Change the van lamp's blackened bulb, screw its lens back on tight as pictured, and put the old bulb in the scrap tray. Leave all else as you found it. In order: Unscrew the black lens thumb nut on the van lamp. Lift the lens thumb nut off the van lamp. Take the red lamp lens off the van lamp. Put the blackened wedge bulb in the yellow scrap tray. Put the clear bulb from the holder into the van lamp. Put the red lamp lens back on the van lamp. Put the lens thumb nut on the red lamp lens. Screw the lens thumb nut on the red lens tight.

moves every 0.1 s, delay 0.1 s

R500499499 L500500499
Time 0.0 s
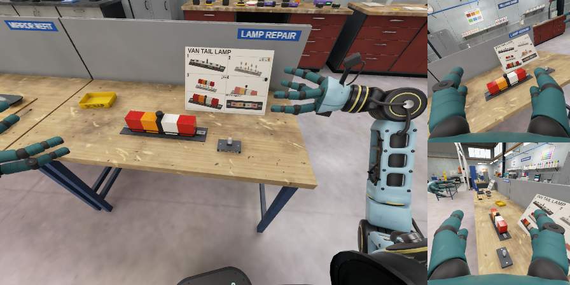C548 R544556346410507543543499590112t519434631i519566631m481566631r481434631e595607269 L408559311541507591585532459112t519566631i519434631m481434631r481566631e411615222 E488548

B502503498
B507509493
B514518487
B520526481
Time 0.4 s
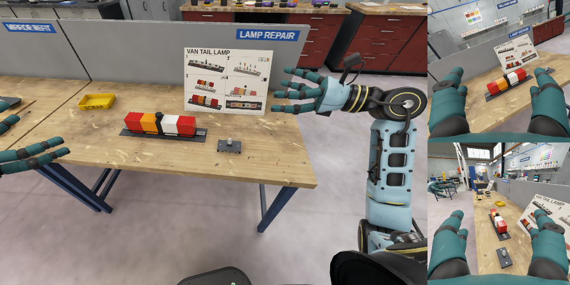C548 R544556347410507543543499590112t519434631i519566631m481566631r481434631e594607270 L408559311541507591585532459112t519566631i519434631m481434631r481566631e410615222 E488548

B527534475
R497500500 B532540470
L499500500 B536545467
B539548464
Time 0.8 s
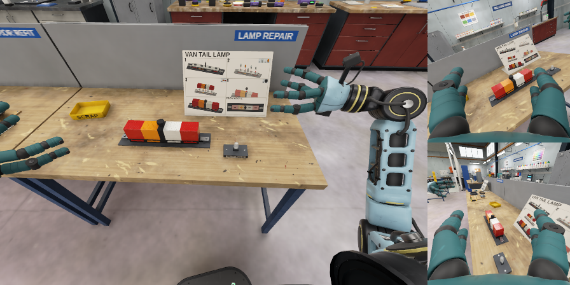C548 R544556347410507543543499590112t519434631i519566631m481566631r481434631e597607270 L408559311541507591585532459112t519566631i519434631m481434631r481566631e414615220 E488548

B541550462
B541551462
B540550463
B537547465
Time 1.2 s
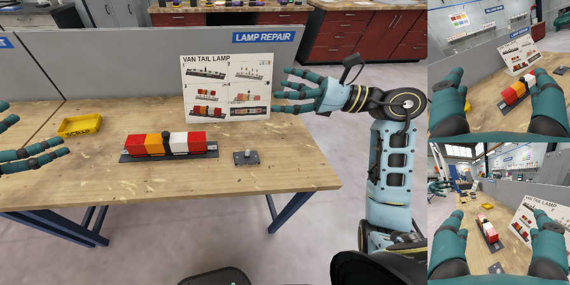C548 R544556346410507543543499590112t519434631i519566631m481566631r481434631e598607269 L408559311541507591585532459112t519566631i519434631m481434631r481566631e415615219 E488548

B534542468
B529537473
B524530478
B517522483
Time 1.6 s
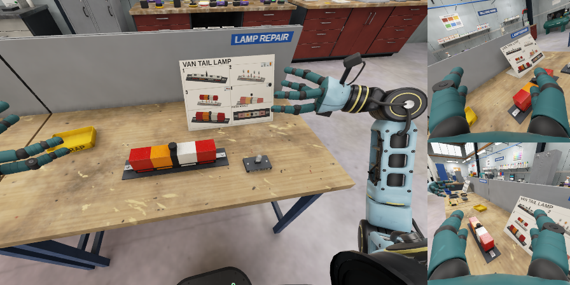C548 R544556346410507543543499590112t519434631i519566631m481566631r481434631e597607269 L408559311541507591585532459112t519566631i519434631m481434631r481566631e414615220 E488548

B510514490
hold
hold
hold
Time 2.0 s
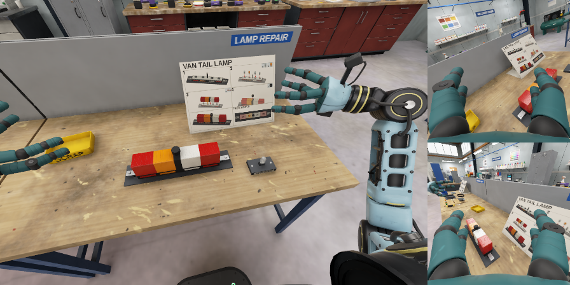C548 R544556346410507543543499590112t519434631i519566631m481566631r481434631e596607269 L408559311541507591585532459112t519566631i519434631m481434631r481566631e412615221 E488548

hold
hold
hold
hold
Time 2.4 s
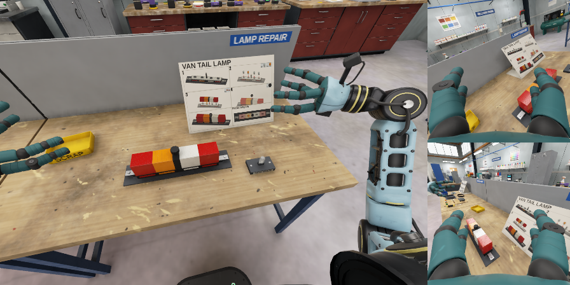C548 R544556346410507543543499590112t519434631i519566631m481566631r481434631e595607269 L408559311541507591585532459112t519566631i519434631m481434631r481566631e411615222 E488548

hold
hold
hold
hold
E510501
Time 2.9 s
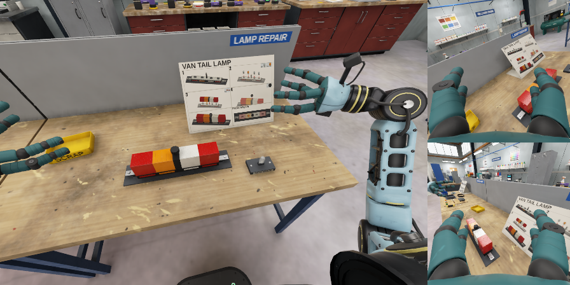C548 R544556346410507543543499590112t519434631i519566631m481566631r481434631e595607269 L408559311541507591585532459112t519566631i519434631m481434631r481566631e411615222 E488548

E534504
E562508
E578510
E572510
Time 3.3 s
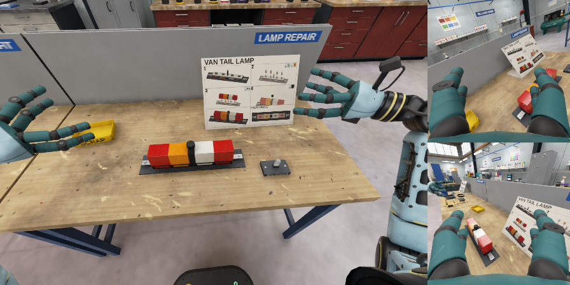C549 R562555338418507557557499582112t519434631i519566631m481566631r481434631e600606254 L422559325555507583577532445112t519566631i519434631m481434631r481566631e411615237 E497549

E547506
hold
hold
hold
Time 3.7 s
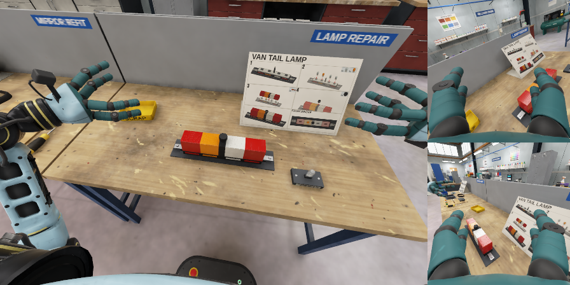C550 R583555323431507572572499569112t519434631i519566631m481566631r481434631e603606233 L443558340571507570565532431112t519566631i519434631m481434631r481566631e414614255 E509550

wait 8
R499499498
hold
hold
hold
hold
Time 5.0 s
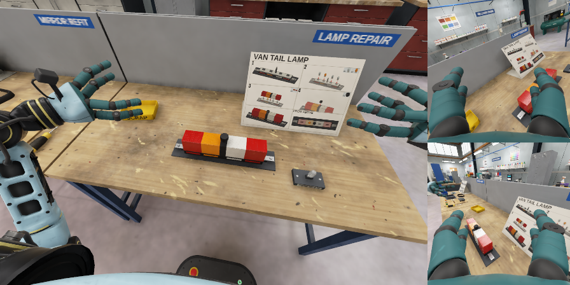C550 R583555323432507573573499569112t519434631i519566631m481566631r481434631e603606233 L444558340572507570564532431112t519566631i519434631m481434631r481566631e414614255 E509550

L504501501498501500500
L515504506493503501500
L529510512486505503500
L541518518478506506500
L547530520471504510500
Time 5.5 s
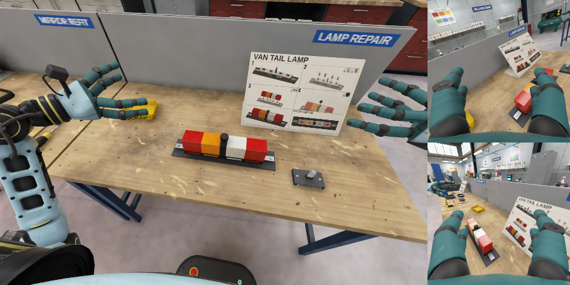C550 R583555323432507573573499569112t519434631i519566631m481566631r481434631e603606233 L447559341573511567563529428112t519566631i519434631m481434631r481566631e412613258 E509550

L543542520467499514500e470466535
L531552518467493517500e470462531
R500499498 L515556516470487519500e471462525
L500553513475484518500e476465519
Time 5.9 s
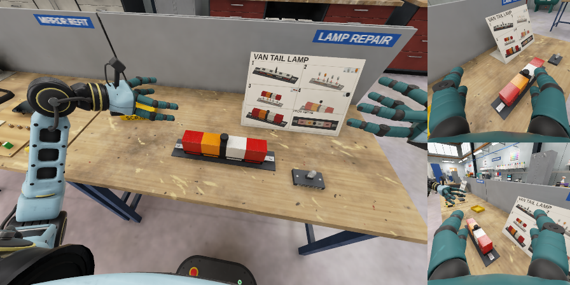C550 R583555323432507573573499569112t519434631i519566631m481566631r481434631e603606232 L464574349570546555559507419112t519566631i519434631m481434631r481566631e402602270 E509550

L491542509482485515500e481472512
L490526505489489510500e488481507
L493512501
hold
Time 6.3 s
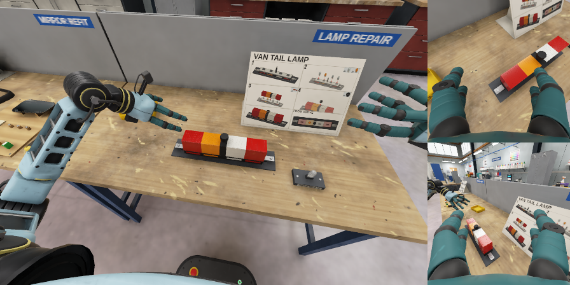C550 R583555323432507573573499569112t519434631i519566631m481566631r481434631e603606233 L463590353550570550571500429112t519566631i519434631m481434631r481566631e395592275 E509550

L499501499
hold
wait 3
L499499498
hold
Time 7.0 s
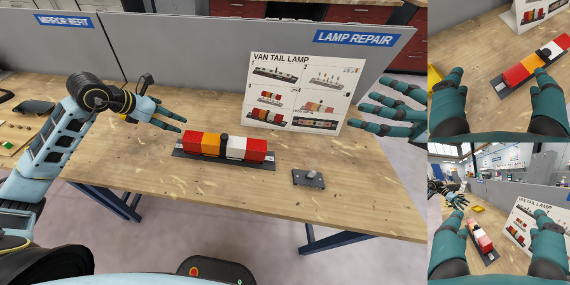C550 R583555323432507573573499569112t519434631i519566631m481566631r481434631e603606233 L462591354548572550572500431112t519566631i519434631m481434631r481566631e394591275 E509550

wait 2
L500499499
R496500501498499501500
R487501505494496504500e499499510
R475503510489493507500e497499519
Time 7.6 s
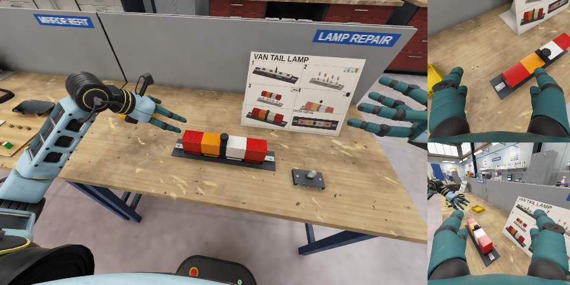C550 R583555323431507572572499569112t519434631i519566631m481566631r481434631e603606233 L462591353548572550572500431112t519566631i519434631m481434631r481566631e394591275 E509550

R461504514482490510500e495498529
R446505517476488511500e494495538
R433506518469486509500e493490546
R422507515463485506500e492484552
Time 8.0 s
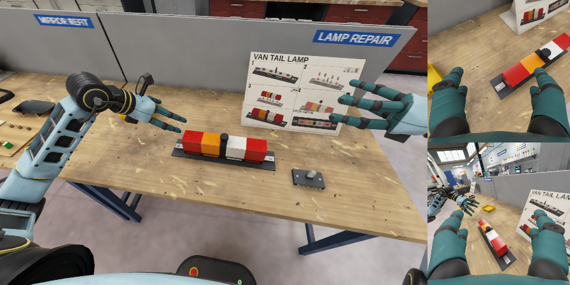C550 R573556327424511564565517574112t519434631i519566631m481566631r481434631e601605242 L462591353548572550572500431112t519566631i519434631m481434631r481566631e394591275 E509550

R414509511458487501500e490477557
R411513505455491494500e489470558
R414517499455496486500e488463557
R422523494456503478500e487456554
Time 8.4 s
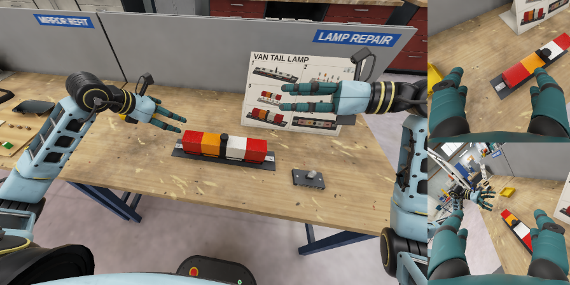C550 R541560332414535537551557564112t519434631i519566631m481566631r481434631e598598261 L462591353548572550572500431112t519566631i519434631m481434631r481566631e394591275 E509550

R436528491460511472500e486451549
R452531492467519467500e485449543
R469532495475526465500e486448536
R485530498482530466500e486449529
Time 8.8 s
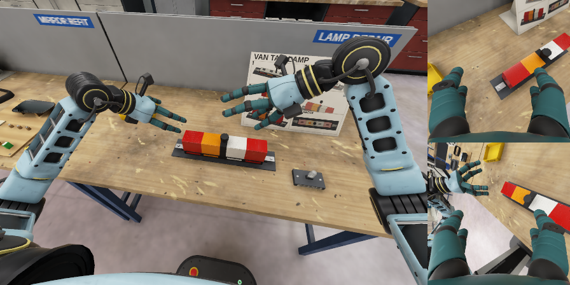C550 R517571329433572517574562527112t519434631i519566631m481566631r481434631e593582278 L462591353548572550572500431112t519566631i519434631m481434631r481566631e394591274 E509550

R498525502489531469500e489453521
R507519504495529473500e491459515
R512513505499524478500e491467511
R511508505502518484500e493477507
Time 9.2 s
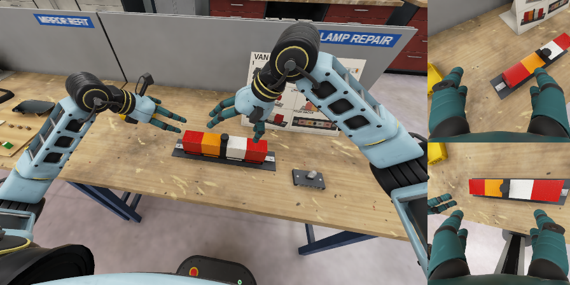C550 R515581330473594519594530487112t519434631i519566631m481566631r481434631e589565287 L462591353548572550572500431112t519566631i519434631m481434631r481566631e394591274 E509550

R508503503502511491500e495487504
Re497494502
hold
hold
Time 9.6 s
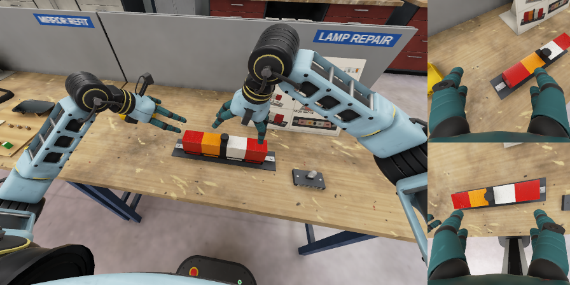C550 R518583332490597524594517471112t519434631i519566631m481566631r481434631e588559288 L462591353548572550572500431112t519566631i519434631m481434631r481566631e394591275 E509550

R501500498500500500500
hold
R500500499500502500500t500508500i500492500m500492500r500508500
R500500500499507501500t500512500i500488500m500488500r500512500e499493501
R499501501497514503500t500511500i500489500m500489500r500511500e500489501
R498501503496523505500t500511500i500489500m500489500r500511500
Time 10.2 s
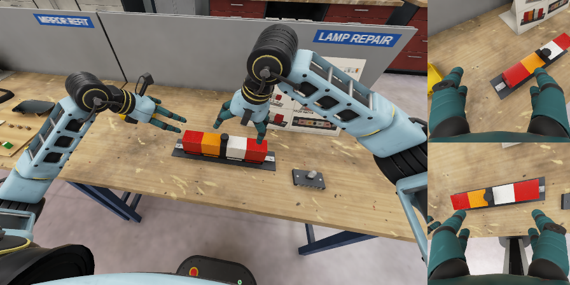C550 R518583332491597524593517468103t519441631i519560632m481560632r481440632e587559289 L462591353548572550572500431112t519566631i519434631m481434631r481566631e394591275 E509550

R497502504494531506500t500511500i500489500m500489500r500511500e494494503
R495503506493540507500t500511500i500489500m500489500r500511500e492489504
R494504506492546508500t500511500i500489500m500490500r500511500
R494504507492550508500t500511500i500490500m500490500r500511500
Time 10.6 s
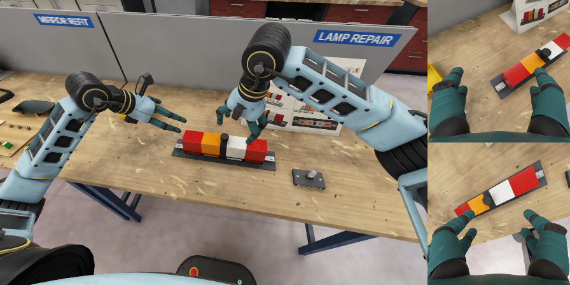C550 R517584333492598520575519437076t519455631i519547632m481547632r481453632e586555290 L462591353548572550572500431112t519566631i519434631m481434631r481566631e394591275 E509550

R494504507492552508500t500511500i500489500m500489500r500511500
R494504507493552507500t500511500i500489500m500489500r500511500e486498505
R494504506493552506500t500505500i500490500m500489500r500510500e487493505
R494504506493552505500t500504499i500495499m500495499r500505499e487494504
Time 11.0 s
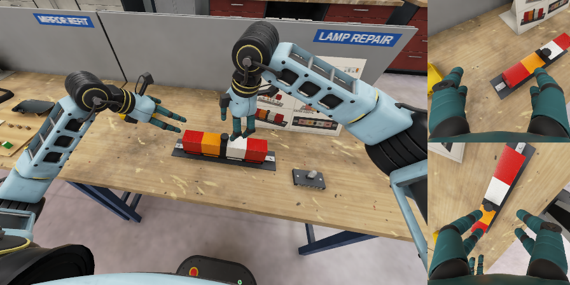C550 R514586336494599514522515404051t519468631i519535632m481535632r481465632e581554291 L462591353548572550572500431112t519566631i519434631m481434631r481566631e394591275 E509550

R494504506493553504500t500502499
R494504507494553503500t500509498i500489497m500489497r500511497
R494504507494553503500t500501500i500497500m500497500r500503500
R494504506495553502500i500499501m500499501r500500501
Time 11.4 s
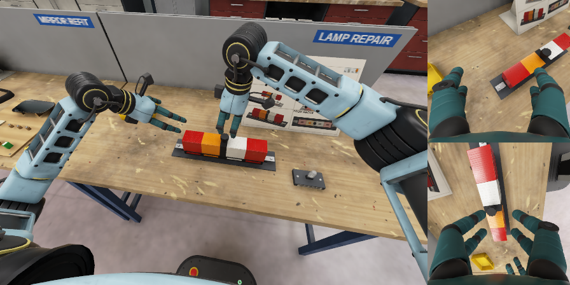C550 R512588339496600509459506409039t519473630i519529631m481529631r481472631e576553293 L462591353548572550572500431112t519566631i519434631m481434631r481566631e394591274 E509550

R494505505495553502500i500503501m500503501
R495504505496553501500
R495504506496551500500r500499500
R495503505497546500500
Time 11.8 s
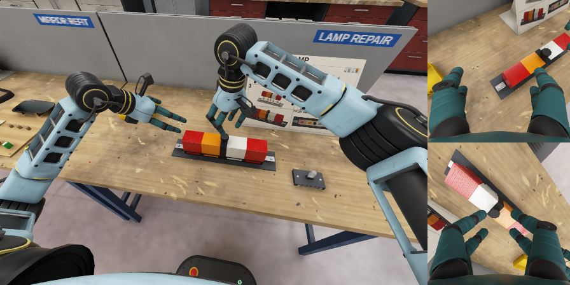C550 R510590341498600504412500452039t519473631i519527631m481527631r481472631e570553294 L462591353548572550572500431112t519566631i519434631m481434631r481566631e394591274 E509550

R496503504498538499500
R498502502499530499500
R499501501499521500500
R500500500500512500500
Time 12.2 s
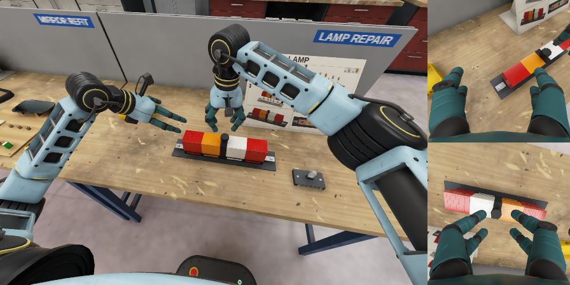C550 R508591343500600501400500496039t519472631i519528631m481528631r481472631e565553294 L462591353548572550572500431112t519566631i519434631m481434631r481566631e394591274 E509550

hold
hold
hold
hold
hold
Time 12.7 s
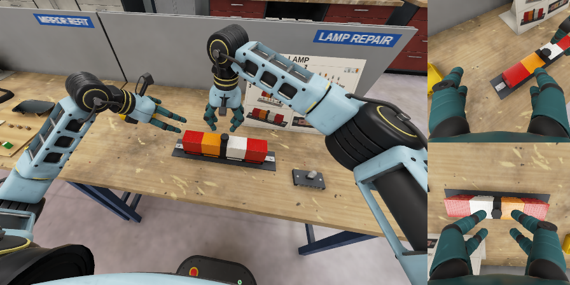C550 R508591344501600500401501511039t519472631i519528631m481528631r481472631e564553295 L462591353548572550572500431112t519566631i519434631m481434631r481566631e394591274 E509550

hold
R502500498
hold
hold
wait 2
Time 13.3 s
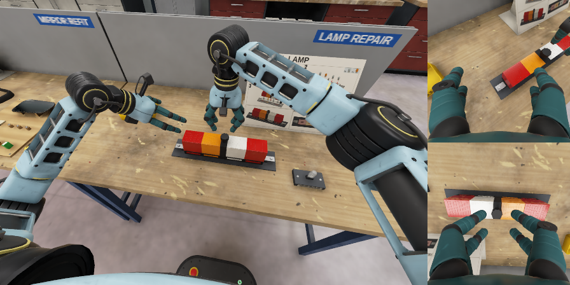C550 R508591343501600500401501511039t519472631i519528631m481528631r481472631e565553294 L462591353548572550572500431112t519566631i519434631m481434631r481566631e394591274 E509550

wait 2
R502506500500504500500t500504500i500495500m500495500r500505500
R503513502500509500500
R504521504500514501500t500504500i500495500m500495500r500505500
R505526506500517501500t500504500i500495500m500495500r500505500
R505530506500517501500t500504500i500495500m500495500r500505500
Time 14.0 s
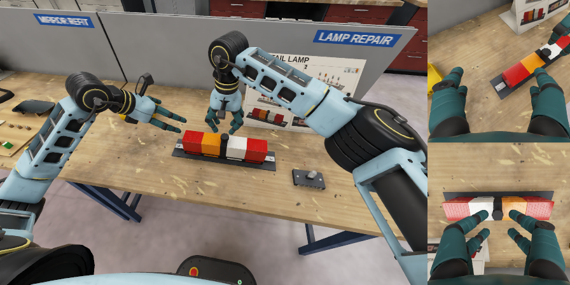C550 R509595344500600500402501520031t519476631i519524631m481523631r481476631e565555294 L462591353548572550572500431112t519566631i519434631m481434631r481566631e394591274 E509550

R505532505500516500500t500504500
R503530503500511500500t500504499i500493498m500493498r500507498
R502526501t500513496i500480492m500480492r500521492
R501516499501502500500t500504499i500493498m500493498r500508498
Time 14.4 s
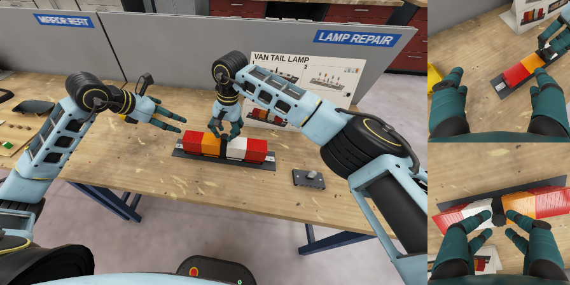C550 R510606347500600499407500538021t519481631i519518631m481518631r481481631e565560294 L462591353548572550572500431112t519566631i519434631m481434631r481566631e394591274 E509550

Rt500498502i500505502m500505502r500495502
Rt500493503i500511504m500511504r500489504
Ri500511504m500511504r500488504
R501500499i500504501m500505501r500495501
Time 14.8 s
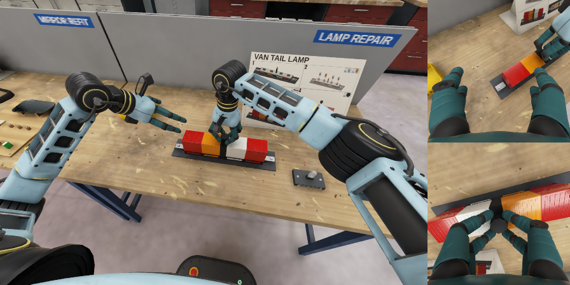C550 R510610347500600500408500540016t519483631i519515630m481515630r481485630e565562294 L462591353548572550572500431112t519566631i519434631m481434631r481566631e394591274 E509550

Rt500505500i500495500m500495500r500505500
hold
Rt500506500
Rt500506500i500495500m500495500r500506500
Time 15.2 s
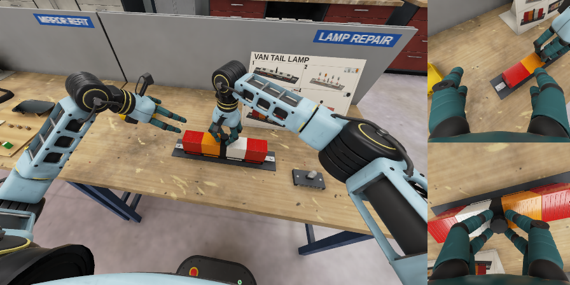C550 R510610347500600500408500539015t519485631i519516631m481516631r481484632e565562294 L462591353548572550572500431112t519566631i519434631m481434631r481566631e394591274 E509550

Rt500506500i500495500m500495500r500506500
Rt500506500i500495500m500495500r500506500
Rt500501500i500495500m500495500r500506500
Rt500506498i500492497m500492497r500508497
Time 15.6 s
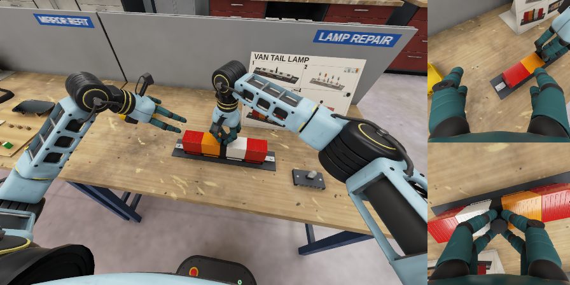C550 R510610347500600500408500539005t519490632i519511631m481511631r481490632e565562294 L462591353548572550572500431112t519566631i519434631m481434631r481566631e394591274 E509550

Rt500515492i500478488m500478488r500522488
Rt500520488i500472482m500472482r500528481
R501499498500499500500t500519490i500472483m500474484r500527483
R501498498500492500500t499516491
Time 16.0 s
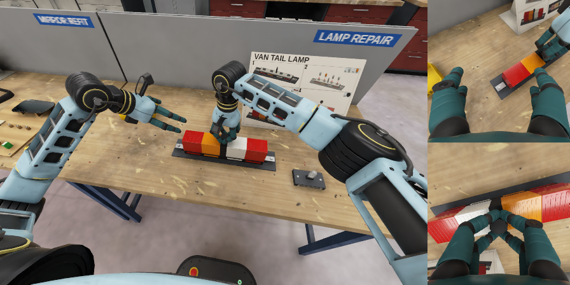C550 R510611347500600500408500539000t520496629i519508630m481506629r481495630e565562294 L462591353548572550572500431112t519566631i519434631m481434631r481566631e394591274 E509550

R501498498500482500500t499515492
R501498498500465500500
R501498498500450501500
R501498498500440501500t499516491i500472483m500474484r500527483
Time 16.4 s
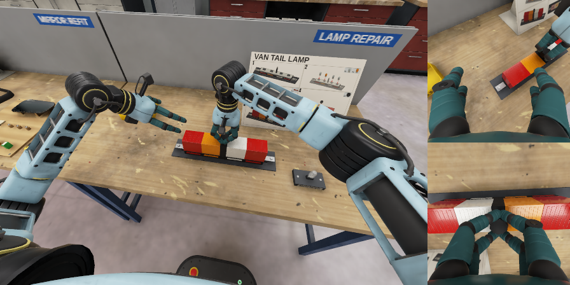C550 R510611347500600500401500513000t520497629i519508630m481506629r481495630e565562294 L462591353548572550572500431112t519566631i519434631m481434631r481566631e394591274 E509550

R501498498500436500500t499518489i500469479m500471480r500530479
R501498498500435500500t499520487i500466476m500469477r500533475
R501498498500435500500t499521486i500465474m500467475r500534473
R501498498500435500500
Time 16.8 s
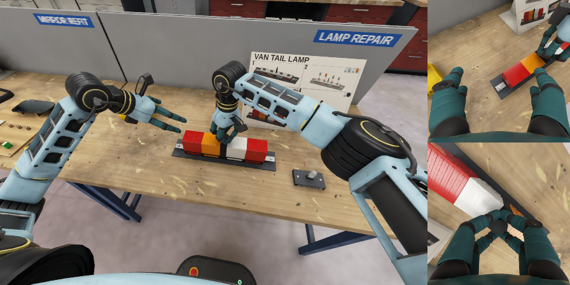C550 R510611347500600500420500440000t520497629i519507630m481505629r481495630e566560294 L462591353548572550572500431112t519566631i519434631m481434631r481566631e394591274 E509550

R502498498501435500500
R502498498501435500500
R502498499500435500500
R502498499500435500500
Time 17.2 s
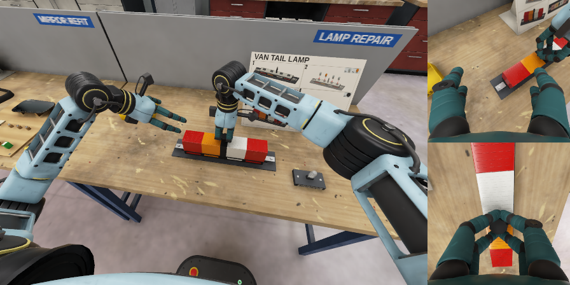C550 R510611347500600500477500403000t520497629i519507630m481505629r481495630e566559294 L462591353548572550572500431112t519566631i519434631m481434631r481566631e394591274 E509550

R502498499500435500500
R502497499500435500500
R502497499500435500500
R501497499501435501500
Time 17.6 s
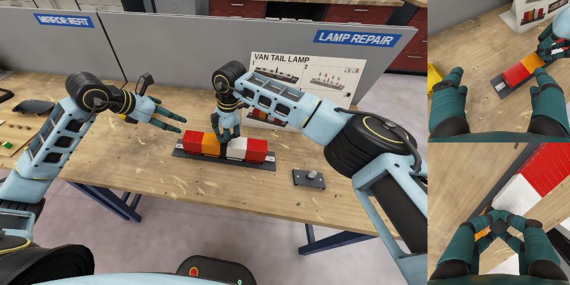C550 R510611347500600499562499421000t520497629i519507630m481505629r481495630e566558294 L462591353548572550572500431112t519566631i519434631m481434631r481566631e394591274 E509550

R501497499501435501500
R501497499501435500500
R501497499500435500500
R501497499500435500500
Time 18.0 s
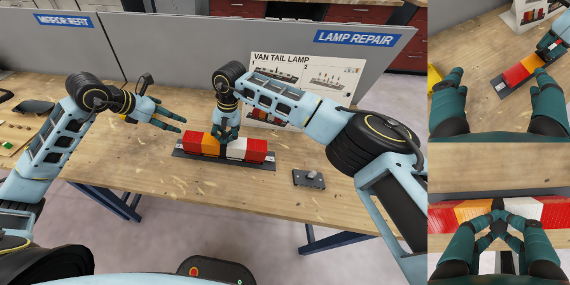C550 R510611347500600500599500489000t520497629i519507630m481505629r481495630e566557294 L462591353548572550572500431112t519566631i519434631m481434631r481566631e394591274 E509550

R501496499500435500500
R501496499500435501500
R501496499500435501500
R501496498500435500500
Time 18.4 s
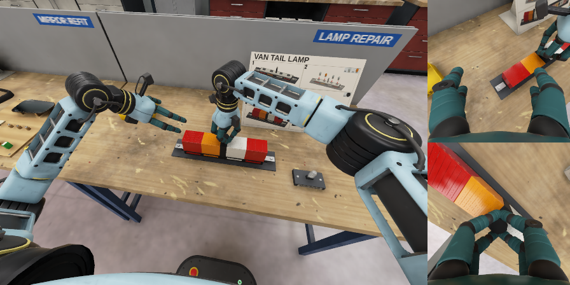C550 R510611347500600500578500563000t520497629i519507630m481505629r481495630e566556294 L462591353548572550572500431112t519566631i519434631m481434631r481566631e394591274 E509550

R501496498501435500500
R501496498500434500500
R501496498500434500500
R501495498500435500500
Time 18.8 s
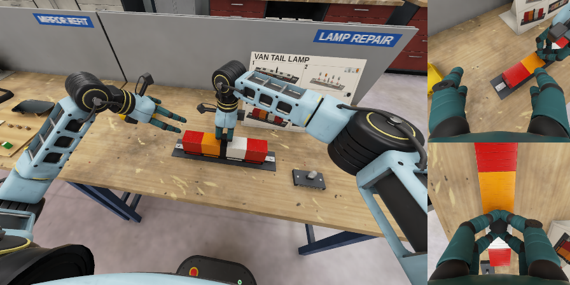C551 R510610346500600500509500600000t520497629i519507630m481505629r481495630e566556294 L462591353548572550572500431112t519566631i519434631m481434631r481566631e394591274 E509550

R501495498500439501500
R501495498500457501500
R501495498500478500500
hold
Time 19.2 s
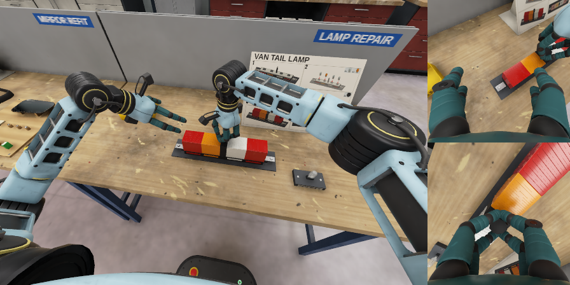C551 R510610346500600500447500585000t520497629i519507630m481505629r481495630e566555294 L462591353548572550572500431112t519566631i519434631m481434631r481566631e394591274 E509550

hold
hold
R501497498i500466475m500469476r500534474
R501498498501503500500t499513492i500474483m500477484r500525483
R501498498501509500500t499499499i500492495m500495496r500506495
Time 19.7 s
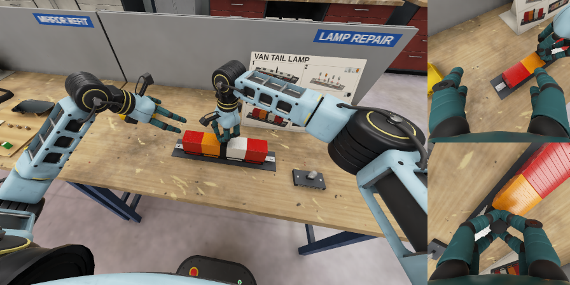C551 R510610346500600500444500583000t520497629i519507630m481505629r481495630e566555294 L462591353548572550572500431112t519566631i519434631m481434631r481566631e394591274 E509550

R501498499500519501500t499489502i500506500m500509501r500492500
R501498499500535501500t499488502i500509501m500510502r500490501
R502498498500550500500t499488503i500510502m500511503r500489502
R501499497500560500500t499491502i500508502m500508502r500490502e498506500
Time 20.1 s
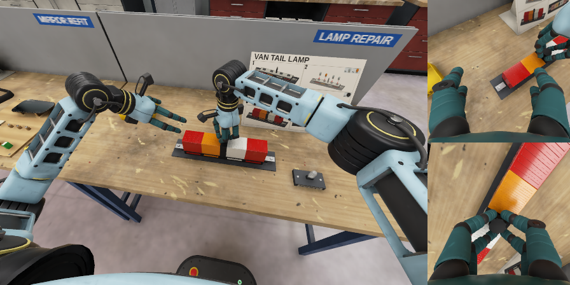C550 R510610347500600500470500596009t519488630i519512630m481512630r481489630e566555294 L462591353548572550572500431112t519566631i519434631m481434631r481566631e394591274 E509550

R501499498500564500500t499497501i500502501m500503501r500495501
R501500499500565500500t500501500r500499500
R501500499500565500500m500499500r500502500
R501500499500565500500
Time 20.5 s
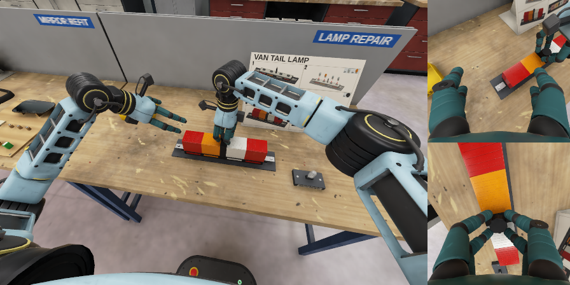C550 R510610347500600500546500589017t519483632i519517632m481517632r481483631e566557294 L462591353548572550572500431112t519566631i519434631m481434631r481566631e394591274 E509550

R501499498500565500500
R501499498500565500500
R501499498500564500500
R501500499500564500500
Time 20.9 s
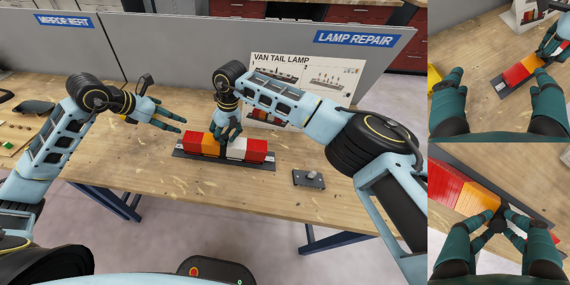C550 R510610347500600500595500530016t519484631i519516632m481516632r481484631e566557294 L462591353548572550572500431112t519566631i519434631m481434631r481566631e394591274 E509550

R501500499500565500500
R500499499500565500500
R500499498500565500500
R501499498500565500500
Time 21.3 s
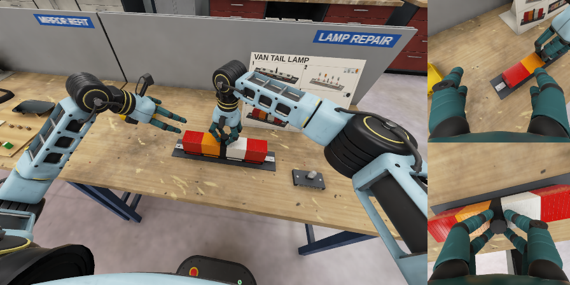C550 R510610347500600500588500453016t519484631i519516632m481516632r481485631e566558294 L462591353548572550572500431112t519566631i519434631m481434631r481566631e394591274 E509550

R501500498500565500500
R501499499500565500500
R501499499500564500500
R501499499500564500500
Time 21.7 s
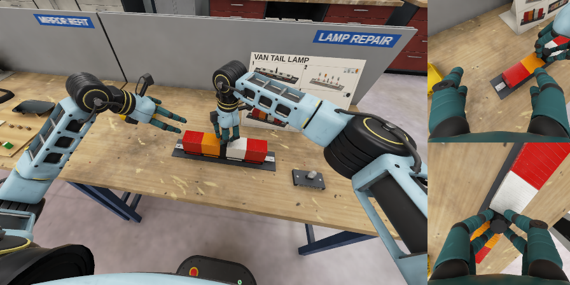C550 R510610347499600500528500404016t519484631i519516632m481516632r481485631e566559294 L462591353548572550572500431112t519566631i519434631m481434631r481566631e394591274 E509550

R501499499500565500500
R501499499500565500500
R501500498500565500500
R501500498500565500500
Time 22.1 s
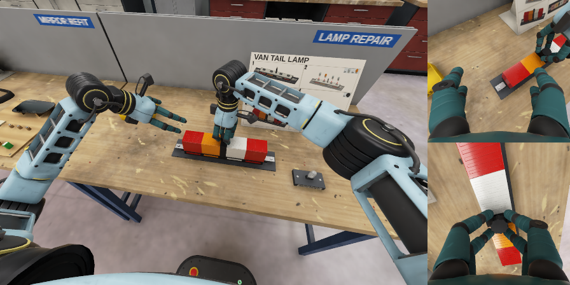C550 R510610347500600500452500412016t519484631i519516632m481516632r481485631e566559294 L462591353548572550572500431112t519566631i519434631m481434631r481566631e394591274 E509550

R501500499500565500500
R501499499500564500500
R500499499500564501500e498507499
R500499498500565501500
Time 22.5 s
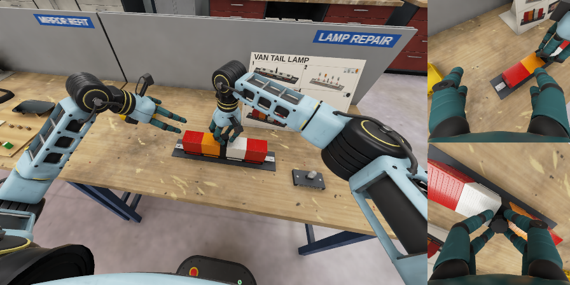C550 R510610347500600500404500473016t519484631i519516632m481516632r481485631e566560294 L462591353548572550572500431112t519566631i519434631m481434631r481566631e394591274 E509550

R501500498500561501500
R501499499500543500500
R501500499500522500500
hold
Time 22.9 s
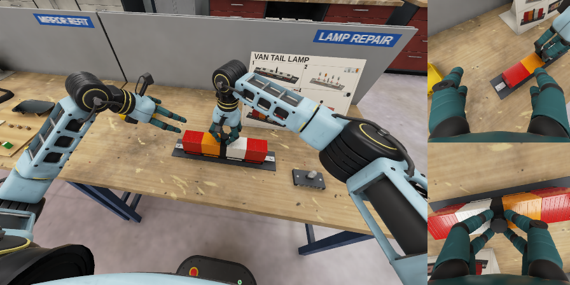C550 R510610347500600500407500536016t519484631i519516632m481516632r481485631e565562294 L462591353548572550572500431112t519566631i519434631m481434631r481566631e394591274 E509550

hold
hold
Rt500506500i500494500m500494500r500505500
R501499499500499500500
R501499499500498500500t500506500i500494500m500494500r500505500
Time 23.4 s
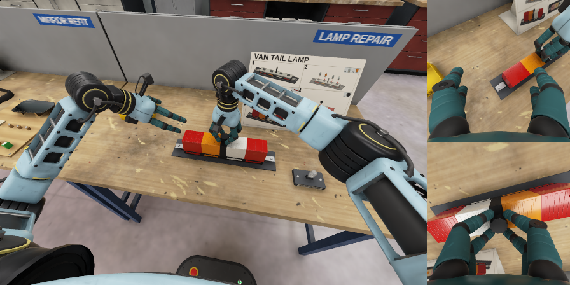C550 R510610347500600500408500539011t519487632i519514632m481514632r481486631e565562294 L462591353548572550572500431112t519566631i519434631m481434631r481566631e394591274 E509550

Rt500506500i500493500m500494500r500505500
R501499498500497500500t500507499i500493499m500494499r500505500
R501499499500494500500i500493499m500494499r500506500
R501500499500485500500i500493497m500494498r500505498
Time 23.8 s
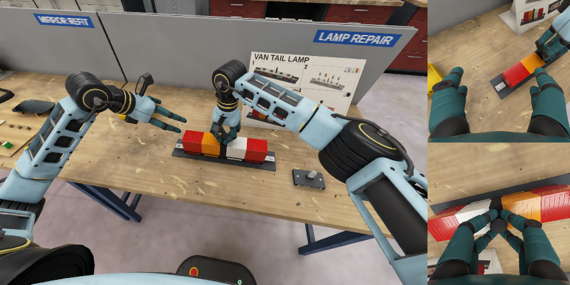C550 R510610347500600500407500536001t519492632i519509632m481509632r481491632e565562294 L462591353548572550572500431112t519566631i519434631m481434631r481566631e394591275 E509550

R501500499500474500500t499509496i500486493m500486494r500512494
R501499499500457500500t499514493i500479489m500480490r500519490
R502499499500444500500t499511495i500483492m500484493r500515493
R502499499500435500500t499511495i500481491m500484492r500516492
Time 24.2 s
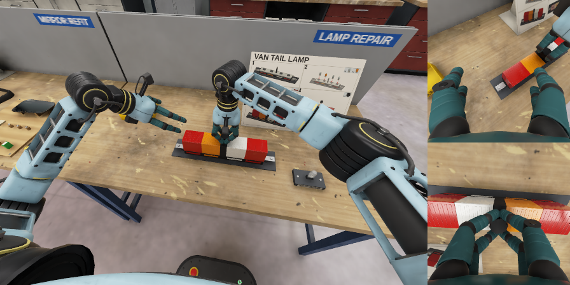C550 R510610347500600500400500509000t519494631i519508632m481506631r481493631e565561294 L462591353548572550572500431112t519566631i519434631m481434631r481566631e394591274 E509550

R502499499500432500500t499512494i500480490m500482490r500517491
R502498499500432500500t499513493i500478488m500481489r500519489
R501498499500432500500
R501498499501432500500t499512494r500519490
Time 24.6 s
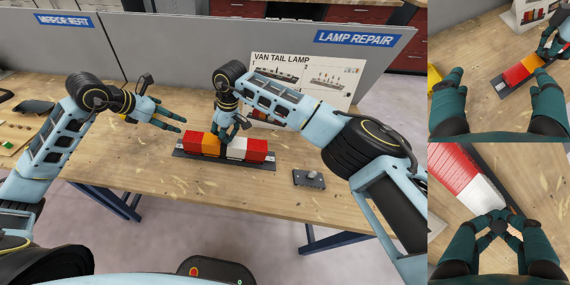C550 R510610347500600500432500427000t520496630i519508632m481505631r481493631e566560294 L462591353548572550572500431112t519566631i519434631m481434631r481566631e395591275 E509550

R501498499501431500500
R502498499501431500500
R502498499500431500500
R502498499500431500500
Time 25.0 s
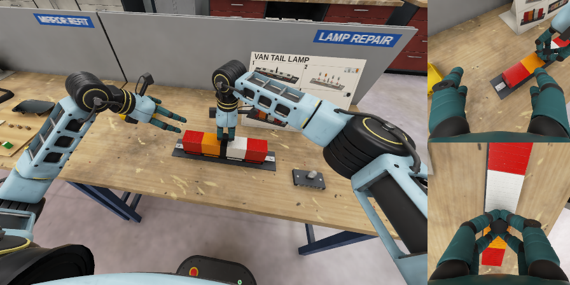C550 R510610347500600500509500400000t520496630i519508632m481505631r481493631e566559294 L462591353548572550572500431112t519566631i519434631m481434631r481566631e394591275 E509550

R502498499500432500500
R502498499501432500500
R502497499501432500500
R502497499500431500500
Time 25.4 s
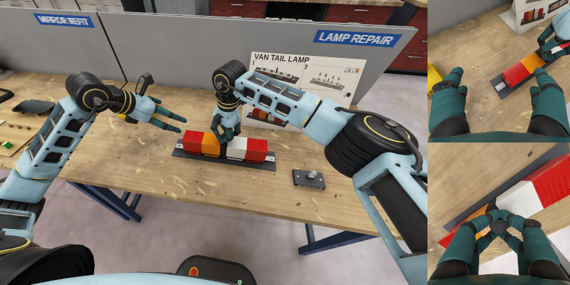C550 R510610347500600500573500432000t520496630i519508632m481505631r481493631e566558294 L462591353548572550572500431112t519566631i519434631m481434631r481566631e395591275 E509550

R502497499500431500500
R501497499500431500500
R501497499501432501500
R501497499500432501500
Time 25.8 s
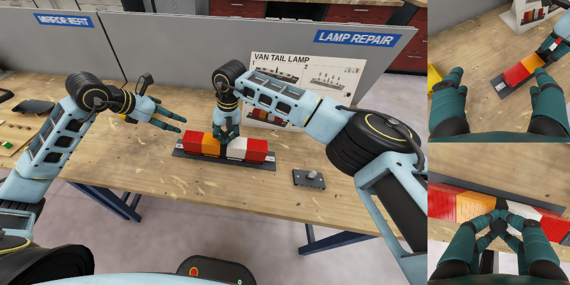C550 R510610347500600500598500519000t520496631i519508632m481505631r481493631e566557294 L462591353548572550572500431112t519566631i519434631m481434631r481566631e394591274 E509550

R501497499500431501500
R501497499500431500500
R501496499501431500500
R501496499501432500500
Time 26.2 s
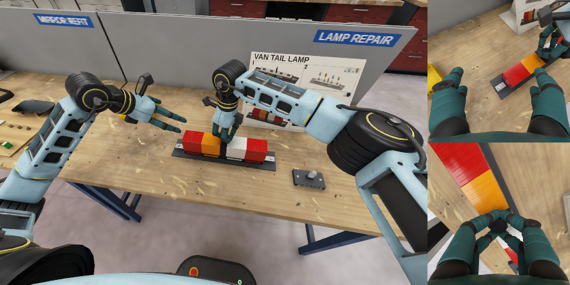C550 R510610347500600500552500586000t520496631i519508632m481505631r481493631e566556294 L462591353548572550572500431112t519566631i519434631m481434631r481566631e394591274 E509550

R501496499500432500500
R501496499500431500500
R501496499500435500500
R501496499500455500500
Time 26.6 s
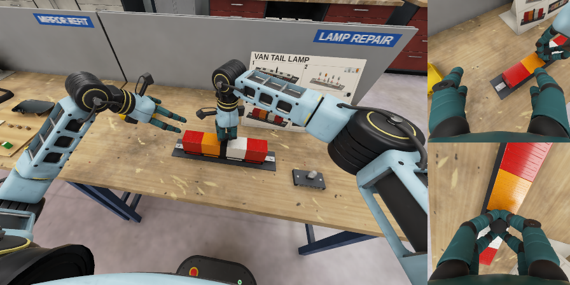C550 R510610347500600500471500596000t520496631i519508632m481505631r481493631e566555294 L462591353548572550572500431112t519566631i519434631m481434631r481566631e394591274 E509550

R501496499500477500500
hold
hold
hold
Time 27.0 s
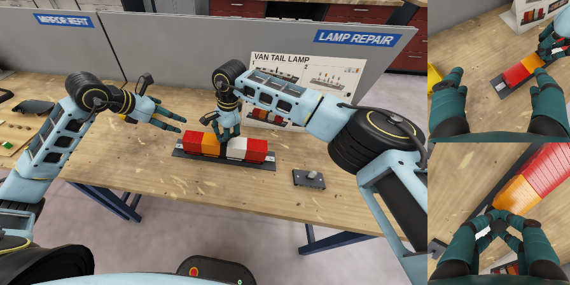C550 R510610347500600500444500583000t520496631i519508632m481505631r481493631e566555294 L462591353548572550572500431112t519566631i519434631m481434631r481566631e394591274 E509550

R501497498t499511494i500479489
R501497498500503500500t499506496i500485492m500488493r500512493
R501497498500510500500t499496499i500498497m500501498r500501498
R501497498500519500500t499490500i500507499m500510500r500492500
R501497498501535500500t499489501i500508500m500511501r500491501
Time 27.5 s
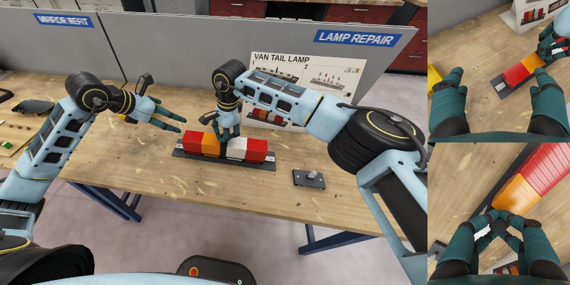C550 R510610347500600500447500585000t520494630i519508631m481505631r481493630e566555294 L462591353548572550572500431112t519566631i519434631m481434631r481566631e394591274 E509550

R501497498501550500500t499490501i500509500m500511501r500490501
R501499498500560500500
R501500499500564501500t500499500i500502500m500502500r500498500e499506500
R501500499500565501500t500501500i500499500m500499500r500501500
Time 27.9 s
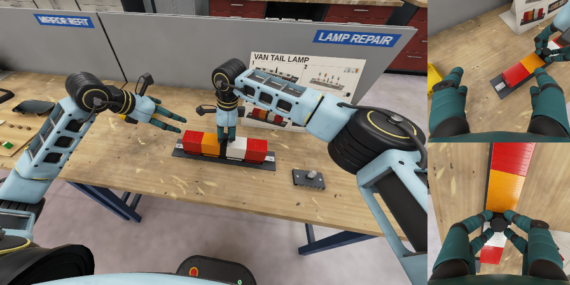C550 R510609347500600500507500600018t519483631i519517631m481517631r481483631e566555294 L462591353548572550572500431112t519566631i519434631m481434631r481566631e394591275 E509550

R501500499500565500500t500502500
R501500498500565500500
R501500498500565500500
R501500498500565500500
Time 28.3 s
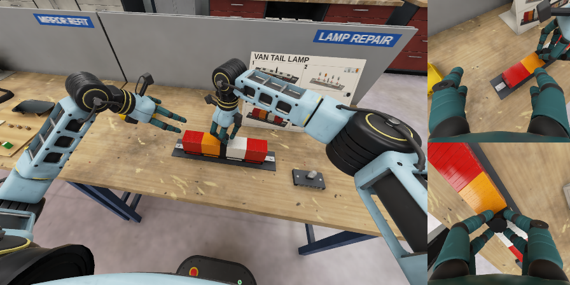C550 R510609347500600500576500564015t519484631i519516631m481516631r481484631e566556294 L462591353548572550572500431112t519566631i519434631m481434631r481566631e394591274 E509550

R501499499500565500500
R501499499500564500500
R501499499500564500500
R501499499500565500500
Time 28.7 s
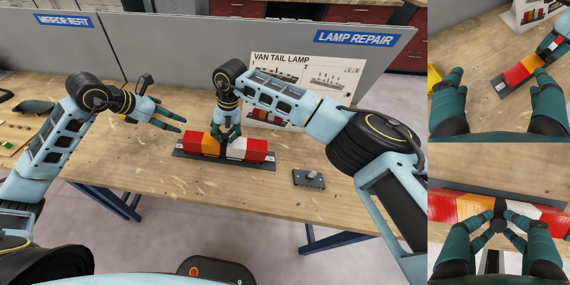C550 R510609347500600500600500491015t519485631i519515631m481516631r481485631e566557294 L462591353548572550572500431112t519566631i519434631m481434631r481566631e394591274 E509550

R501499499500565500500
R501499498500565500500
R501500498500565500500
R501500499500565500500
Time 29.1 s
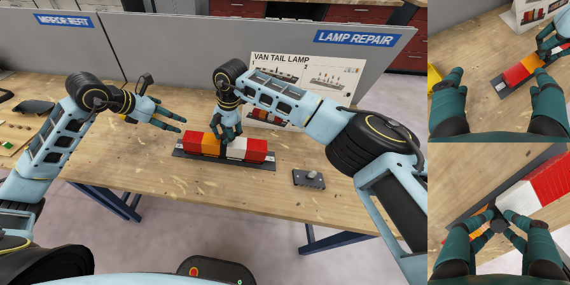C550 R510609347499600500563500423015t519485631i519515631m481516631r481485631e566557294 L462591353548572550572500431112t519566631i519434631m481434631r481566631e394591274 E509550

R501500499500565500500
R501499499500564500500
R501499498500564500500
R501499498499565500500e496507500
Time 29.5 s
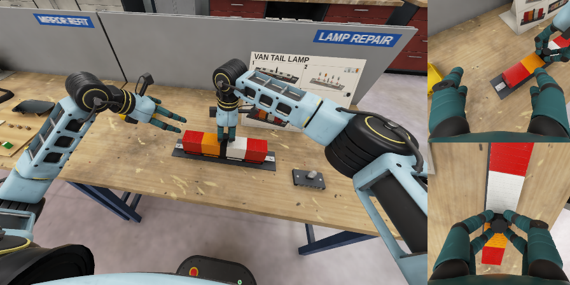C550 R510609347500600500490500401015t519485631i519515631m481516631r481485631e566558294 L462591353548572550572500431112t519566631i519434631m481434631r481566631e394591274 E509550

R501500498499565500500
R500500499500565500500
R500500499500565500500
R500499499500565500500
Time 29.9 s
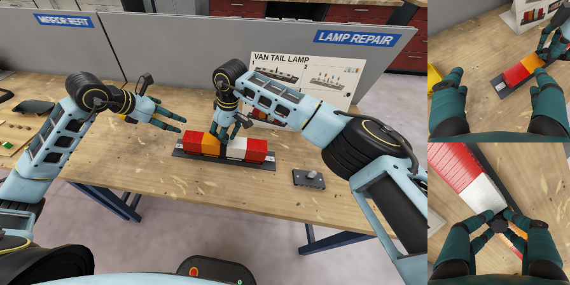C550 R510610347500600500422500438015t519485631i519515631m481516631r481485631e566560294 L462591353548572550572500431112t519566631i519434631m481434631r481566631e394591274 E509550

R501499499500564500500
R501499499500564500500
R501499498500561500500
R501499498500543500500
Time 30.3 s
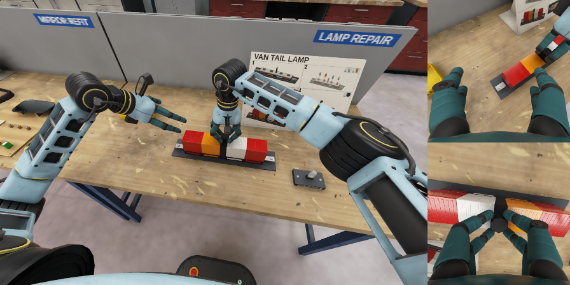C550 R510609347500600500401500512015t519485631i519515631m481516631r481485631e565561294 L462591353548572550572500431112t519566631i519434631m481434631r481566631e394591274 E509550

R501500498500522500500
hold
hold
R501499499
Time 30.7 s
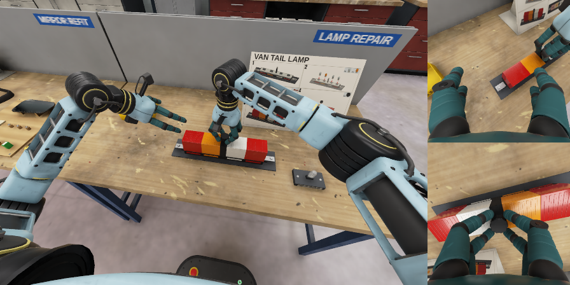C550 R510610347500600500408500539015t519485631i519515631m481516631r481485631e565562294 L462591353548572550572500431112t519566631i519434631m481434631r481566631e394591274 E509550

Rt500505500i500496500m500495500r500505500
hold
R501499499500499500500t500505500i500496500m500495500r500505500
Rt500505500i500496500m500495500r500505500
R501499499500498501500t500501500i500501500m500495500r500505500
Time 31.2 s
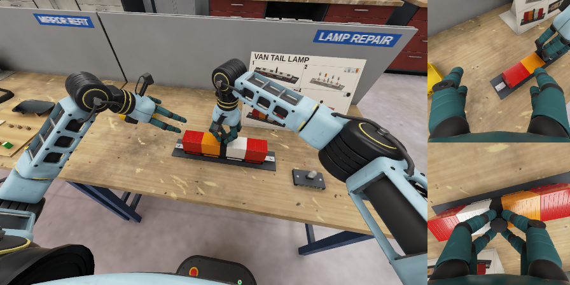C550 R510609347500600500408500539007t519489631i519513631m481511631r481489631e565562294 L462591353548572550572500431112t519566631i519434631m481434631r481566631e394591274 E509550

R501500498500497501500i500501500m500494500r500505500
R501500498500494500500t500502499i500498499m500498499r500502499
R501500498501485500500t500507497i500490497m500492496r500508496
R501500499501473500500t500510496i500485494m500487493r500513493
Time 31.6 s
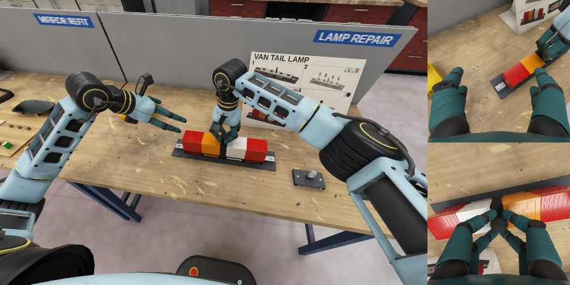C550 R510609347500600500406500534006t519490631i519513631m481509632r481492631e565562294 L462591353548572550572500431112t519566631i519434631m481434631r481566631e394591274 E509550

R501499499500457500500t500509496i500486494m500486493
R501498499500444500500m500488494
R501498499500436500500t499508496i500486493m500486493r500513493
R501498498500433500500t499509496i500484493m500485492r500515492
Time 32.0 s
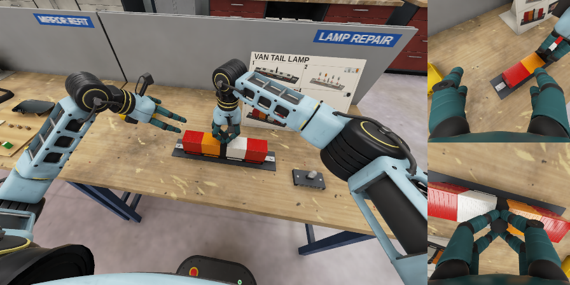C550 R510610347500600500400500490000t519494630i519509630m481506630r481494630e566561294 L462591353548572550572500431112t519566631i519434631m481434631r481566631e394591274 E509550

R501498498500432500500t499510496i500483492m500483491r500517491
R501498498500431500500
R501498498501431500500t499510495i500483491
R501498498501431500500m500483491
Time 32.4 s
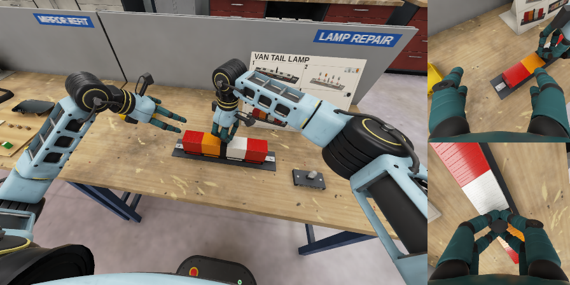C550 R510610347500600500448500414000t519495630i519508630m481506630r481494630e566559294 L462591353548572550572500431112t519566631i519434631m481434631r481566631e394591274 E509550

R501498498501431500500
R502498498500432500500
R502498498500432500500
R502498499500432500500
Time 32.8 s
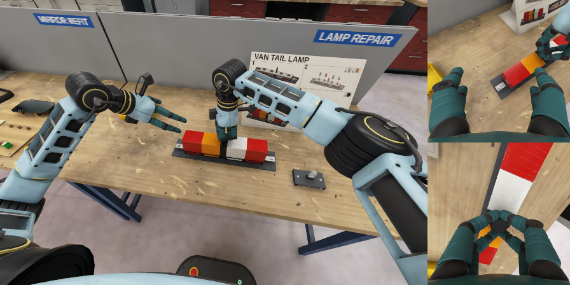C550 R510610347500600500529500404000t519495630i519508630m481506630r481494630e566558294 L462591353548572550572500431112t519566631i519434631m481434631r481566631e394591274 E509550

R502498499500431500500
R502497499500431500500
R502497499501431501500
R502497499501432501500
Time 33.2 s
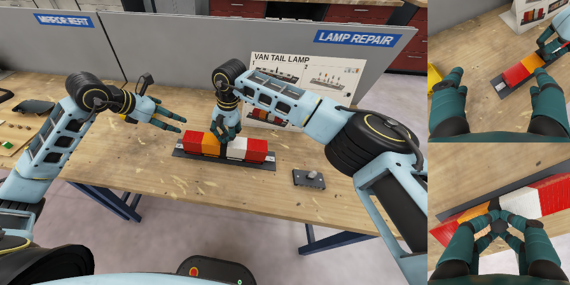C550 R510610347500600499591500458000t519495630i519508630m481506630r481494630e566557294 L462591353548572550572500431112t519566631i519434631m481434631r481566631e395591274 E509550

R502497499501432501500
R502497499500432500500
R502497499500431500500
R502497499500431500500
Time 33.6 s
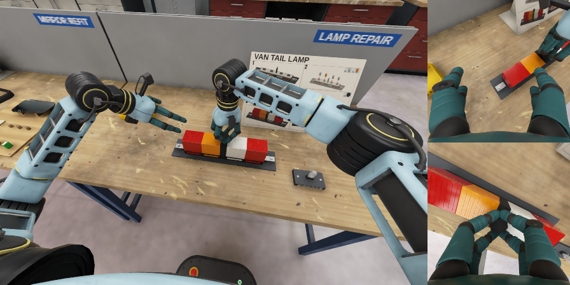C550 R510610347500600500596500529000t519495630i519508630m481506630r481494630e566556294 L462591353548572550572500431112t519566631i519434631m481434631r481566631e394591274 E509550

R502496499501431500500
R502496499501432500500
R501496499500432500500
R501496499500432500500
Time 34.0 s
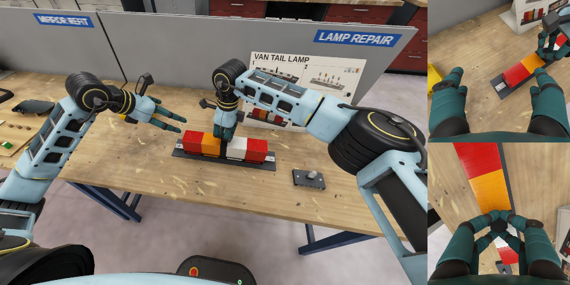C550 R510609347500600500533500594000t519495630i519508630m481506630r481494630e567556294 L462591353548572550572500431112t519566631i519434631m481434631r481566631e394591274 E509550

R501496499500431500500
R501496499500435501500
R501496499500454500500
hold
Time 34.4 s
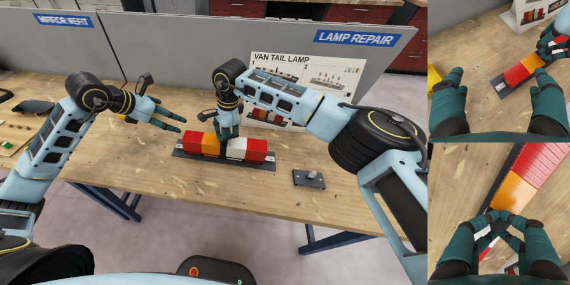C550 R510609347500600500455500589000t519495630i519508630m481506630r481494630e566555294 L462591353548572550572500431112t519566631i519434631m481434631r481566631e394591274 E509550

hold
hold
hold
R501497499500501501500
R501499499500503501500t499505497i500488494m500489494r500511494
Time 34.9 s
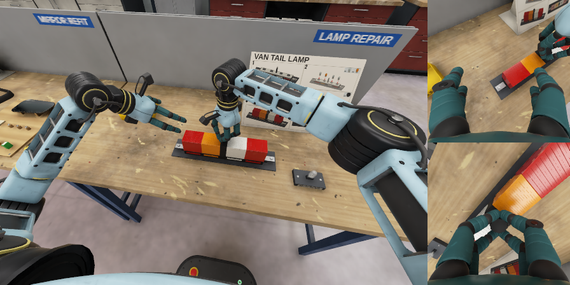C550 R510609347500600500444500583000t519495630i519508630m481506630r481494630e566555294 L462591353548572550572500431112t519566631i519434631m481434631r481566631e394591274 E509550

R501499499500509500500t499496500i500499499m500501499r500500499
R501499499501518500500t499490502i500506501m500509501r500492501
R501499499500535500500t499490501i500508501m500510501r500491501
R501499499500550500500t499491501i500509501m500510501r500490501
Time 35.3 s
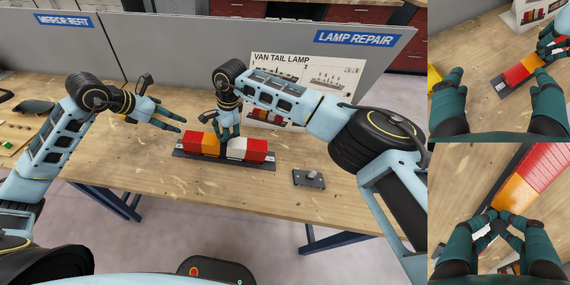C550 R510609347500600500457500590005t519489630i519510630m481510630r481490630e566555294 L462591353548572550572500431112t519566631i519434631m481434631r481566631e394591274 E509550

R501499498500560500500r500492501
R501499498500564500500t500499500i500502500m500501500r500498500e500505499
R501499498500565500500t500501500i500499500r500501500
R501500498500565500500
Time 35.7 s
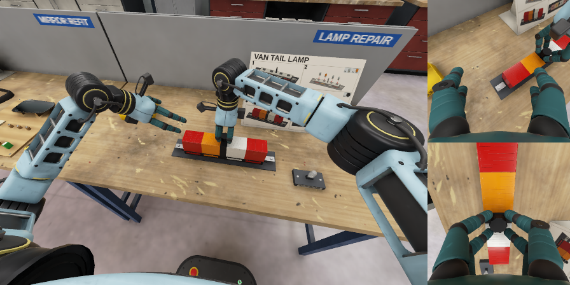C550 R510609347500600500527500596018t518483631i519517631m481517631r481483631e566556294 L462591353548572550572500431112t519566631i519434631m481434631r481566631e394591274 E509550

R501500499500565500500
R501500499500565500500
R501499499500564500500
R500499498500564500500
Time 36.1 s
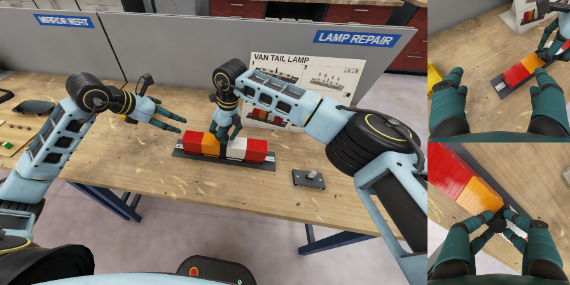C550 R510610347500600500583500556015t518484631i519516631m481516631r481484631e566557294 L462591353548572550572500431112t519566631i519434631m481434631r481566631e394591274 E509550

R500499498501565500500
R501500498501565500500
R501500499500565500500
R501499499500565500500
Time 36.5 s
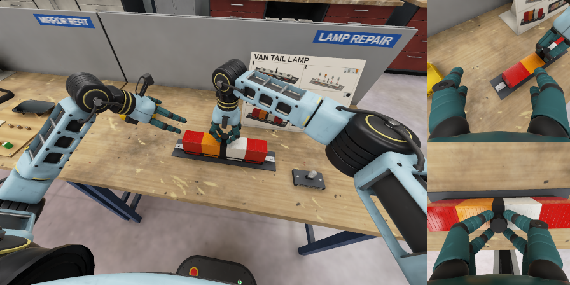C550 R510610347500600500596500472015t518484631i519516631m481516631r481484631e566557294 L462591353548572550572500431112t519566631i519434631m481434631r481566631e394591274 E509550

R501499499500565500500
R501499498500565500500
R501499498500565500500
R501499499500564500500
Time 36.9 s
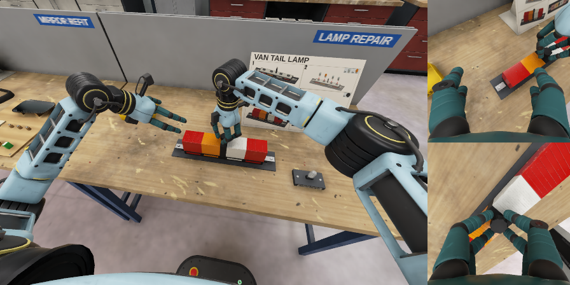C550 R510609347500600500547500412015t518484631i519516631m481516631r481484631e566558294 L462591353548572550572500431112t519566631i519434631m481434631r481566631e394591274 E509550

R501500499500564500500
R501500499500565500500
R501500498500565501500
R501499498500565501500
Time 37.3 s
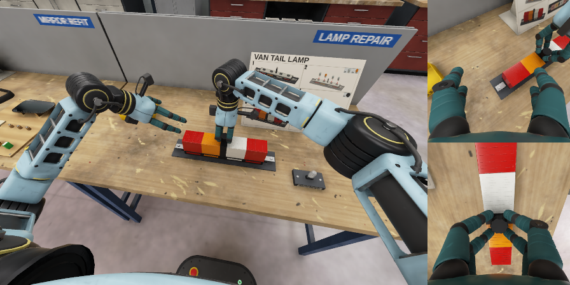C550 R510610347500600500470500405015t518484631i519516631m481516631r481484631e566558294 L462591353548572550572500431112t519566631i519434631m481434631r481566631e394591274 E509550

R501499499500565501500e498506500
R501499499499565500500
R501500499499564500500
R500499499500564500500
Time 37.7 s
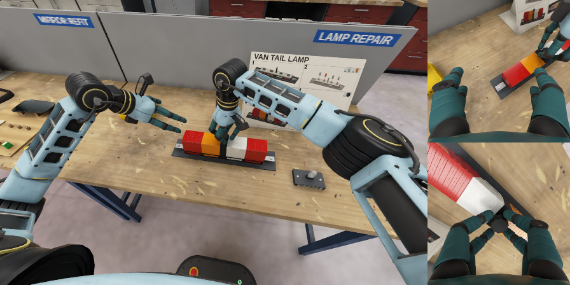C550 R510609347500600500411500454015t518484631i519516631m481516631r481484631e566560294 L462591353548572550572500431112t519566631i519434631m481434631r481566631e394591274 E509550

R500499498500565500500
R501499498500561500500
R501500499500543500500
R501500499
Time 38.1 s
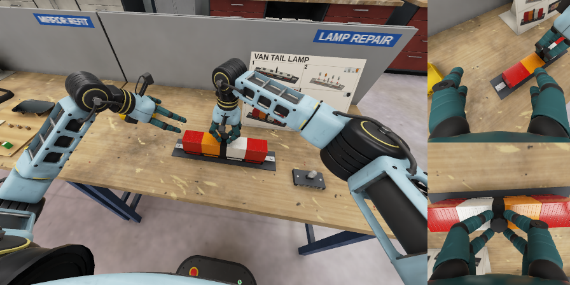C550 R510609347500600500402500521015t518484631i519516631m481516631r481484631e565561294 L462591353548572550572500431112t519566631i519434631m481434631r481566631e394591275 E509550

hold
hold
hold
Rt500505500i500495500m500495500r500505500
hold
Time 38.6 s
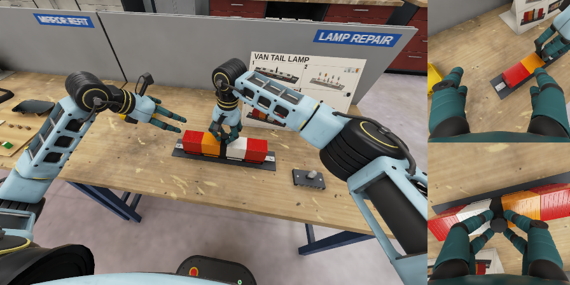C550 R510609347500600500408500539015t518484631i519515631m481516631r481484631e565561294 L462591353548572550572500431112t519566631i519434631m481434631r481566631e394591275 E509550

R501499499500499501500m500495500r500505500
R501499499500498500500t500505500i500495500m500495500r500505500
R501499499500497500500t501500500i500501500m500495500r500505500
R501499499500494500500t500499500i500501500m500495500r500505500
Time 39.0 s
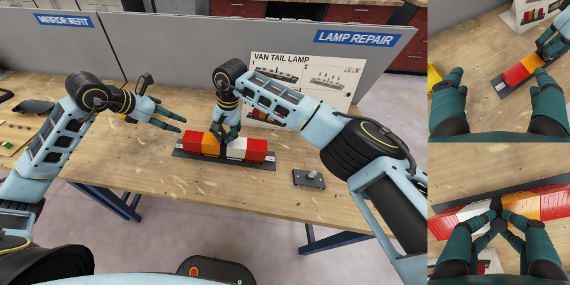C550 R510609347500600500407500537006t518489631i519512632m481510631r481490631e565561294 L462591353548572550572500431112t519566631i519434631m481434631r481566631e394591275 E509550

R501499498500485500500t500502499i500497499m500498499r500502499
R501499498500474500500t500507498i500489497m500493497r500506497
R501499498501457500500t500510496i500484493m500489494r500511494
R501499499501444500500t500509496i500485493m500487493r500513493
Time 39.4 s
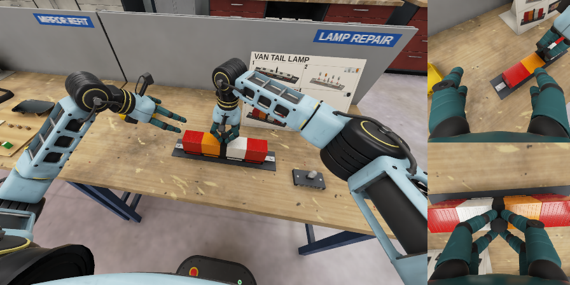C550 R510609347500600500401500516002t519491631i519510631m481507631r481493631e565561294 L462591353548572550572500431112t519566631i519434631m481434631r481566631e394591274 E509550

R501499499500435500500t500509496i500484493m500486493r500515493
R501498499500433500500t499509496i500483492m500485492r500516492
R501498498500432500500t499510495i500482491m500483491r500517491
R501498498500431500500
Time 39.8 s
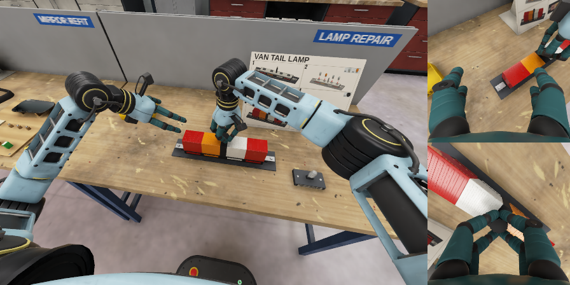C550 R510609347500600500418500443000t519494629i519508630m481506630r481494630e566559294 L462591353548572550572500431112t519566631i519434631m481434631r481566631e394591274 E509550

R501498499500431500500
R502498499501431500500
R502498499501432500500
R502498499501432500500
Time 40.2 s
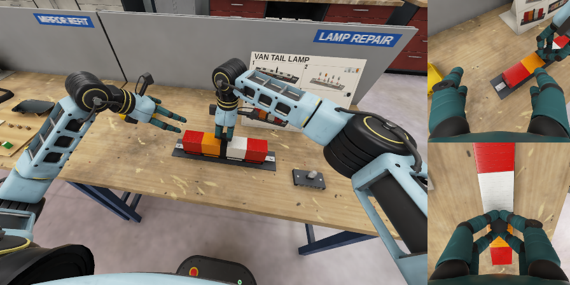C550 R510609347500600500478500403000t519494629i519508630m481506630r481494630e566558294 L462591353548572550572500431112t519566631i519434631m481434631r481566631e394591274 E509550

R502498499500432500500
R502498499500431500500
R502498499500431500500
R502498499501431500500
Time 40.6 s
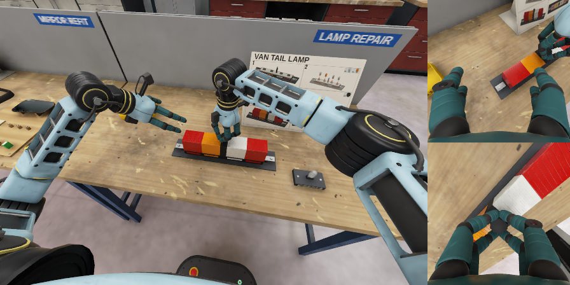C550 R510609347500600500557500418000t519494629i519508630m481506630r481494630e566557294 L462591353548572550572500431112t519566631i519434631m481434631r481566631e394591275 E509550

R502497499501432500500
R502497499501432500500
R502497499500432500500
R502497499500431500500
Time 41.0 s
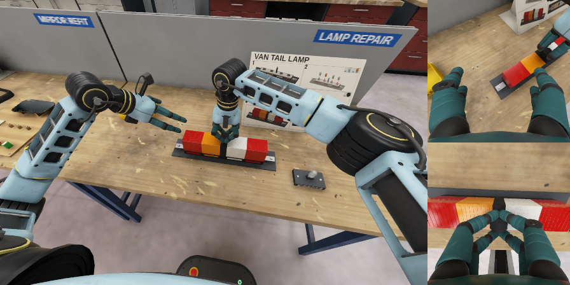C550 R510609347500600500599500488000t519494629i519507630m481506630r481494630e566556294 L462591353548572550572500431112t519566631i519434631m481434631r481566631e394591275 E509550

R502497499500431501500
R501497499500431501500
R501497499500432500500
R501496499501432500500
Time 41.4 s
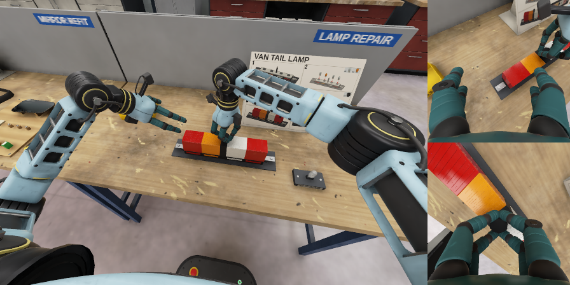C550 R510609347500600500568500573000t519494629i519507630m481506630r481494630e566556294 L462591353548572550572500431112t519566631i519434631m481434631r481566631e394591274 E509550

R501496499501432500500
R501496499500431500500
R501496499500431500500
R501496499500435500500
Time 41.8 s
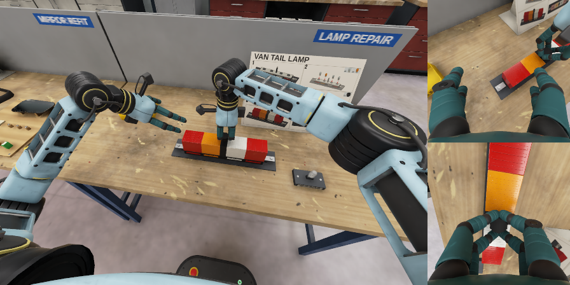C550 R510609347500600500491500600000t519494629i519507630m481506630r481494630e566555294 L462591353548572550572500431112t519566631i519434631m481434631r481566631e394591274 E509550

R501496499500455500500
R501496499500477500500
hold
hold
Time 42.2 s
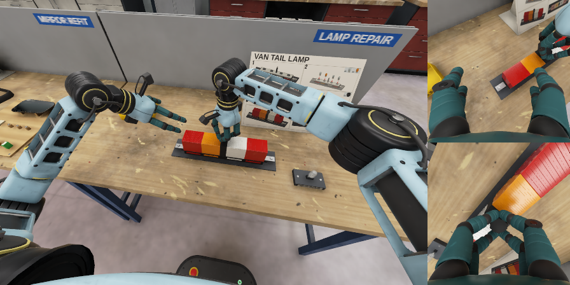C550 R510609347500600500445500584000t519494629i519507630m481506630r481494630e566555294 L462591353548572550572500431112t519566631i519434631m481434631r481566631e394591274 E509550

hold
R501497499t499509496
R501498499500503501500t499505498i500489494m500490494r500511494
R501499499500510501500t499497501i500500499m500501499r500500499
R501499499500519500500t499492502i500507501m500509501r500492501
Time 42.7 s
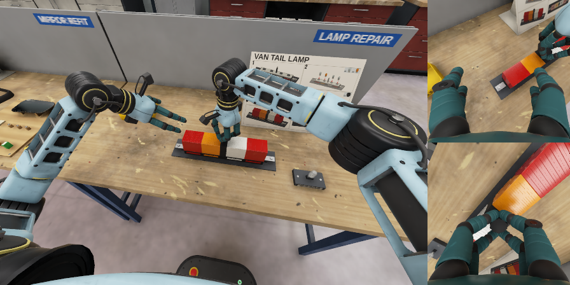C550 R510609347500600500445500584000t519493630i519507630m481506630r481494630e566555294 L462591353548572550572500431112t519566631i519434631m481434631r481566631e394591274 E509550

R501499499500535500500t499491501i500508501m500510501r500490501
R501499499500550500500t500491501i500509501m500510501r500490501
R501499498500560500500m500505500r500492500e500505499
R501499498500564500500t500499500i500502500m500501500r500498500
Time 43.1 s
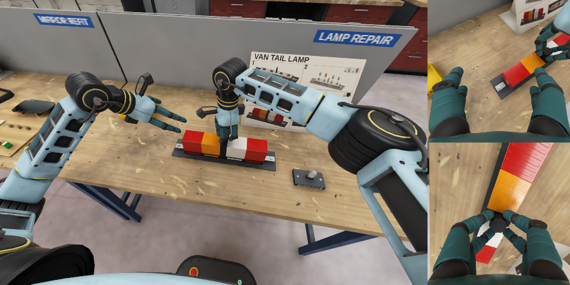C550 R510609347500600500488500599015t519484631i519515631m481516631r481484631e566555294 L462591353548572550572500431112t519566631i519434631m481434631r481566631e394591274 E509550

R501500498500565500500t500501500
R501500498500565500500t500502500i500499500r500502500
R501500498500565500500
R501499499500565500500i500499500
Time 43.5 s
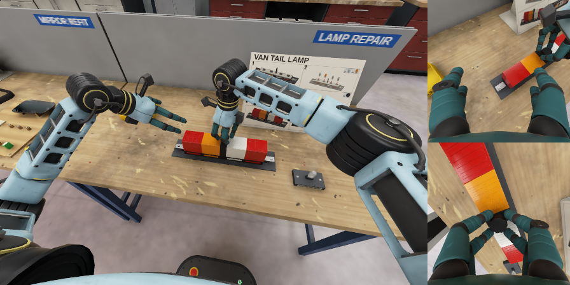C550 R510609347500600500554500584017t519484631i519517631m481516631r481483631e566557294 L462591353548572550572500431112t519566631i519434631m481434631r481566631e394591274 E509550

R501499499500565500500
R501499499500565500500
R501499498500565500500
R501499499500564500500
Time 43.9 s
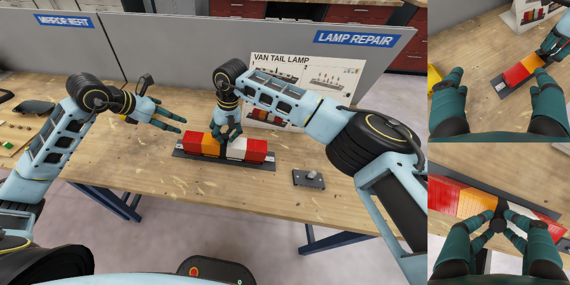C550 R510609347500600500599500511015t519484631i519516631m481516631r481484631e566557294 L462591353548572550572500431112t519566631i519434631m481434631r481566631e394591274 E509550

R501499499500564500500
R501500499500565500500
R500500498500565500500
R500500498500565500500
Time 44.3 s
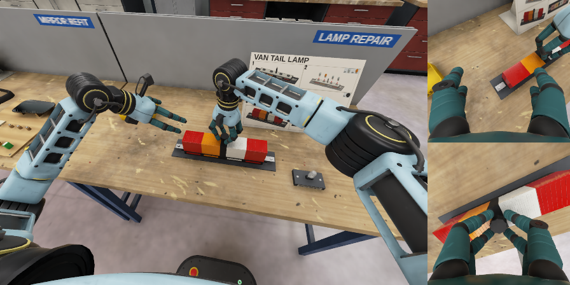C550 R510609347499600500578500437015t519484631i519516631m481516631r481484631e566557294 L462591353548572550572500431112t519566631i519434631m481434631r481566631e394591274 E509550

R501499498500565500500
R501499499500565500500
R501499499499565500500
R501500499499564500500
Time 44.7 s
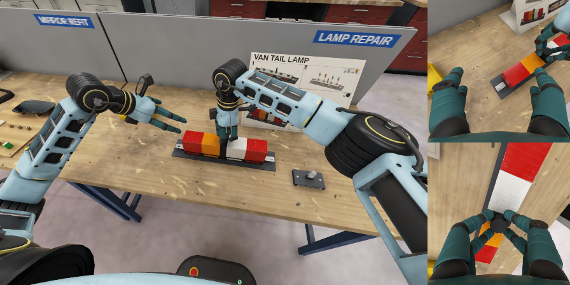C550 R510609347500600500509500400015t519484631i519516631m481516631r481484631e566558294 L462591353548572550572500431112t519566631i519434631m481434631r481566631e394591274 E509550

R501500498500564500500
R501499498500565500500
R501499499500565500500e498507499
R501499499500565500500
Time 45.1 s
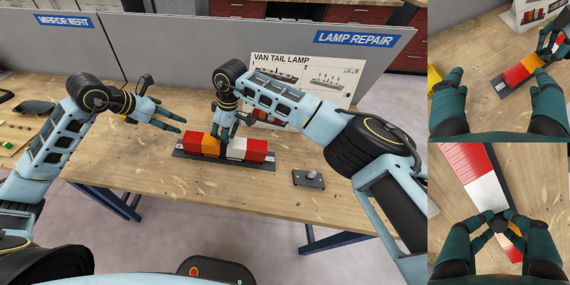C550 R510609347500600500436500423015t519484631i519516631m481516631r481484631e566559294 L462591353548572550572500431112t519566631i519434631m481434631r481566631e394591274 E509550

R501500499500565500500
R500499498500565500500
R500499499500565501500
R501499499500561501500
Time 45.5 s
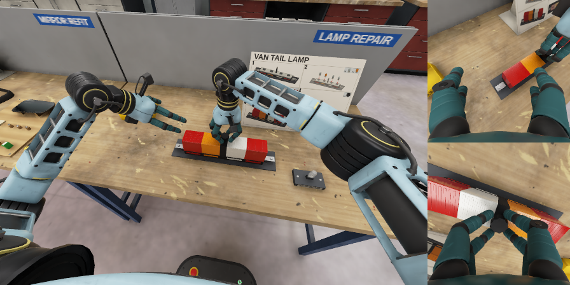C550 R510609347500600500400500492015t519484631i519516631m481516631r481484631e565561294 L462591353548572550572500431112t519566631i519434631m481434631r481566631e394591274 E509550

R501500499500542500500
R501500498500522500500
R501500498500507500500
hold
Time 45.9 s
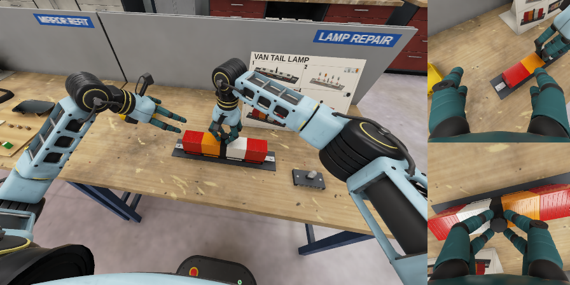C550 R510609347500600500407500538015t519484631i519516631m481516631r481484631e565561294 L462591353548572550572500431112t519566631i519434631m481434631r481566631e394591274 E509550

hold
R501499499500499500500t500505500i500495500m500495500r500504500
hold
R501499499500498500500t500505500i500495500r500504500
Rt500506500i500495500m500495500r500504500
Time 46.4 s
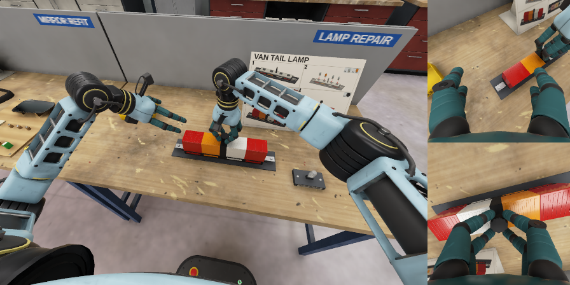C550 R510609347500600500408500539009t519488631i519513631m481513631r481487631e565561294 L462591353548572550572500431112t519566631i519434631m481434631r481566631e394591274 E509550

R501499499500497500500t500501500i500499500m500495500r500504500
R501499499500494500500r500504500
R501500499500485500500t500499499i500500499m500501500r500505500
R501500498500474500500t500505498i500494498m500496498r500503499
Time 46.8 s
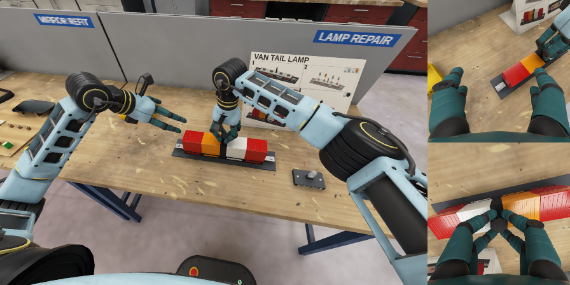C550 R510609347500600500406500535006t519489632i519512632m481510631r481490631e565561294 L462591353548572550572500431112t519566631i519434631m481434631r481566631e394591275 E509550

R501499498500458500500t500509496i500486494m500489495r500509495
R501499498501444500500t500513495i500479491m500482492r500515492
R501499499501435501500t500512495i500480490m500482491r500517491
R501498499500432500500
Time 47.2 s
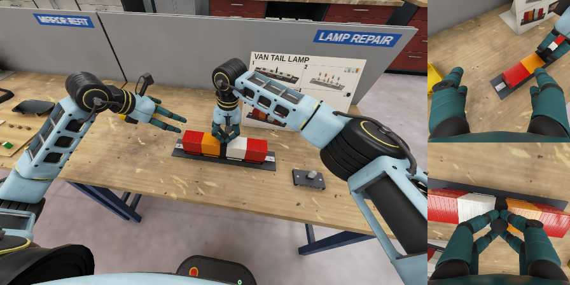C550 R510609347500600500400500500000t519493630i519509631m481507630r481493630e565560294 L462591353548572550572500431112t519566631i519434631m481434631r481566631e394591274 E509550

R501498499500431500500t499510495
R501498499500431500500
R501498499501432500500
R501498498501432500500
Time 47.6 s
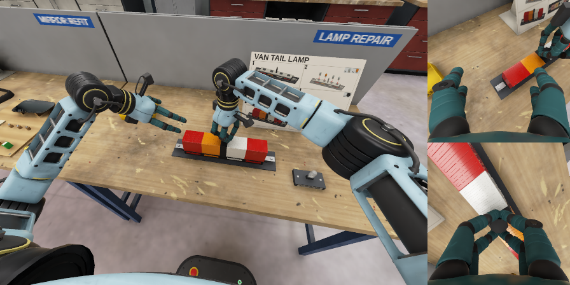C550 R510609347500600500440499420000t520495630i519508630m481506630r481494630e566559294 L462591353548572550572500431112t519566631i519434631m481434631r481566631e394591274 E509550

R502498498501432500500
R502498499500431500500
R502498499500431500500
R502498499500431500500
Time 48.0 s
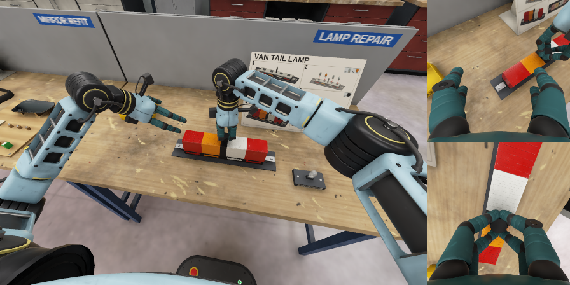C550 R510609347500600500519500402000t519495629i519508630m481506630r481493630e566558294 L462591353548572550572500431112t519566631i519434631m481434631r481566631e394591274 E509550

R502498499501432500500
R502497499501432500500
R502497499501432500500
R502497499500431500500
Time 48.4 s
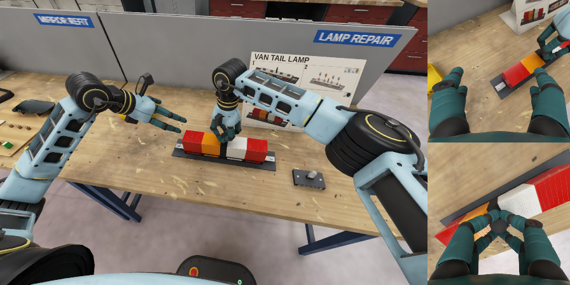C550 R510609347500600500586500448000t519495630i519508630m481506630r481493630e566557294 L462591353548572550572500431112t519566631i519434631m481434631r481566631e394591274 E509550

R502497499500431500500
R501497499500431501500
R501497499500432501500
R501497499501432501500
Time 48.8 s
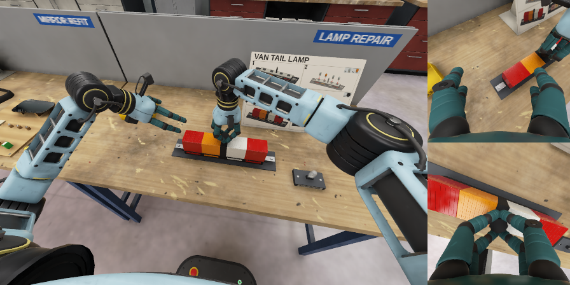C550 R510609347500600500596500529000t519495630i519508630m481506630r481493630e566556294 L462591353548572550572500431112t519566631i519434631m481434631r481566631e394591274 E509550

R501496499501432500500
R501496499501431500500
R501496499500431500500
R501496499500431500500
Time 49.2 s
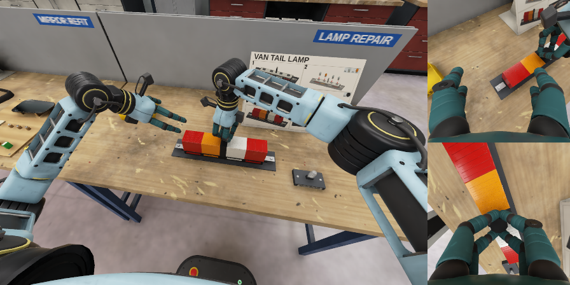C550 R510609347500600500552500586000t519495630i519508630m481505630r481493630e566555294 L462591353548572550572500431112t519566631i519434631m481434631r481566631e394591274 E509550

R501496499500431500500
R501496499500435500500
R501496499500455500500
R501496499500477500500
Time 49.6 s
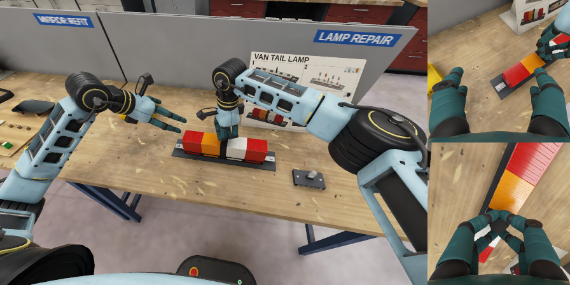C550 R510609347500600500462500592000t519495630i519508630m481505630r481493630e566555294 L462591353548572550572500431112t519566631i519434631m481434631r481566631e394591274 E509550

hold
hold
hold
R501497499501501501500
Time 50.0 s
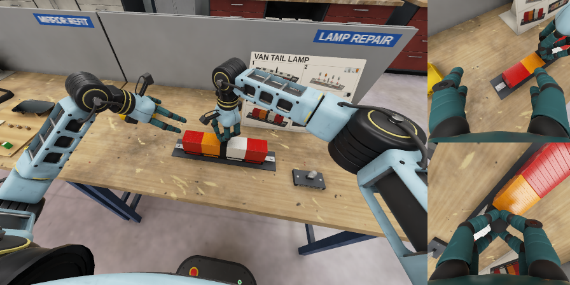C550 R510609347500600500444500583000t520495630i519508630m481505630r481493630e566555294 L462591353548572550572500431112t519566631i519434631m481434631r481566631e394591274 E509550

R501498499501504501500t499505497i500488494m500490494r500511494
R501499499500510500500t499496500i500499498m500501499r500500499
R501499499500519500500t499491501i500507500m500509501r500492501
R501499499500535500500t499490501i500508501m500510501r500491501
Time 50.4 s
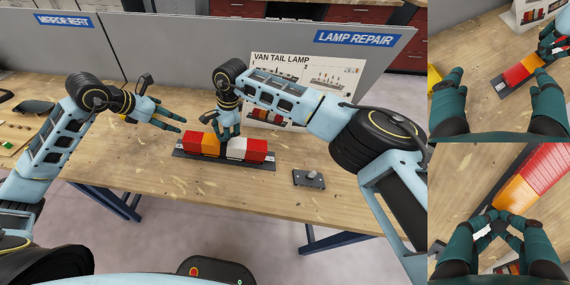C550 R510609347500600500450500586000t519492630i519508630m481507630r481493630e566555294 L462591353548572550572500431112t519566631i519434631m481434631r481566631e394591274 E509550

R501498498500550500500t499491501i500509501m500510501r500490501
R501499498500560500500i500506501m500505501r500492501
R501500498500564500500t500499500i500502500m500501500r500498500
R501500499500565500500t500501500r500501500e499507499
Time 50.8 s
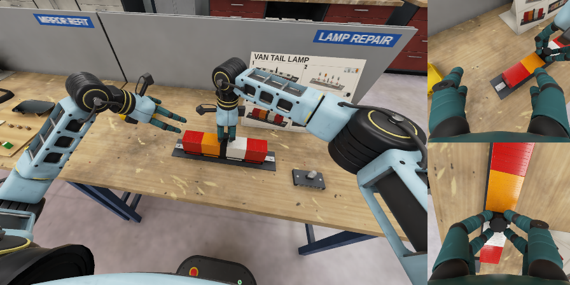C550 R510609347500600500507500600018t518483631i519517631m481516631r481483631e566555294 L462591353548572550572500431112t519566631i519434631m481434631r481566631e394591274 E509550

R501500499500565500500t500502500i500499500
R501499498500565500500
R501499498500565500500
R501499498500564500500
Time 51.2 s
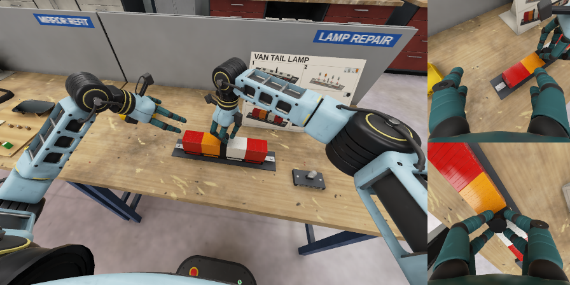C550 R510609347500600500576500565015t518484631i519516631m481516631r481484631e566557294 L462591353548572550572500431112t519566631i519434631m481434631r481566631e394591274 E509550

R501500499500564500500
R501500499500565500500
R500499499500565500500
R500499498500565500500
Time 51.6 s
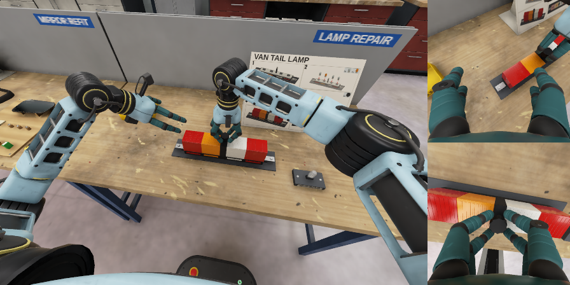C550 R510609347500600500600500491015t518484631i519516631m481516631r481484631e566557294 L462591353548572550572500431112t519566631i519434631m481434631r481566631e394591274 E509550

R501499498500565500500
R501499498500565500500
R501499499500564500500
R501500499500564500500
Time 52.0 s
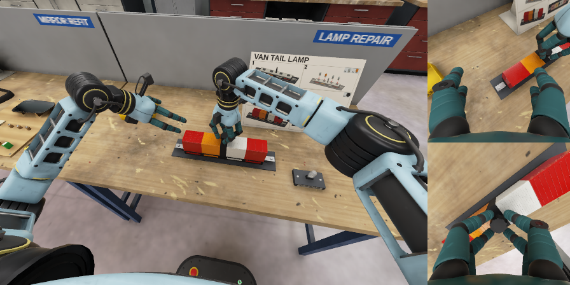C550 R510609347499600500563500423015t518484631i519516631m481516631r481484631e566558294 L462591353548572550572500431112t519566631i519434631m481434631r481566631e394591274 E509550

R501500499500565500500
R501500498500565500500
R501499498500565500500
R501499499500565500500
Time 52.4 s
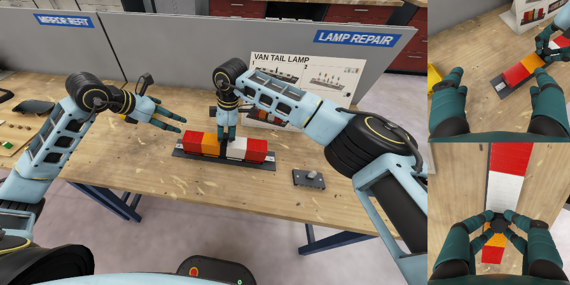C550 R510609347500600500500500400015t518484631i519516631m481516631r481484631e566558294 L462591353548572550572500431112t519566631i519434631m481434631r481566631e394591274 E509550

R501499499500565500500
R501499499500565500500
R501499499500564500500
R501499499500564501500
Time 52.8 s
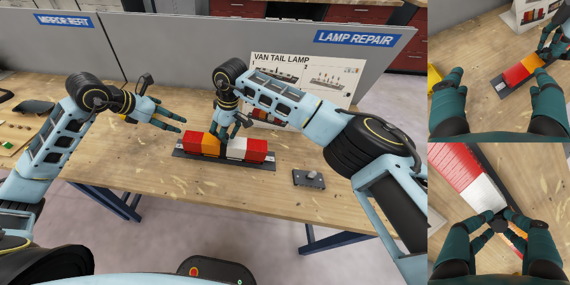C550 R510609347500600500422500438015t518484631i519516631m481516631r481484631e566559294 L462591353548572550572500431112t519566631i519434631m481434631r481566631e394591274 E509550

R501500498500565501500
R501500498500565501500
R501500498499561500500
R500499499499543500500
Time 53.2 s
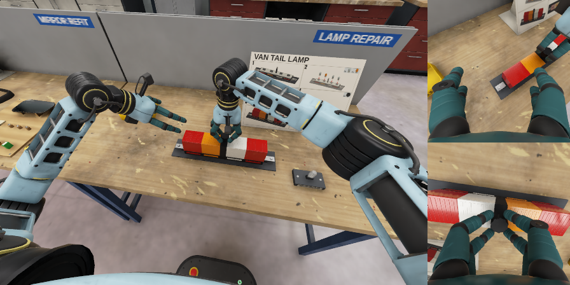C550 R510609347500600501400500502015t518484631i519516631m481516631r481484631e566560294 L462591353548572550572500431112t519566631i519434631m481434631r481566631e394591274 E509550

R500499499
hold
hold
hold
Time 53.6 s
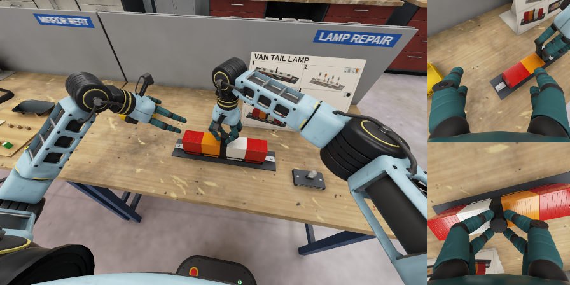C550 R510609347500600500408500539015t518484631i519516631m481516631r481484631e565560294 L462591353548572550572500431112t519566631i519434631m481434631r481566631e394591274 E509550

Rt500504500i500495500m500495500r500505500
hold
R501499499501499500500t500504500r500505500
R501499499501498500500t500504500i500495500m500495500r500505500
R501500499500497500500t500500501i500495500m500495500r500505500
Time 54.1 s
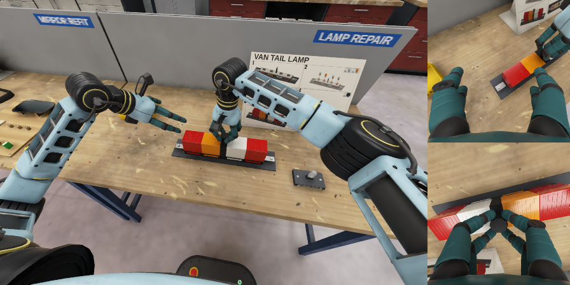C550 R510609347500600500408500539008t518488631i519512631m481512631r481488631e565560294 L462591353548572550572500431112t519566631i519434631m481434631r481566631e394591274 E509550

R501500499500494500500t500499500i500500499r500505500
R501500499500485500500t500503499i500495498m500497499r500504499
R501500498500473500500t500508496i500489495m500491495r500510495
R501499498500457500500t500510496i500485493m500489494r500512493
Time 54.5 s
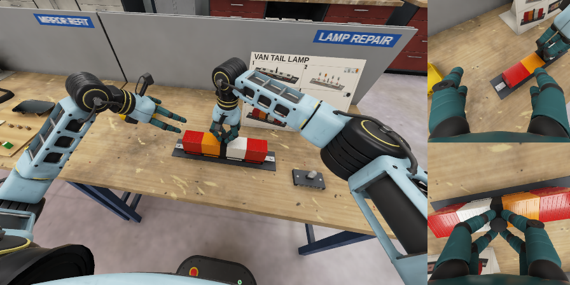C550 R510609347500600500405500531007t518488631i519511631m481509631r481492632e565560294 L462591353548572550572500431112t519566631i519434631m481434631r481566631e394591274 E509550

R501499498500444500500
R501498499500436500500t500508497i500485493m500487494r500513493
R501498499500433500500t500509496i500484492m500486493r500515492
R501498498501431500500t500510495i500482491m500484491r500516491
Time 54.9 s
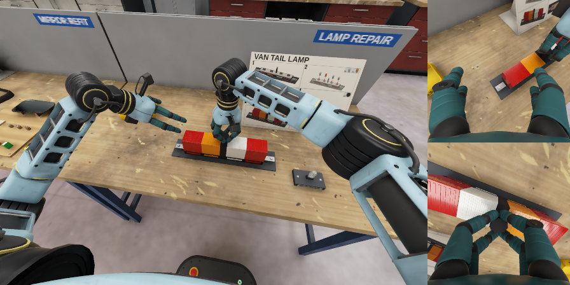C550 R510609347500600500404500471000t519493630i519508630m481506630r481494630e566559294 L462591353548572550572500431112t519566631i519434631m481434631r481566631e394591274 E509550

R501498498501431500500t499509496m500484492
R502498499500431500500
R502498499500432500500
R502498499500432500500
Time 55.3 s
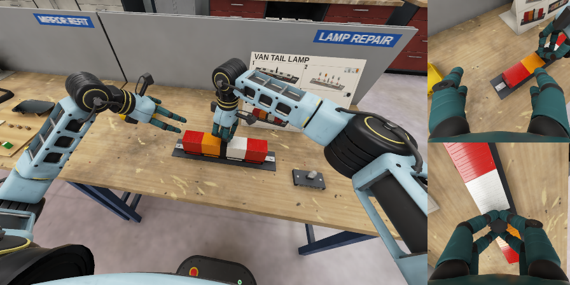C550 R510609347500600500449500414000t519494629i519507630m481506630r481494630e566558294 L462591353548572550572500431112t519566631i519434631m481434631r481566631e394591274 E509550

R502498499501432500500
R502498499501431500500
R502498499501431500500
R502498499500431500500
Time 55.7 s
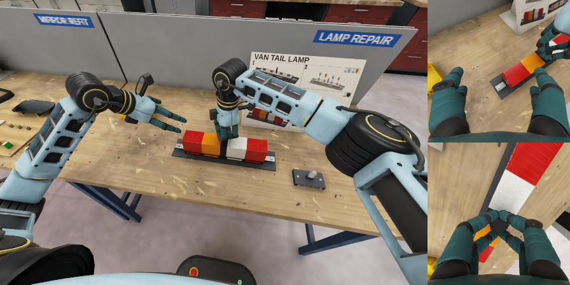C550 R510609347500600500529500404000t519494629i519507630m481506630r481494630e566557294 L462591353548572550572500431112t519566631i519434631m481434631r481566631e394591274 E509550

R502497499500432500500
R501497499500432500500
R501497499501432500500
R501497499501431501500
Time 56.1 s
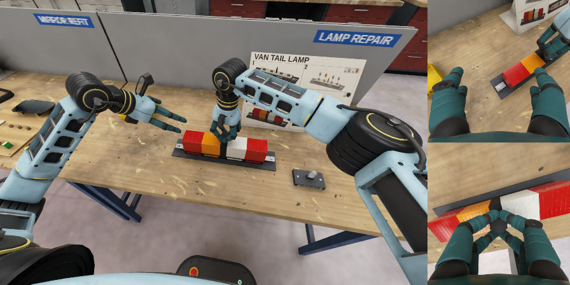C550 R510609347500600500595500467000t519494629i519507630m481506630r481494630e566556294 L462591353548572550572500431112t519566631i519434631m481434631r481566631e394591274 E509550

R501497499501431501500
R501497499500431500500
R501497499500431500500
R501496499500432500500
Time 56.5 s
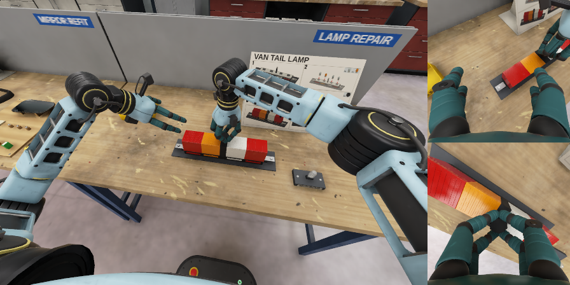C550 R510609347500600500587500549000t519494629i519507630m481506630r481493630e566556294 L462591353548572550572500431112t519566631i519434631m481434631r481566631e394591274 E509550

R501496499501432500500
R501499499500432500500
R501500499500431500500
R501499499500431500500
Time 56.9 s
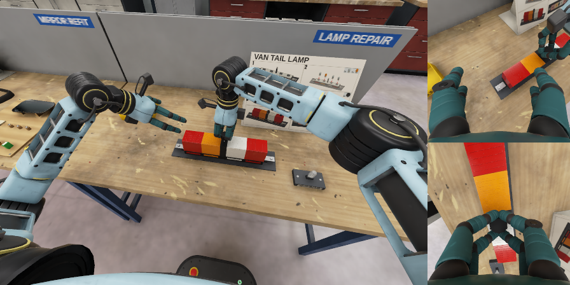C550 R510608347500600500533500595000t519494629i519507630m481506630r481494630e566555294 L462591353548572550572500431112t519566631i519434631m481434631r481566631e394591274 E509550

R501499498500435500500
R501499498500455500500
R501499498500477500500
R501499499
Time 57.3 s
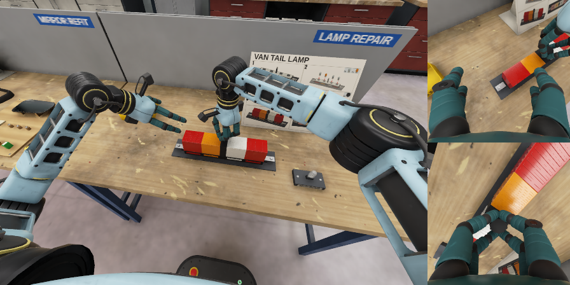C550 R510608347500600500449500586000t519494629i519507630m481506630r481494630e566554294 L462591353548572550572500431112t519566631i519434631m481434631r481566631e394591274 E509550

Rt499507496i500486493m500487493r500514493
Rt499505498i500489495m500490495r500511495
R501497499 Lt500494500i500506500m500506500r500494500
R501487498 Lt500488500i500512500m500512500r500488500
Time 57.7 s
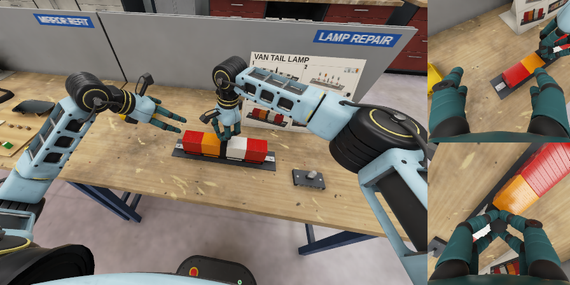C550 R510608347500600500444500583000t519493629i519507630m481506630r481493630e566554294 L462591353548572550572500431112t519566631i519434631m481434631r481566631e394591274 E509550

R503475498 Lt500488500i500512500m500512500r500488500
R511469498502503500500 Lt500489500i500511500m500511500r500489500
R522471498504507501500e522492497 Lt500490500i500511500m500511500r500489500
R538480497506512501500t499507497i500488494m500489494r500513494 Lt500491500i500514501m500514501r500486501
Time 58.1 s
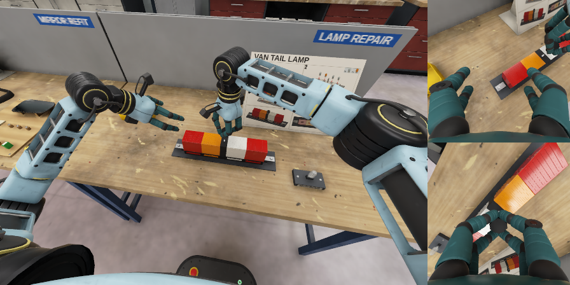C550 R510603347500600500444500583000t519493630i519507630m481506630r481493630e568551294 L462591353548572550572500431093t519554631i519445631m481445631r481555631e394591274 E509550

R551489497508516501500t499508496i500486493m500487493r500515493 Lt500497500i500503500m500503500r500497500
R560495497510519501500t499509496i500484492m500485492r500516492 Lt500492500i500512500m500512500r500488500
R563498496510520501500t499510495i500483491r500517491 L503500498500501501500t500501500i500498499m500498499r500502499
R563499496511521501500 L511503497500507501500i500498499
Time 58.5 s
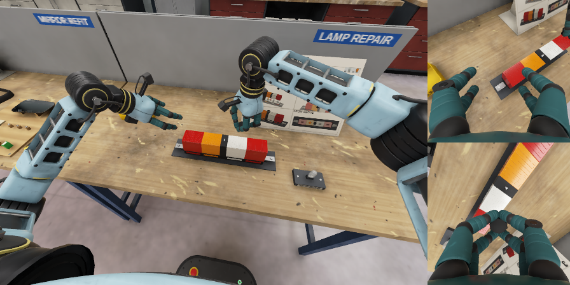C550 R527596347499599511460490591000t519493629i519507630m481506630r481494630e584550290 L462591353549572550572500431073t519545631i519456632m481456632r481544632e394591274 E509550

R563498496511521501500 L521507497500515501500
R563498496511522501500t499507497i500486493m500487493r500514493 L532511496500522501500
R563498497511522501500t499509496i500484492m500485492r500516492 L539515495500527501500m500499500r500501500
R563499497511523501500r500517491 L543516495500530501500
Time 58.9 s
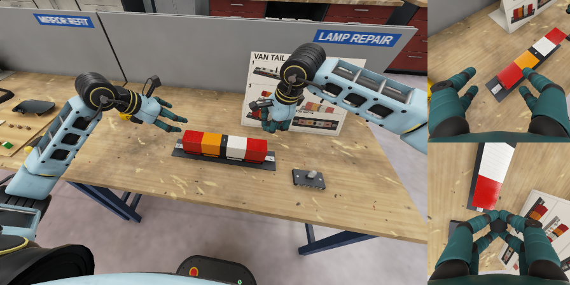C550 R549595346502597524485476596000t519493629i519507630m481506630r481494630e602551280 L468593352554573542561500421075t519546631i519454631m481454631r481546631e397591278 E509550

R563498497511523501500 L544516495499532501500
R562498496512523501500 L544516495499532500500e535505527
R562498496512522501500 L544516494500532500500e538504527
R562498496512522501500 L543515494500530501500
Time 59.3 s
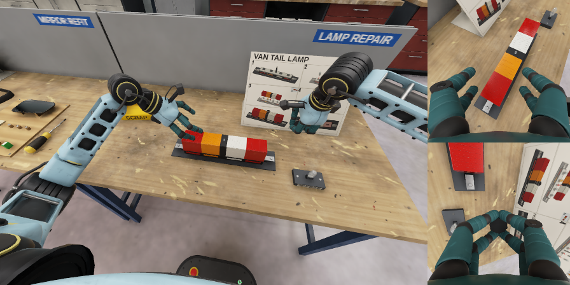C550 R571595346509593536512463592000t519493629i519507630m481506630r481494630e614552267 L484599351565574519527500404076t519546631i519454631m481454631r481546631e406593286 E509550

R562498497512522501500 L540514495500528501500
R562498497511522501500t499507497i500486493m500487493r500514493 L534511496500523501500
R561499497511522501500t499506497i500488494m500489494r500512494 L526509496500518500500
R561498497512522501500t499508497i500486493m500487493r500514493 L515505497
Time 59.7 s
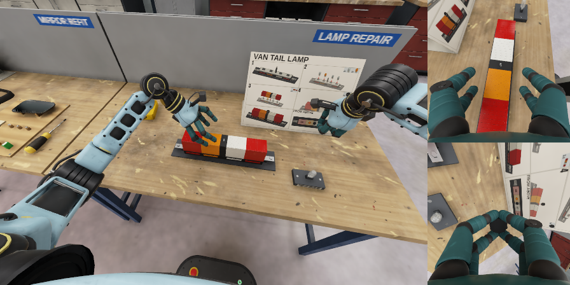C550 R593594345518587546536451579000t519493629i519507630m481506630r481494630e622553254 L498605349567574495493500400076t519546631i519454631m481454631r481546631e418593295 E509550

R561497497512521501500t499506497i500488494m500489494r500512494 L506502498501504500500
R558497497511520500500t500508497i500486493m500487493r500514493
R554498497510518500500t500509496i500484492m500485492r500516492
R544499498508515500500r500517491 L499499499500500500500
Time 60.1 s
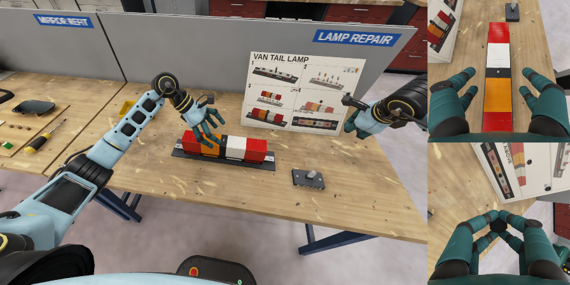C550 R615594345529581551555442560000t519493630i519507630m481506630r481494630e625554245 L502606348566575489483500401076t519546631i519454631m481454631r481546631e422592297 E509550

R534499498506511500500i500483491
R520498498503507500500
Rt499506498i500489495m500490495r500511495
hold
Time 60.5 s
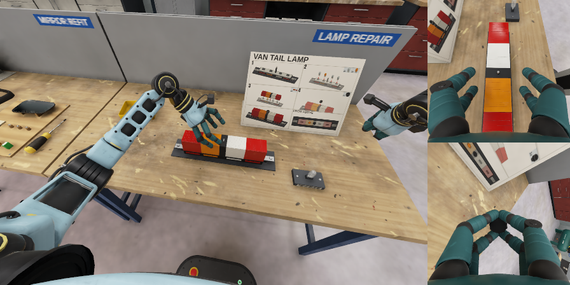C550 R628594345536577552563438547000t520494629i519506630m481506630r481494630e626555241 L502606348566575489483500401076t519546631i519454631m481454631r481546631e422592297 E509550

hold
Rm500489495r500512494
hold
hold
R498499500
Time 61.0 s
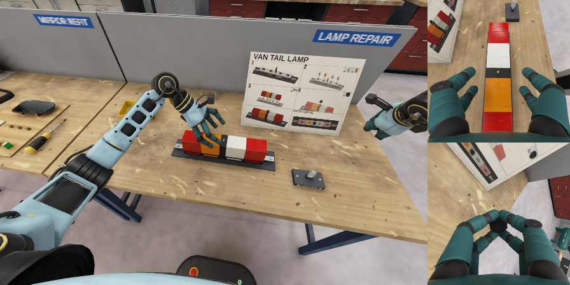C550 R629594345537577552564438546000t519493630i519507630m481506630r481494630e626555241 L502606348566575489483500401076t519546631i519454631m481454631r481546631e422592297 E509550

R497499500
hold
hold
hold
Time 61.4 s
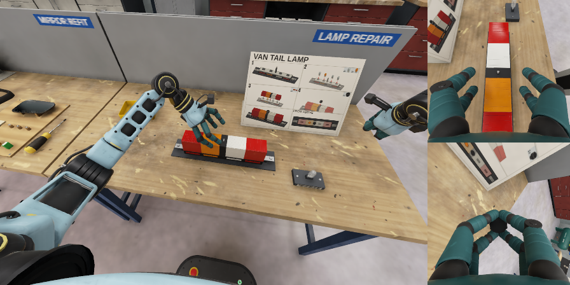C550 R629594345537577552564438546000t519493630i519507630m481506630r481494630e626555241 L502606348566575489483500401076t519546631i519454631m481454631r481546631e422592297 E509550

L503510499t500497500i500504500m500504500r500496500
L507520499t500496500i500506500m500505500r500495500
L511528498t500496500m500505500r500495500
L513531498t500500499i500501500m500501500r500499500
L512528497t500491499i500515499m500515499r500485499
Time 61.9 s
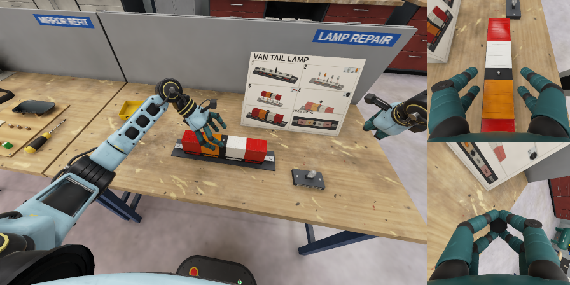C550 R629594345537577552564438546000t519493630i519507630m481506630r481494630e626555241 L504610348566575489483500401070t519543631i519458631m481457631r481543631e423594296 E509550

L509522497t500497500i500501500m500502500r500498500
L504513498t500489499i500515498m500516498r500484498
Lt500502500i500494500m500495500r500505500
hold
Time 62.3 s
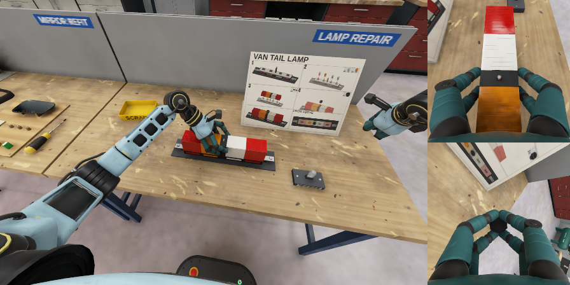C550 R629594345537577552564438546000t519493630i519507630m481506630r481494630e626555241 L508620347566575489483500401056t519537631i519465631m481465631r481536631e425596295 E509550

Lt500505501i500492501m500493501r500507501
Li500496500m500496500r500504500
Lt500501500i500499500r500501500
hold
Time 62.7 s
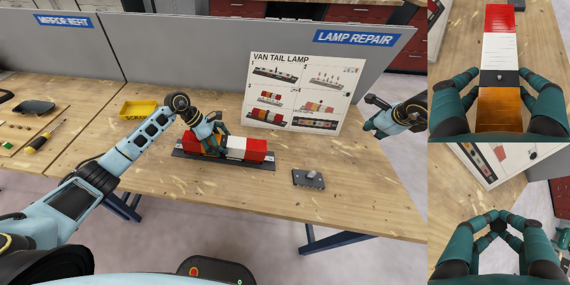C550 R629594345537577552564438546000t519493630i519507630m481506630r481494630e626555241 L508621347566575489483500401065t519541631i519459631m481460631r481541631e425597295 E509550

hold
Lm500501500
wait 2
Lt500495500i500505500m500505500r500490500
Lm500505500
Lt500495500i500505500m500505500r500495500
Lt500495500i500505500m500505500r500501500
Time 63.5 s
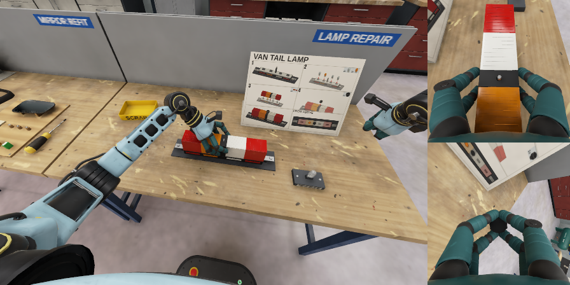C550 R629594345537577552564438546000t519493630i519507630m481506630r481494630e626555241 L508621347566575489483500401057t519536631i519463631m481463631r481534631e425597295 E509550

Lt500495500i500505500m500505500r500501500
Lt500500501i500505500m500499500
Lt500492499i500512498m500512498r500487498
Lt500483496i500524494m500524494r500474494
Lt500476493i500533489m500534489r500465488
Lr500467489
L499495499i500533489
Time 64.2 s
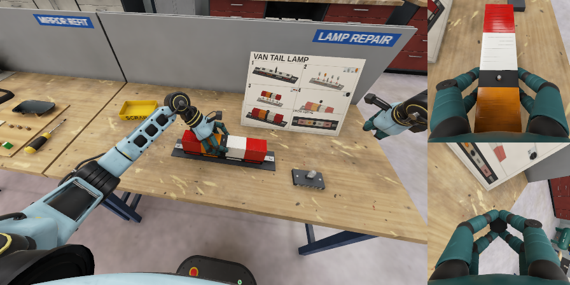C550 R629594345537577552564438546000t519493630i519507630m481506630r481494630e626555241 L508621347565575489483500401049t519532631i519467631m481466631r481532631e425597295 E509550

L499486500m500534489
L500473500e504494506
L500459500e505490510
L499451495
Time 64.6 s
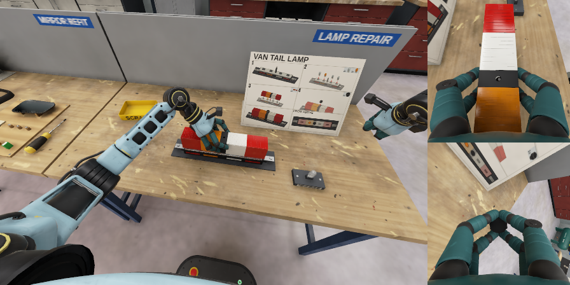C550 R629594345537577552564438546000t519493630i519507630m481506630r481494630e626555241 L508615347566575489484500401049t519532630i519467631m481466631r481532631e425596296 E509550

L497448486
L494457472
L491474456
L489494445e477515478
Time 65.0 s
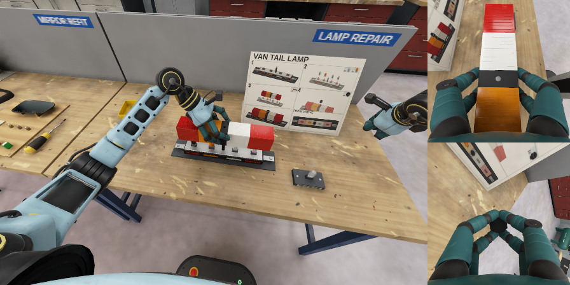C550 R629594345537577552564438546000t519493630i519507630m481506630r481494630e626555241 L507599342565575490484500401049t519532630i519467631m481466631r481532631e424592298 E509550

L489511442
L491527451
L494544467
L496553482
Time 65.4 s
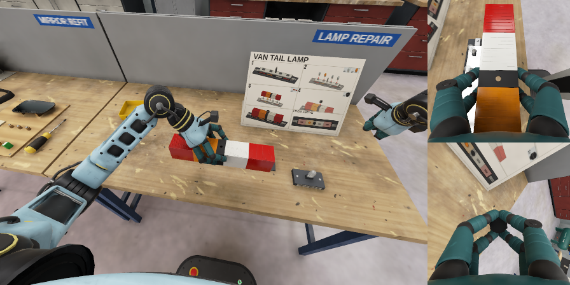C550 R629594345537577552564438546000t519493630i519507630m481506630r481494630e626555242 L504604324566575490484501401049t519532630i519467631m481466631r481532631e415598290 E509550

R499499500 L498554492
L498547496
L498536498
L498525498
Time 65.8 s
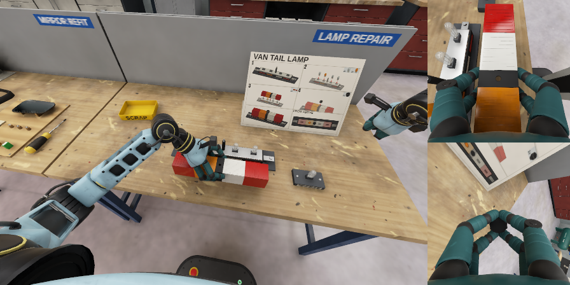C550 R629594345537577552564438546000t519493630i519507630m481506630r481494630e626555242 L504622321566575489483500401049t519532630i519467631m481466631r481532631e411602281 E509550

L499515499e502506494
L499508499
hold
hold
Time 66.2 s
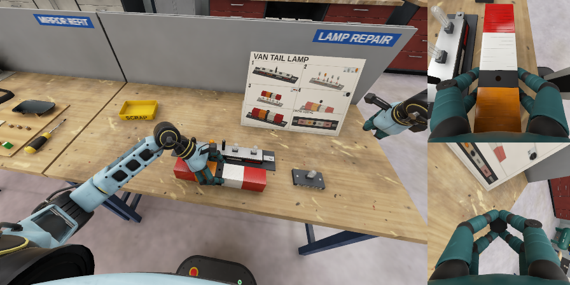C550 R629593345537577552564438546000t519493630i519507630m481506630r481494630e626555242 L504627321566575489483500401049t519532630i519467631m481466631r481532631e411604278 E509550

L499500499
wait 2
Lt500489498i500518497m500518497r500483497
Lt501500500i500501500m500501500r500501500
Lt500502500i500498500m500498500r500502500
Lt500504500i500496500m500496500r500504500
Lt500505500i500495500m500495500r500505500
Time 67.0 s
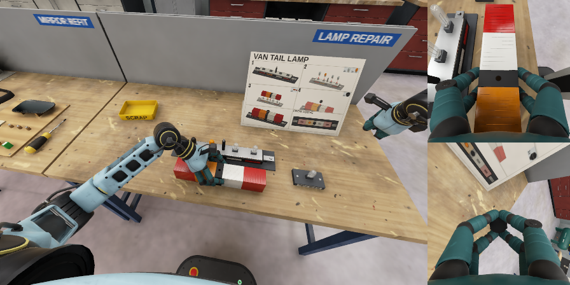C550 R629593345537577552564438546000t519493630i519507630m481506630r481494630e626555242 L504628321565575489483500401054t519535631i519464631m481464631r481535631e411604278 E509550

Lt500505500r500505500
Lt500503500i500498500m500498500r500503500
hold
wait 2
L499492499
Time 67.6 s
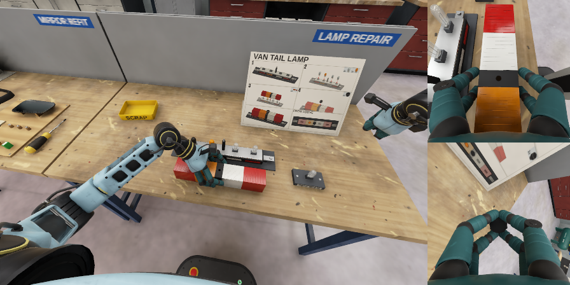C550 R629593345537577552564438546000t519493630i519507630m481506630r481494630e626555242 L504628321566575489483500401062t519539631i519461631m481461631r481539631e411604278 E509550

L499479499
L499463501
L498451502500499499500
L494448509500496499500
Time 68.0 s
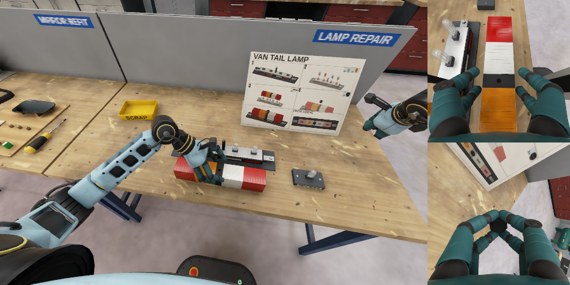C550 R629593345537577552564438546000t519493630i519507630m481506630r481494630e626555242 L504619321566575489484500401062t519539631i519461631m481461631r481539631e411603280 E509550

L488452520500491498500
L481463532500485498500e498489510
L476477542500481497500
L473489547500479497500
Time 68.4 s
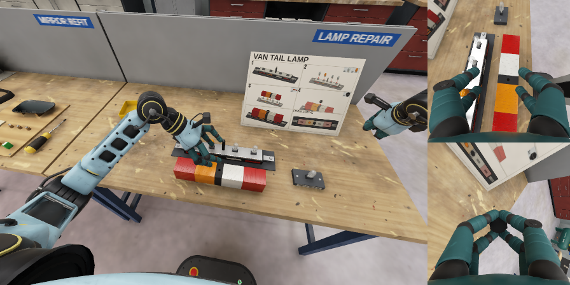C550 R629593345537577552564438546000t519493630i519507630m481506630r481494630e626555242 L499604329568574498496500400062t519539631i519461631m481461631r481539631e411598285 E509550

L473496547500478497500
L476498542501480498500
L481499533501484498500
L487499523501489499500
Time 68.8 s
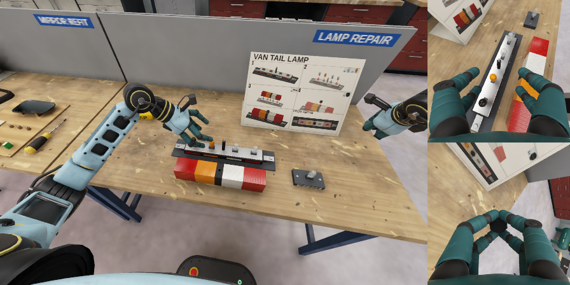C550 R629594345537577552564438546000t519493630i519507630m481506630r481494630e626555242 L491602344569571512518499402062t519539631i519461631m481461631r481539631e408596285 E509550

hold
hold
hold
L499500499
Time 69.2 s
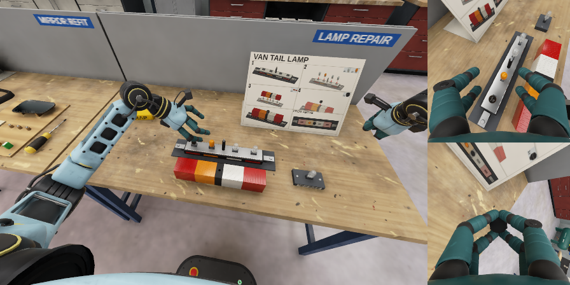C550 R629594345537577552564438546000t519493630i519507630m481506630r481494630e626555242 L488602350568571519528500404062t519539631i519461631m481461631r481539631e408596285 E509550

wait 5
L490509502t500488500i500512500m500512500r500488500
L482520504
L482531505t500488500i500512500m500512500r500488500e495508486
L488536504t500492500i500508500m500508500r500492500e499511487
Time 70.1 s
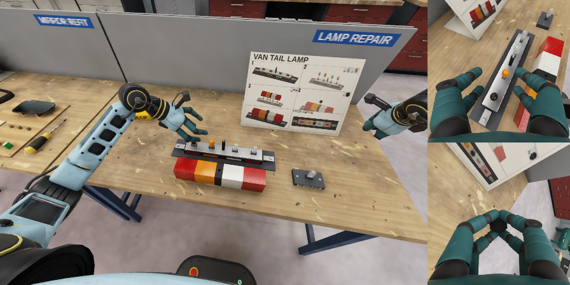C550 R629594345537577552564438546000t519493630i519507630m481506630r481494630e626555242 L485605351568571519528500404047t519531631i519468631m481468631r481532631e406596284 E509550

L495533503t500491499i500514497m500514497r500486497
L500526502t500497500i500504500m500504500r500496500
L501515500t500494498i500511497m500510497r500490497
Lt500482493i500527488m500527488r500474488
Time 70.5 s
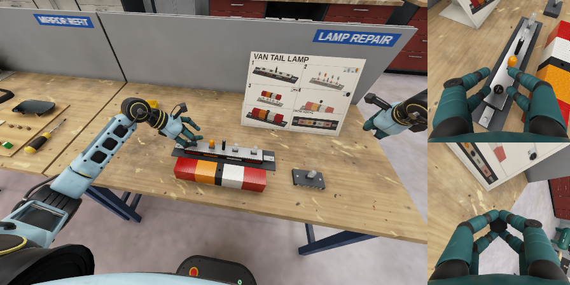C550 R629593345537577552564438546000t519493630i519507630m481506630r481494630e626555242 L483616353568571519527500404026t519521630i519480630m481479630r481520630e406599280 E509550

Lt500495499i500509498m500509498r500491498
Lt500505503i500492503m500494503r500506503
Lm500493503r500507503
Lm500493502r500507502
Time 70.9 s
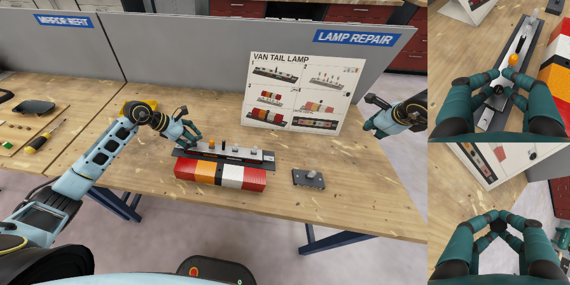C550 R629593345537577552564438546000t519493630i519507630m481506630r481494630e626555242 L483618353568571520528500404007t519514629i519491627m481484629r481516629e406600280 E509550

Lm500497501r500503501
hold
Lm500501500r500499500
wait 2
Lm500514498r500487498
Lm500519493r500481493
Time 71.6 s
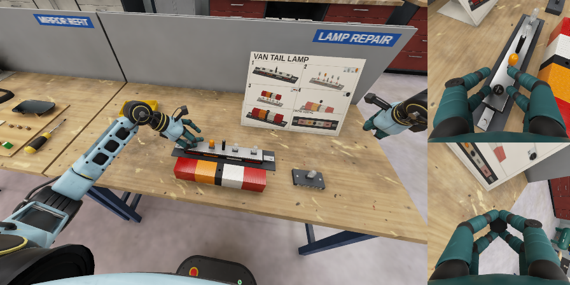C550 R629593345537577552564438546000t519493630i519507630m481506630r481494630e626555242 L483618353568571520528500404026t519521631i519479631m481479631r481521631e406600280 E509550

Lm500519493r500481493
Lm500519492r500481492
Lm500519492r500481492
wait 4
L499497500
L499495501
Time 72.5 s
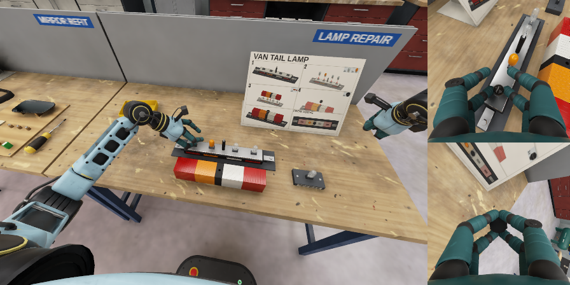C550 R629593345537577552564438546000t519493630i519507630m481506630r481494630e626555242 L483618353568571520528500404026t519521631i519479631m481485631r481515630e406600279 E509550

L499494502
L498494501
L499495500
L500494498
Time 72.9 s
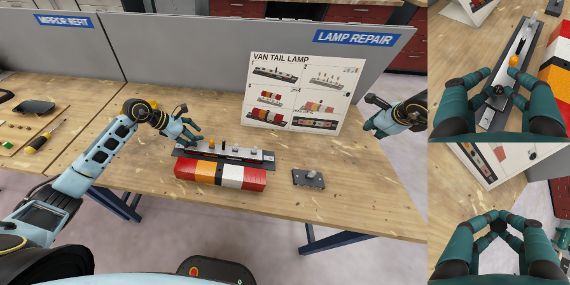C550 R629593345537577552564438546000t519493630i519507630m481506630r481494630e626555242 L483616353568571519528500404026t519521631i519479631m481485631r481515631e406599281 E509550

L500488497
L499481498
L493472503500497500500
L485467509500493500500
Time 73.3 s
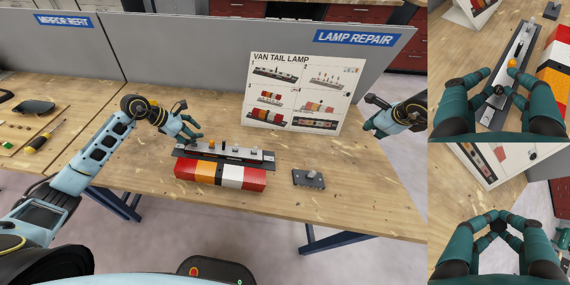C550 R629593345537577552564438546000t519493630i519507630m481506630r481494630e626555242 L483612353568571520528500404026t519521631i519479631m481485631r481515631e406598281 E509550

L473475519501485499500
L462487527501479499500e490495495
L454498533501475499500e490498491
L451502535501473499500e492498492
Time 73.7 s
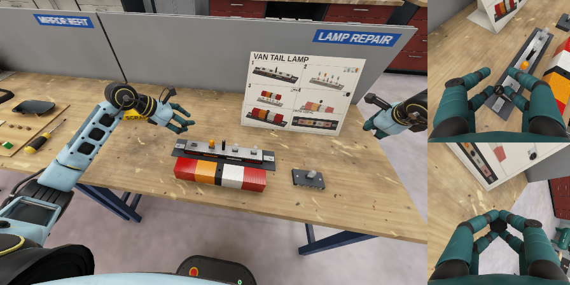C550 R629593345537577552564438546000t519493630i519507630m481506630r481494630e626555242 L473604361563570532545500411026t519521631i519479631m481485631r481515631e403595282 E509550

L451504536501472500500e493498493
L451504536501472500500e495498496
L451504536502471500500e497499499
L451504536502471500500e500500501
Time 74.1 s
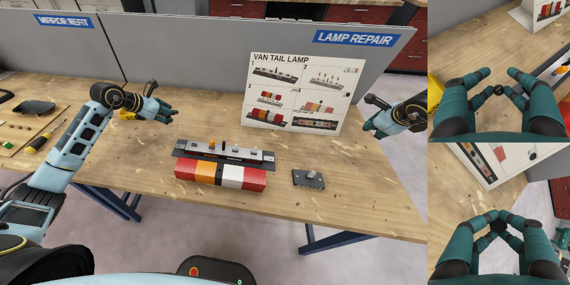C550 R629594345537577552564438546000t519493630i519507630m481506630r481494630e626555242 L456605374550570552572500430026t519521631i519479631m481485631r481515631e400594280 E509550

L451503536502471500500
L452503536501471500500
L452504536501471500500
L452504536502471500500
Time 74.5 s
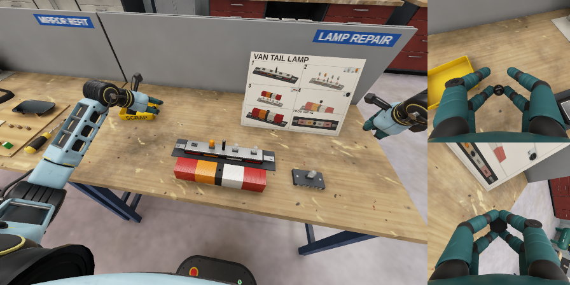C550 R629593345537577552564438546000t519493630i519507630m481506630r481494630e626555242 L438606387530569566591500459026t519521631i519479631m481485631r481515631e401594281 E509550

L452504536502471500500
L452504536502473500500e518496520
L455506534501477500500
L458509532501482501500
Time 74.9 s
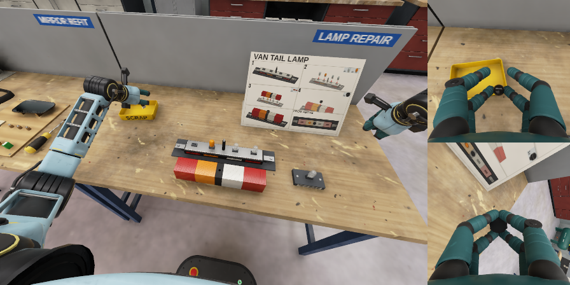C550 R629593345537577552564438546000t519493630i519507630m481506630r481494630e626555242 L421608401508568573600499491026t519521631i519479631m481485631r481515631e404592286 E509550

L466510525501488501500
L474511518501493501500
L484507510
hold
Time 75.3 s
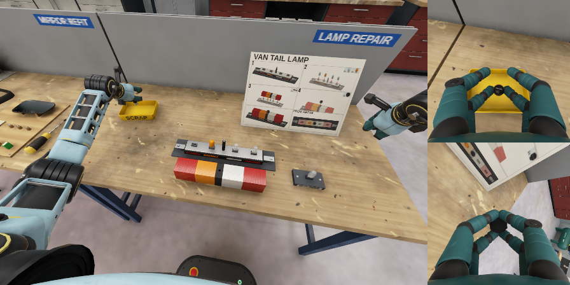C550 R629594345537577552564438546000t519493630i519507630m481506630r481494630e626555241 L409612409498568574600499504026t519521631i519479631m481485631r481515631e409589293 E509550

hold
hold
hold
L503514500
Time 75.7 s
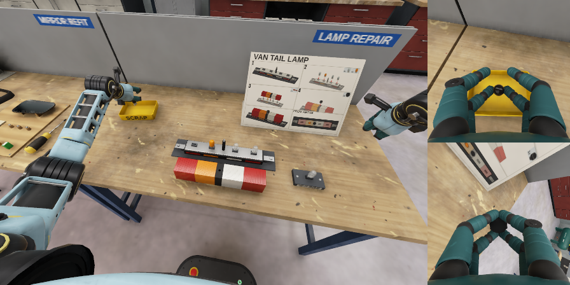C550 R629594345537577552564438546000t519493630i519507630m481506630r481494630e626555241 L408612410497567574600500505026t519521631i519479631m481485631r481515631e410588294 E509550

L506527500
L507533500
L506528499
L504517499
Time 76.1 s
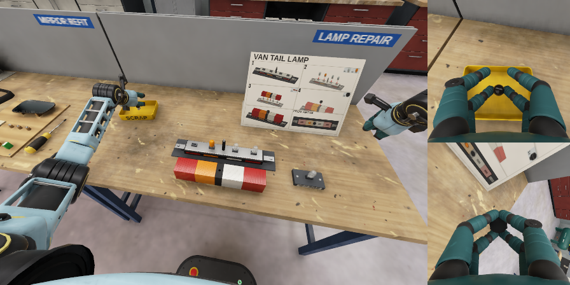C550 R629594345537577552564438546000t519493630i519507630m481506630r481494630e626555241 L410621411497567574600500505026t519521631i519479631m481485631r481515631e411590293 E509550

hold
hold
hold
Lm500499499r500501499
Lm500488500r500512500
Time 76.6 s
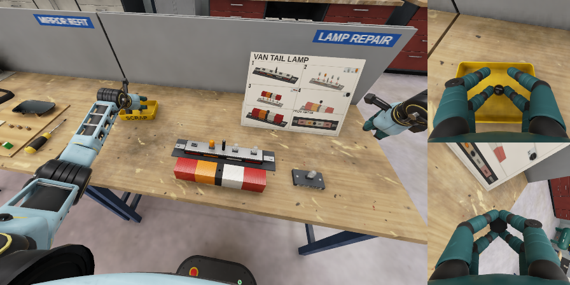C550 R629594345537577552564438546000t519493630i519507630m481506630r481494630e626555241 L411624411497567574600500505026t519521631i519479631m481485631r481515631e412591293 E509550

Lm500489499r500511499
Lm500488499r500512499
Lm500487500r500513500
Lm500491501r500508501
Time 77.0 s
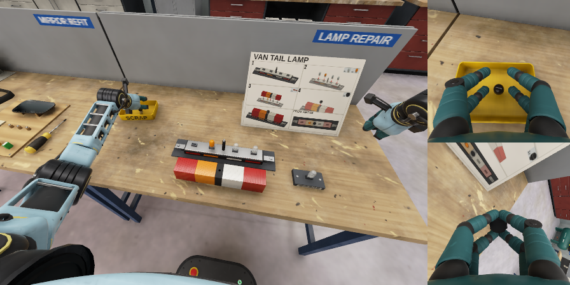C550 R629594345537577552564438546000t519493630i519507630m481506630r481494630e626555241 L411624411497567574600500505026t519521631i519479631m481473630r481527630e412591293 E509550

Lm500495501
Lm500499501r500501501
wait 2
L500484499t500503500i500497500m500505500r500495500
L500467499e498494504
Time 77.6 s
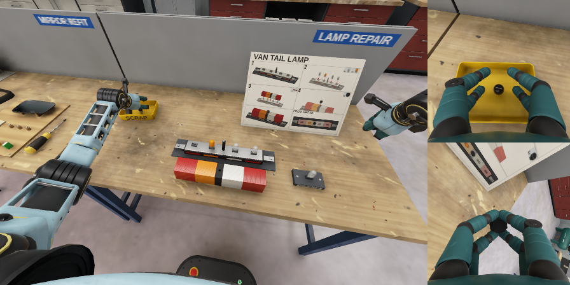C550 R629594345537577552564438546000t519493630i519507630m481506630r481494630e626555241 L411624411497567574600500505026t519521631i519479631m481467631r481533631e412591293 E509550

L501450498m500505500r500495500e497490506
L505442496500501500500m500505500r500495500e496487507
L519447489500504500500m500502500r500498500e495491503
L534460480499508500500m500504500r500496500e495499497
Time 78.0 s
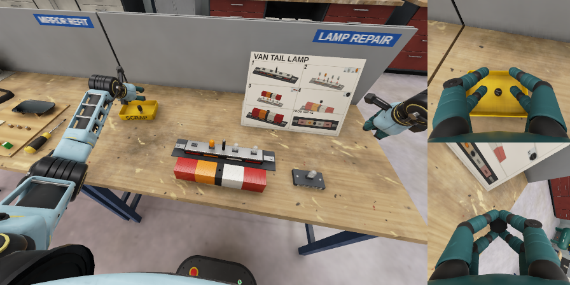C550 R629593345537577552564438546000t519493630i519507630m481506630r481494630e626555241 L411610410497567574600500504032t519524631i519476631m481472631r481528631e411588294 E509550

L547478473499510500500e497508492
L555492469499512500500e499514489
L559500468499513500500e501516488
L560504467499514500500e503515489
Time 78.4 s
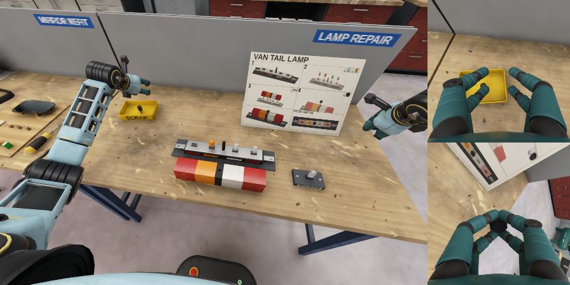C550 R629593345537577552564438546000t519493630i519507630m481506630r481494630e626555242 L426599403504567574600501494032t519524631i519476631m481475631r481525631e409590292 E509550

L560504467499514499500e504513491
L560504467499514499500e506512493
L559504467499514499500e508512495
L559505467499514500500e510511497
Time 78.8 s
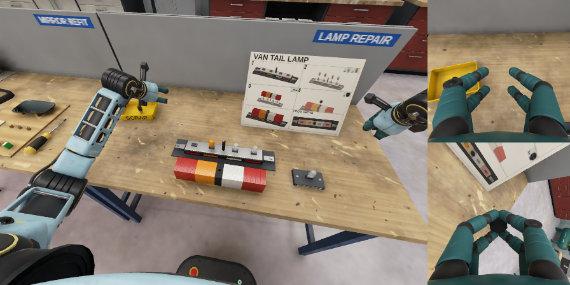C550 R629594345537577552564438546000t519493630i519507630m481506630r481494630e626555242 L447600392515568572598501479032t519524631i519476631m481476631r481524631e410595288 E509550

L559505467499514500500e512510498
L560504467499514500500e514509500
L560504467499514500500e516509501
L559504467499514500500e518509502
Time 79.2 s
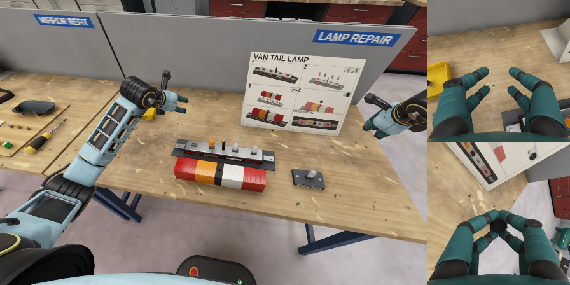C550 R629593345537577552564438546000t519493630i519507630m481506630r481494630e626555242 L468602380526568568593501463032t519524631i519476631m481476631r481524631e413598287 E509550

L559504467499515500500e520508503
L558503467499515499500e521507504
L558503467499514499500e523506504
L558503467500514500500e525506505
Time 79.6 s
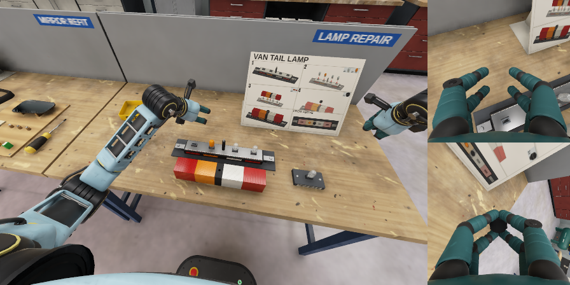C550 R629593345537577552564438546000t519493630i519507630m481506630r481494630e626555242 L489603369537569562585501448032t519524631i519476631m481476631r481524631e420601288 E509550

L558503468500514500500e527505505
L558503468500514500500e528504506
L558503468499514499500e530502505
L558503467499514499500e531501505
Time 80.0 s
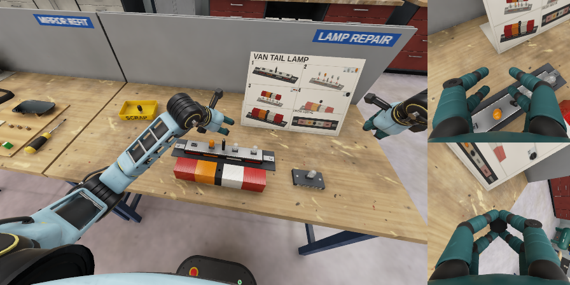C550 R629593345537577552564438546000t519493630i519507630m481506630r481494630e626555242 L510605358546569555576502434032t519524631i519476631m481476631r481524631e429603290 E509550

L557503467499514500500e533500504
L557503468500514500500e534499504
L557503468500514500500e535498503
L558503468500514499500e536496502
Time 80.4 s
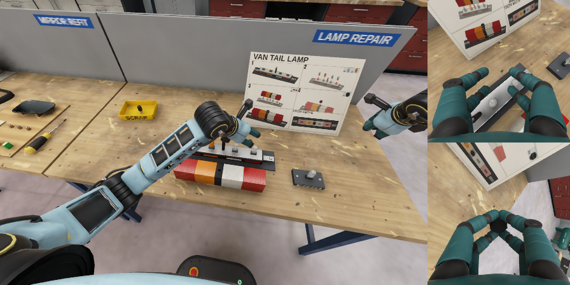C550 R629594345537577552564438546000t519493630i519507630m481506630r481494630e626555242 L531606347555570546564501423032t519524631i519476631m481476631r481524631e440603291 E509550

L558503467499514499500e538495501
L557502468499513500500e538491502
L557502467499513500500e535484507
L557502468500513500500e534480508
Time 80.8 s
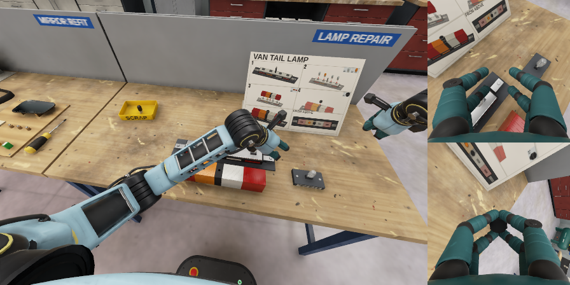C550 R628594345537577552564438546000t519493630i519507630m481506630r481494630e626555242 L552608335561570536550501413032t519524631i519476631m481476631r481524631e453601292 E509550

L555503469500513499500e532475511
L552503471500512499500e530471512
L542502476499510499500e525471511
L532501482499507499500e520475508
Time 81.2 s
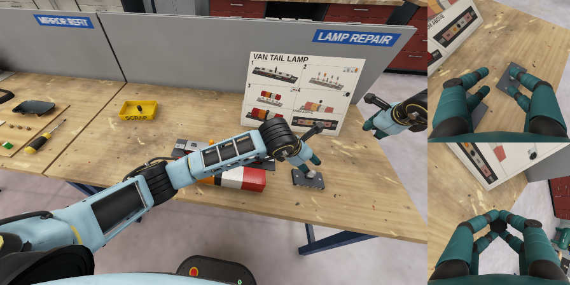C550 R628594345537577552564438546000t519493630i519507630m481506630r481494630e626555242 L573609324566571526536501407032t519524631i519476631m481476631r481524631e465593296 E509550

L518500489e512484505
L507499495500502499500e506492502
hold
hold
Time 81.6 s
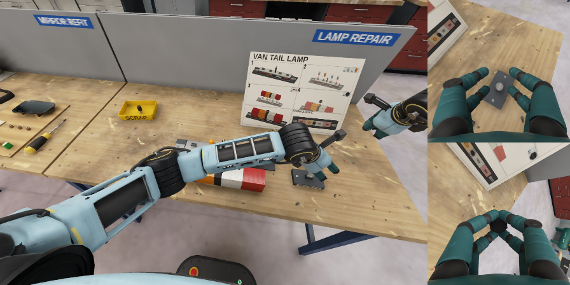C550 R628594345537577552564438546000t519493630i519507630m481506630r481494630e625555242 L582609320567571521530500405032t519524631i519476631m481476631r481524631e470587298 E509550

hold
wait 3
L498499500
hold
hold
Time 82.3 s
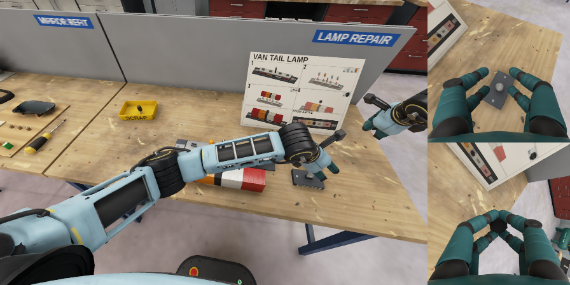C550 R628594345537577552564438546000t519493630i519507630m481506630r481494630e625555242 L582610320568570521530500405032t519524631i519476631m481476631r481524631e470587298 E509550

hold
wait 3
L503513499500501500500t500496499i500505499m500505499r500495499
L507525499t500487496i500518494m500518494r500482494
L509529499500502500500t500494498i500508498m500508498r500492498
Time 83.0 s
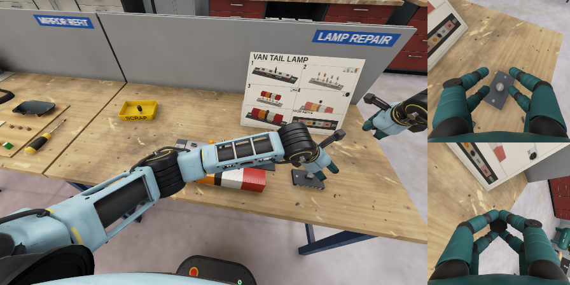C550 R628594345537577552564438546000t519493630i519507630m481506630r481494630e626555242 L582611320568570521529500404031t519524631i519476631m481477631r481523631e470587297 E509550

L507524500t500487496i500519493m500519493r500481493
L503515500t500506502i500492503m500492503r500508503
hold
Lm500488504r500512504
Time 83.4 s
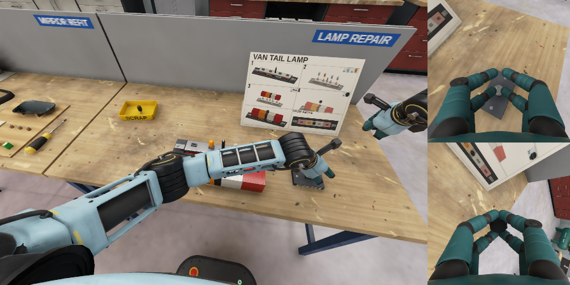C550 R628594345537577552564438546000t519493630i519507630m481506630r481494630e626555242 L585619320568570520528500404005t519512628i519491627m481488628r481511628e472588296 E509550

Lm500492502r500508502
L500499499500500500500m500498501r500502501
Lm500501500
hold
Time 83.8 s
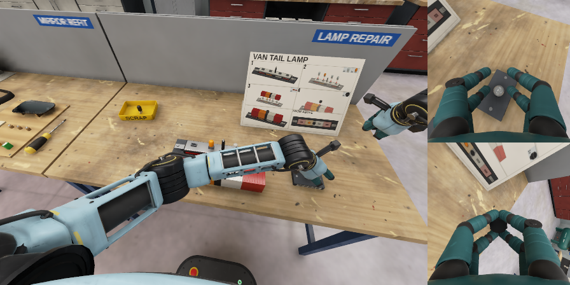C550 R628594345537577552564438546000t519493630i519507630m481506630r481494630e625555242 L585620320568571520528500404025t519521631i519480631m481477631r481523631e472589295 E509550

hold
hold
Lr500499499
hold
hold
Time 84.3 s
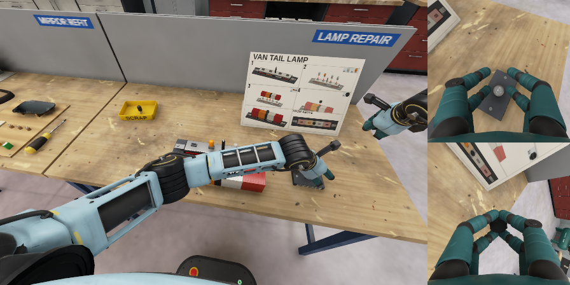C550 R628594345537577552564438546000t519493630i519507630m481506630r481494630e625555242 L585620320568571520528500404026t519521631i519479631m481479631r481521631e472589295 E509550

L498499499m500513498r500487499
Lm500519493r500481493
Lm500519492r500481492
Lm500519492r500481492
Lr500481491
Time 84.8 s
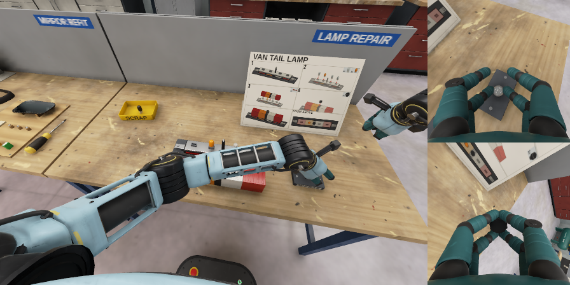C550 R628594345537577552564438546000t519493630i519507630m481506630r481494630e625555242 L585620320568571520528500404026t519521631i519479631m481484630r481515630e472589295 E509550

Lm500519491
hold
hold
hold
L499490499
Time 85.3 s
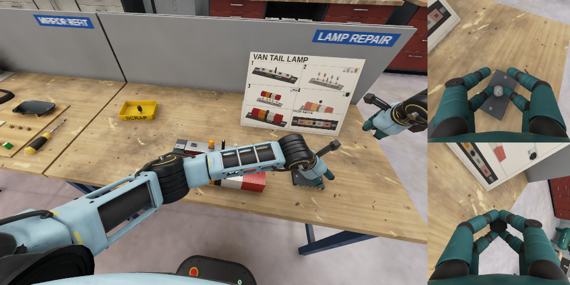C550 R628594345537577552564438546000t519493630i519507630m481506630r481494630e625555242 L585620320568571520528500404026t519521631i519479631m481485630r481515630e472589295 E509550

L499480499
L498465499
L495456500e499477515
L485451504e489477519
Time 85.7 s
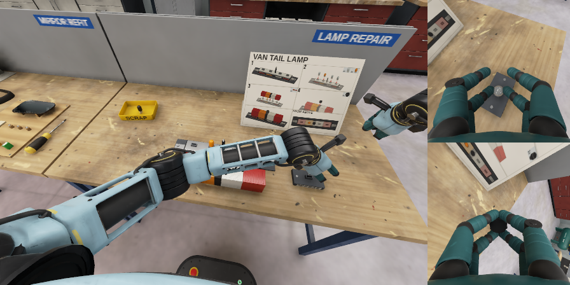C550 R628594345537577552564438546000t519493630i519507630m481506630r481494630e625555242 L585612320568571520528500404026t519521631i519479631m481485630r481515630e472587296 E509550

L472454508e480483519
L457466513e467495517
L446481516
L440492518
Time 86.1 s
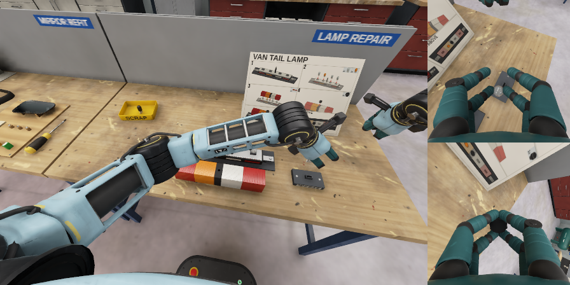C550 R628594345537577552564438546000t519493630i519507630m481506630r481494630e625555242 L574598323568570520528500404026t519521631i519479631m481485630r481515630e466581303 E509550

L439497519
L439498519
L439499519
L438499519e449505497
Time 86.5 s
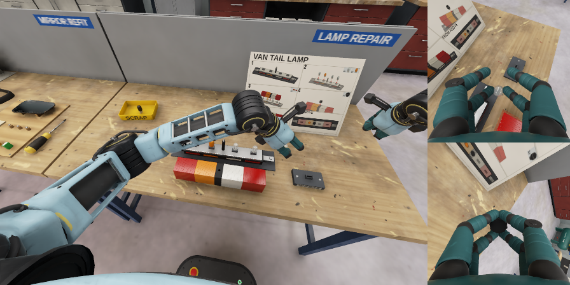C550 R628594345537577552564438546000t519493630i519507630m481506630r481494630e626555242 L556596329568570520528500404026t519521631i519479631m481485630r481515630e447583306 E509550

L438499519
L438499519
L438499520
L438499520
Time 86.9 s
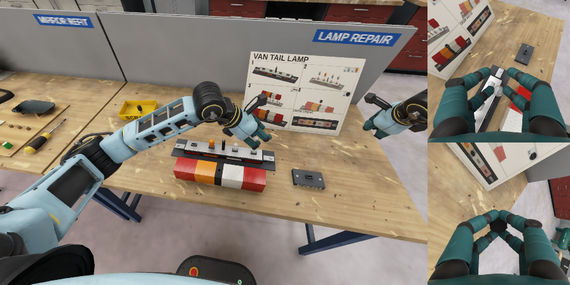C550 R629593345537577552564438546000t519493630i519507630m481506630r481494630e626555242 L533595337568570520528500404026t519521631i519479631m481485630r481515630e429584305 E509550

L438499519
L438499519
L438499519
L437499519
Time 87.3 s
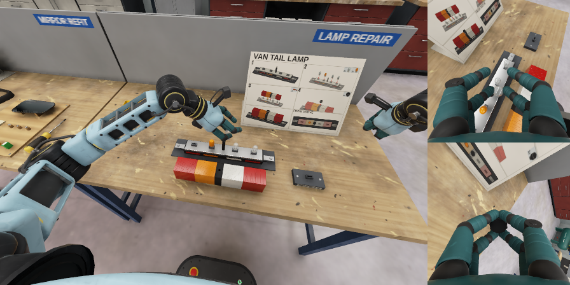C550 R629593345537577552564438546000t519493630i519507630m481506630r481494630e626555242 L511595344568570520528500404026t519521631i519479631m481485630r481515630e412582299 E509550

L438500519
L440506519
L446515517
L461529512
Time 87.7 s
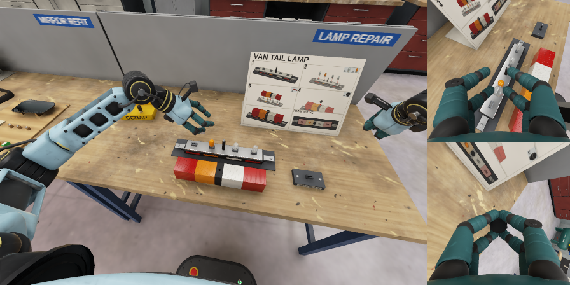C550 R629593345537577552564438546000t519493630i519507630m481506630r481494630e626555242 L490596350568570520528500404026t519521631i519479631m481485630r481515630e399578291 E509550

L478539506
L492539502
L498532500
L499519499
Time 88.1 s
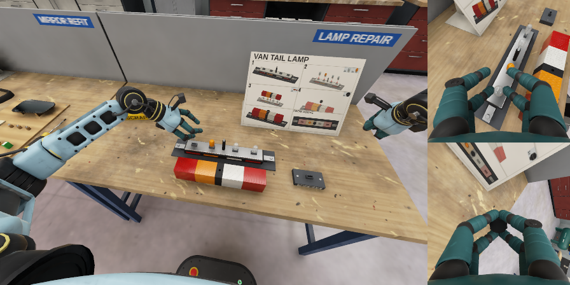C550 R629593345537577552564438546000t519493630i519507630m481506630r481494630e626555242 L483608353568570519528500404026t519521631i519479631m481485630r481515630e395580286 E509550

L499508499
hold
hold
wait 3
L500499498
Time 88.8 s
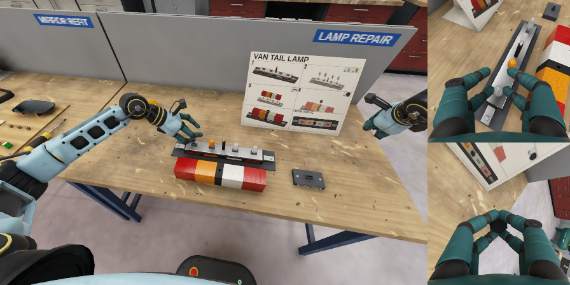C550 R629593345537577552564438546000t519493630i519507630m481506630r481494630e626555242 L483612353568571520528500404026t519521631i519479631m481485630r481515630e395581285 E509550

hold
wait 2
L500501499
L500503499
L500504499
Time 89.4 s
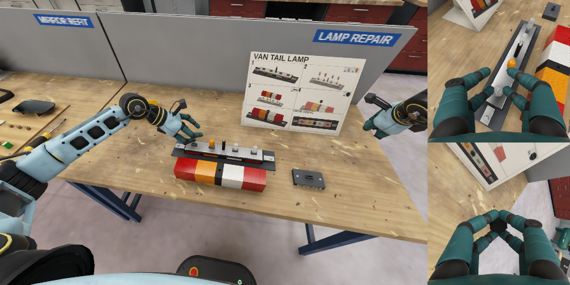C550 R629593345537577552564438546000t519493630i519507630m481506630r481494630e626555242 L483612353568571520528500404026t519521631i519479631m481485630r481515630e395581285 E509550

L500504499
L500504499
L499505499
L499505499
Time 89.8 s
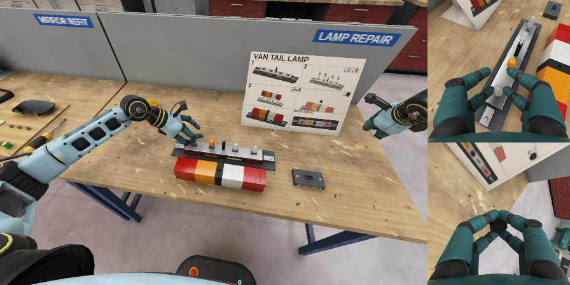C550 R629593345537577552564438546000t519493630i519507630m481506630r481494630e626555242 L483613353568571520528500404026t519521631i519479631m481485630r481515630e395582285 E509550

L499505499
hold
hold
hold
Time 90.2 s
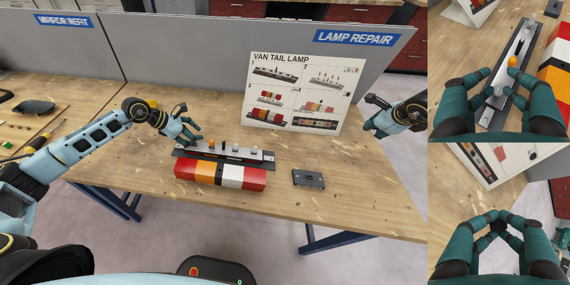C550 R629593345537577552564438546000t519493630i519507630m481506630r481494630e626555242 L483615353568571520528500404026t519521631i519479631m481485630r481515630e395582285 E509550

hold
L499501499
L499503499
L500505499
L500505499
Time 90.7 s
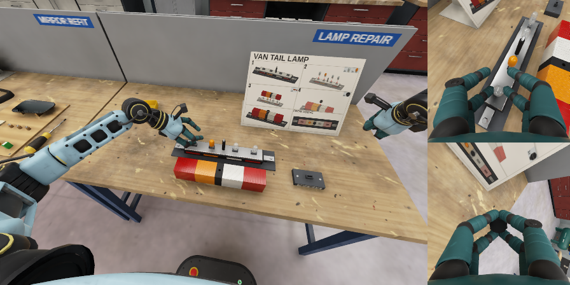C550 R629593345537577552564438546000t519493630i519507630m481506630r481494630e626555242 L483616353568571520528500404026t519521631i519479631m481485630r481515630e395582284 E509550

L499506499
L499508500
L499508500
L499508500
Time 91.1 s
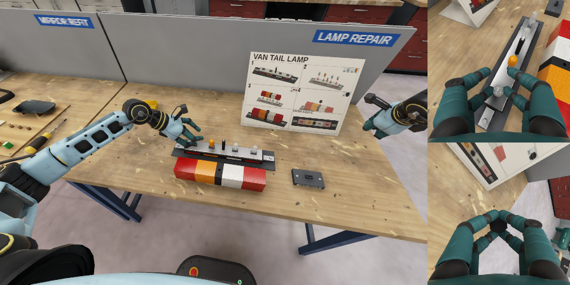C550 R629593345537577552564438546000t519493630i519507630m481506630r481494630e626555242 L483616353568570520528500404026t519521631i519479631m481485630r481514630e395583285 E509550

L499505500
L499501499
L499500499
hold
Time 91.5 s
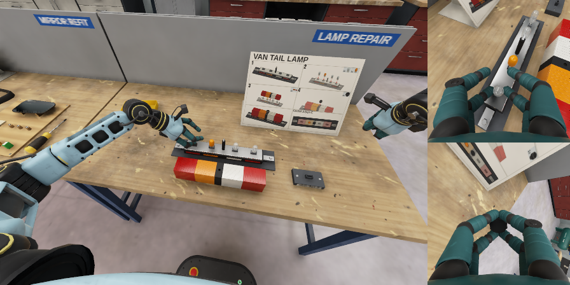C550 R629593345537577552564438546000t519493630i519507630m481506630r481494630e626555242 L483617353568571520528500404026t519521631i519479631m481485630r481515630e395583285 E509550

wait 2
L498499499
L498497499
hold
L499497499
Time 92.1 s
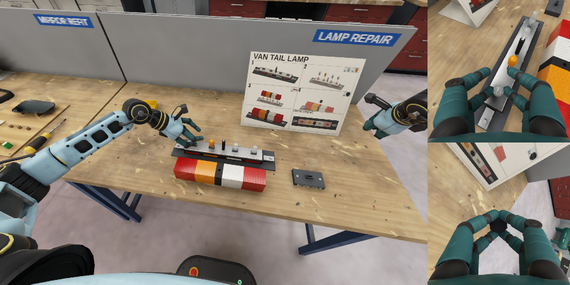C550 R629593345537577552564438546000t519493630i519507630m481506630r481494630e626555242 L483616353568571520528500404026t519521631i519479631m481485630r481515630e395583284 E509550

hold
hold
Lm500488500r500512500
Lm500490499r500511499
Lm500491498r500509498
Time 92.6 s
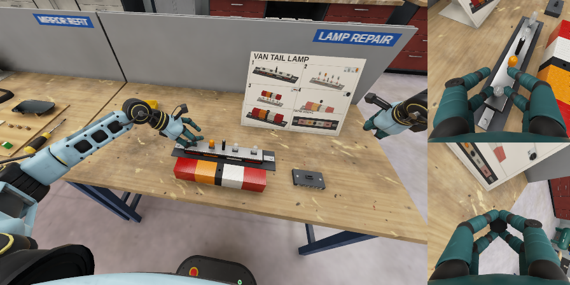C550 R629593345537577552564438546000t519493630i519507630m481506630r481494630e626554241 L483616353568571520528500404026t519521631i519479631m481484630r481516630e395583284 E509550

Lm500488500r500512500
Lm500493501r500506501
Lm500496502r500504502
Lm500500502r500500502
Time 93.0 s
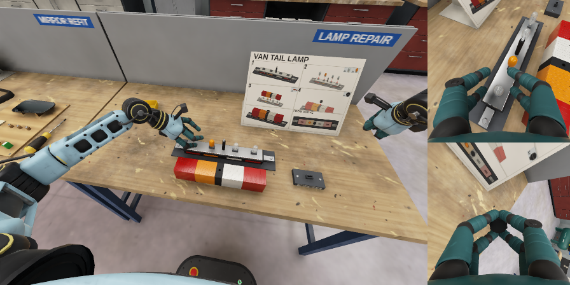C550 R629593345537577552564438546000t519493630i519507630m481506630r481494630e626555242 L483616353568571520528500404026t519521631i519479631m481471629r481529630e395583284 E509550

hold
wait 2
L499487495t500515500i500485500m500493500r500507500
L499474490500501500500t500525500i500475500m500483500r500517500
L504469478500505501500
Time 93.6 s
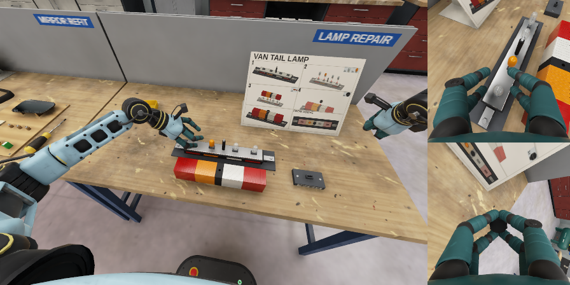C550 R629593345537577552564438546000t519493630i519507630m481506630r481494630e626555242 L483615352568571520528500404031t519524631i519477631m481470631r481529631e395582284 E509550

L510473467500511501500
L518488457500518502500
L523501452499522502500
L525510452499524502500
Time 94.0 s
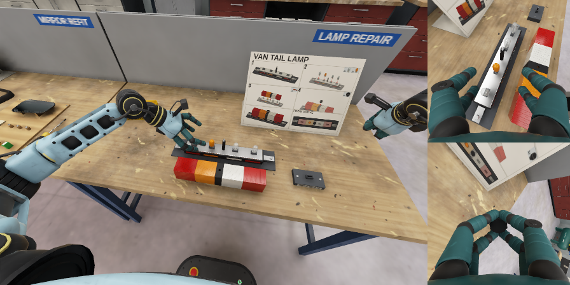C550 R629593345537577552564438546000t519493630i519507630m481506630r481494630e626555242 L486606343568572513517501402074t519546631i519455631m481455631r481545631e393579284 E509550

L524512455499523502500r500501500
L520511461500519502500
L515508470500515502500
L509504481
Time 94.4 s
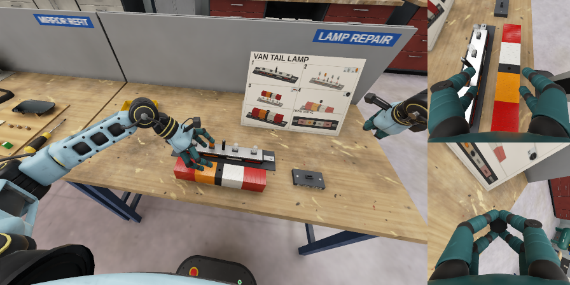C550 R629593345537577552564438546000t519493630i519507630m481506630r481494630e626555242 L495610327567574494491501400075t519546631i519454631m481454631r481546631e396582286 E509550

hold
hold
L499500499
hold
hold
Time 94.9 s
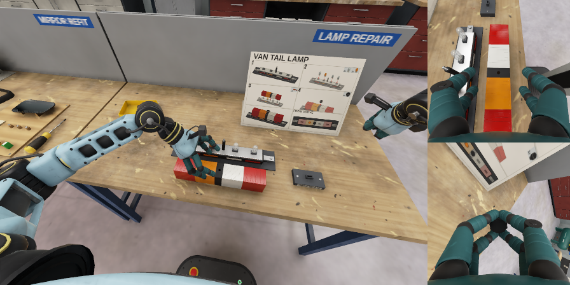C550 R629593345537577552564438546000t519493630i519507630m481506630r481494630e626555242 L497611322566575489483500401075t519546631i519454631m481454631r481546631e397583287 E509550

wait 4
L508508498500501500500t500496500i500505500m500505500r500495500
L516518497t500487500i500519499m500519499r500481499
L518529497t500494500i500508500m500508500r500492500
L514535497t500501500i500498500m500498500r500502500
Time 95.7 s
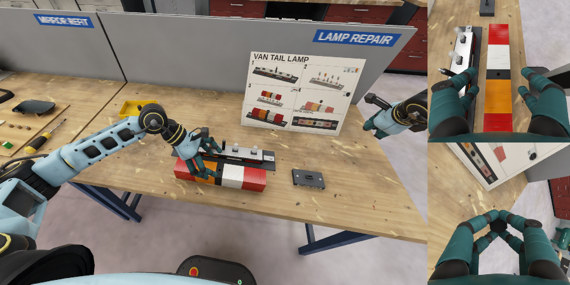C550 R629593345537577552564438546000t519493630i519507630m481506630r481494630e626555242 L500614322566575488483500402066t519542631i519459631m481459631r481541631e399585288 E509550

L508534498
L505528498m500493500r500507500
L502517498r500503500
hold
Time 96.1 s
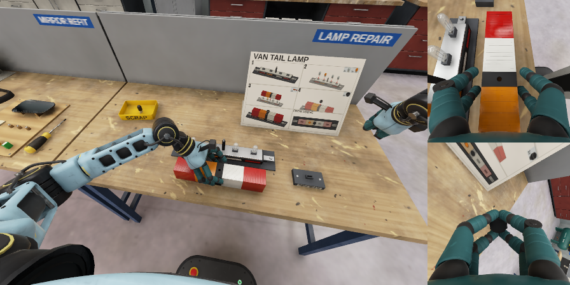C550 R629593345537577552564438546000t519493630i519507630m481506630r481494630e626555242 L504625321566575488482500402067t519542631i519459631m481459631r481542631e403590287 E509550

L499502499
hold
hold
hold
hold
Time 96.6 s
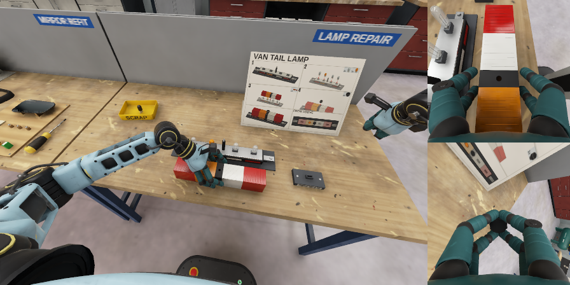C550 R629593345537577552564438546000t519493630i519507630m481506630r481494630e626555242 L504627321566575488482500402069t519542631i519458631m481457631r481543631e403590287 E509550

Lt500488500i500512500m500512500r500489500
hold
Lt500494500i500506500m500507500r500493500
Lt500496499i500508499m500508499r500493499
Lt500488498i500520496m500520496r500481496
Lt500479495i500532491m500531491r500469491
L500494499t500479494i500532490m500532490r500469490
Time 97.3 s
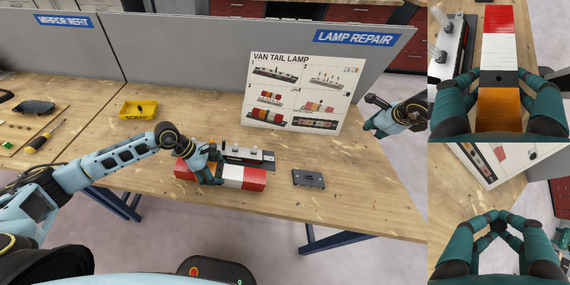C550 R629593345537577552564438546000t519493630i519507630m481506630r481494630e626555242 L504627321566575488483500402051t519534631i519466631m481466631r481534631e403590287 E509550

L500484499m500531490
L499470499t500480495
L499457499r500470491
L499448501
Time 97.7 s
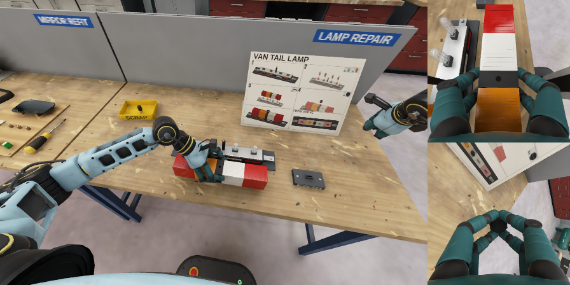C550 R629593345537577552564438546000t519493630i519507630m481506630r481494630e626555242 L504623321566575489483500402049t519533630i519467631m481467631r481533631e403589287 E509550

L501443507
L503449518
L506462534
L507479546
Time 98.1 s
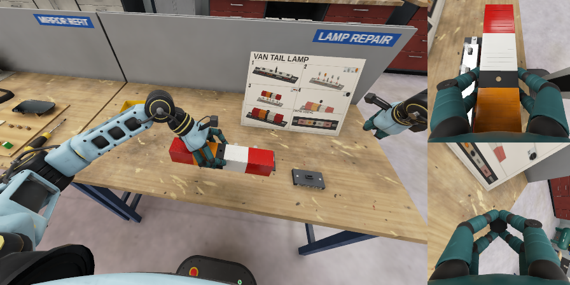C550 R629593345537577552564438546000t519493630i519507630m481506630r481494630e626555242 L504604324565575489483500402049t519533630i519467631m481467631r481533631e404584293 E509550

L508492551
L507500547
L506502538
L504502525
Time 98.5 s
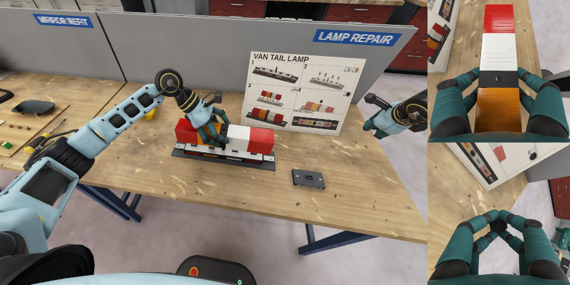C550 R629593345537577552564438546000t519493630i519507630m481506630r481494630e626555241 L507600342566574487482499402049t519532630i519467631m481467631r481533631e414581300 E509550

L501501513
hold
hold
hold
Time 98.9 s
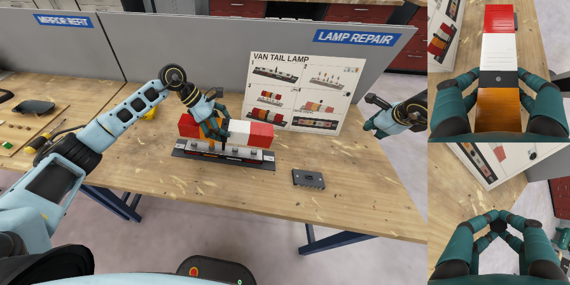C550 R629593345537577552564438546000t519493630i519507630m481506630r481494630e626555241 L508600347566574488482500402049t519533630i519467631m481467631r481533631e418580303 E509550

hold
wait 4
L499511499500499500500
L499523498
L499531498
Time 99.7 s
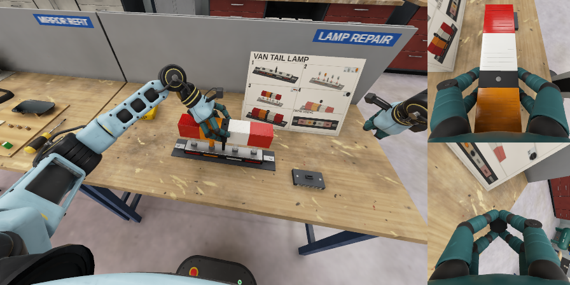C550 R629593345537577552564438546000t519493630i519507630m481506630r481494630e626555241 L508601347566575489483500401049t519533630i519467631m481467631r481533631e418580303 E509550

L499532499
L498531499
L499527499
L499520498
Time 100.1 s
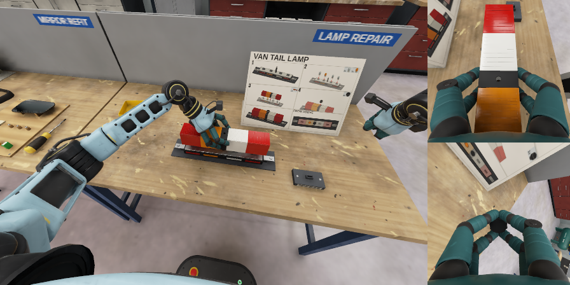C550 R629593345537577552564438546000t519493630i519507630m481506630r481494630e626555241 L508613347566575489483500401049t519532630i519467631m481467631r481533631e418584300 E509550

L499513499
L498508499
L499506499
L499505499
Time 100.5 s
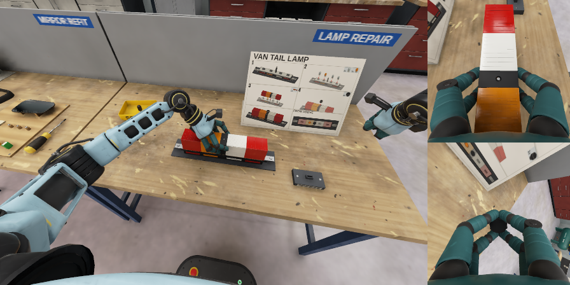C550 R629593345537577552564438546000t519493630i519507630m481506630r481494630e626555241 L508618347566575489483500401049t519532630i519467631m481467631r481533631e418587299 E509550

L499505499
L499503499
hold
hold
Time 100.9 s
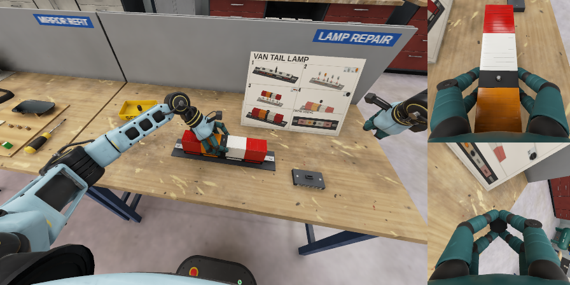C550 R629593345537577552564438546000t519493630i519507630m481506630r481494630e626555242 L508620347566575489483500401049t519533630i519467631m481467631r481533631e418587299 E509550

L499501499
hold
L499499499500500500500
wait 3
R484499499498495499500 L499500499t500483497i500528492m500527492r500474493
R468499499495490499500 L499501499t500493499i500512498m500512498r500489498
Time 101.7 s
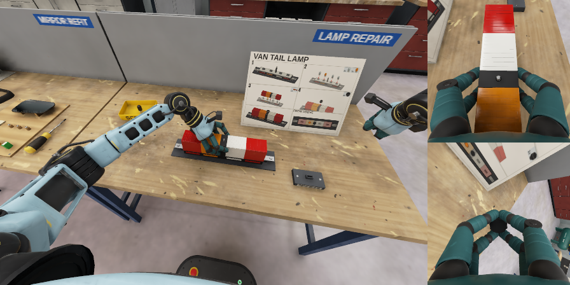C550 R628593345537577552564438546000t519493630i519507630m481506630r481494630e626555242 L508620347566575489483501401049t519533630i519467631m481467631r481533631e418587299 E509550

R451499500492485499500 Lt500501500i500499500m500499500r500501500
R442500501490482499500 L498499499t500503500i500497500m500497500r500503500
R436500501489479499500t499508496i500486493m500487493r500514493 L495487500t500504500i500496500m500496500r500504500
R434500501488478499500t499509496i500484492m500485493r500516492 L492472501t500509500i500491500m500491500r500509500
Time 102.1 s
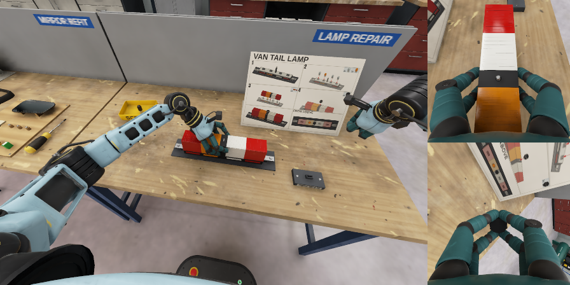C550 R612594345529581550553443562000t519493630i519507630m481506630r481494630e625555246 L508620347566575489483500401055t519535630i519464631m481464631r481535631e418587299 E509550

R434499501488477499500t499510495i500482491m500483491r500518491 L487456502500498500500i500492500m500492500
R434500501488477499500 L481449502500496500500t500505501i500495500m500495500r500506500
R434500501488477499500i500483491 L471456504500488499500
R434500501487477499500e479494538 L463468506500481499500
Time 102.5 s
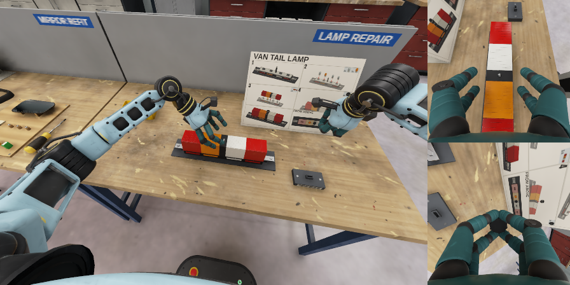C550 R588594346517588544532452582000t519494630i519506630m481506630r481494630e621555256 L503606348566575492487501401070t519543631i519457631m481457631r481543631e414583300 E509550

R434499501487476499500t499508496i500485492m500485493r500516492 L458483507500475498500
R434500501487476499500t499510495i500483491m500484491r500517491 L458492507500472498500
R434500501488476499500t499508496i500486493m500486493r500515492 L459497507500471499500
R435500501488476499500t499506497i500488494m500489494r500512494 L460499507500471499500
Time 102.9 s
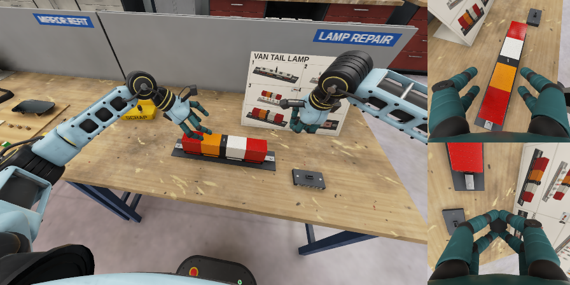C550 R568594346509593535509465593000t519494630i519506630m481506630r481494630e613553269 L491600351567574510513501401069t519543631i519457631m481457631r481543631e402579293 E509550

R435500501488477499500 L461500507500472499500
R435500501488477499500 L461499507500472499500
R435500501488477499500 L462499507500473499500
R435501501488478499500 L464499506500474499500
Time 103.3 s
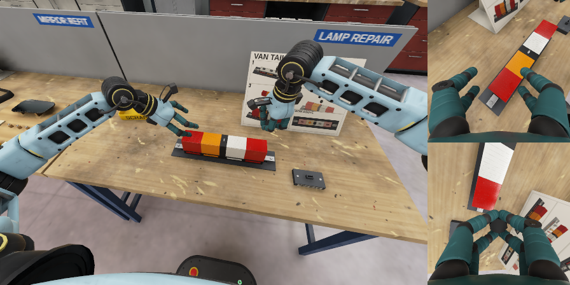C550 R542595347502598519478481596000t519493630i519506630m481506630r481494630e599551282 L475599355559573535551500414069t519543631i519457631m481457631r481543631e390575283 E509550

R435501501489478499500 L471499505500479499500
R436502500490479499500t499508497i500486493m500487494r500514493 L478499503501484500500
R444511500491481500500t499509496i500485492m500485493r500516492 L487499502501490500500
R455522500493485500500t499510495i500483491m500483491r500518491
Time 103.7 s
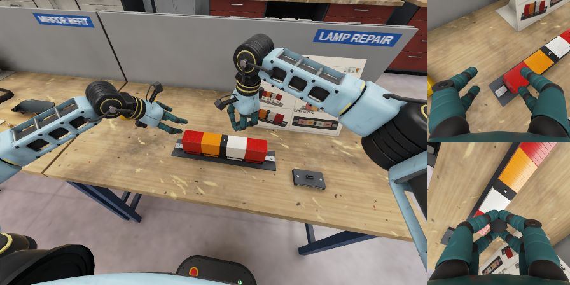C550 R519596347500600505453496588000t519493630i519506630m481506630r481494630e578550292 L465599357549572549570500429069t519543631i519457631m481457631r481543631e385570276 E509550

R473529500
R488529499499496500500
R498520499
hold
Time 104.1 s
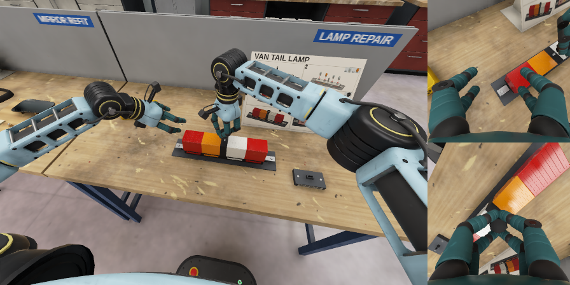C550 R509605347500600499444501583000t519494629i519506630m481506630r481494630e565554294 L464599357548572550572500431069t519543631i519457631m481457631r481543631e384569275 E509550

Rt499506498i500488495m500489495r500512494
hold
hold
Rt499507497i500488494
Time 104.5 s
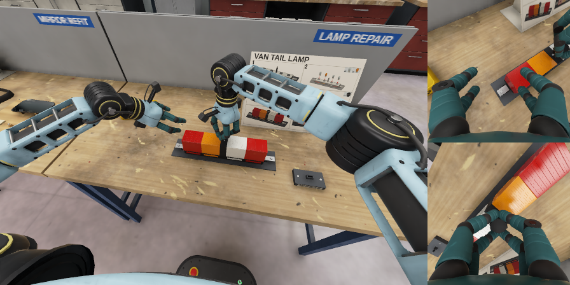C550 R509606347500600500443500583000t519493630i519507631m481506630r481494630e565555294 L464599357548572550572500431069t519543631i519457631m481457631r481543631e384569276 E509550

R502500499
R503500499 L502499498
R504500498
R503499498
L502499499
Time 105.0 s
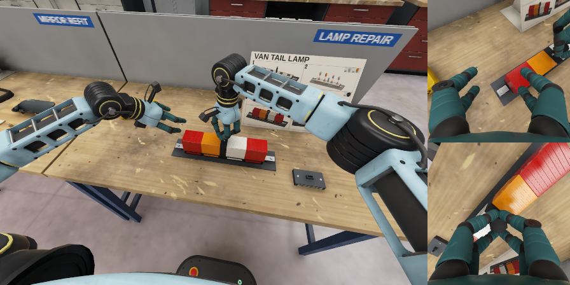C550 R510607347500600500444500583000t519493630i519507631m481506630r481494630e566555294 L464599357548572550572500431069t519543631i519457631m481457631r481543631e384569276 E509550

hold
L501499499
hold
R501501499
R501502499
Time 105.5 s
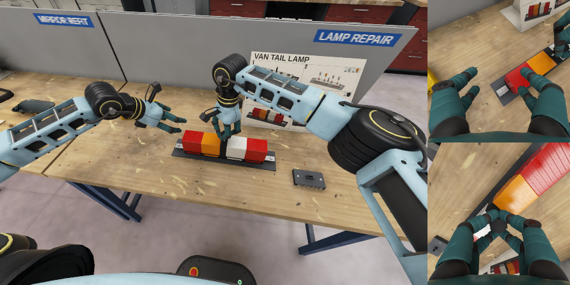C550 R510607347500600500444500583000t519493630i519507631m481506630r481494630e566555294 L464599357548572550572500431069t519543631i519457631m481457631r481543631e384569276 E509550

R501504499
R500504498
R500504498
R500504498
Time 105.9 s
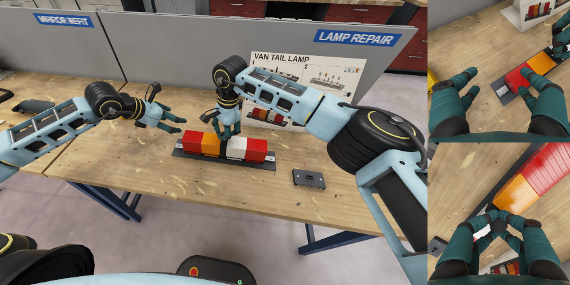C550 R510608347500600500444500583000t519493630i519507631m481506630r481494630e566555294 L464599357548572550572500431069t519543631i519457631m481457631r481543631e384569276 E509550

R501503499
Ri500487494m500487494r500513494
Rt499509496i500485493m500485493r500515493
Rt499510495i500483491m500484491r500517491
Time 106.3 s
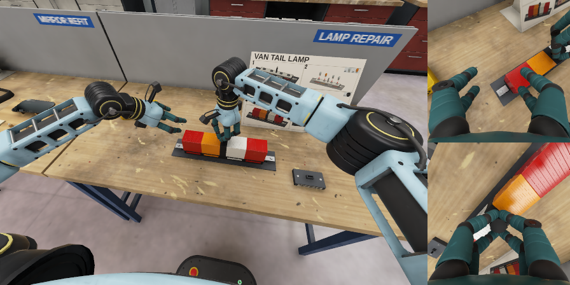C550 R510609347500600500444500583000t519494630i519507630m481506630r481494630e566556295 L464599357548572550572500431069t519543631i519457631m481457631r481543631e384569276 E509550

Ri500482491m500483491r500518491
Rt499510495r500518490
R501502499500503500500
R501502499500507500500
R501502499500517500500
R502502499500528500500
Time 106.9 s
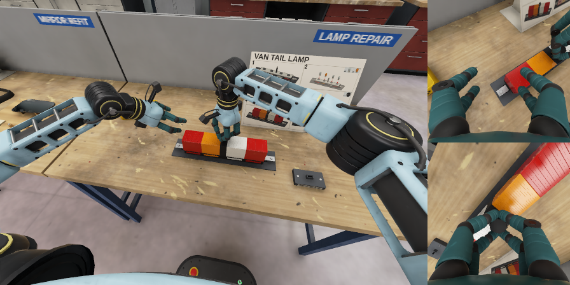C550 R510609347500600500445500584000t519494630i519506630m481506630r481494630e566556295 L464599358548572550572500431069t519543631i519457631m481457631r481543631e384569276 E509550

R502502499500541500500
R501502499500553500500
R501502499500561500500
R501502499501565500500
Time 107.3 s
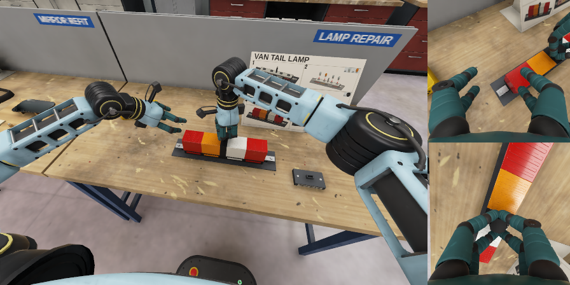C550 R510609347500600500487500599000t519494630i519506630m481506630r481494630e566556295 L464599358548572550572500431069t519543631i519457631m481457631r481543631e384569276 E509550

R501502499501566500500
R501502499500566500500
R501502499500566501500
R501502499500566501500
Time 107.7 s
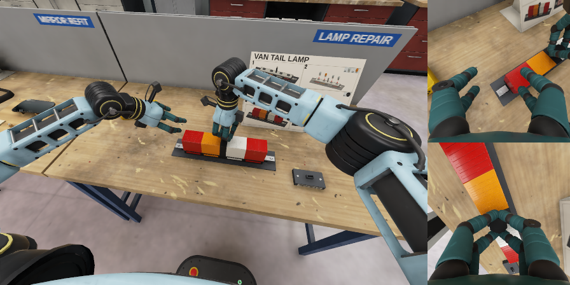C550 R510609347500600500553500585000t519494630i519506630m481506630r481494630e566556295 L464599358548572550572500431069t519543631i519457631m481457631r481543631e384569276 E509550

R501502499500566500500
R501502499500566500500
R501502499500566500500
R501502499500566500500e498507500
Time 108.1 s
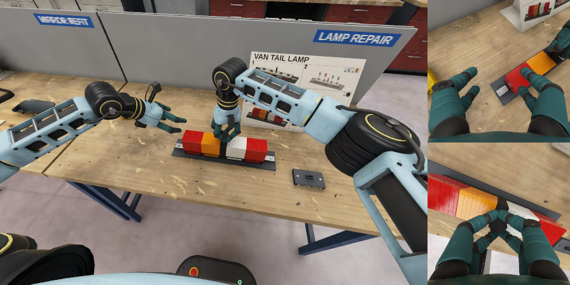C550 R510609347500600500599500511000t519494630i519506630m481506630r481494630e566557295 L464599358548572550572500431069t519543631i519457631m481457631r481543631e384569276 E509550

R501502499500566500500
R501502500500566500500
R501502500500566500500
R501502500500565500500
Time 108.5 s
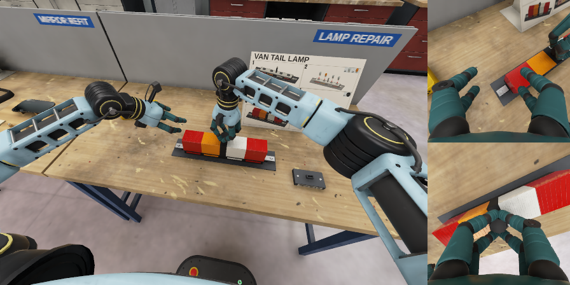C550 R510609347500600500578500437000t519494630i519506630m481506630r481494630e566559294 L464599358548572550572500431069t519543631i519457631m481457631r481543631e384569276 E509550

R501502500500565500500
R501502500500566500500
R501502500500566500500
R502501500500566500500
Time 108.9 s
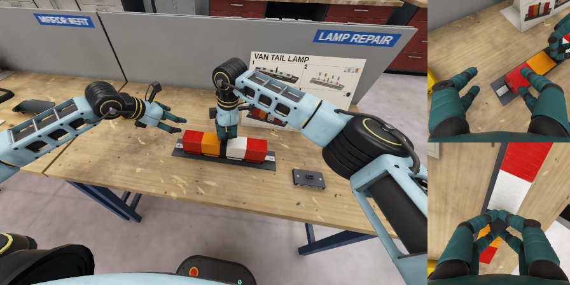C550 R510609347500600500510500400000t519494630i519506630m481506630r481494630e566559295 L464599358548572550572500431069t519543631i519457631m481457631r481543631e384569276 E509550

R502500500500566500500
R502500500500566500500
R502499500500566500500
R502499499500566500500
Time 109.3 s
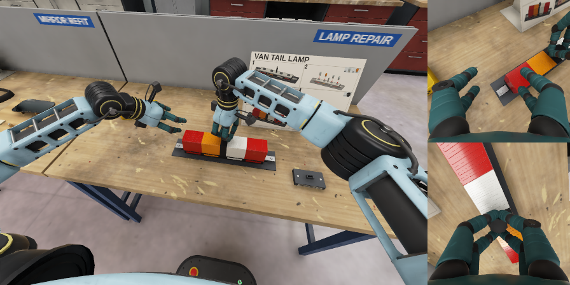C550 R510609347500600500444500417000t519494630i519506630m481506630r481494630e566560294 L464599358548572550572500431069t519543631i519457631m481457631r481543631e384569276 E509550

R502498499500566500500e497506499
R502497499500566500500
R502497499500565501500
R502496499500564501500e496509499
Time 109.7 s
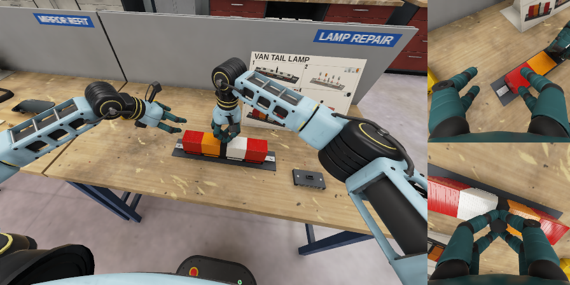C550 R510609347500600500400500492000t519494630i519506630m481506630r481494630e565562294 L465599357548572550572500431069t519543631i519457631m481457631r481543631e384569276 E509550

R502496499500550500500e492514498
R502496499500529500500
hold
hold
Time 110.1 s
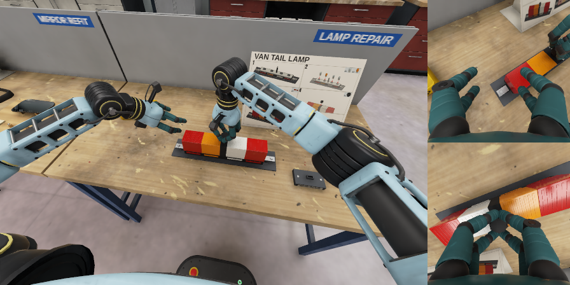C550 R510609347500600500415500552000t520494630i519506631m481506630r481494630e564566293 L465599357548572550572500431069t519543631i519457631m481457631r481543631e384569276 E509550

hold
Ri500483490
R502498499t499508496i500486492m500486492r500515492
R502499499500497500500t499501499i500496497m500496497r500504497
R502499499500490500500t499493501i500506500m500506500r500494500
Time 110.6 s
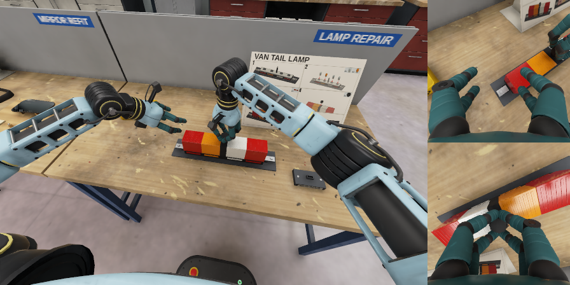C550 R510609347500600500416500554000t520494630i519506630m481506630r481494630e564567293 L465599357548572550572500431069t519543631i519457631m481457631r481543631e384569276 E509550

R502499499500481500500t499491501i500509501m500509501r500490501
R501499499501464500500t499490501i500510501m500510501r500489501
R501500499501448500500t499493501i500509501m500509501r500491501
R500500499500437500500t500498500i500506500m500503500r500497500
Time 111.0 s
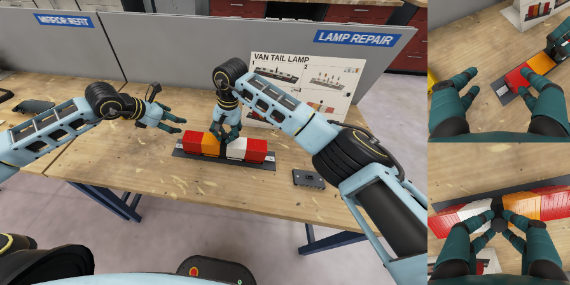C550 R510609347500600500404500528014t519484631i519515631m481515631r481485631e564566293 L464599357548572550572500431069t519543631i519457631m481457631r481543631e384569276 E509550

R501499499500434500500t500501500i500501500
R501499498500433500500i500498500m500498500r500502500
R501499498500433500500
R501499498500433500500r500501500
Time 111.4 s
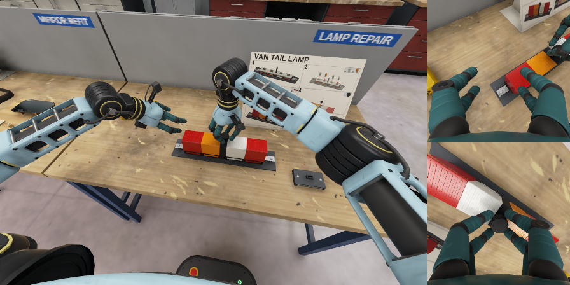C550 R510609347500600500413500450017t518484631i519517631m481516631r481484631e565564294 L464599357548572550572500431069t519543631i519457631m481457631r481543631e384569276 E509550

R501500499500433500500
R501500499500433500500
R501499499501433500500
R501499498501434500500
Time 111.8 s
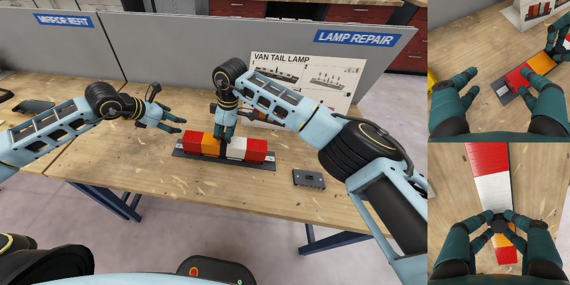C550 R510609347500600500477500403015t518484631i519516631m481515631r481484631e565562294 L464599357548572550572500431069t519543631i519457631m481457631r481543631e384569276 E509550

R501499498501434500500
R501499498500433500500
R500499499500433500500
R501499499500433500500e498500500
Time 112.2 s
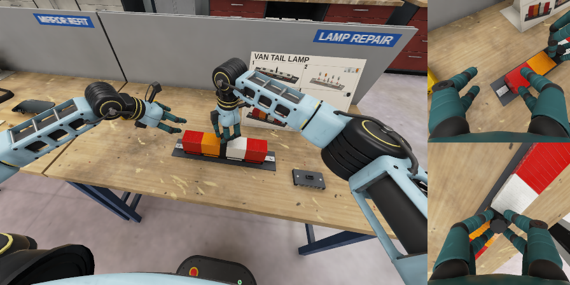C550 R510609347500600500546500411015t518484631i519516631m481515631r481484631e566560294 L464599357548572550572500431069t519543631i519457631m481457631r481543631e384569276 E509550

R501500499500433500500
R501500499500433500500
R501499499500433500500
R501499498500433500500
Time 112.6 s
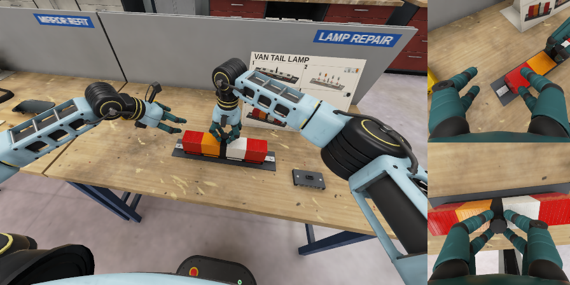C550 R510609347500600500599500484015t518484631i519516631m481515631r481484631e565560294 L464600357548572550572500431069t519543631i519457631m481457631r481543631e384569276 E509550

R501499498500433500500
R501499499500433501500
R501499499500434501500
R501499499500434501500
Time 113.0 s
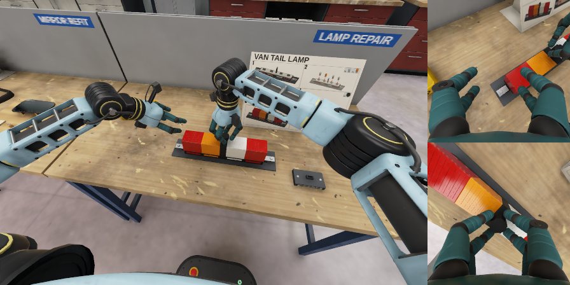C550 R510609347500600500579500561015t518484631i519516631m481515631r481484631e566558294 L464600357548572550572500431069t519543631i519457631m481457631r481543631e384569276 E509550

R501499499501433500500
R501500499500433500500
R501500498500433500500
R501499498500433500500
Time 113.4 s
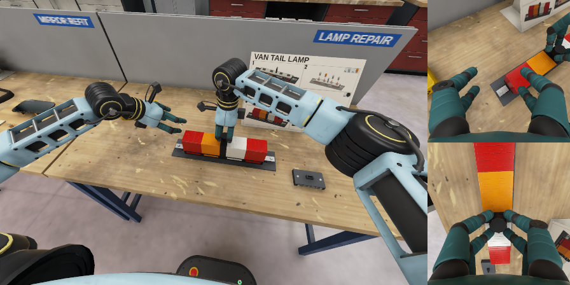C550 R510609347500600500510500599015t518484631i519516631m481515631r481484631e566557294 L464600357548572550572500431069t519543631i519457631m481457631r481543631e384569276 E509550

R501499499500437500500
R501499499500456500500
R500499499500478500500
hold
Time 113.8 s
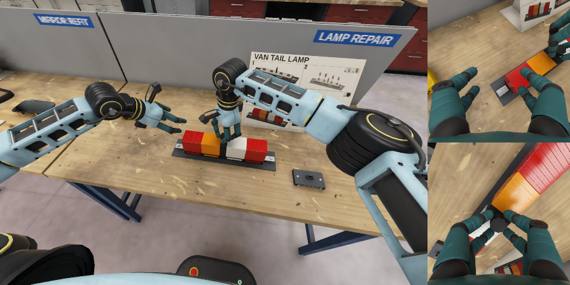C550 R510609347500600500446500584015t518484631i519516631m481515631r481484631e566556294 L464600357548572550572500431069t519543631i519457631m481457631r481543631e384569276 E509550

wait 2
Rt500505500i500494500m500495500r500505500
hold
R501500498500501500500t500505500i500494500r500505500
R501500499500502500500t500505500i500494500m500495500r500505500
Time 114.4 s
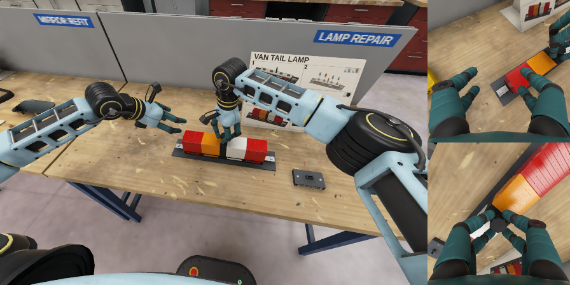C550 R510609347500600500444500583009t518487631i519512631m481512631r481487631e566556294 L464600357548572550572500431069t519543631i519457631m481457631r481543631e384569276 E509550

R502500499500503500500t500505500i500500499m500495500r500505500
R501500499500506500500t500505500m500495500r500505500
R501500499500515500500i500498499
R501500499500526500500t500506497i500488496m500492496r500508496
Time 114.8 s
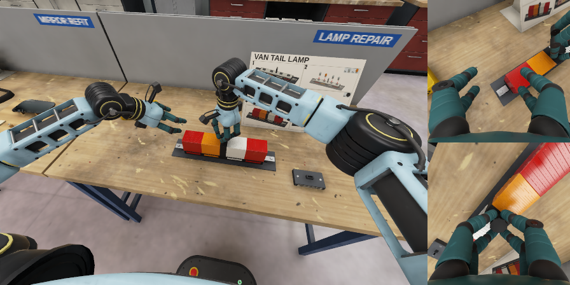C550 R510609347500600500447500585004t519491632i519511631m481509632r481491632e566556294 L464600357548572550572500431069t519543631i519457631m481457631r481543631e384569276 E509550

R501500499500542500500t500511494i500481492m500484492r500516492
R501500499501554500500t500513494i500479491m500482491r500518491
R501499499501562500500t500513494i500480490m500482490r500518490e498507500
R501499499501565500500i500480490m500481490r500519490
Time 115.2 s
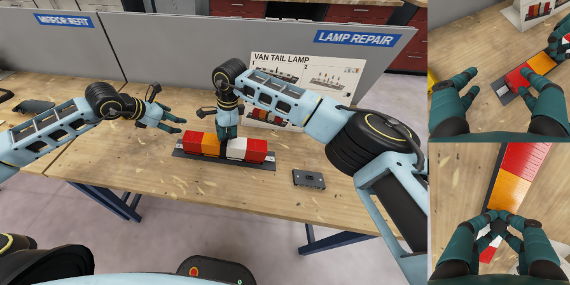C550 R510609347500600500489500599000t519493631i519507630m481507631r481494631e566557294 L464600357548572550572500431069t519543631i519457631m481457631r481543631e384569276 E509550

R501499498500566501500i500481490r500518490
R501499498500566501500
R501499498500566500500
R501499499500565500500
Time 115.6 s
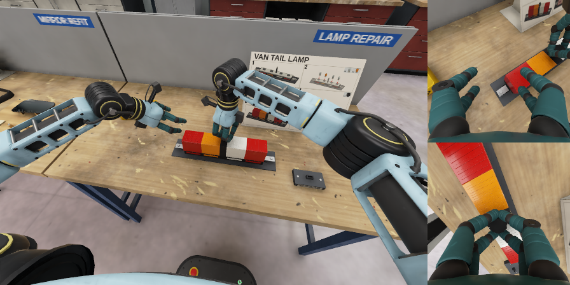C550 R510609347500600500563500577000t520494630i519506630m481506630r481494631e566559294 L464599357548572550572500431069t519543631i519457631m481457631r481543631e384569276 E509550

R500499499500565500500
R500499499501566500500
R500499499500566500500
R501499499500566500500
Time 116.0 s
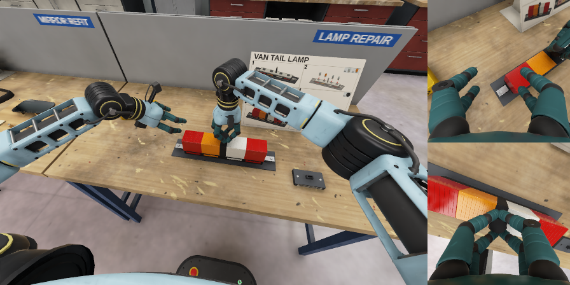C550 R510609347500600500600500509000t520494630i519506630m481506630r481494631e566560294 L464599357548572550572500431069t519543631i519457631m481457631r481543631e384569276 E509550

R501499500500566500500
R501499500500566500500
R501499500500566500500
R501499500500566500500
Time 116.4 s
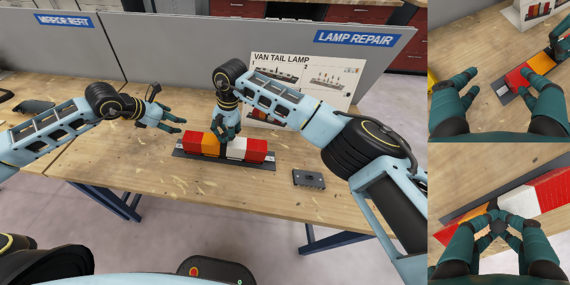C550 R510609347500600500575500434000t520494630i519506630m481506631r481494631e566560294 L464599358548572550572500431069t519543631i519457631m481457631r481543631e384569276 E509550

R501499500501566500500
R501499500501565500500
R501499500500565500500
R502499500500566500500
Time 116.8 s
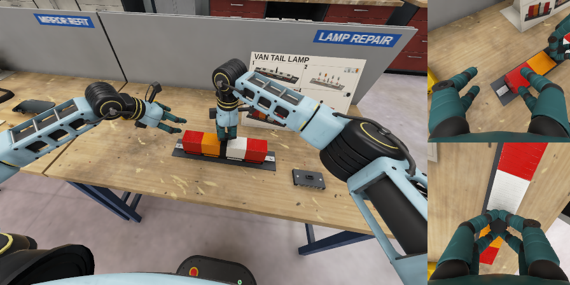C550 R510609347500600500505500400000t520495630i519506631m481506631r481494630e566561294 L464599358548572550572500431069t519543631i519457631m481457631r481543631e384569276 E509550

R502499500500566500500e496508499
R502499500500566500500
R502499500500566500500
R502499499500566500500
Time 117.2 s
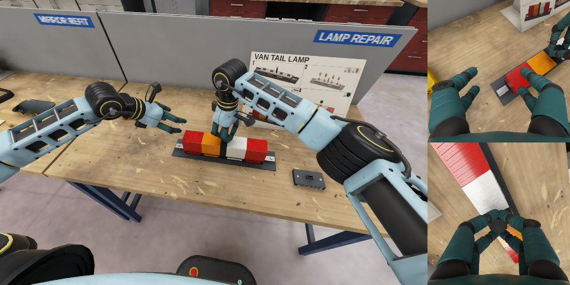C550 R510609347500600500432500427000t520495630i519506631m481506631r481494630e565564294 L464599357548572550572500431069t519543631i519457631m481457631r481543631e384569276 E509550

R502499499500566500500
R502499499500566500500
R502499499500566500500
R502499499500562500500
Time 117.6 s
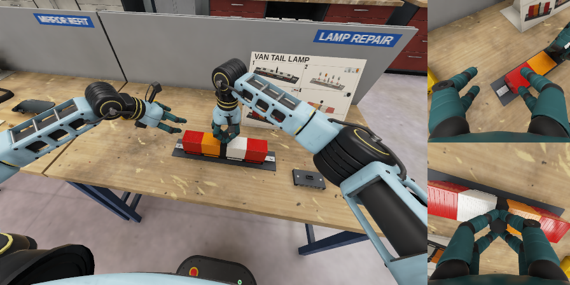C550 R510609347500600500401500488000t520495630i519506631m481506631r481494630e564565293 L465599357548572550572500431069t519543631i519457631m481457631r481543631e384569276 E509550

R502499499500543500500
R502499499501522500500
hold
hold
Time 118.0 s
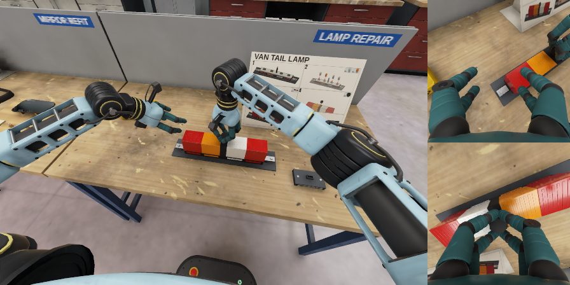C550 R510609347500600500415500553000t520495630i519506631m481506631r481494630e564567293 L465599357548572550572500431069t519543631i519457631m481457631r481543631e384569276 E509550

R502499499500500500500
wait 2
R502499498500499500500m500482490
R502499498500497500500t499506497i500488494m500488494r500511494
R502499498500490500500t499497499i500500498m500500498r500500498
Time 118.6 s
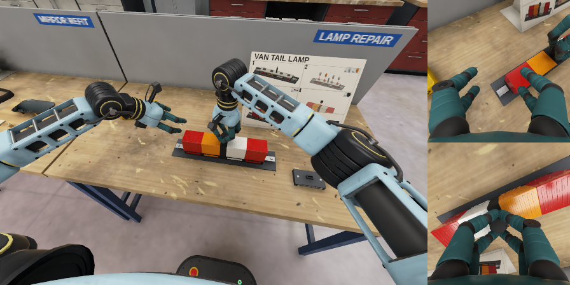C550 R510609347500600500416500554000t520495630i519506631m481506631r481494630e564567293 L465599357548572550572500431069t519543631i519457631m481457631r481543631e384569276 E509550

R502499498500481500500t499491500i500509500m500508500r500491500
R502499498500464500500t499490501i500510501m500510501r500490501
R502498499500448500500t499491502i500510501m500510501r500490501
R501499499500437500500i500508501m500508501
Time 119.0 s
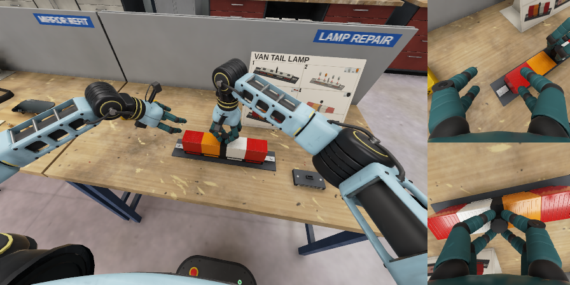C550 R510609347500600500404500528011t519486631i519513631m481513631r481487631e564566293 L464599357548572550572500431069t519543631i519457631m481457631r481543631e384569276 E509550

R501499499500434500500t500499500i500502500m500503500r500498500
R501500499500433500500i500499500m500499500r500501500
R501499499500433500500
R501499499500433500500
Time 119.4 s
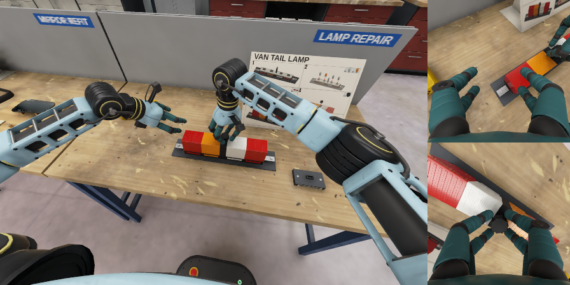C550 R510609347500600500413500450017t519484631i519517631m481517631r481484631e565564294 L464599357548572550572500431069t519543631i519457631m481457631r481543631e384569276 E509550

R501499498500433500500
R501499499500434500500
R501499499501434500500
R500499499500433500500
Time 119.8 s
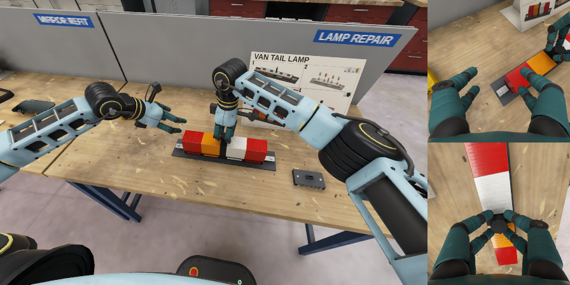C550 R510609347500600500477500403015t519484631i519516631m481516631r481485631e565562294 L464599357548572550572500431069t519543631i519457631m481457631r481543631e384569276 E509550

R501500498500433500500
R501499498500433500500
R501499498500433501500e500500500
R501499499500433500500
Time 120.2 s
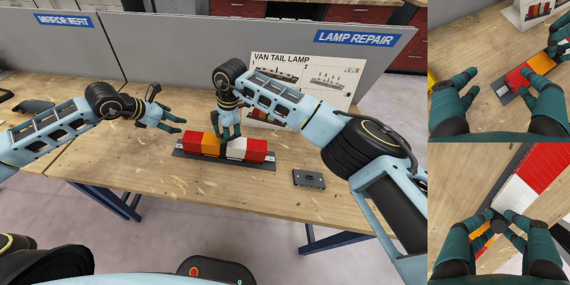C550 R510609347500600500555500417015t519484631i519516631m481516631r481485631e565560294 L464599357548572550572500431069t519543631i519457631m481457631r481543631e384569276 E509550

R501500499500433500500
R500500499501433500500
R500499498500433501500
R501499498500433501500
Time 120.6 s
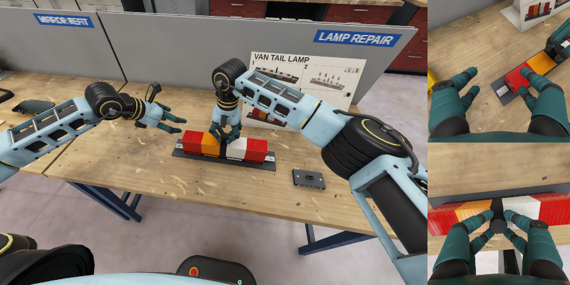C550 R510609347500600500596500474015t519484631i519516631m481516631r481485631e565560294 L464599357548572550572500431069t519543631i519457631m481457631r481543631e384569276 E509550

R502499499500434500500
R501499499500434500500
R501499499500433500500
R500499499500433500500
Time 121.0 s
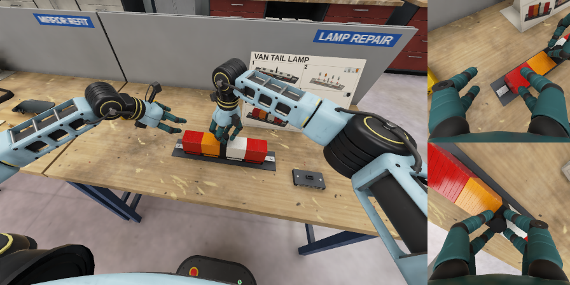C550 R510609347500600500585500552015t519484631i519516631m481516631r481485631e566558294 L464599357548572550572500431069t519543631i519457631m481457631r481543631e384569276 E509550

R501500499500433500500
R501500498500433500500
R501499498500433501500
R501499499500433500500
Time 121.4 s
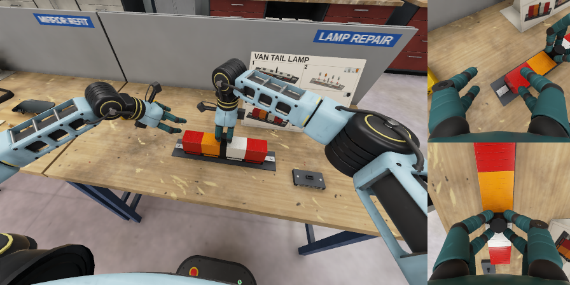C550 R510609347500600500510500600015t519484631i519516631m481516631r481485631e566557294 L464599357548572550572500431069t519543631i519457631m481457631r481543631e384569276 E509550

R501499499500437500500
R501499499500456500500
hold
R501500499500493500500
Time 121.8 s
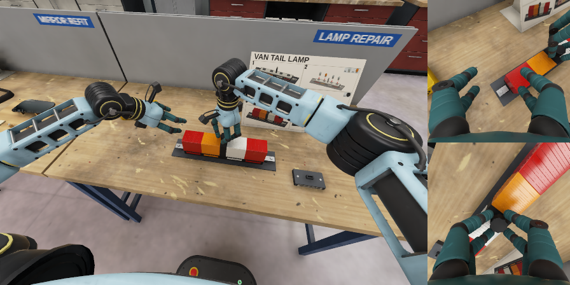C550 R510609347500600500446500584015t519484631i519516631m481516631r481485631e566556294 L464599357548572550572500431069t519543631i519457631m481457631r481543631e384569276 E509550

hold
hold
Rt500505500i500495500m500495500r500505500
R501499498500501500500
Ri500495500m500495500
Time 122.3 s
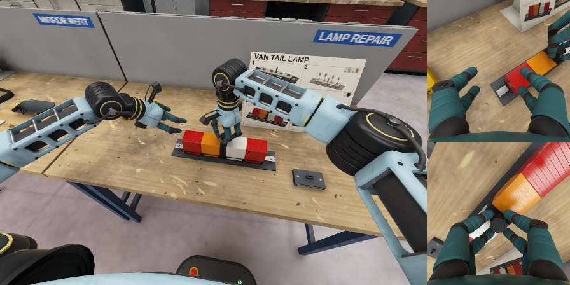C550 R510609347500600500444500583014t519485631i519515631m481515631r481485631e566556294 L464599357548572550572500431069t519543631i519457631m481457631r481543631e384569276 E509550

R501499498500502500500t500505500i500495500m500495500r500505500
R501499499500503500500t500505500i500500499m500495500r500505500
R501499499500506500500t500499500i500500499m500495500
R501499499500515501500m500500499r500505500
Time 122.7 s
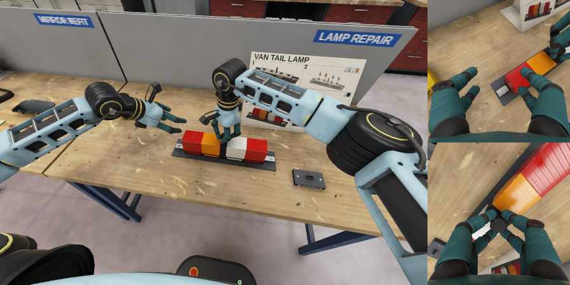C550 R510609347500600500445500584006t519490632i519512632m481510631r481491631e566556294 L464599357548572550572500431069t519543631i519457631m481457631r481543631e384569276 E509550

R501500499500526501500t500506498i500491497m500493497r500506497
R501500499500542500500t500512496i500485495m500488494r500510495
R501500499500555500500t500514495i500483494m500485493r500513493e498504500
R501499499500562500500t499512494i500483492m500484491r500515491
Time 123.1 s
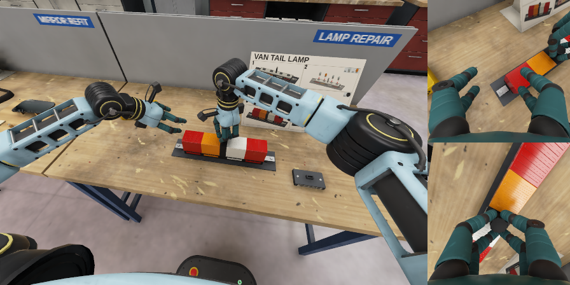C550 R510609347500600500471500596002t519491631i519509630m481507631r481494631e566557294 L464599357548572550572500431069t519543631i519457631m481457631r481543631e384569276 E509550

R501499498501565500500t499512494i500482491m500482490r500517490
R501499498501565500500m500482491
R501499499500566500500r500517491
R501499499500566500500
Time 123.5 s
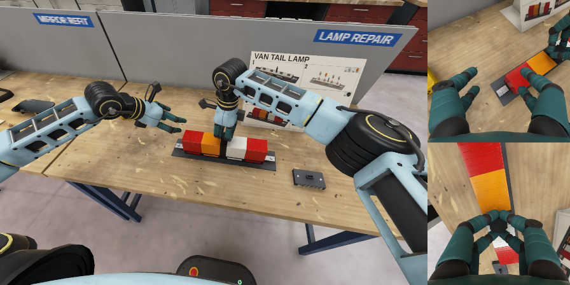C550 R510609347500600500546500589000t519494630i519507630m481506630r481494630e566557294 L464599357548572550572500431069t519543631i519457631m481457631r481543631e384569276 E509550

R501499499500566500500e498505499
R501499499500566500500
R501499499500566500500
R501499499500565500500
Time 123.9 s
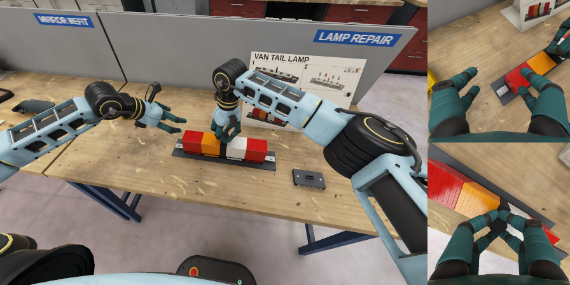C550 R510609347500600500596500528000t519494630i519507630m481505630r481494630e566559294 L464599357548572550572500431069t519543631i519457631m481457631r481543631e384569276 E509550

R501499499501565500500
R501499499501566500500
R501499500500566500500
R501499500500566500500
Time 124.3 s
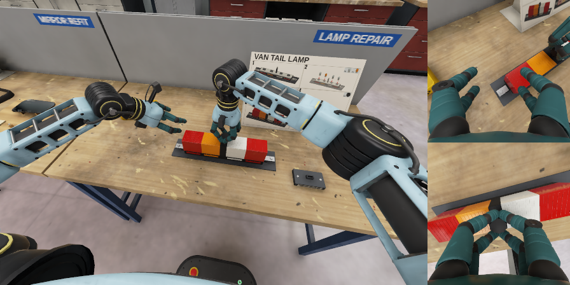C550 R510609347500600500592500460000t519494630i519507630m481505630r481494630e566560294 L464599357548572550572500431069t519543631i519457631m481457631r481543631e384569276 E509550

R501499500500566500500
R502499500500566500500
R502499500500566500500e497507499
R502499499500565500500
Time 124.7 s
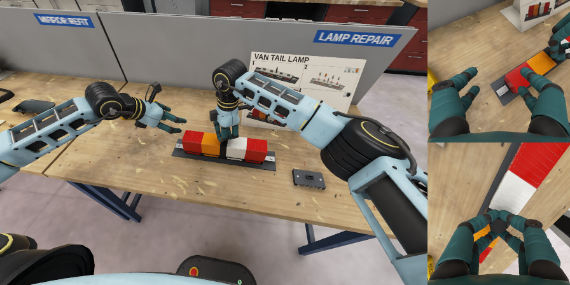C550 R510610347500600500525500403000t519494630i519507630m481506630r481494630e566561294 L464599357548572550572500431069t519543631i519457631m481457631r481543631e384569276 E509550

R502499499500565500500
R502499499500566500500
R502499499500566500500
R502499499500566500500
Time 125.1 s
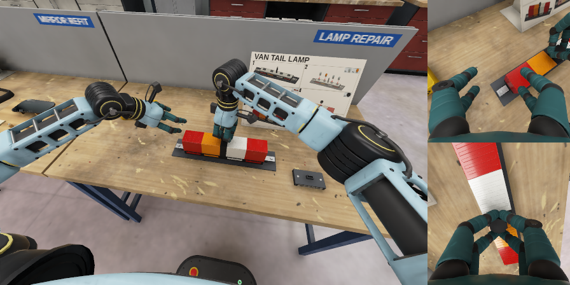C550 R510609347500600500448500415000t519494630i519507630m481506630r481494630e565563294 L465599357548572550572500431069t519543631i519457631m481457631r481543631e384569276 E509550

R502499499500566500500
R502499499500566500500
R502499499500566500500
R502499499500566500500
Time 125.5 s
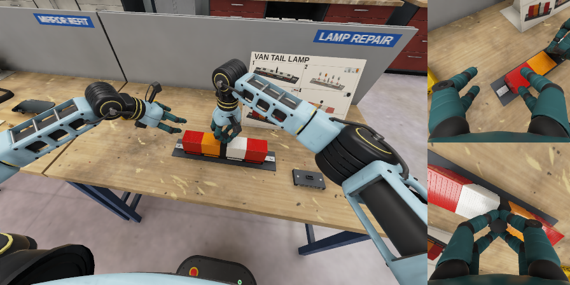C550 R510610347500600500405500469000t519494630i519507630m481506630r481494630e565565293 L465599357548572550572500431069t519543631i519457631m481457631r481543631e384569276 E509550

R502499499500562500500
R502499498500543500500
R502499498500522500500
hold
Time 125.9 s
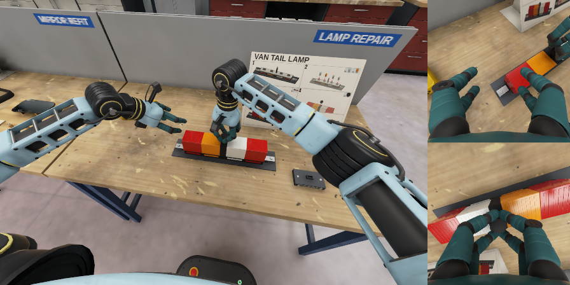C550 R510610347500600500413500549000t519494630i519507630m481506630r481494630e564566293 L465599357548572550572500431069t519543631i519457631m481457631r481543631e384569276 E509550

hold
hold
R502499498500499500500m500483491
R502499498500496500500t499506497i500489494m500489494r500511494
R502499498500490500500t499497500i500500499m500501499r500499499
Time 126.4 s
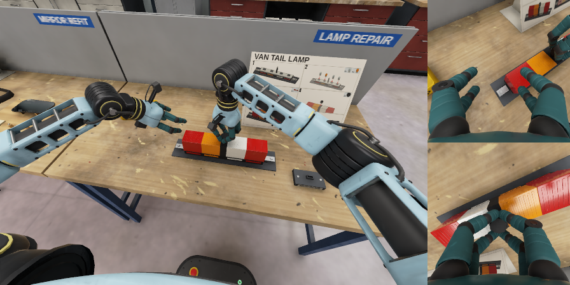C550 R510610347500600500416500554000t519494630i519507630m481506630r481494630e564566293 L465599357548572550572500431069t519543631i519457631m481457631r481543631e384569276 E509550

R502499498500481500500t499491501i500507501m500509501r500491501
R501499498500464500500t499490501i500508501m500510501r500490501
R501499499500448500500t499491501i500508501m500510501r500490501e499498500
R501499499500437500500i500506500m500508500r500495500
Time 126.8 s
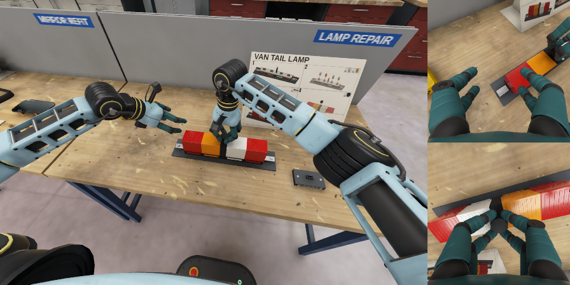C550 R510609347500600500409500541006t519489630i519511631m481509630r481490630e564566293 L465599357548572550572500431069t519543631i519457631m481457631r481543631e384569276 E509550

R500499499500434500500t500499500i500502500m500503500r500499500
R501499499500433500500t500501500i500499500m500499500
R501499499500433500500
R501499498500433500500
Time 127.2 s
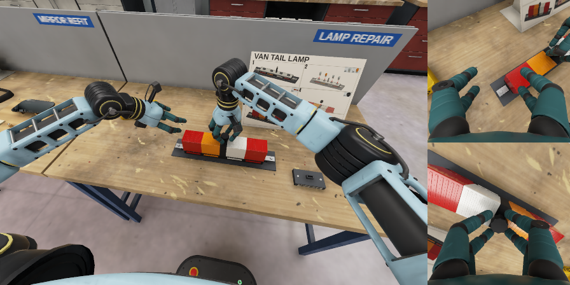C550 R510609347500600500409500459017t518483631i519517631m481517631r481484631e565564293 L464599357548572550572500431069t519543631i519457631m481457631r481543631e384569276 E509550

R501500498500433500500
R501500498500433500500
R501499499501433500500
R501499499501434500500
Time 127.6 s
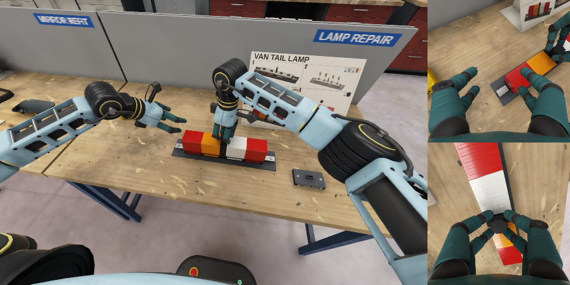C550 R510609347500600500468500405015t518484631i519516631m481516631r481484631e565562294 L464599357548572550572500431069t519543631i519457631m481457631r481543631e384569276 E509550

R501499499500434500500
R501499498500433500500
R500499499500433500500
R500499499500433500500
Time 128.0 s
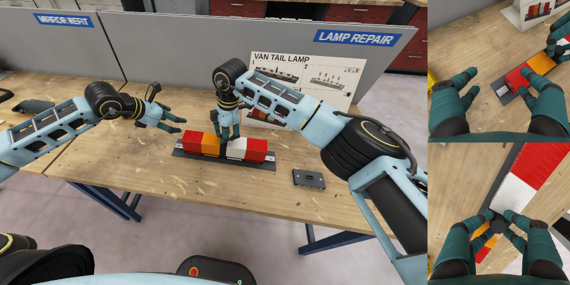C550 R510609347500600500546500411015t518484631i519516631m481515631r481484631e566560294 L464599357548572550572500431069t519543631i519457631m481457631r481543631e384569276 E509550

R501500499500433500500
R501499498500433500500
R501499498500433501500
R501499498500433501500
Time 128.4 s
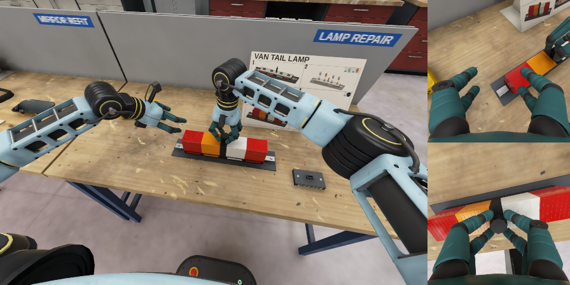C550 R510609347500600500596499474015t518484631i519516631m481515631r481484631e566559294 L464599357548572550572500431069t519543631i519457631m481457631r481543631e384569276 E509550

R501499499500433501500
R501499499501433500500
R501500499501434500500
R501500499500434500500
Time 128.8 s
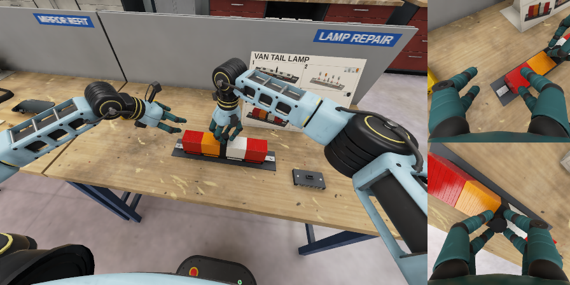C550 R510609347500600500590500544015t518484631i519516631m481515631r481484631e566558294 L464599357548572550572500431069t519543631i519457631m481457631r481543631e384569276 E509550

R501499499500433500500
R501499499500433500500
R501499499500433500500
R501499498500433500500
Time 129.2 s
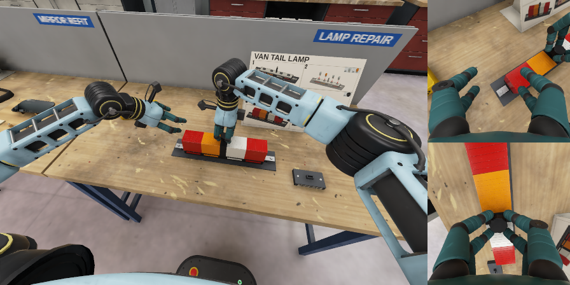C550 R510609347500600500520500598015t518484631i519516631m481515631r481484631e566557294 L464599357548572550572500431069t519543631i519457631m481457631r481543631e384569276 E509550

R501499498500437500500
R501500499500456500500
R501500499
R501500499500493500500
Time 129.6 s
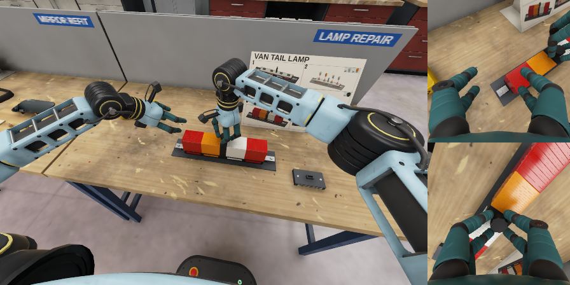C550 R510609347500600500449500586015t518484631i519516631m481515631r481484631e566556294 L464599357548572550572500431069t519543631i519457631m481457631r481543631e384569276 E509550

hold
hold
Rt500505500i500495500m500495500r500505500
R501499498500501500500
Rt500505500i500495500m500495500r500505500
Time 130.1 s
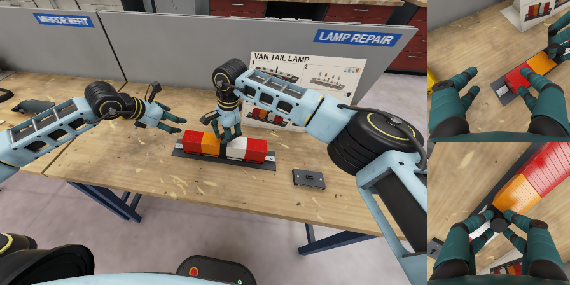C550 R510609347500600500444500583015t518484631i519516631m481515631r481484631e566556294 L464599357548572550572500431069t519543631i519457631m481457631r481543631e384569276 E509550

R501499499500502500500t501500500i500499500m500495500r500505500e499504499
R501499499500503500500t500499500m500495500r500505500
R501499499500506500500i500501500m500495500r500505500
R501499499500515500500t500501500i500498500
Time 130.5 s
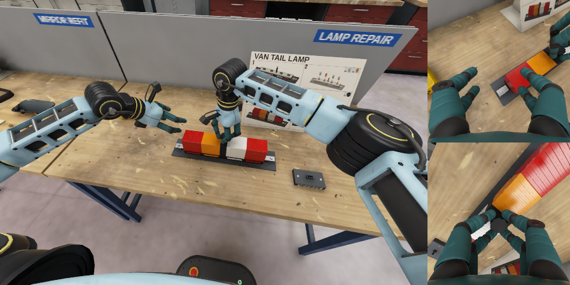C550 R510609347500600500445500584008t519488631i519512632m481509631r481491631e566557294 L464599357548572550572500431069t519543631i519457631m481457631r481543631e384569276 E509550

R501499499500526500500t500506498i500491496m500492496r500507496
R501500499500542500500t500511496i500484493m500486492r500514493
R501500498500554500500t500513494i500480490m500481489r500518490
R501499498501562500500i500482491
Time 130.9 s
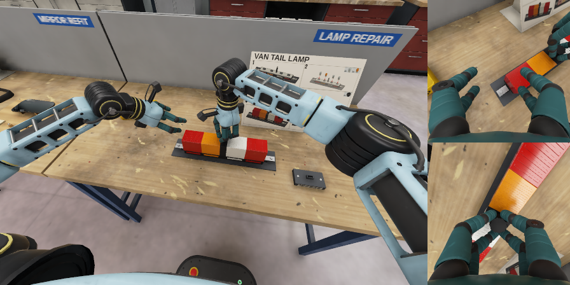C550 R510609347500600500471500596003t519490631i519509630m481507631r481494630e566557294 L464599357548572550572500431069t519543631i519457631m481457631r481543631e384569276 E509550

R501499498501565500500t500511495i500482491
R501498498501566500500
R501498498500566501500
R501499498500566501500
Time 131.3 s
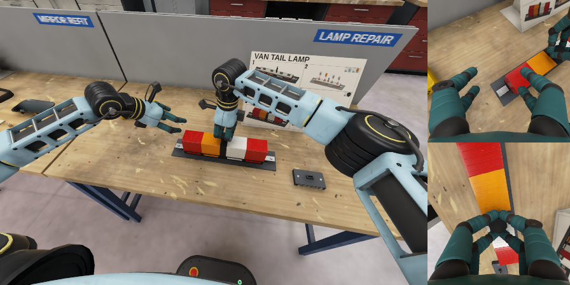C550 R510609347501600500546500589000t520494629i519507630m481506630r481495630e566557294 L464599357548572550572500431069t519543631i519457631m481457631r481543631e384569276 E509550

R501499498500565501500
R500499498500565500500
R500499499500566500500e496506500
R500499499501566500500
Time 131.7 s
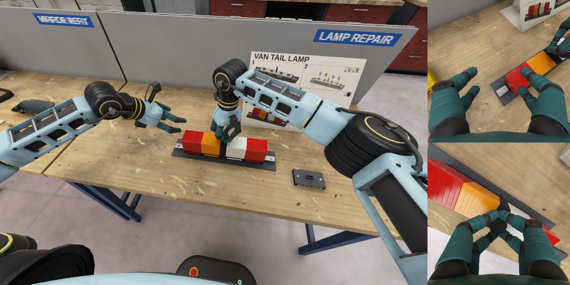C550 R510609347500600500596500529000t520494629i519507630m481506630r481495630e566558294 L464599357548572550572500431069t519543631i519457631m481457631r481543631e384569276 E509550

R500499499501566500500
R501499499500566500500
R501499500500566500500
R501499500500566500500
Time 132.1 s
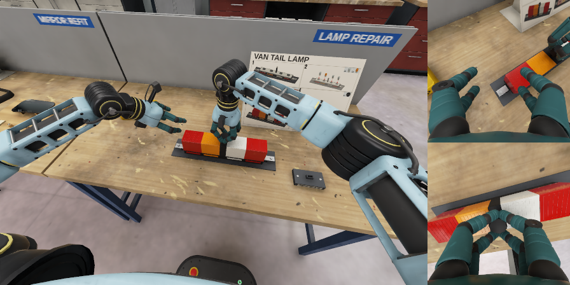C550 R510610347500600500587500451000t520494629i519507630m481506630r481495630e566560294 L464599357548572550572500431069t519543631i519457631m481457631r481543631e384569276 E509550

R501499500500565500500
R501499500500565500500
R501499500500566499500
R501499500500566499500
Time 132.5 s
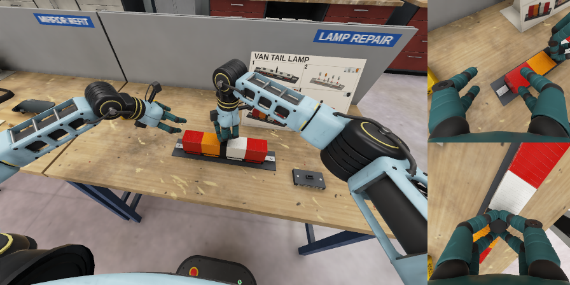C550 R510610347499600500525500403000t520494629i519507630m481506630r481495630e566561294 L464599358548572550572500431069t519543631i519457631m481457631r481543631e384569276 E509550

R502499500500566500500
R502499500500566500500e497507499
R502499500500566500500
R502499499500566500500
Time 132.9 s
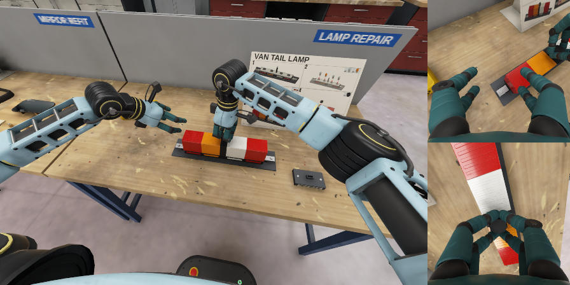C550 R510610347500600500457500410000t520494629i519507630m481506630r481495630e565563294 L464599358548572550572500431069t519543631i519457631m481457631r481543631e384569276 E509550

R502499499500566500500
R503499499500566500500
R503499499500566500500
R502499499500566500500
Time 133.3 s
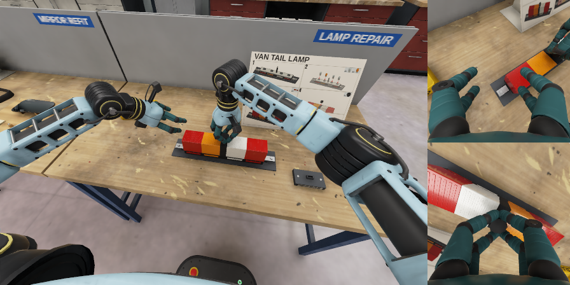C550 R510610347499600500402500479000t520494629i519507630m481506630r481495630e565565293 L465599357548572550572500431069t519543631i519457631m481457631r481543631e384569276 E509550

R502499499500562500500
R502499498500543500500
R502499498500522500500
hold
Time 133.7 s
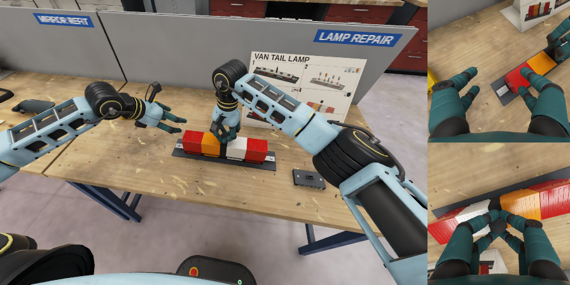C550 R510610347500600500410500544000t520494629i519507630m481506630r481495630e564566293 L465599357548572550572500431069t519543631i519457631m481457631r481543631e384569276 E509550

hold
hold
R502498498500499500500
R502498498500496500500t499504498i500489495m500489494r500511494
R502498498500490500500t499496501i500500499m500500499r500499499
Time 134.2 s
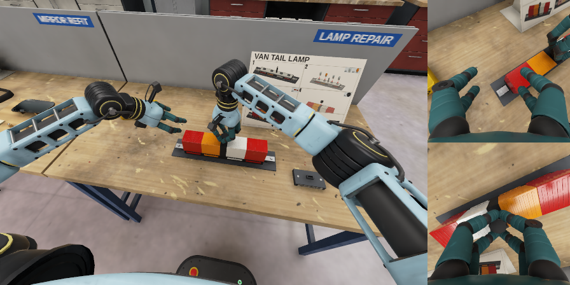C550 R510610347500600501416500554000t520494629i519507630m481506630r481495630e564566293 L465599357548572550572500431069t519543631i519457631m481457631r481543631e384569276 E509550

R502498498500481500500t499491502i500508501m500509501r500491501
R502498498500464500500t499490502i500508501m500509501r500490501
R502498498500448500500t499490502i500508501m500510501r500489501
R502499498500437500500t499495501i500506501r500491501
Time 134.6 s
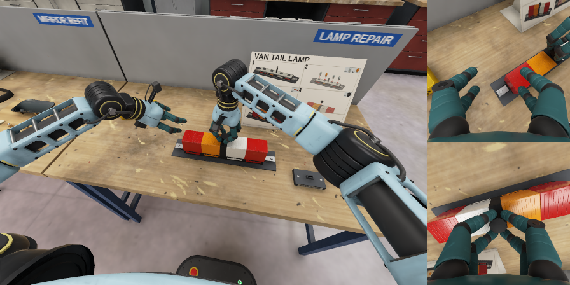C550 R510610347500600500409500542005t519489630i519511630m481510630r481492630e565566293 L465599357548572550572500431069t519543631i519457631m481457631r481543631e384569276 E509550

R501500499500434500500t500499500i500502500m500502500r500497500
R501500499500433499500t500501500i500499500r500501500
R501499499500433499500t500502500m500499500
R501499498500433500500e499499500
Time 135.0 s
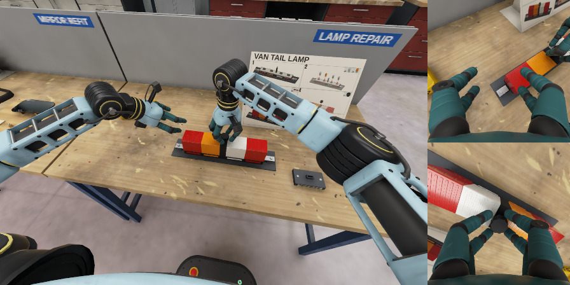C550 R510609347500600500409500459018t519483631i519517631m481517631r481483631e565564294 L464599357548572550572500431069t519543631i519457631m481457631r481543631e384569276 E509550

R501499499500433500500
R501500499500433500500
R501500499500433500500
R500499499501434500500
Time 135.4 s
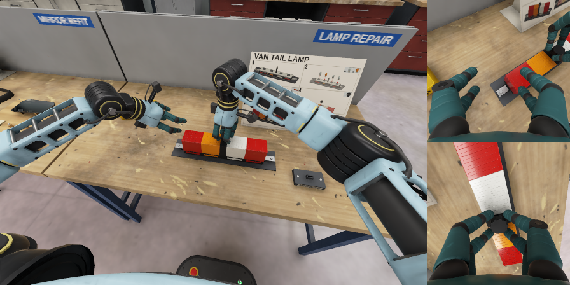C550 R510609347500600500468500405015t518485631i519515631m481516631r481484631e565563294 L464599357548572550572500431069t519543631i519457631m481457631r481543631e384569276 E509550

R501499498501434501500
R501499498500433500500
R501499498500433500500
R500499499500433500500
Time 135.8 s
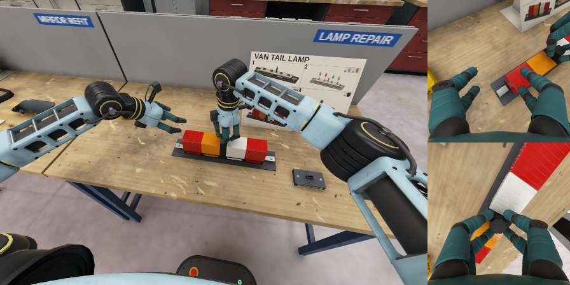C550 R510609347500600500547500411014t518485631i519515631m481516631r481484631e566561294 L464599357548572550572500431069t519543631i519457631m481457631r481543631e384569276 E509550

R501499499500433500500
R501499499500433500500
R501499499500433500500
R501499499500433501500
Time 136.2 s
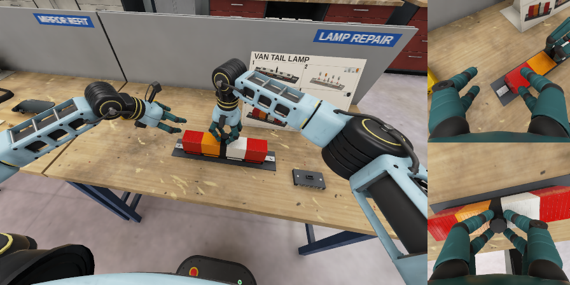C550 R510609347500600500596500474014t518485631i519515631m481516631r481484631e566559294 L464599357548572550572500431069t519543631i519457631m481457631r481543631e384569276 E509550

R501500498500433501500
R501499498500433501500
R501499499501434500500
R501499499500434500500
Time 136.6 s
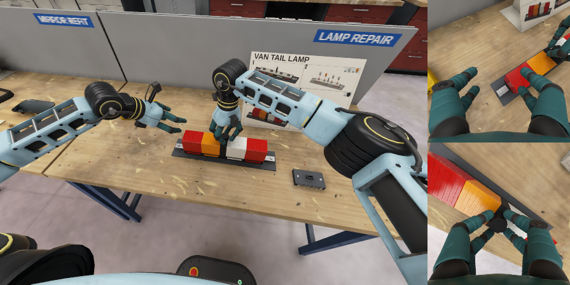C550 R510609347500600500585500553014t518485631i519515631m481516631r481484631e566558294 L464599357548572550572500431069t519543631i519457631m481457631r481543631e384569276 E509550

R501500499500433500500
R501500499500433500500
R501499499500433500500
R501499499500433500500
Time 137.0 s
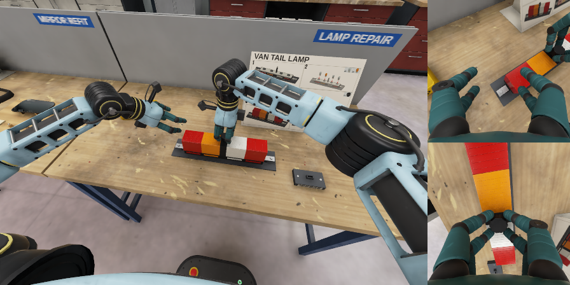C550 R510609347500600500520500598014t518485631i519515631m481516631r481484631e566557294 L464599357548572550572500431069t519543631i519457631m481457631r481543631e384569276 E509550

R501499498500437500500
R501500498500456500500
hold
R501499499500493500500
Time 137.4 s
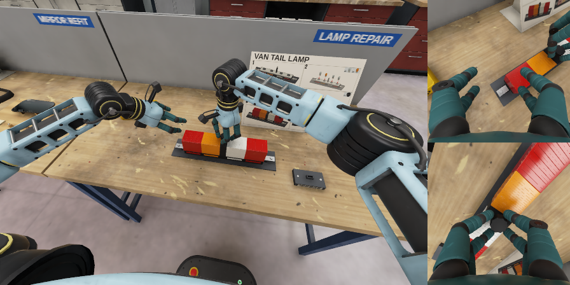C550 R510609347500600500449500586014t518485631i519515631m481516631r481484631e566556294 L464599357548572550572500431069t519543631i519457631m481457631r481543631e384569276 E509550

hold
hold
Rt500505500i500495500m500495500r500505500
R500500498500501500500
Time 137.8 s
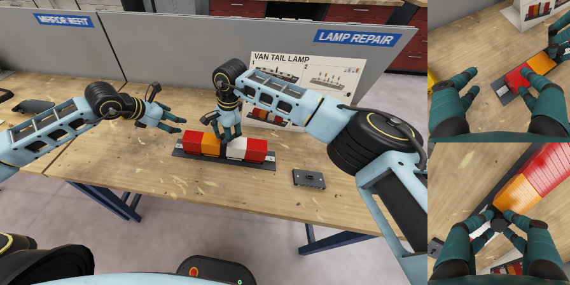C550 R510609347500600500444500583014t518485631i519515631m481516631r481484631e566556294 L464599357548572550572500431069t519543631i519457631m481457631r481543631e384569276 E509550

Rt500505500i500495500m500495500r500505500
R501500499500502500500t500506500i500494500m500495500r500505500
R501499499500503500500t500500499i500499500m500499500r500505500
R501499499500506501500t500499500r500505500
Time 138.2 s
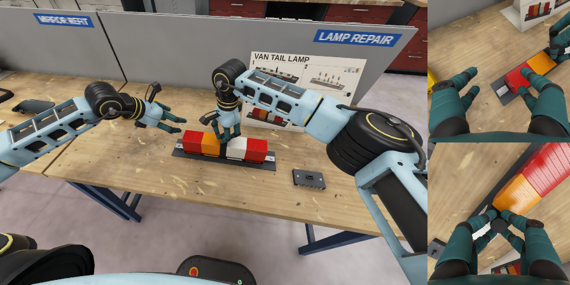C550 R510609347500600500445500583005t518490632i519511632m481511631r481489631e566556294 L464599357548572550572500431069t519543631i519457631m481457631r481543631e384569276 E509550

R501499499500515501500t500506497i500492496m500492497r500506497
R501500499500526500500t500514494i500481491m500481491r500516491
R501500499500542500500t500517492i500476487m500477487r500521487e499505499
R501499499500554500500t500516492i500476486m500477486r500522486
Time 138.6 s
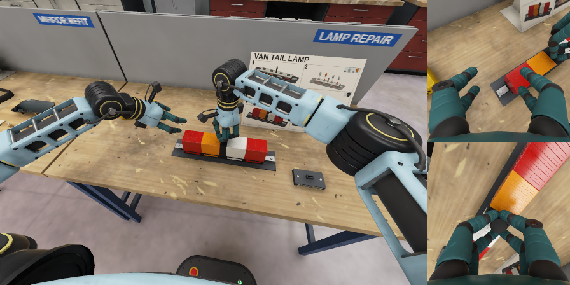C550 R510610347500600500464500593000t519493630i519507630m481507630r481494630e566556294 L464599357548572550572500431069t519543631i519457631m481457631r481543631e384569276 E509550

R501499498500562500500t499516491i500474484m500476485r500524485
R501498498501565500500t499518490i500472482m500474483r500526483
R501498498500566500500
R501498498500566500500i500473482
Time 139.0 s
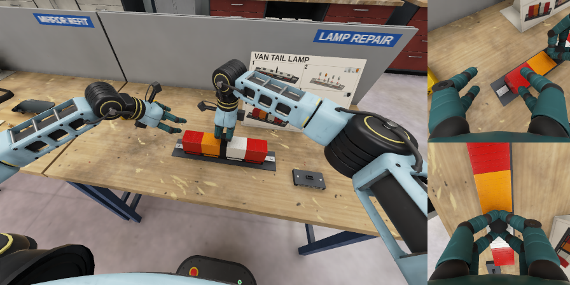C550 R510610347500600500537500593000t519495629i519506630m481506629r481495630e566558294 L464599357548572550572500431069t519543631i519457631m481457631r481543631e384569276 E509550

R501498498500566500500m500474483
R501498498500565500500
R501498498500565500500
R501498499500566500500
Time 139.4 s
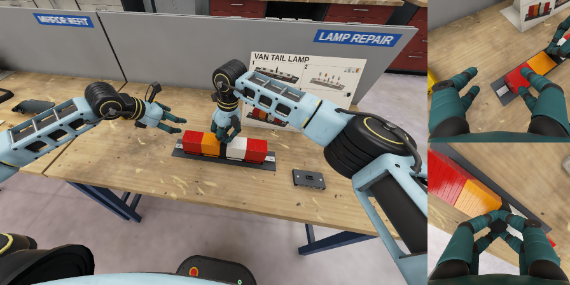C550 R510610347500600500593500538000t519495629i519506630m481506629r481495630e566559294 L464599357548572550572500431069t519543631i519457631m481457631r481543631e384569275 E509550

R501498499500566500500
R501498499501566500500e497507500
R501498499500566500500
R501499499500566500500
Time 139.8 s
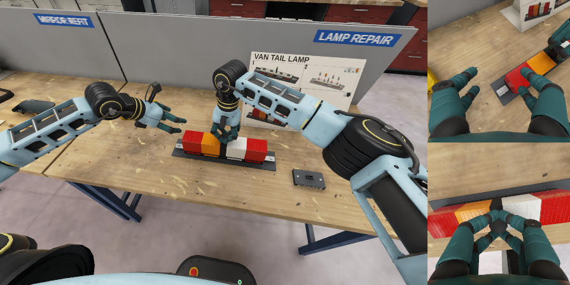C550 R510610347500600500595500469000t519495629i519506630m481506629r481495630e566560294 L464599357548572550572500431069t519543631i519457631m481457631r481543631e384569276 E509550

R501499499500566500500
R501498499500565500500
R501498499500565500500
R502499499500566500500
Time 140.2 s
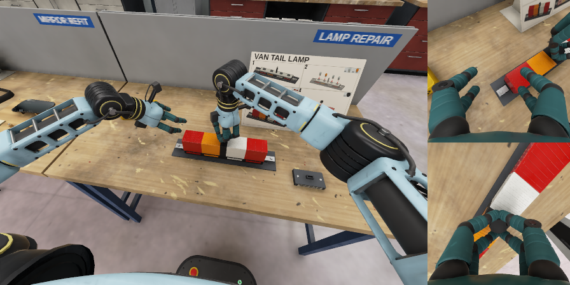C550 R510610347500600500535500406000t519495629i519506630m481506629r481495630e566562294 L464599357548572550572500431069t519543631i519457631m481457631r481543631e384569276 E509550

R502499499500566500500
R502498499500566500500
R502498499500566500500
R502499499500566500500
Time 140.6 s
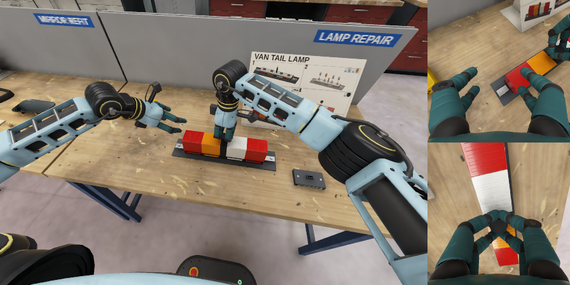C550 R510610347500600500456500410000t519495629i519506630m481506629r481495630e566563294 L465599357548572550572500431069t519543631i519457631m481457631r481543631e384569276 E509550

R502499499500566500500
R502499499500565500500
R502499499500565500500
R502499499500566500500
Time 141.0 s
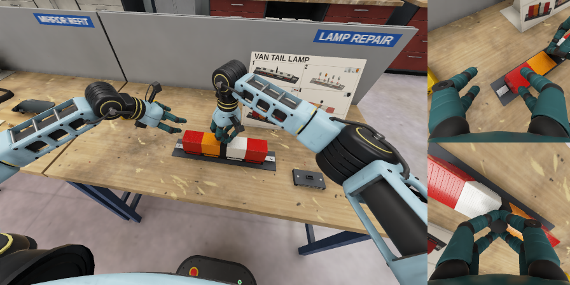C550 R510610347500600500405500469000t519495629i519506630m481506629r481495630e565564293 L465599357548572550572500431069t519543631i519457631m481457631r481543631e384569276 E509550

R502499499500566501500
R502499498500562501500e497508499
R502499498500544500500
hold
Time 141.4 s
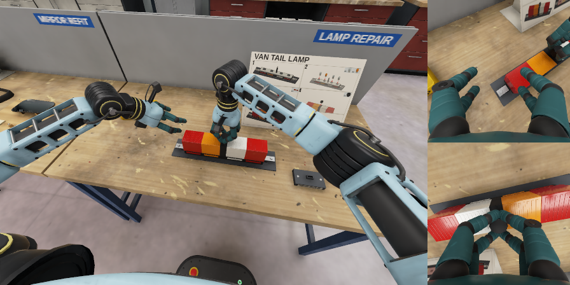C550 R510610347500600500410500544000t519495629i519506630m481506629r481495630e564566293 L465599357548572550572500431069t519543631i519457631m481457631r481543631e384569276 E509550

hold
hold
hold
R502499498500499500500t499516491
R502499498500497500500t499510494i500481488m500482489r500518489
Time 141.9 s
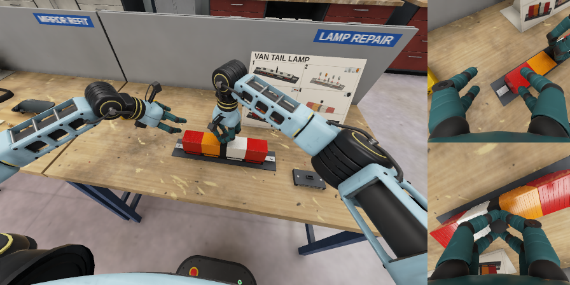C550 R510610347500600500416500554000t519495629i519506630m481506629r481495630e564567293 L465599357548572550572500431069t519543631i519457631m481457631r481543631e384569276 E509550

R502499498500490500500t499498499i500497497m500497497r500502497
R502499498500481500500t499490502i500508501m500508501r500491501
R502499498500463500500t499489503i500510502m500510502r500490502
R502499498500448500500t499489503i500510502m500511502r500489502
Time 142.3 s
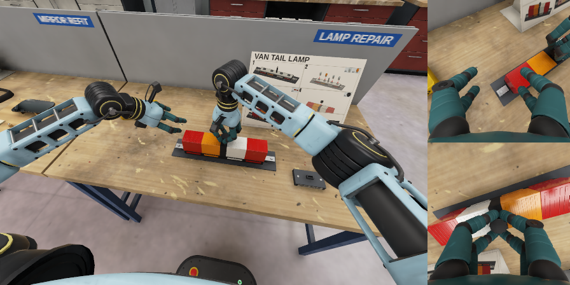C550 R510610347500600500409500541003t519490630i519509630m481509629r481491629e564567293 L465599357548572550572500431069t519543631i519457631m481457631r481543631e384569276 E509550

R501500499500437500500i500508501m500509502
R500500499500434500500t500499500i500503500m500504501r500498500
R500500499500433500500i500499500m500499500
R501499499500433500500
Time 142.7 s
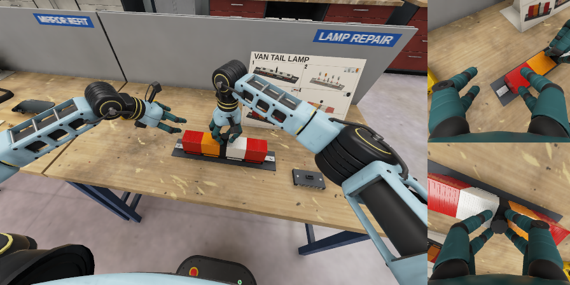C550 R510610347500600500405500469019t519483632i519518631m481518632r481483631e565565293 L464599357548572550572500431069t519543631i519457631m481457631r481543631e384569276 E509550

R501499499500433500500t500501500r500501500
R501499499500433500500
R501499499500434500500
R501499498500434500500
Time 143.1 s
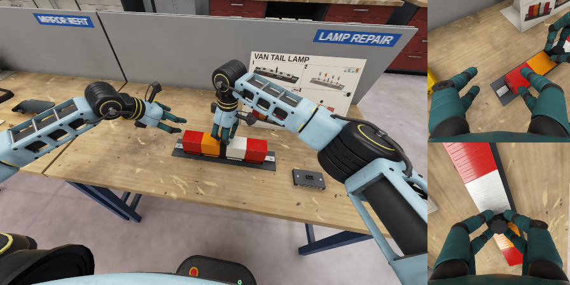C550 R510610347500600500458500409015t519484631i519516631m481516631r481484631e565563294 L464599357548572550572500431069t519543631i519457631m481457631r481543631e384569276 E509550

R501499498500433500500
R501500498501433500500
R501499499501433501500
R501499499500433500500e498500500
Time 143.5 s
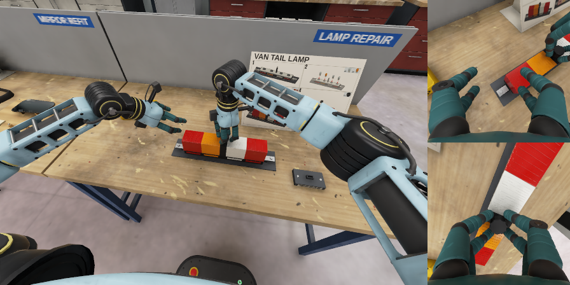C550 R510610347500600500537500407015t519484631i519516631m481516631r481484631e566561294 L464599357548572550572500431069t519543631i519457631m481457631r481543631e384569276 E509550

R501499499500433500500
R500500498500433500500
R500500499500433500500
R501499499500433500500
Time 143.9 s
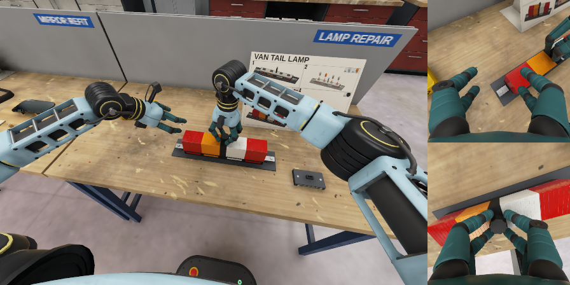C550 R510610347500600500593500464015t519484631i519516631m481516631r481484631e566561294 L464599357548572550572500431069t519543631i519457631m481457631r481543631e384569276 E509550

R501499499500433500500
R501499498500433501500
R501499498500434501500
R501499499500434501500
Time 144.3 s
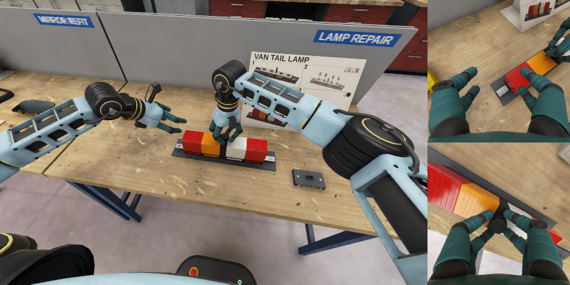C550 R510610347500600500590500544015t519484631i519516631m481516631r481484631e566559294 L464599357548572550572500431069t519543631i519457631m481457631r481543631e384569276 E509550

R501499499500433500500
R501499499500433500500
R501499498500433500500
R501500498500433500500
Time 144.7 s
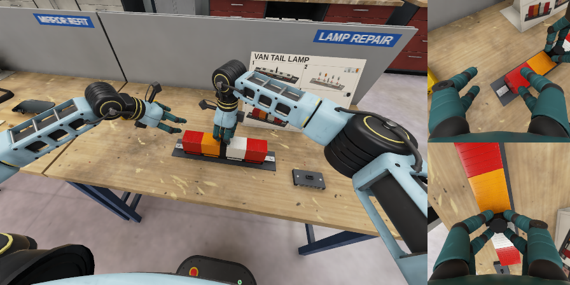C550 R510610347500600500539500592015t519484631i519516631m481516631r481484631e566558294 L464599357548572550572500431069t519543631i519457631m481457631r481543631e384569276 E509550

R501500499500433500500
R501499499500437500500
R501499499500456500500
hold
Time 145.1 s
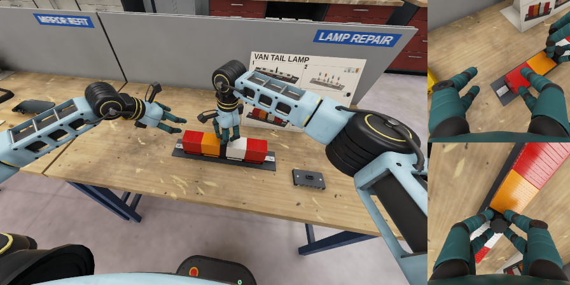C550 R510610347500600500454500589015t519484631i519516631m481516631r481484631e566557294 L464599357548572550572500431069t519543631i519457631m481457631r481543631e384569276 E509550

R501499499500493501500
hold
hold
Rt500506500i500494500m500495500r500505500
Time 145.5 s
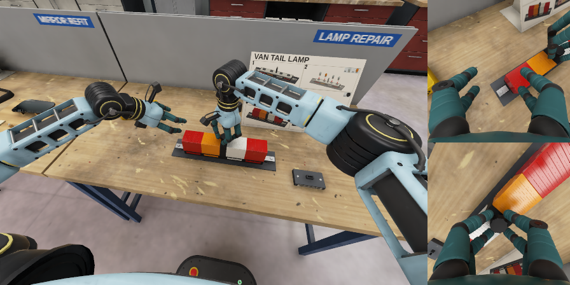C550 R510610347500600500443500582015t519484631i519516631m481516631r481484631e566557294 L464599357548572550572500431069t519543631i519457631m481457631r481543631e384569276 E509550

R501500498500501500500
Rt500506500i500494500m500495500r500505500
R501500499500502500500t500506500i500499500m500495500r500505500
R501499499500503500500t500501499m500495500r500505500
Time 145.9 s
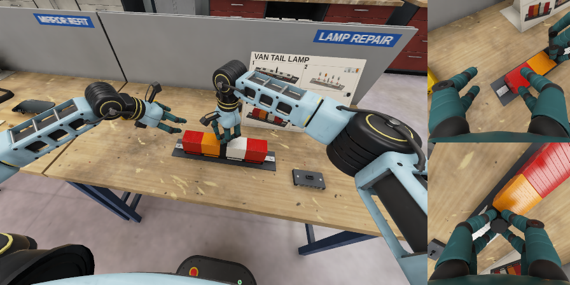C550 R510610347500600500444500583006t519489632i519512632m481512631r481488631e566557294 L464599357548572550572500431069t519543631i519457631m481457631r481543631e384569276 E509550

R501499499500506500500t500500499i500500499m500495500r500505500
R501499499500515500500m500500499r500505500
R501500499500527500500t500507498i500491497m500492497r500506497
R501500499500542500500t500515494i500480491m500481490r500517491
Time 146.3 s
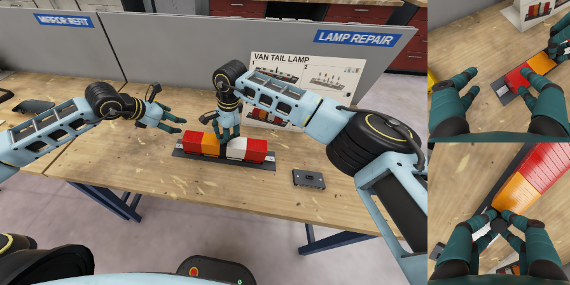C550 R510610347500600500454500589006t519489631i519512631m481510632r481492632e566557294 L464599357548572550572500431069t519543631i519457631m481457631r481543631e384569276 E509550

R501499499500554500500t500522489i500471483m500471482r500526483
R501499499500562500500t499521488i500470481m500472481r500527481e498505500
R501499498501565500500m500472482
R501498498501566500500t499517490i500472482m500473482
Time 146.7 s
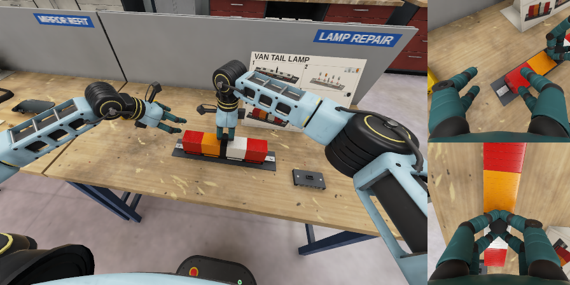C550 R510610347500600500518501598000t520496629i519507630m481505630r481495630e566557294 L464599357548572550572500431069t519543631i519457631m481457631r481543631e384569276 E509550

R501498498500566500500
R501498498500565500500
R501498499500565500500
R501498499500566500500
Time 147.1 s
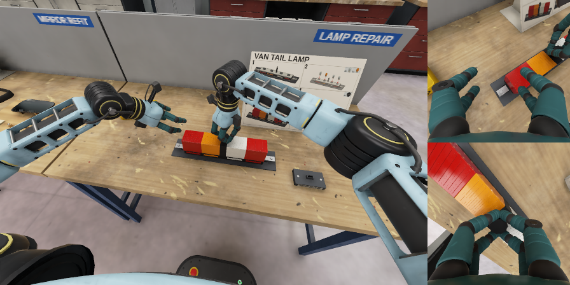C550 R510610347500600500583500556000t520496629i519507630m481505630r481495630e566558294 L464599357548572550572500431069t519543631i519457631m481457631r481543631e384569276 E509550

R501498499500566500500
R501499499500566500500
R501499499500566500500
R501498499500566500500e496506500
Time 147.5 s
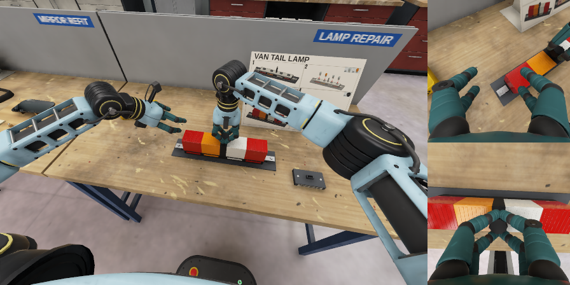C550 R510610347500600500598500479000t520496629i519507630m481505630r481495630e566559294 L464599357548572550572500431069t519543631i519457631m481457631r481543631e384569276 E509550

R501499499500566500500
R501499499500566500500
R501499499500565500500
R501499499500565500500
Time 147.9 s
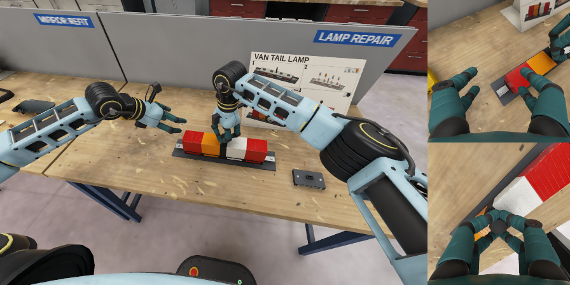C550 R510611347500600500561500420000t520496629i519507630m481505630r481495630e566562294 L464599357548572550572500431069t519543631i519457631m481457631r481543631e384569276 E509550

R502499499500566500500
R502499499500566500500
R502499499500566500500
R502499499500566500500
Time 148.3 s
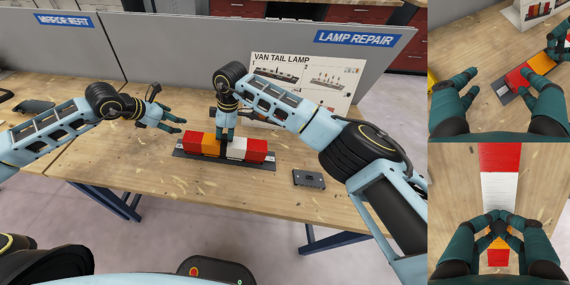C550 R510611347500600500475500403000t520496629i519507630m481505630r481495630e566563294 L465600357548572550572500431069t519543631i519457631m481457631r481543631e384569276 E509550

R502499499500566500500
R502499499500566500500
R502499499500566500500
R503499499500566500500r500526483
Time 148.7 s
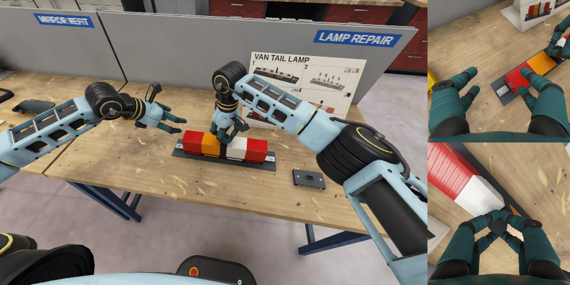C550 R510611347500600500419500442000t520496629i519506630m481506630r481496629e565564293 L465600357548572550572500431069t519543631i519457631m481457631r481543631e384569276 E509550

R503499499500566500500
R502499498500566500500e495508499
R501499499500563500500
R501499499500495500500r500522484
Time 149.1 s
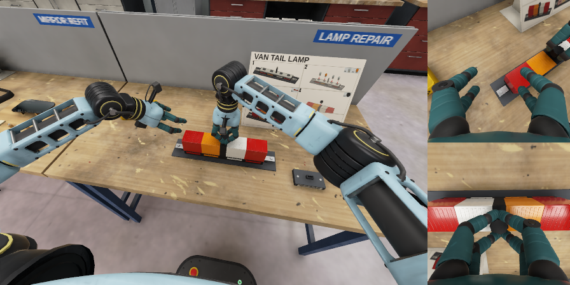C550 R510611347500600500404500527000t519494630i519504629m481509631r481499628e564566293 L464599357548572550572500431069t519543631i519457631m481457631r481543631e384569276 E509550

Rm500469480
hold
hold
hold
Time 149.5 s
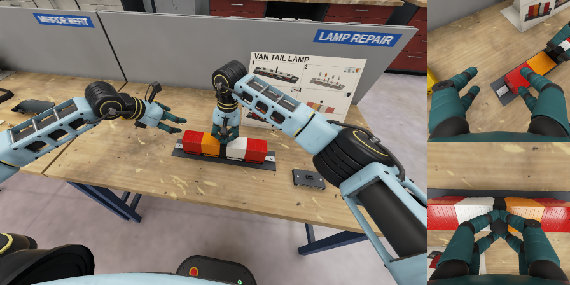C550 R510611347500600500401500513000t520496629i519506630m481507631r481497629e564566293 L464599357548572550572500431069t519543631i519457631m481457631r481543631e384569276 E509550

hold
Rt499510494i500482489m500479487r500516490
Rt499491500i500503498m500502497r500494499
Rt499475502i500523501m500522500r500474502
Rt499472503i500528502m500526501r500469503
Rt499477501i500532502m500527501r500467502
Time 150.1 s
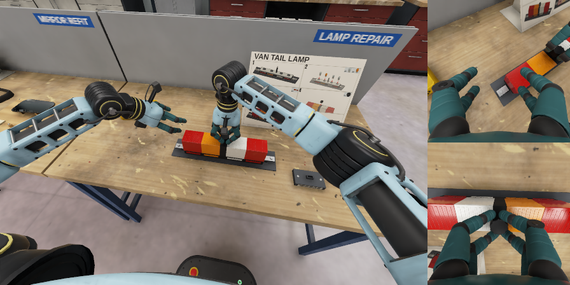C550 R510611347500600500401500513004t519488630i519508628m481511630r481493628e564566293 L464599357548572550572500431069t519543631i519457631m481457631r481543631e384569276 E509550

Rt500490500i500517500m500513500r500484500
Ri500505500m500505500r500495500
Ri500499500r500502500
Rt500501500m500499500
R501498498i500498500
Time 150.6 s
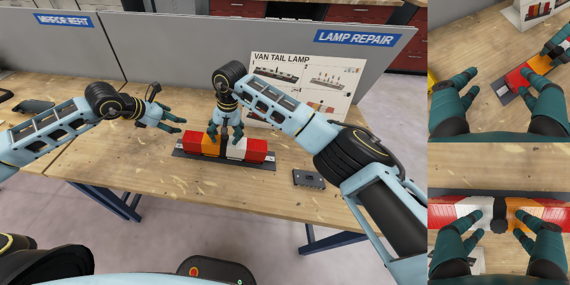C550 R510610347500600500401500513052t519466631i519535631m481534631r481466631e564566293 L464599357548572550572500431069t519543631i519457631m481457631r481543631e384569276 E509550

R501487498
R502473498
R511464493505499502500
R525461486510498503500
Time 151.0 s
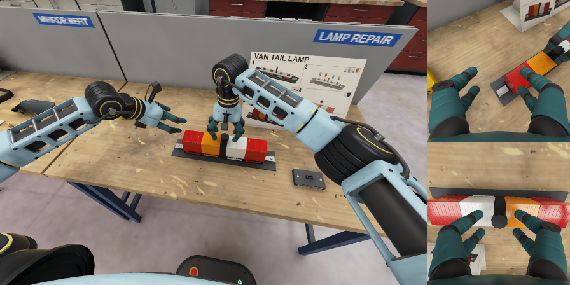C550 R510605347500600501401500513050t519467631i519533631m481533631r481467631e564564293 L464599357548572550572500431069t519543631i519457631m481457631r481543631e384569276 E509550

R540467479516496505500
R551475473520495506500
R556481470522494507500
R557484469522494507500
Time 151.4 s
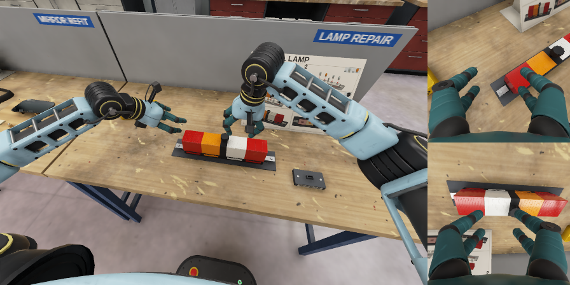C550 R524594340493597521401491507050t519467631i519533631m481533631r481467631e584564289 L464599357548572550572500431069t519543631i519457631m481457631r481543631e384569276 E509550

R555485470522494506500
R552487471521494506500
R545489475517495505500
R536491480513496504500
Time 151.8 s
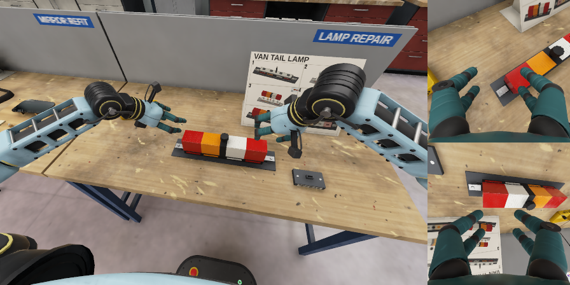C550 R542588331483587546402483497050t519467631i519533631m481533631r481467631e609568271 L464599357548572550572500431069t519543631i519457631m481457631r481543631e384569276 E509550

R522494487508498502500
R511497494
R503500498
hold
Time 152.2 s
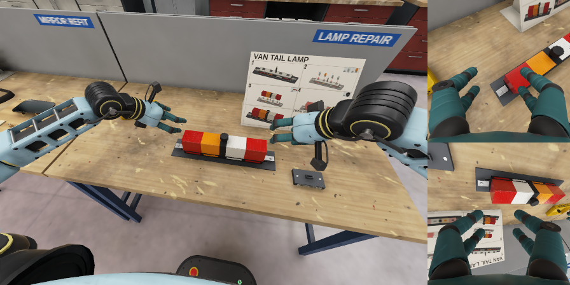C550 R549586328479582554402480492050t519467631i519533631m481533631r481467631e619567257 L464599358548572550572500431069t519543631i519457631m481457631r481543631e384569276 E509550

hold
hold
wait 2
R499499499
hold
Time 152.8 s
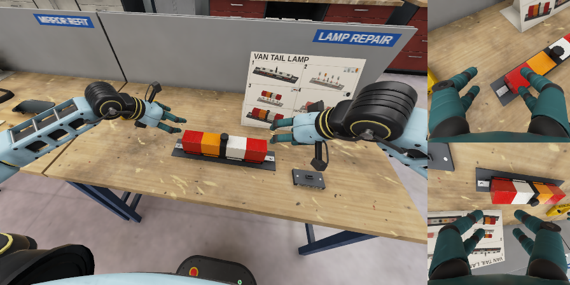C550 R549587328480582553402481492050t519467631i519533631m481533631r481467631e620567256 L464599358548572550572500431069t519543631i519457631m481457631r481543631e384569276 E509550

hold
hold
hold
hold
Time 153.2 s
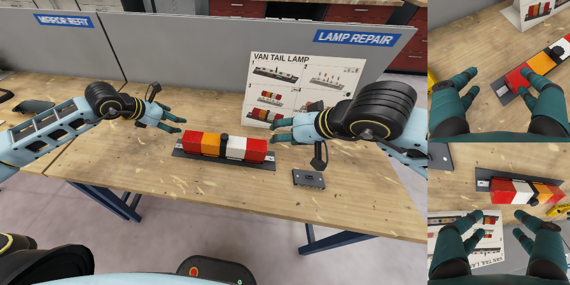C550 R549587328480582553402481492050t519467631i519533631m481533631r481467631e619567257 L464599358548572550572500431069t519543631i519457631m481457631r481543631e384569276 E509550

hold
hold
hold
hold
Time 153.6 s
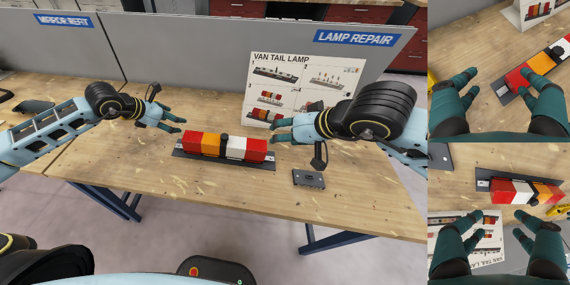C550 R549587328480582553402481492050t519467631i519533631m481533631r481467631e619567257 L464599358548572550572500431069t519543631i519457631m481457631r481543631e384569276 E509550

done
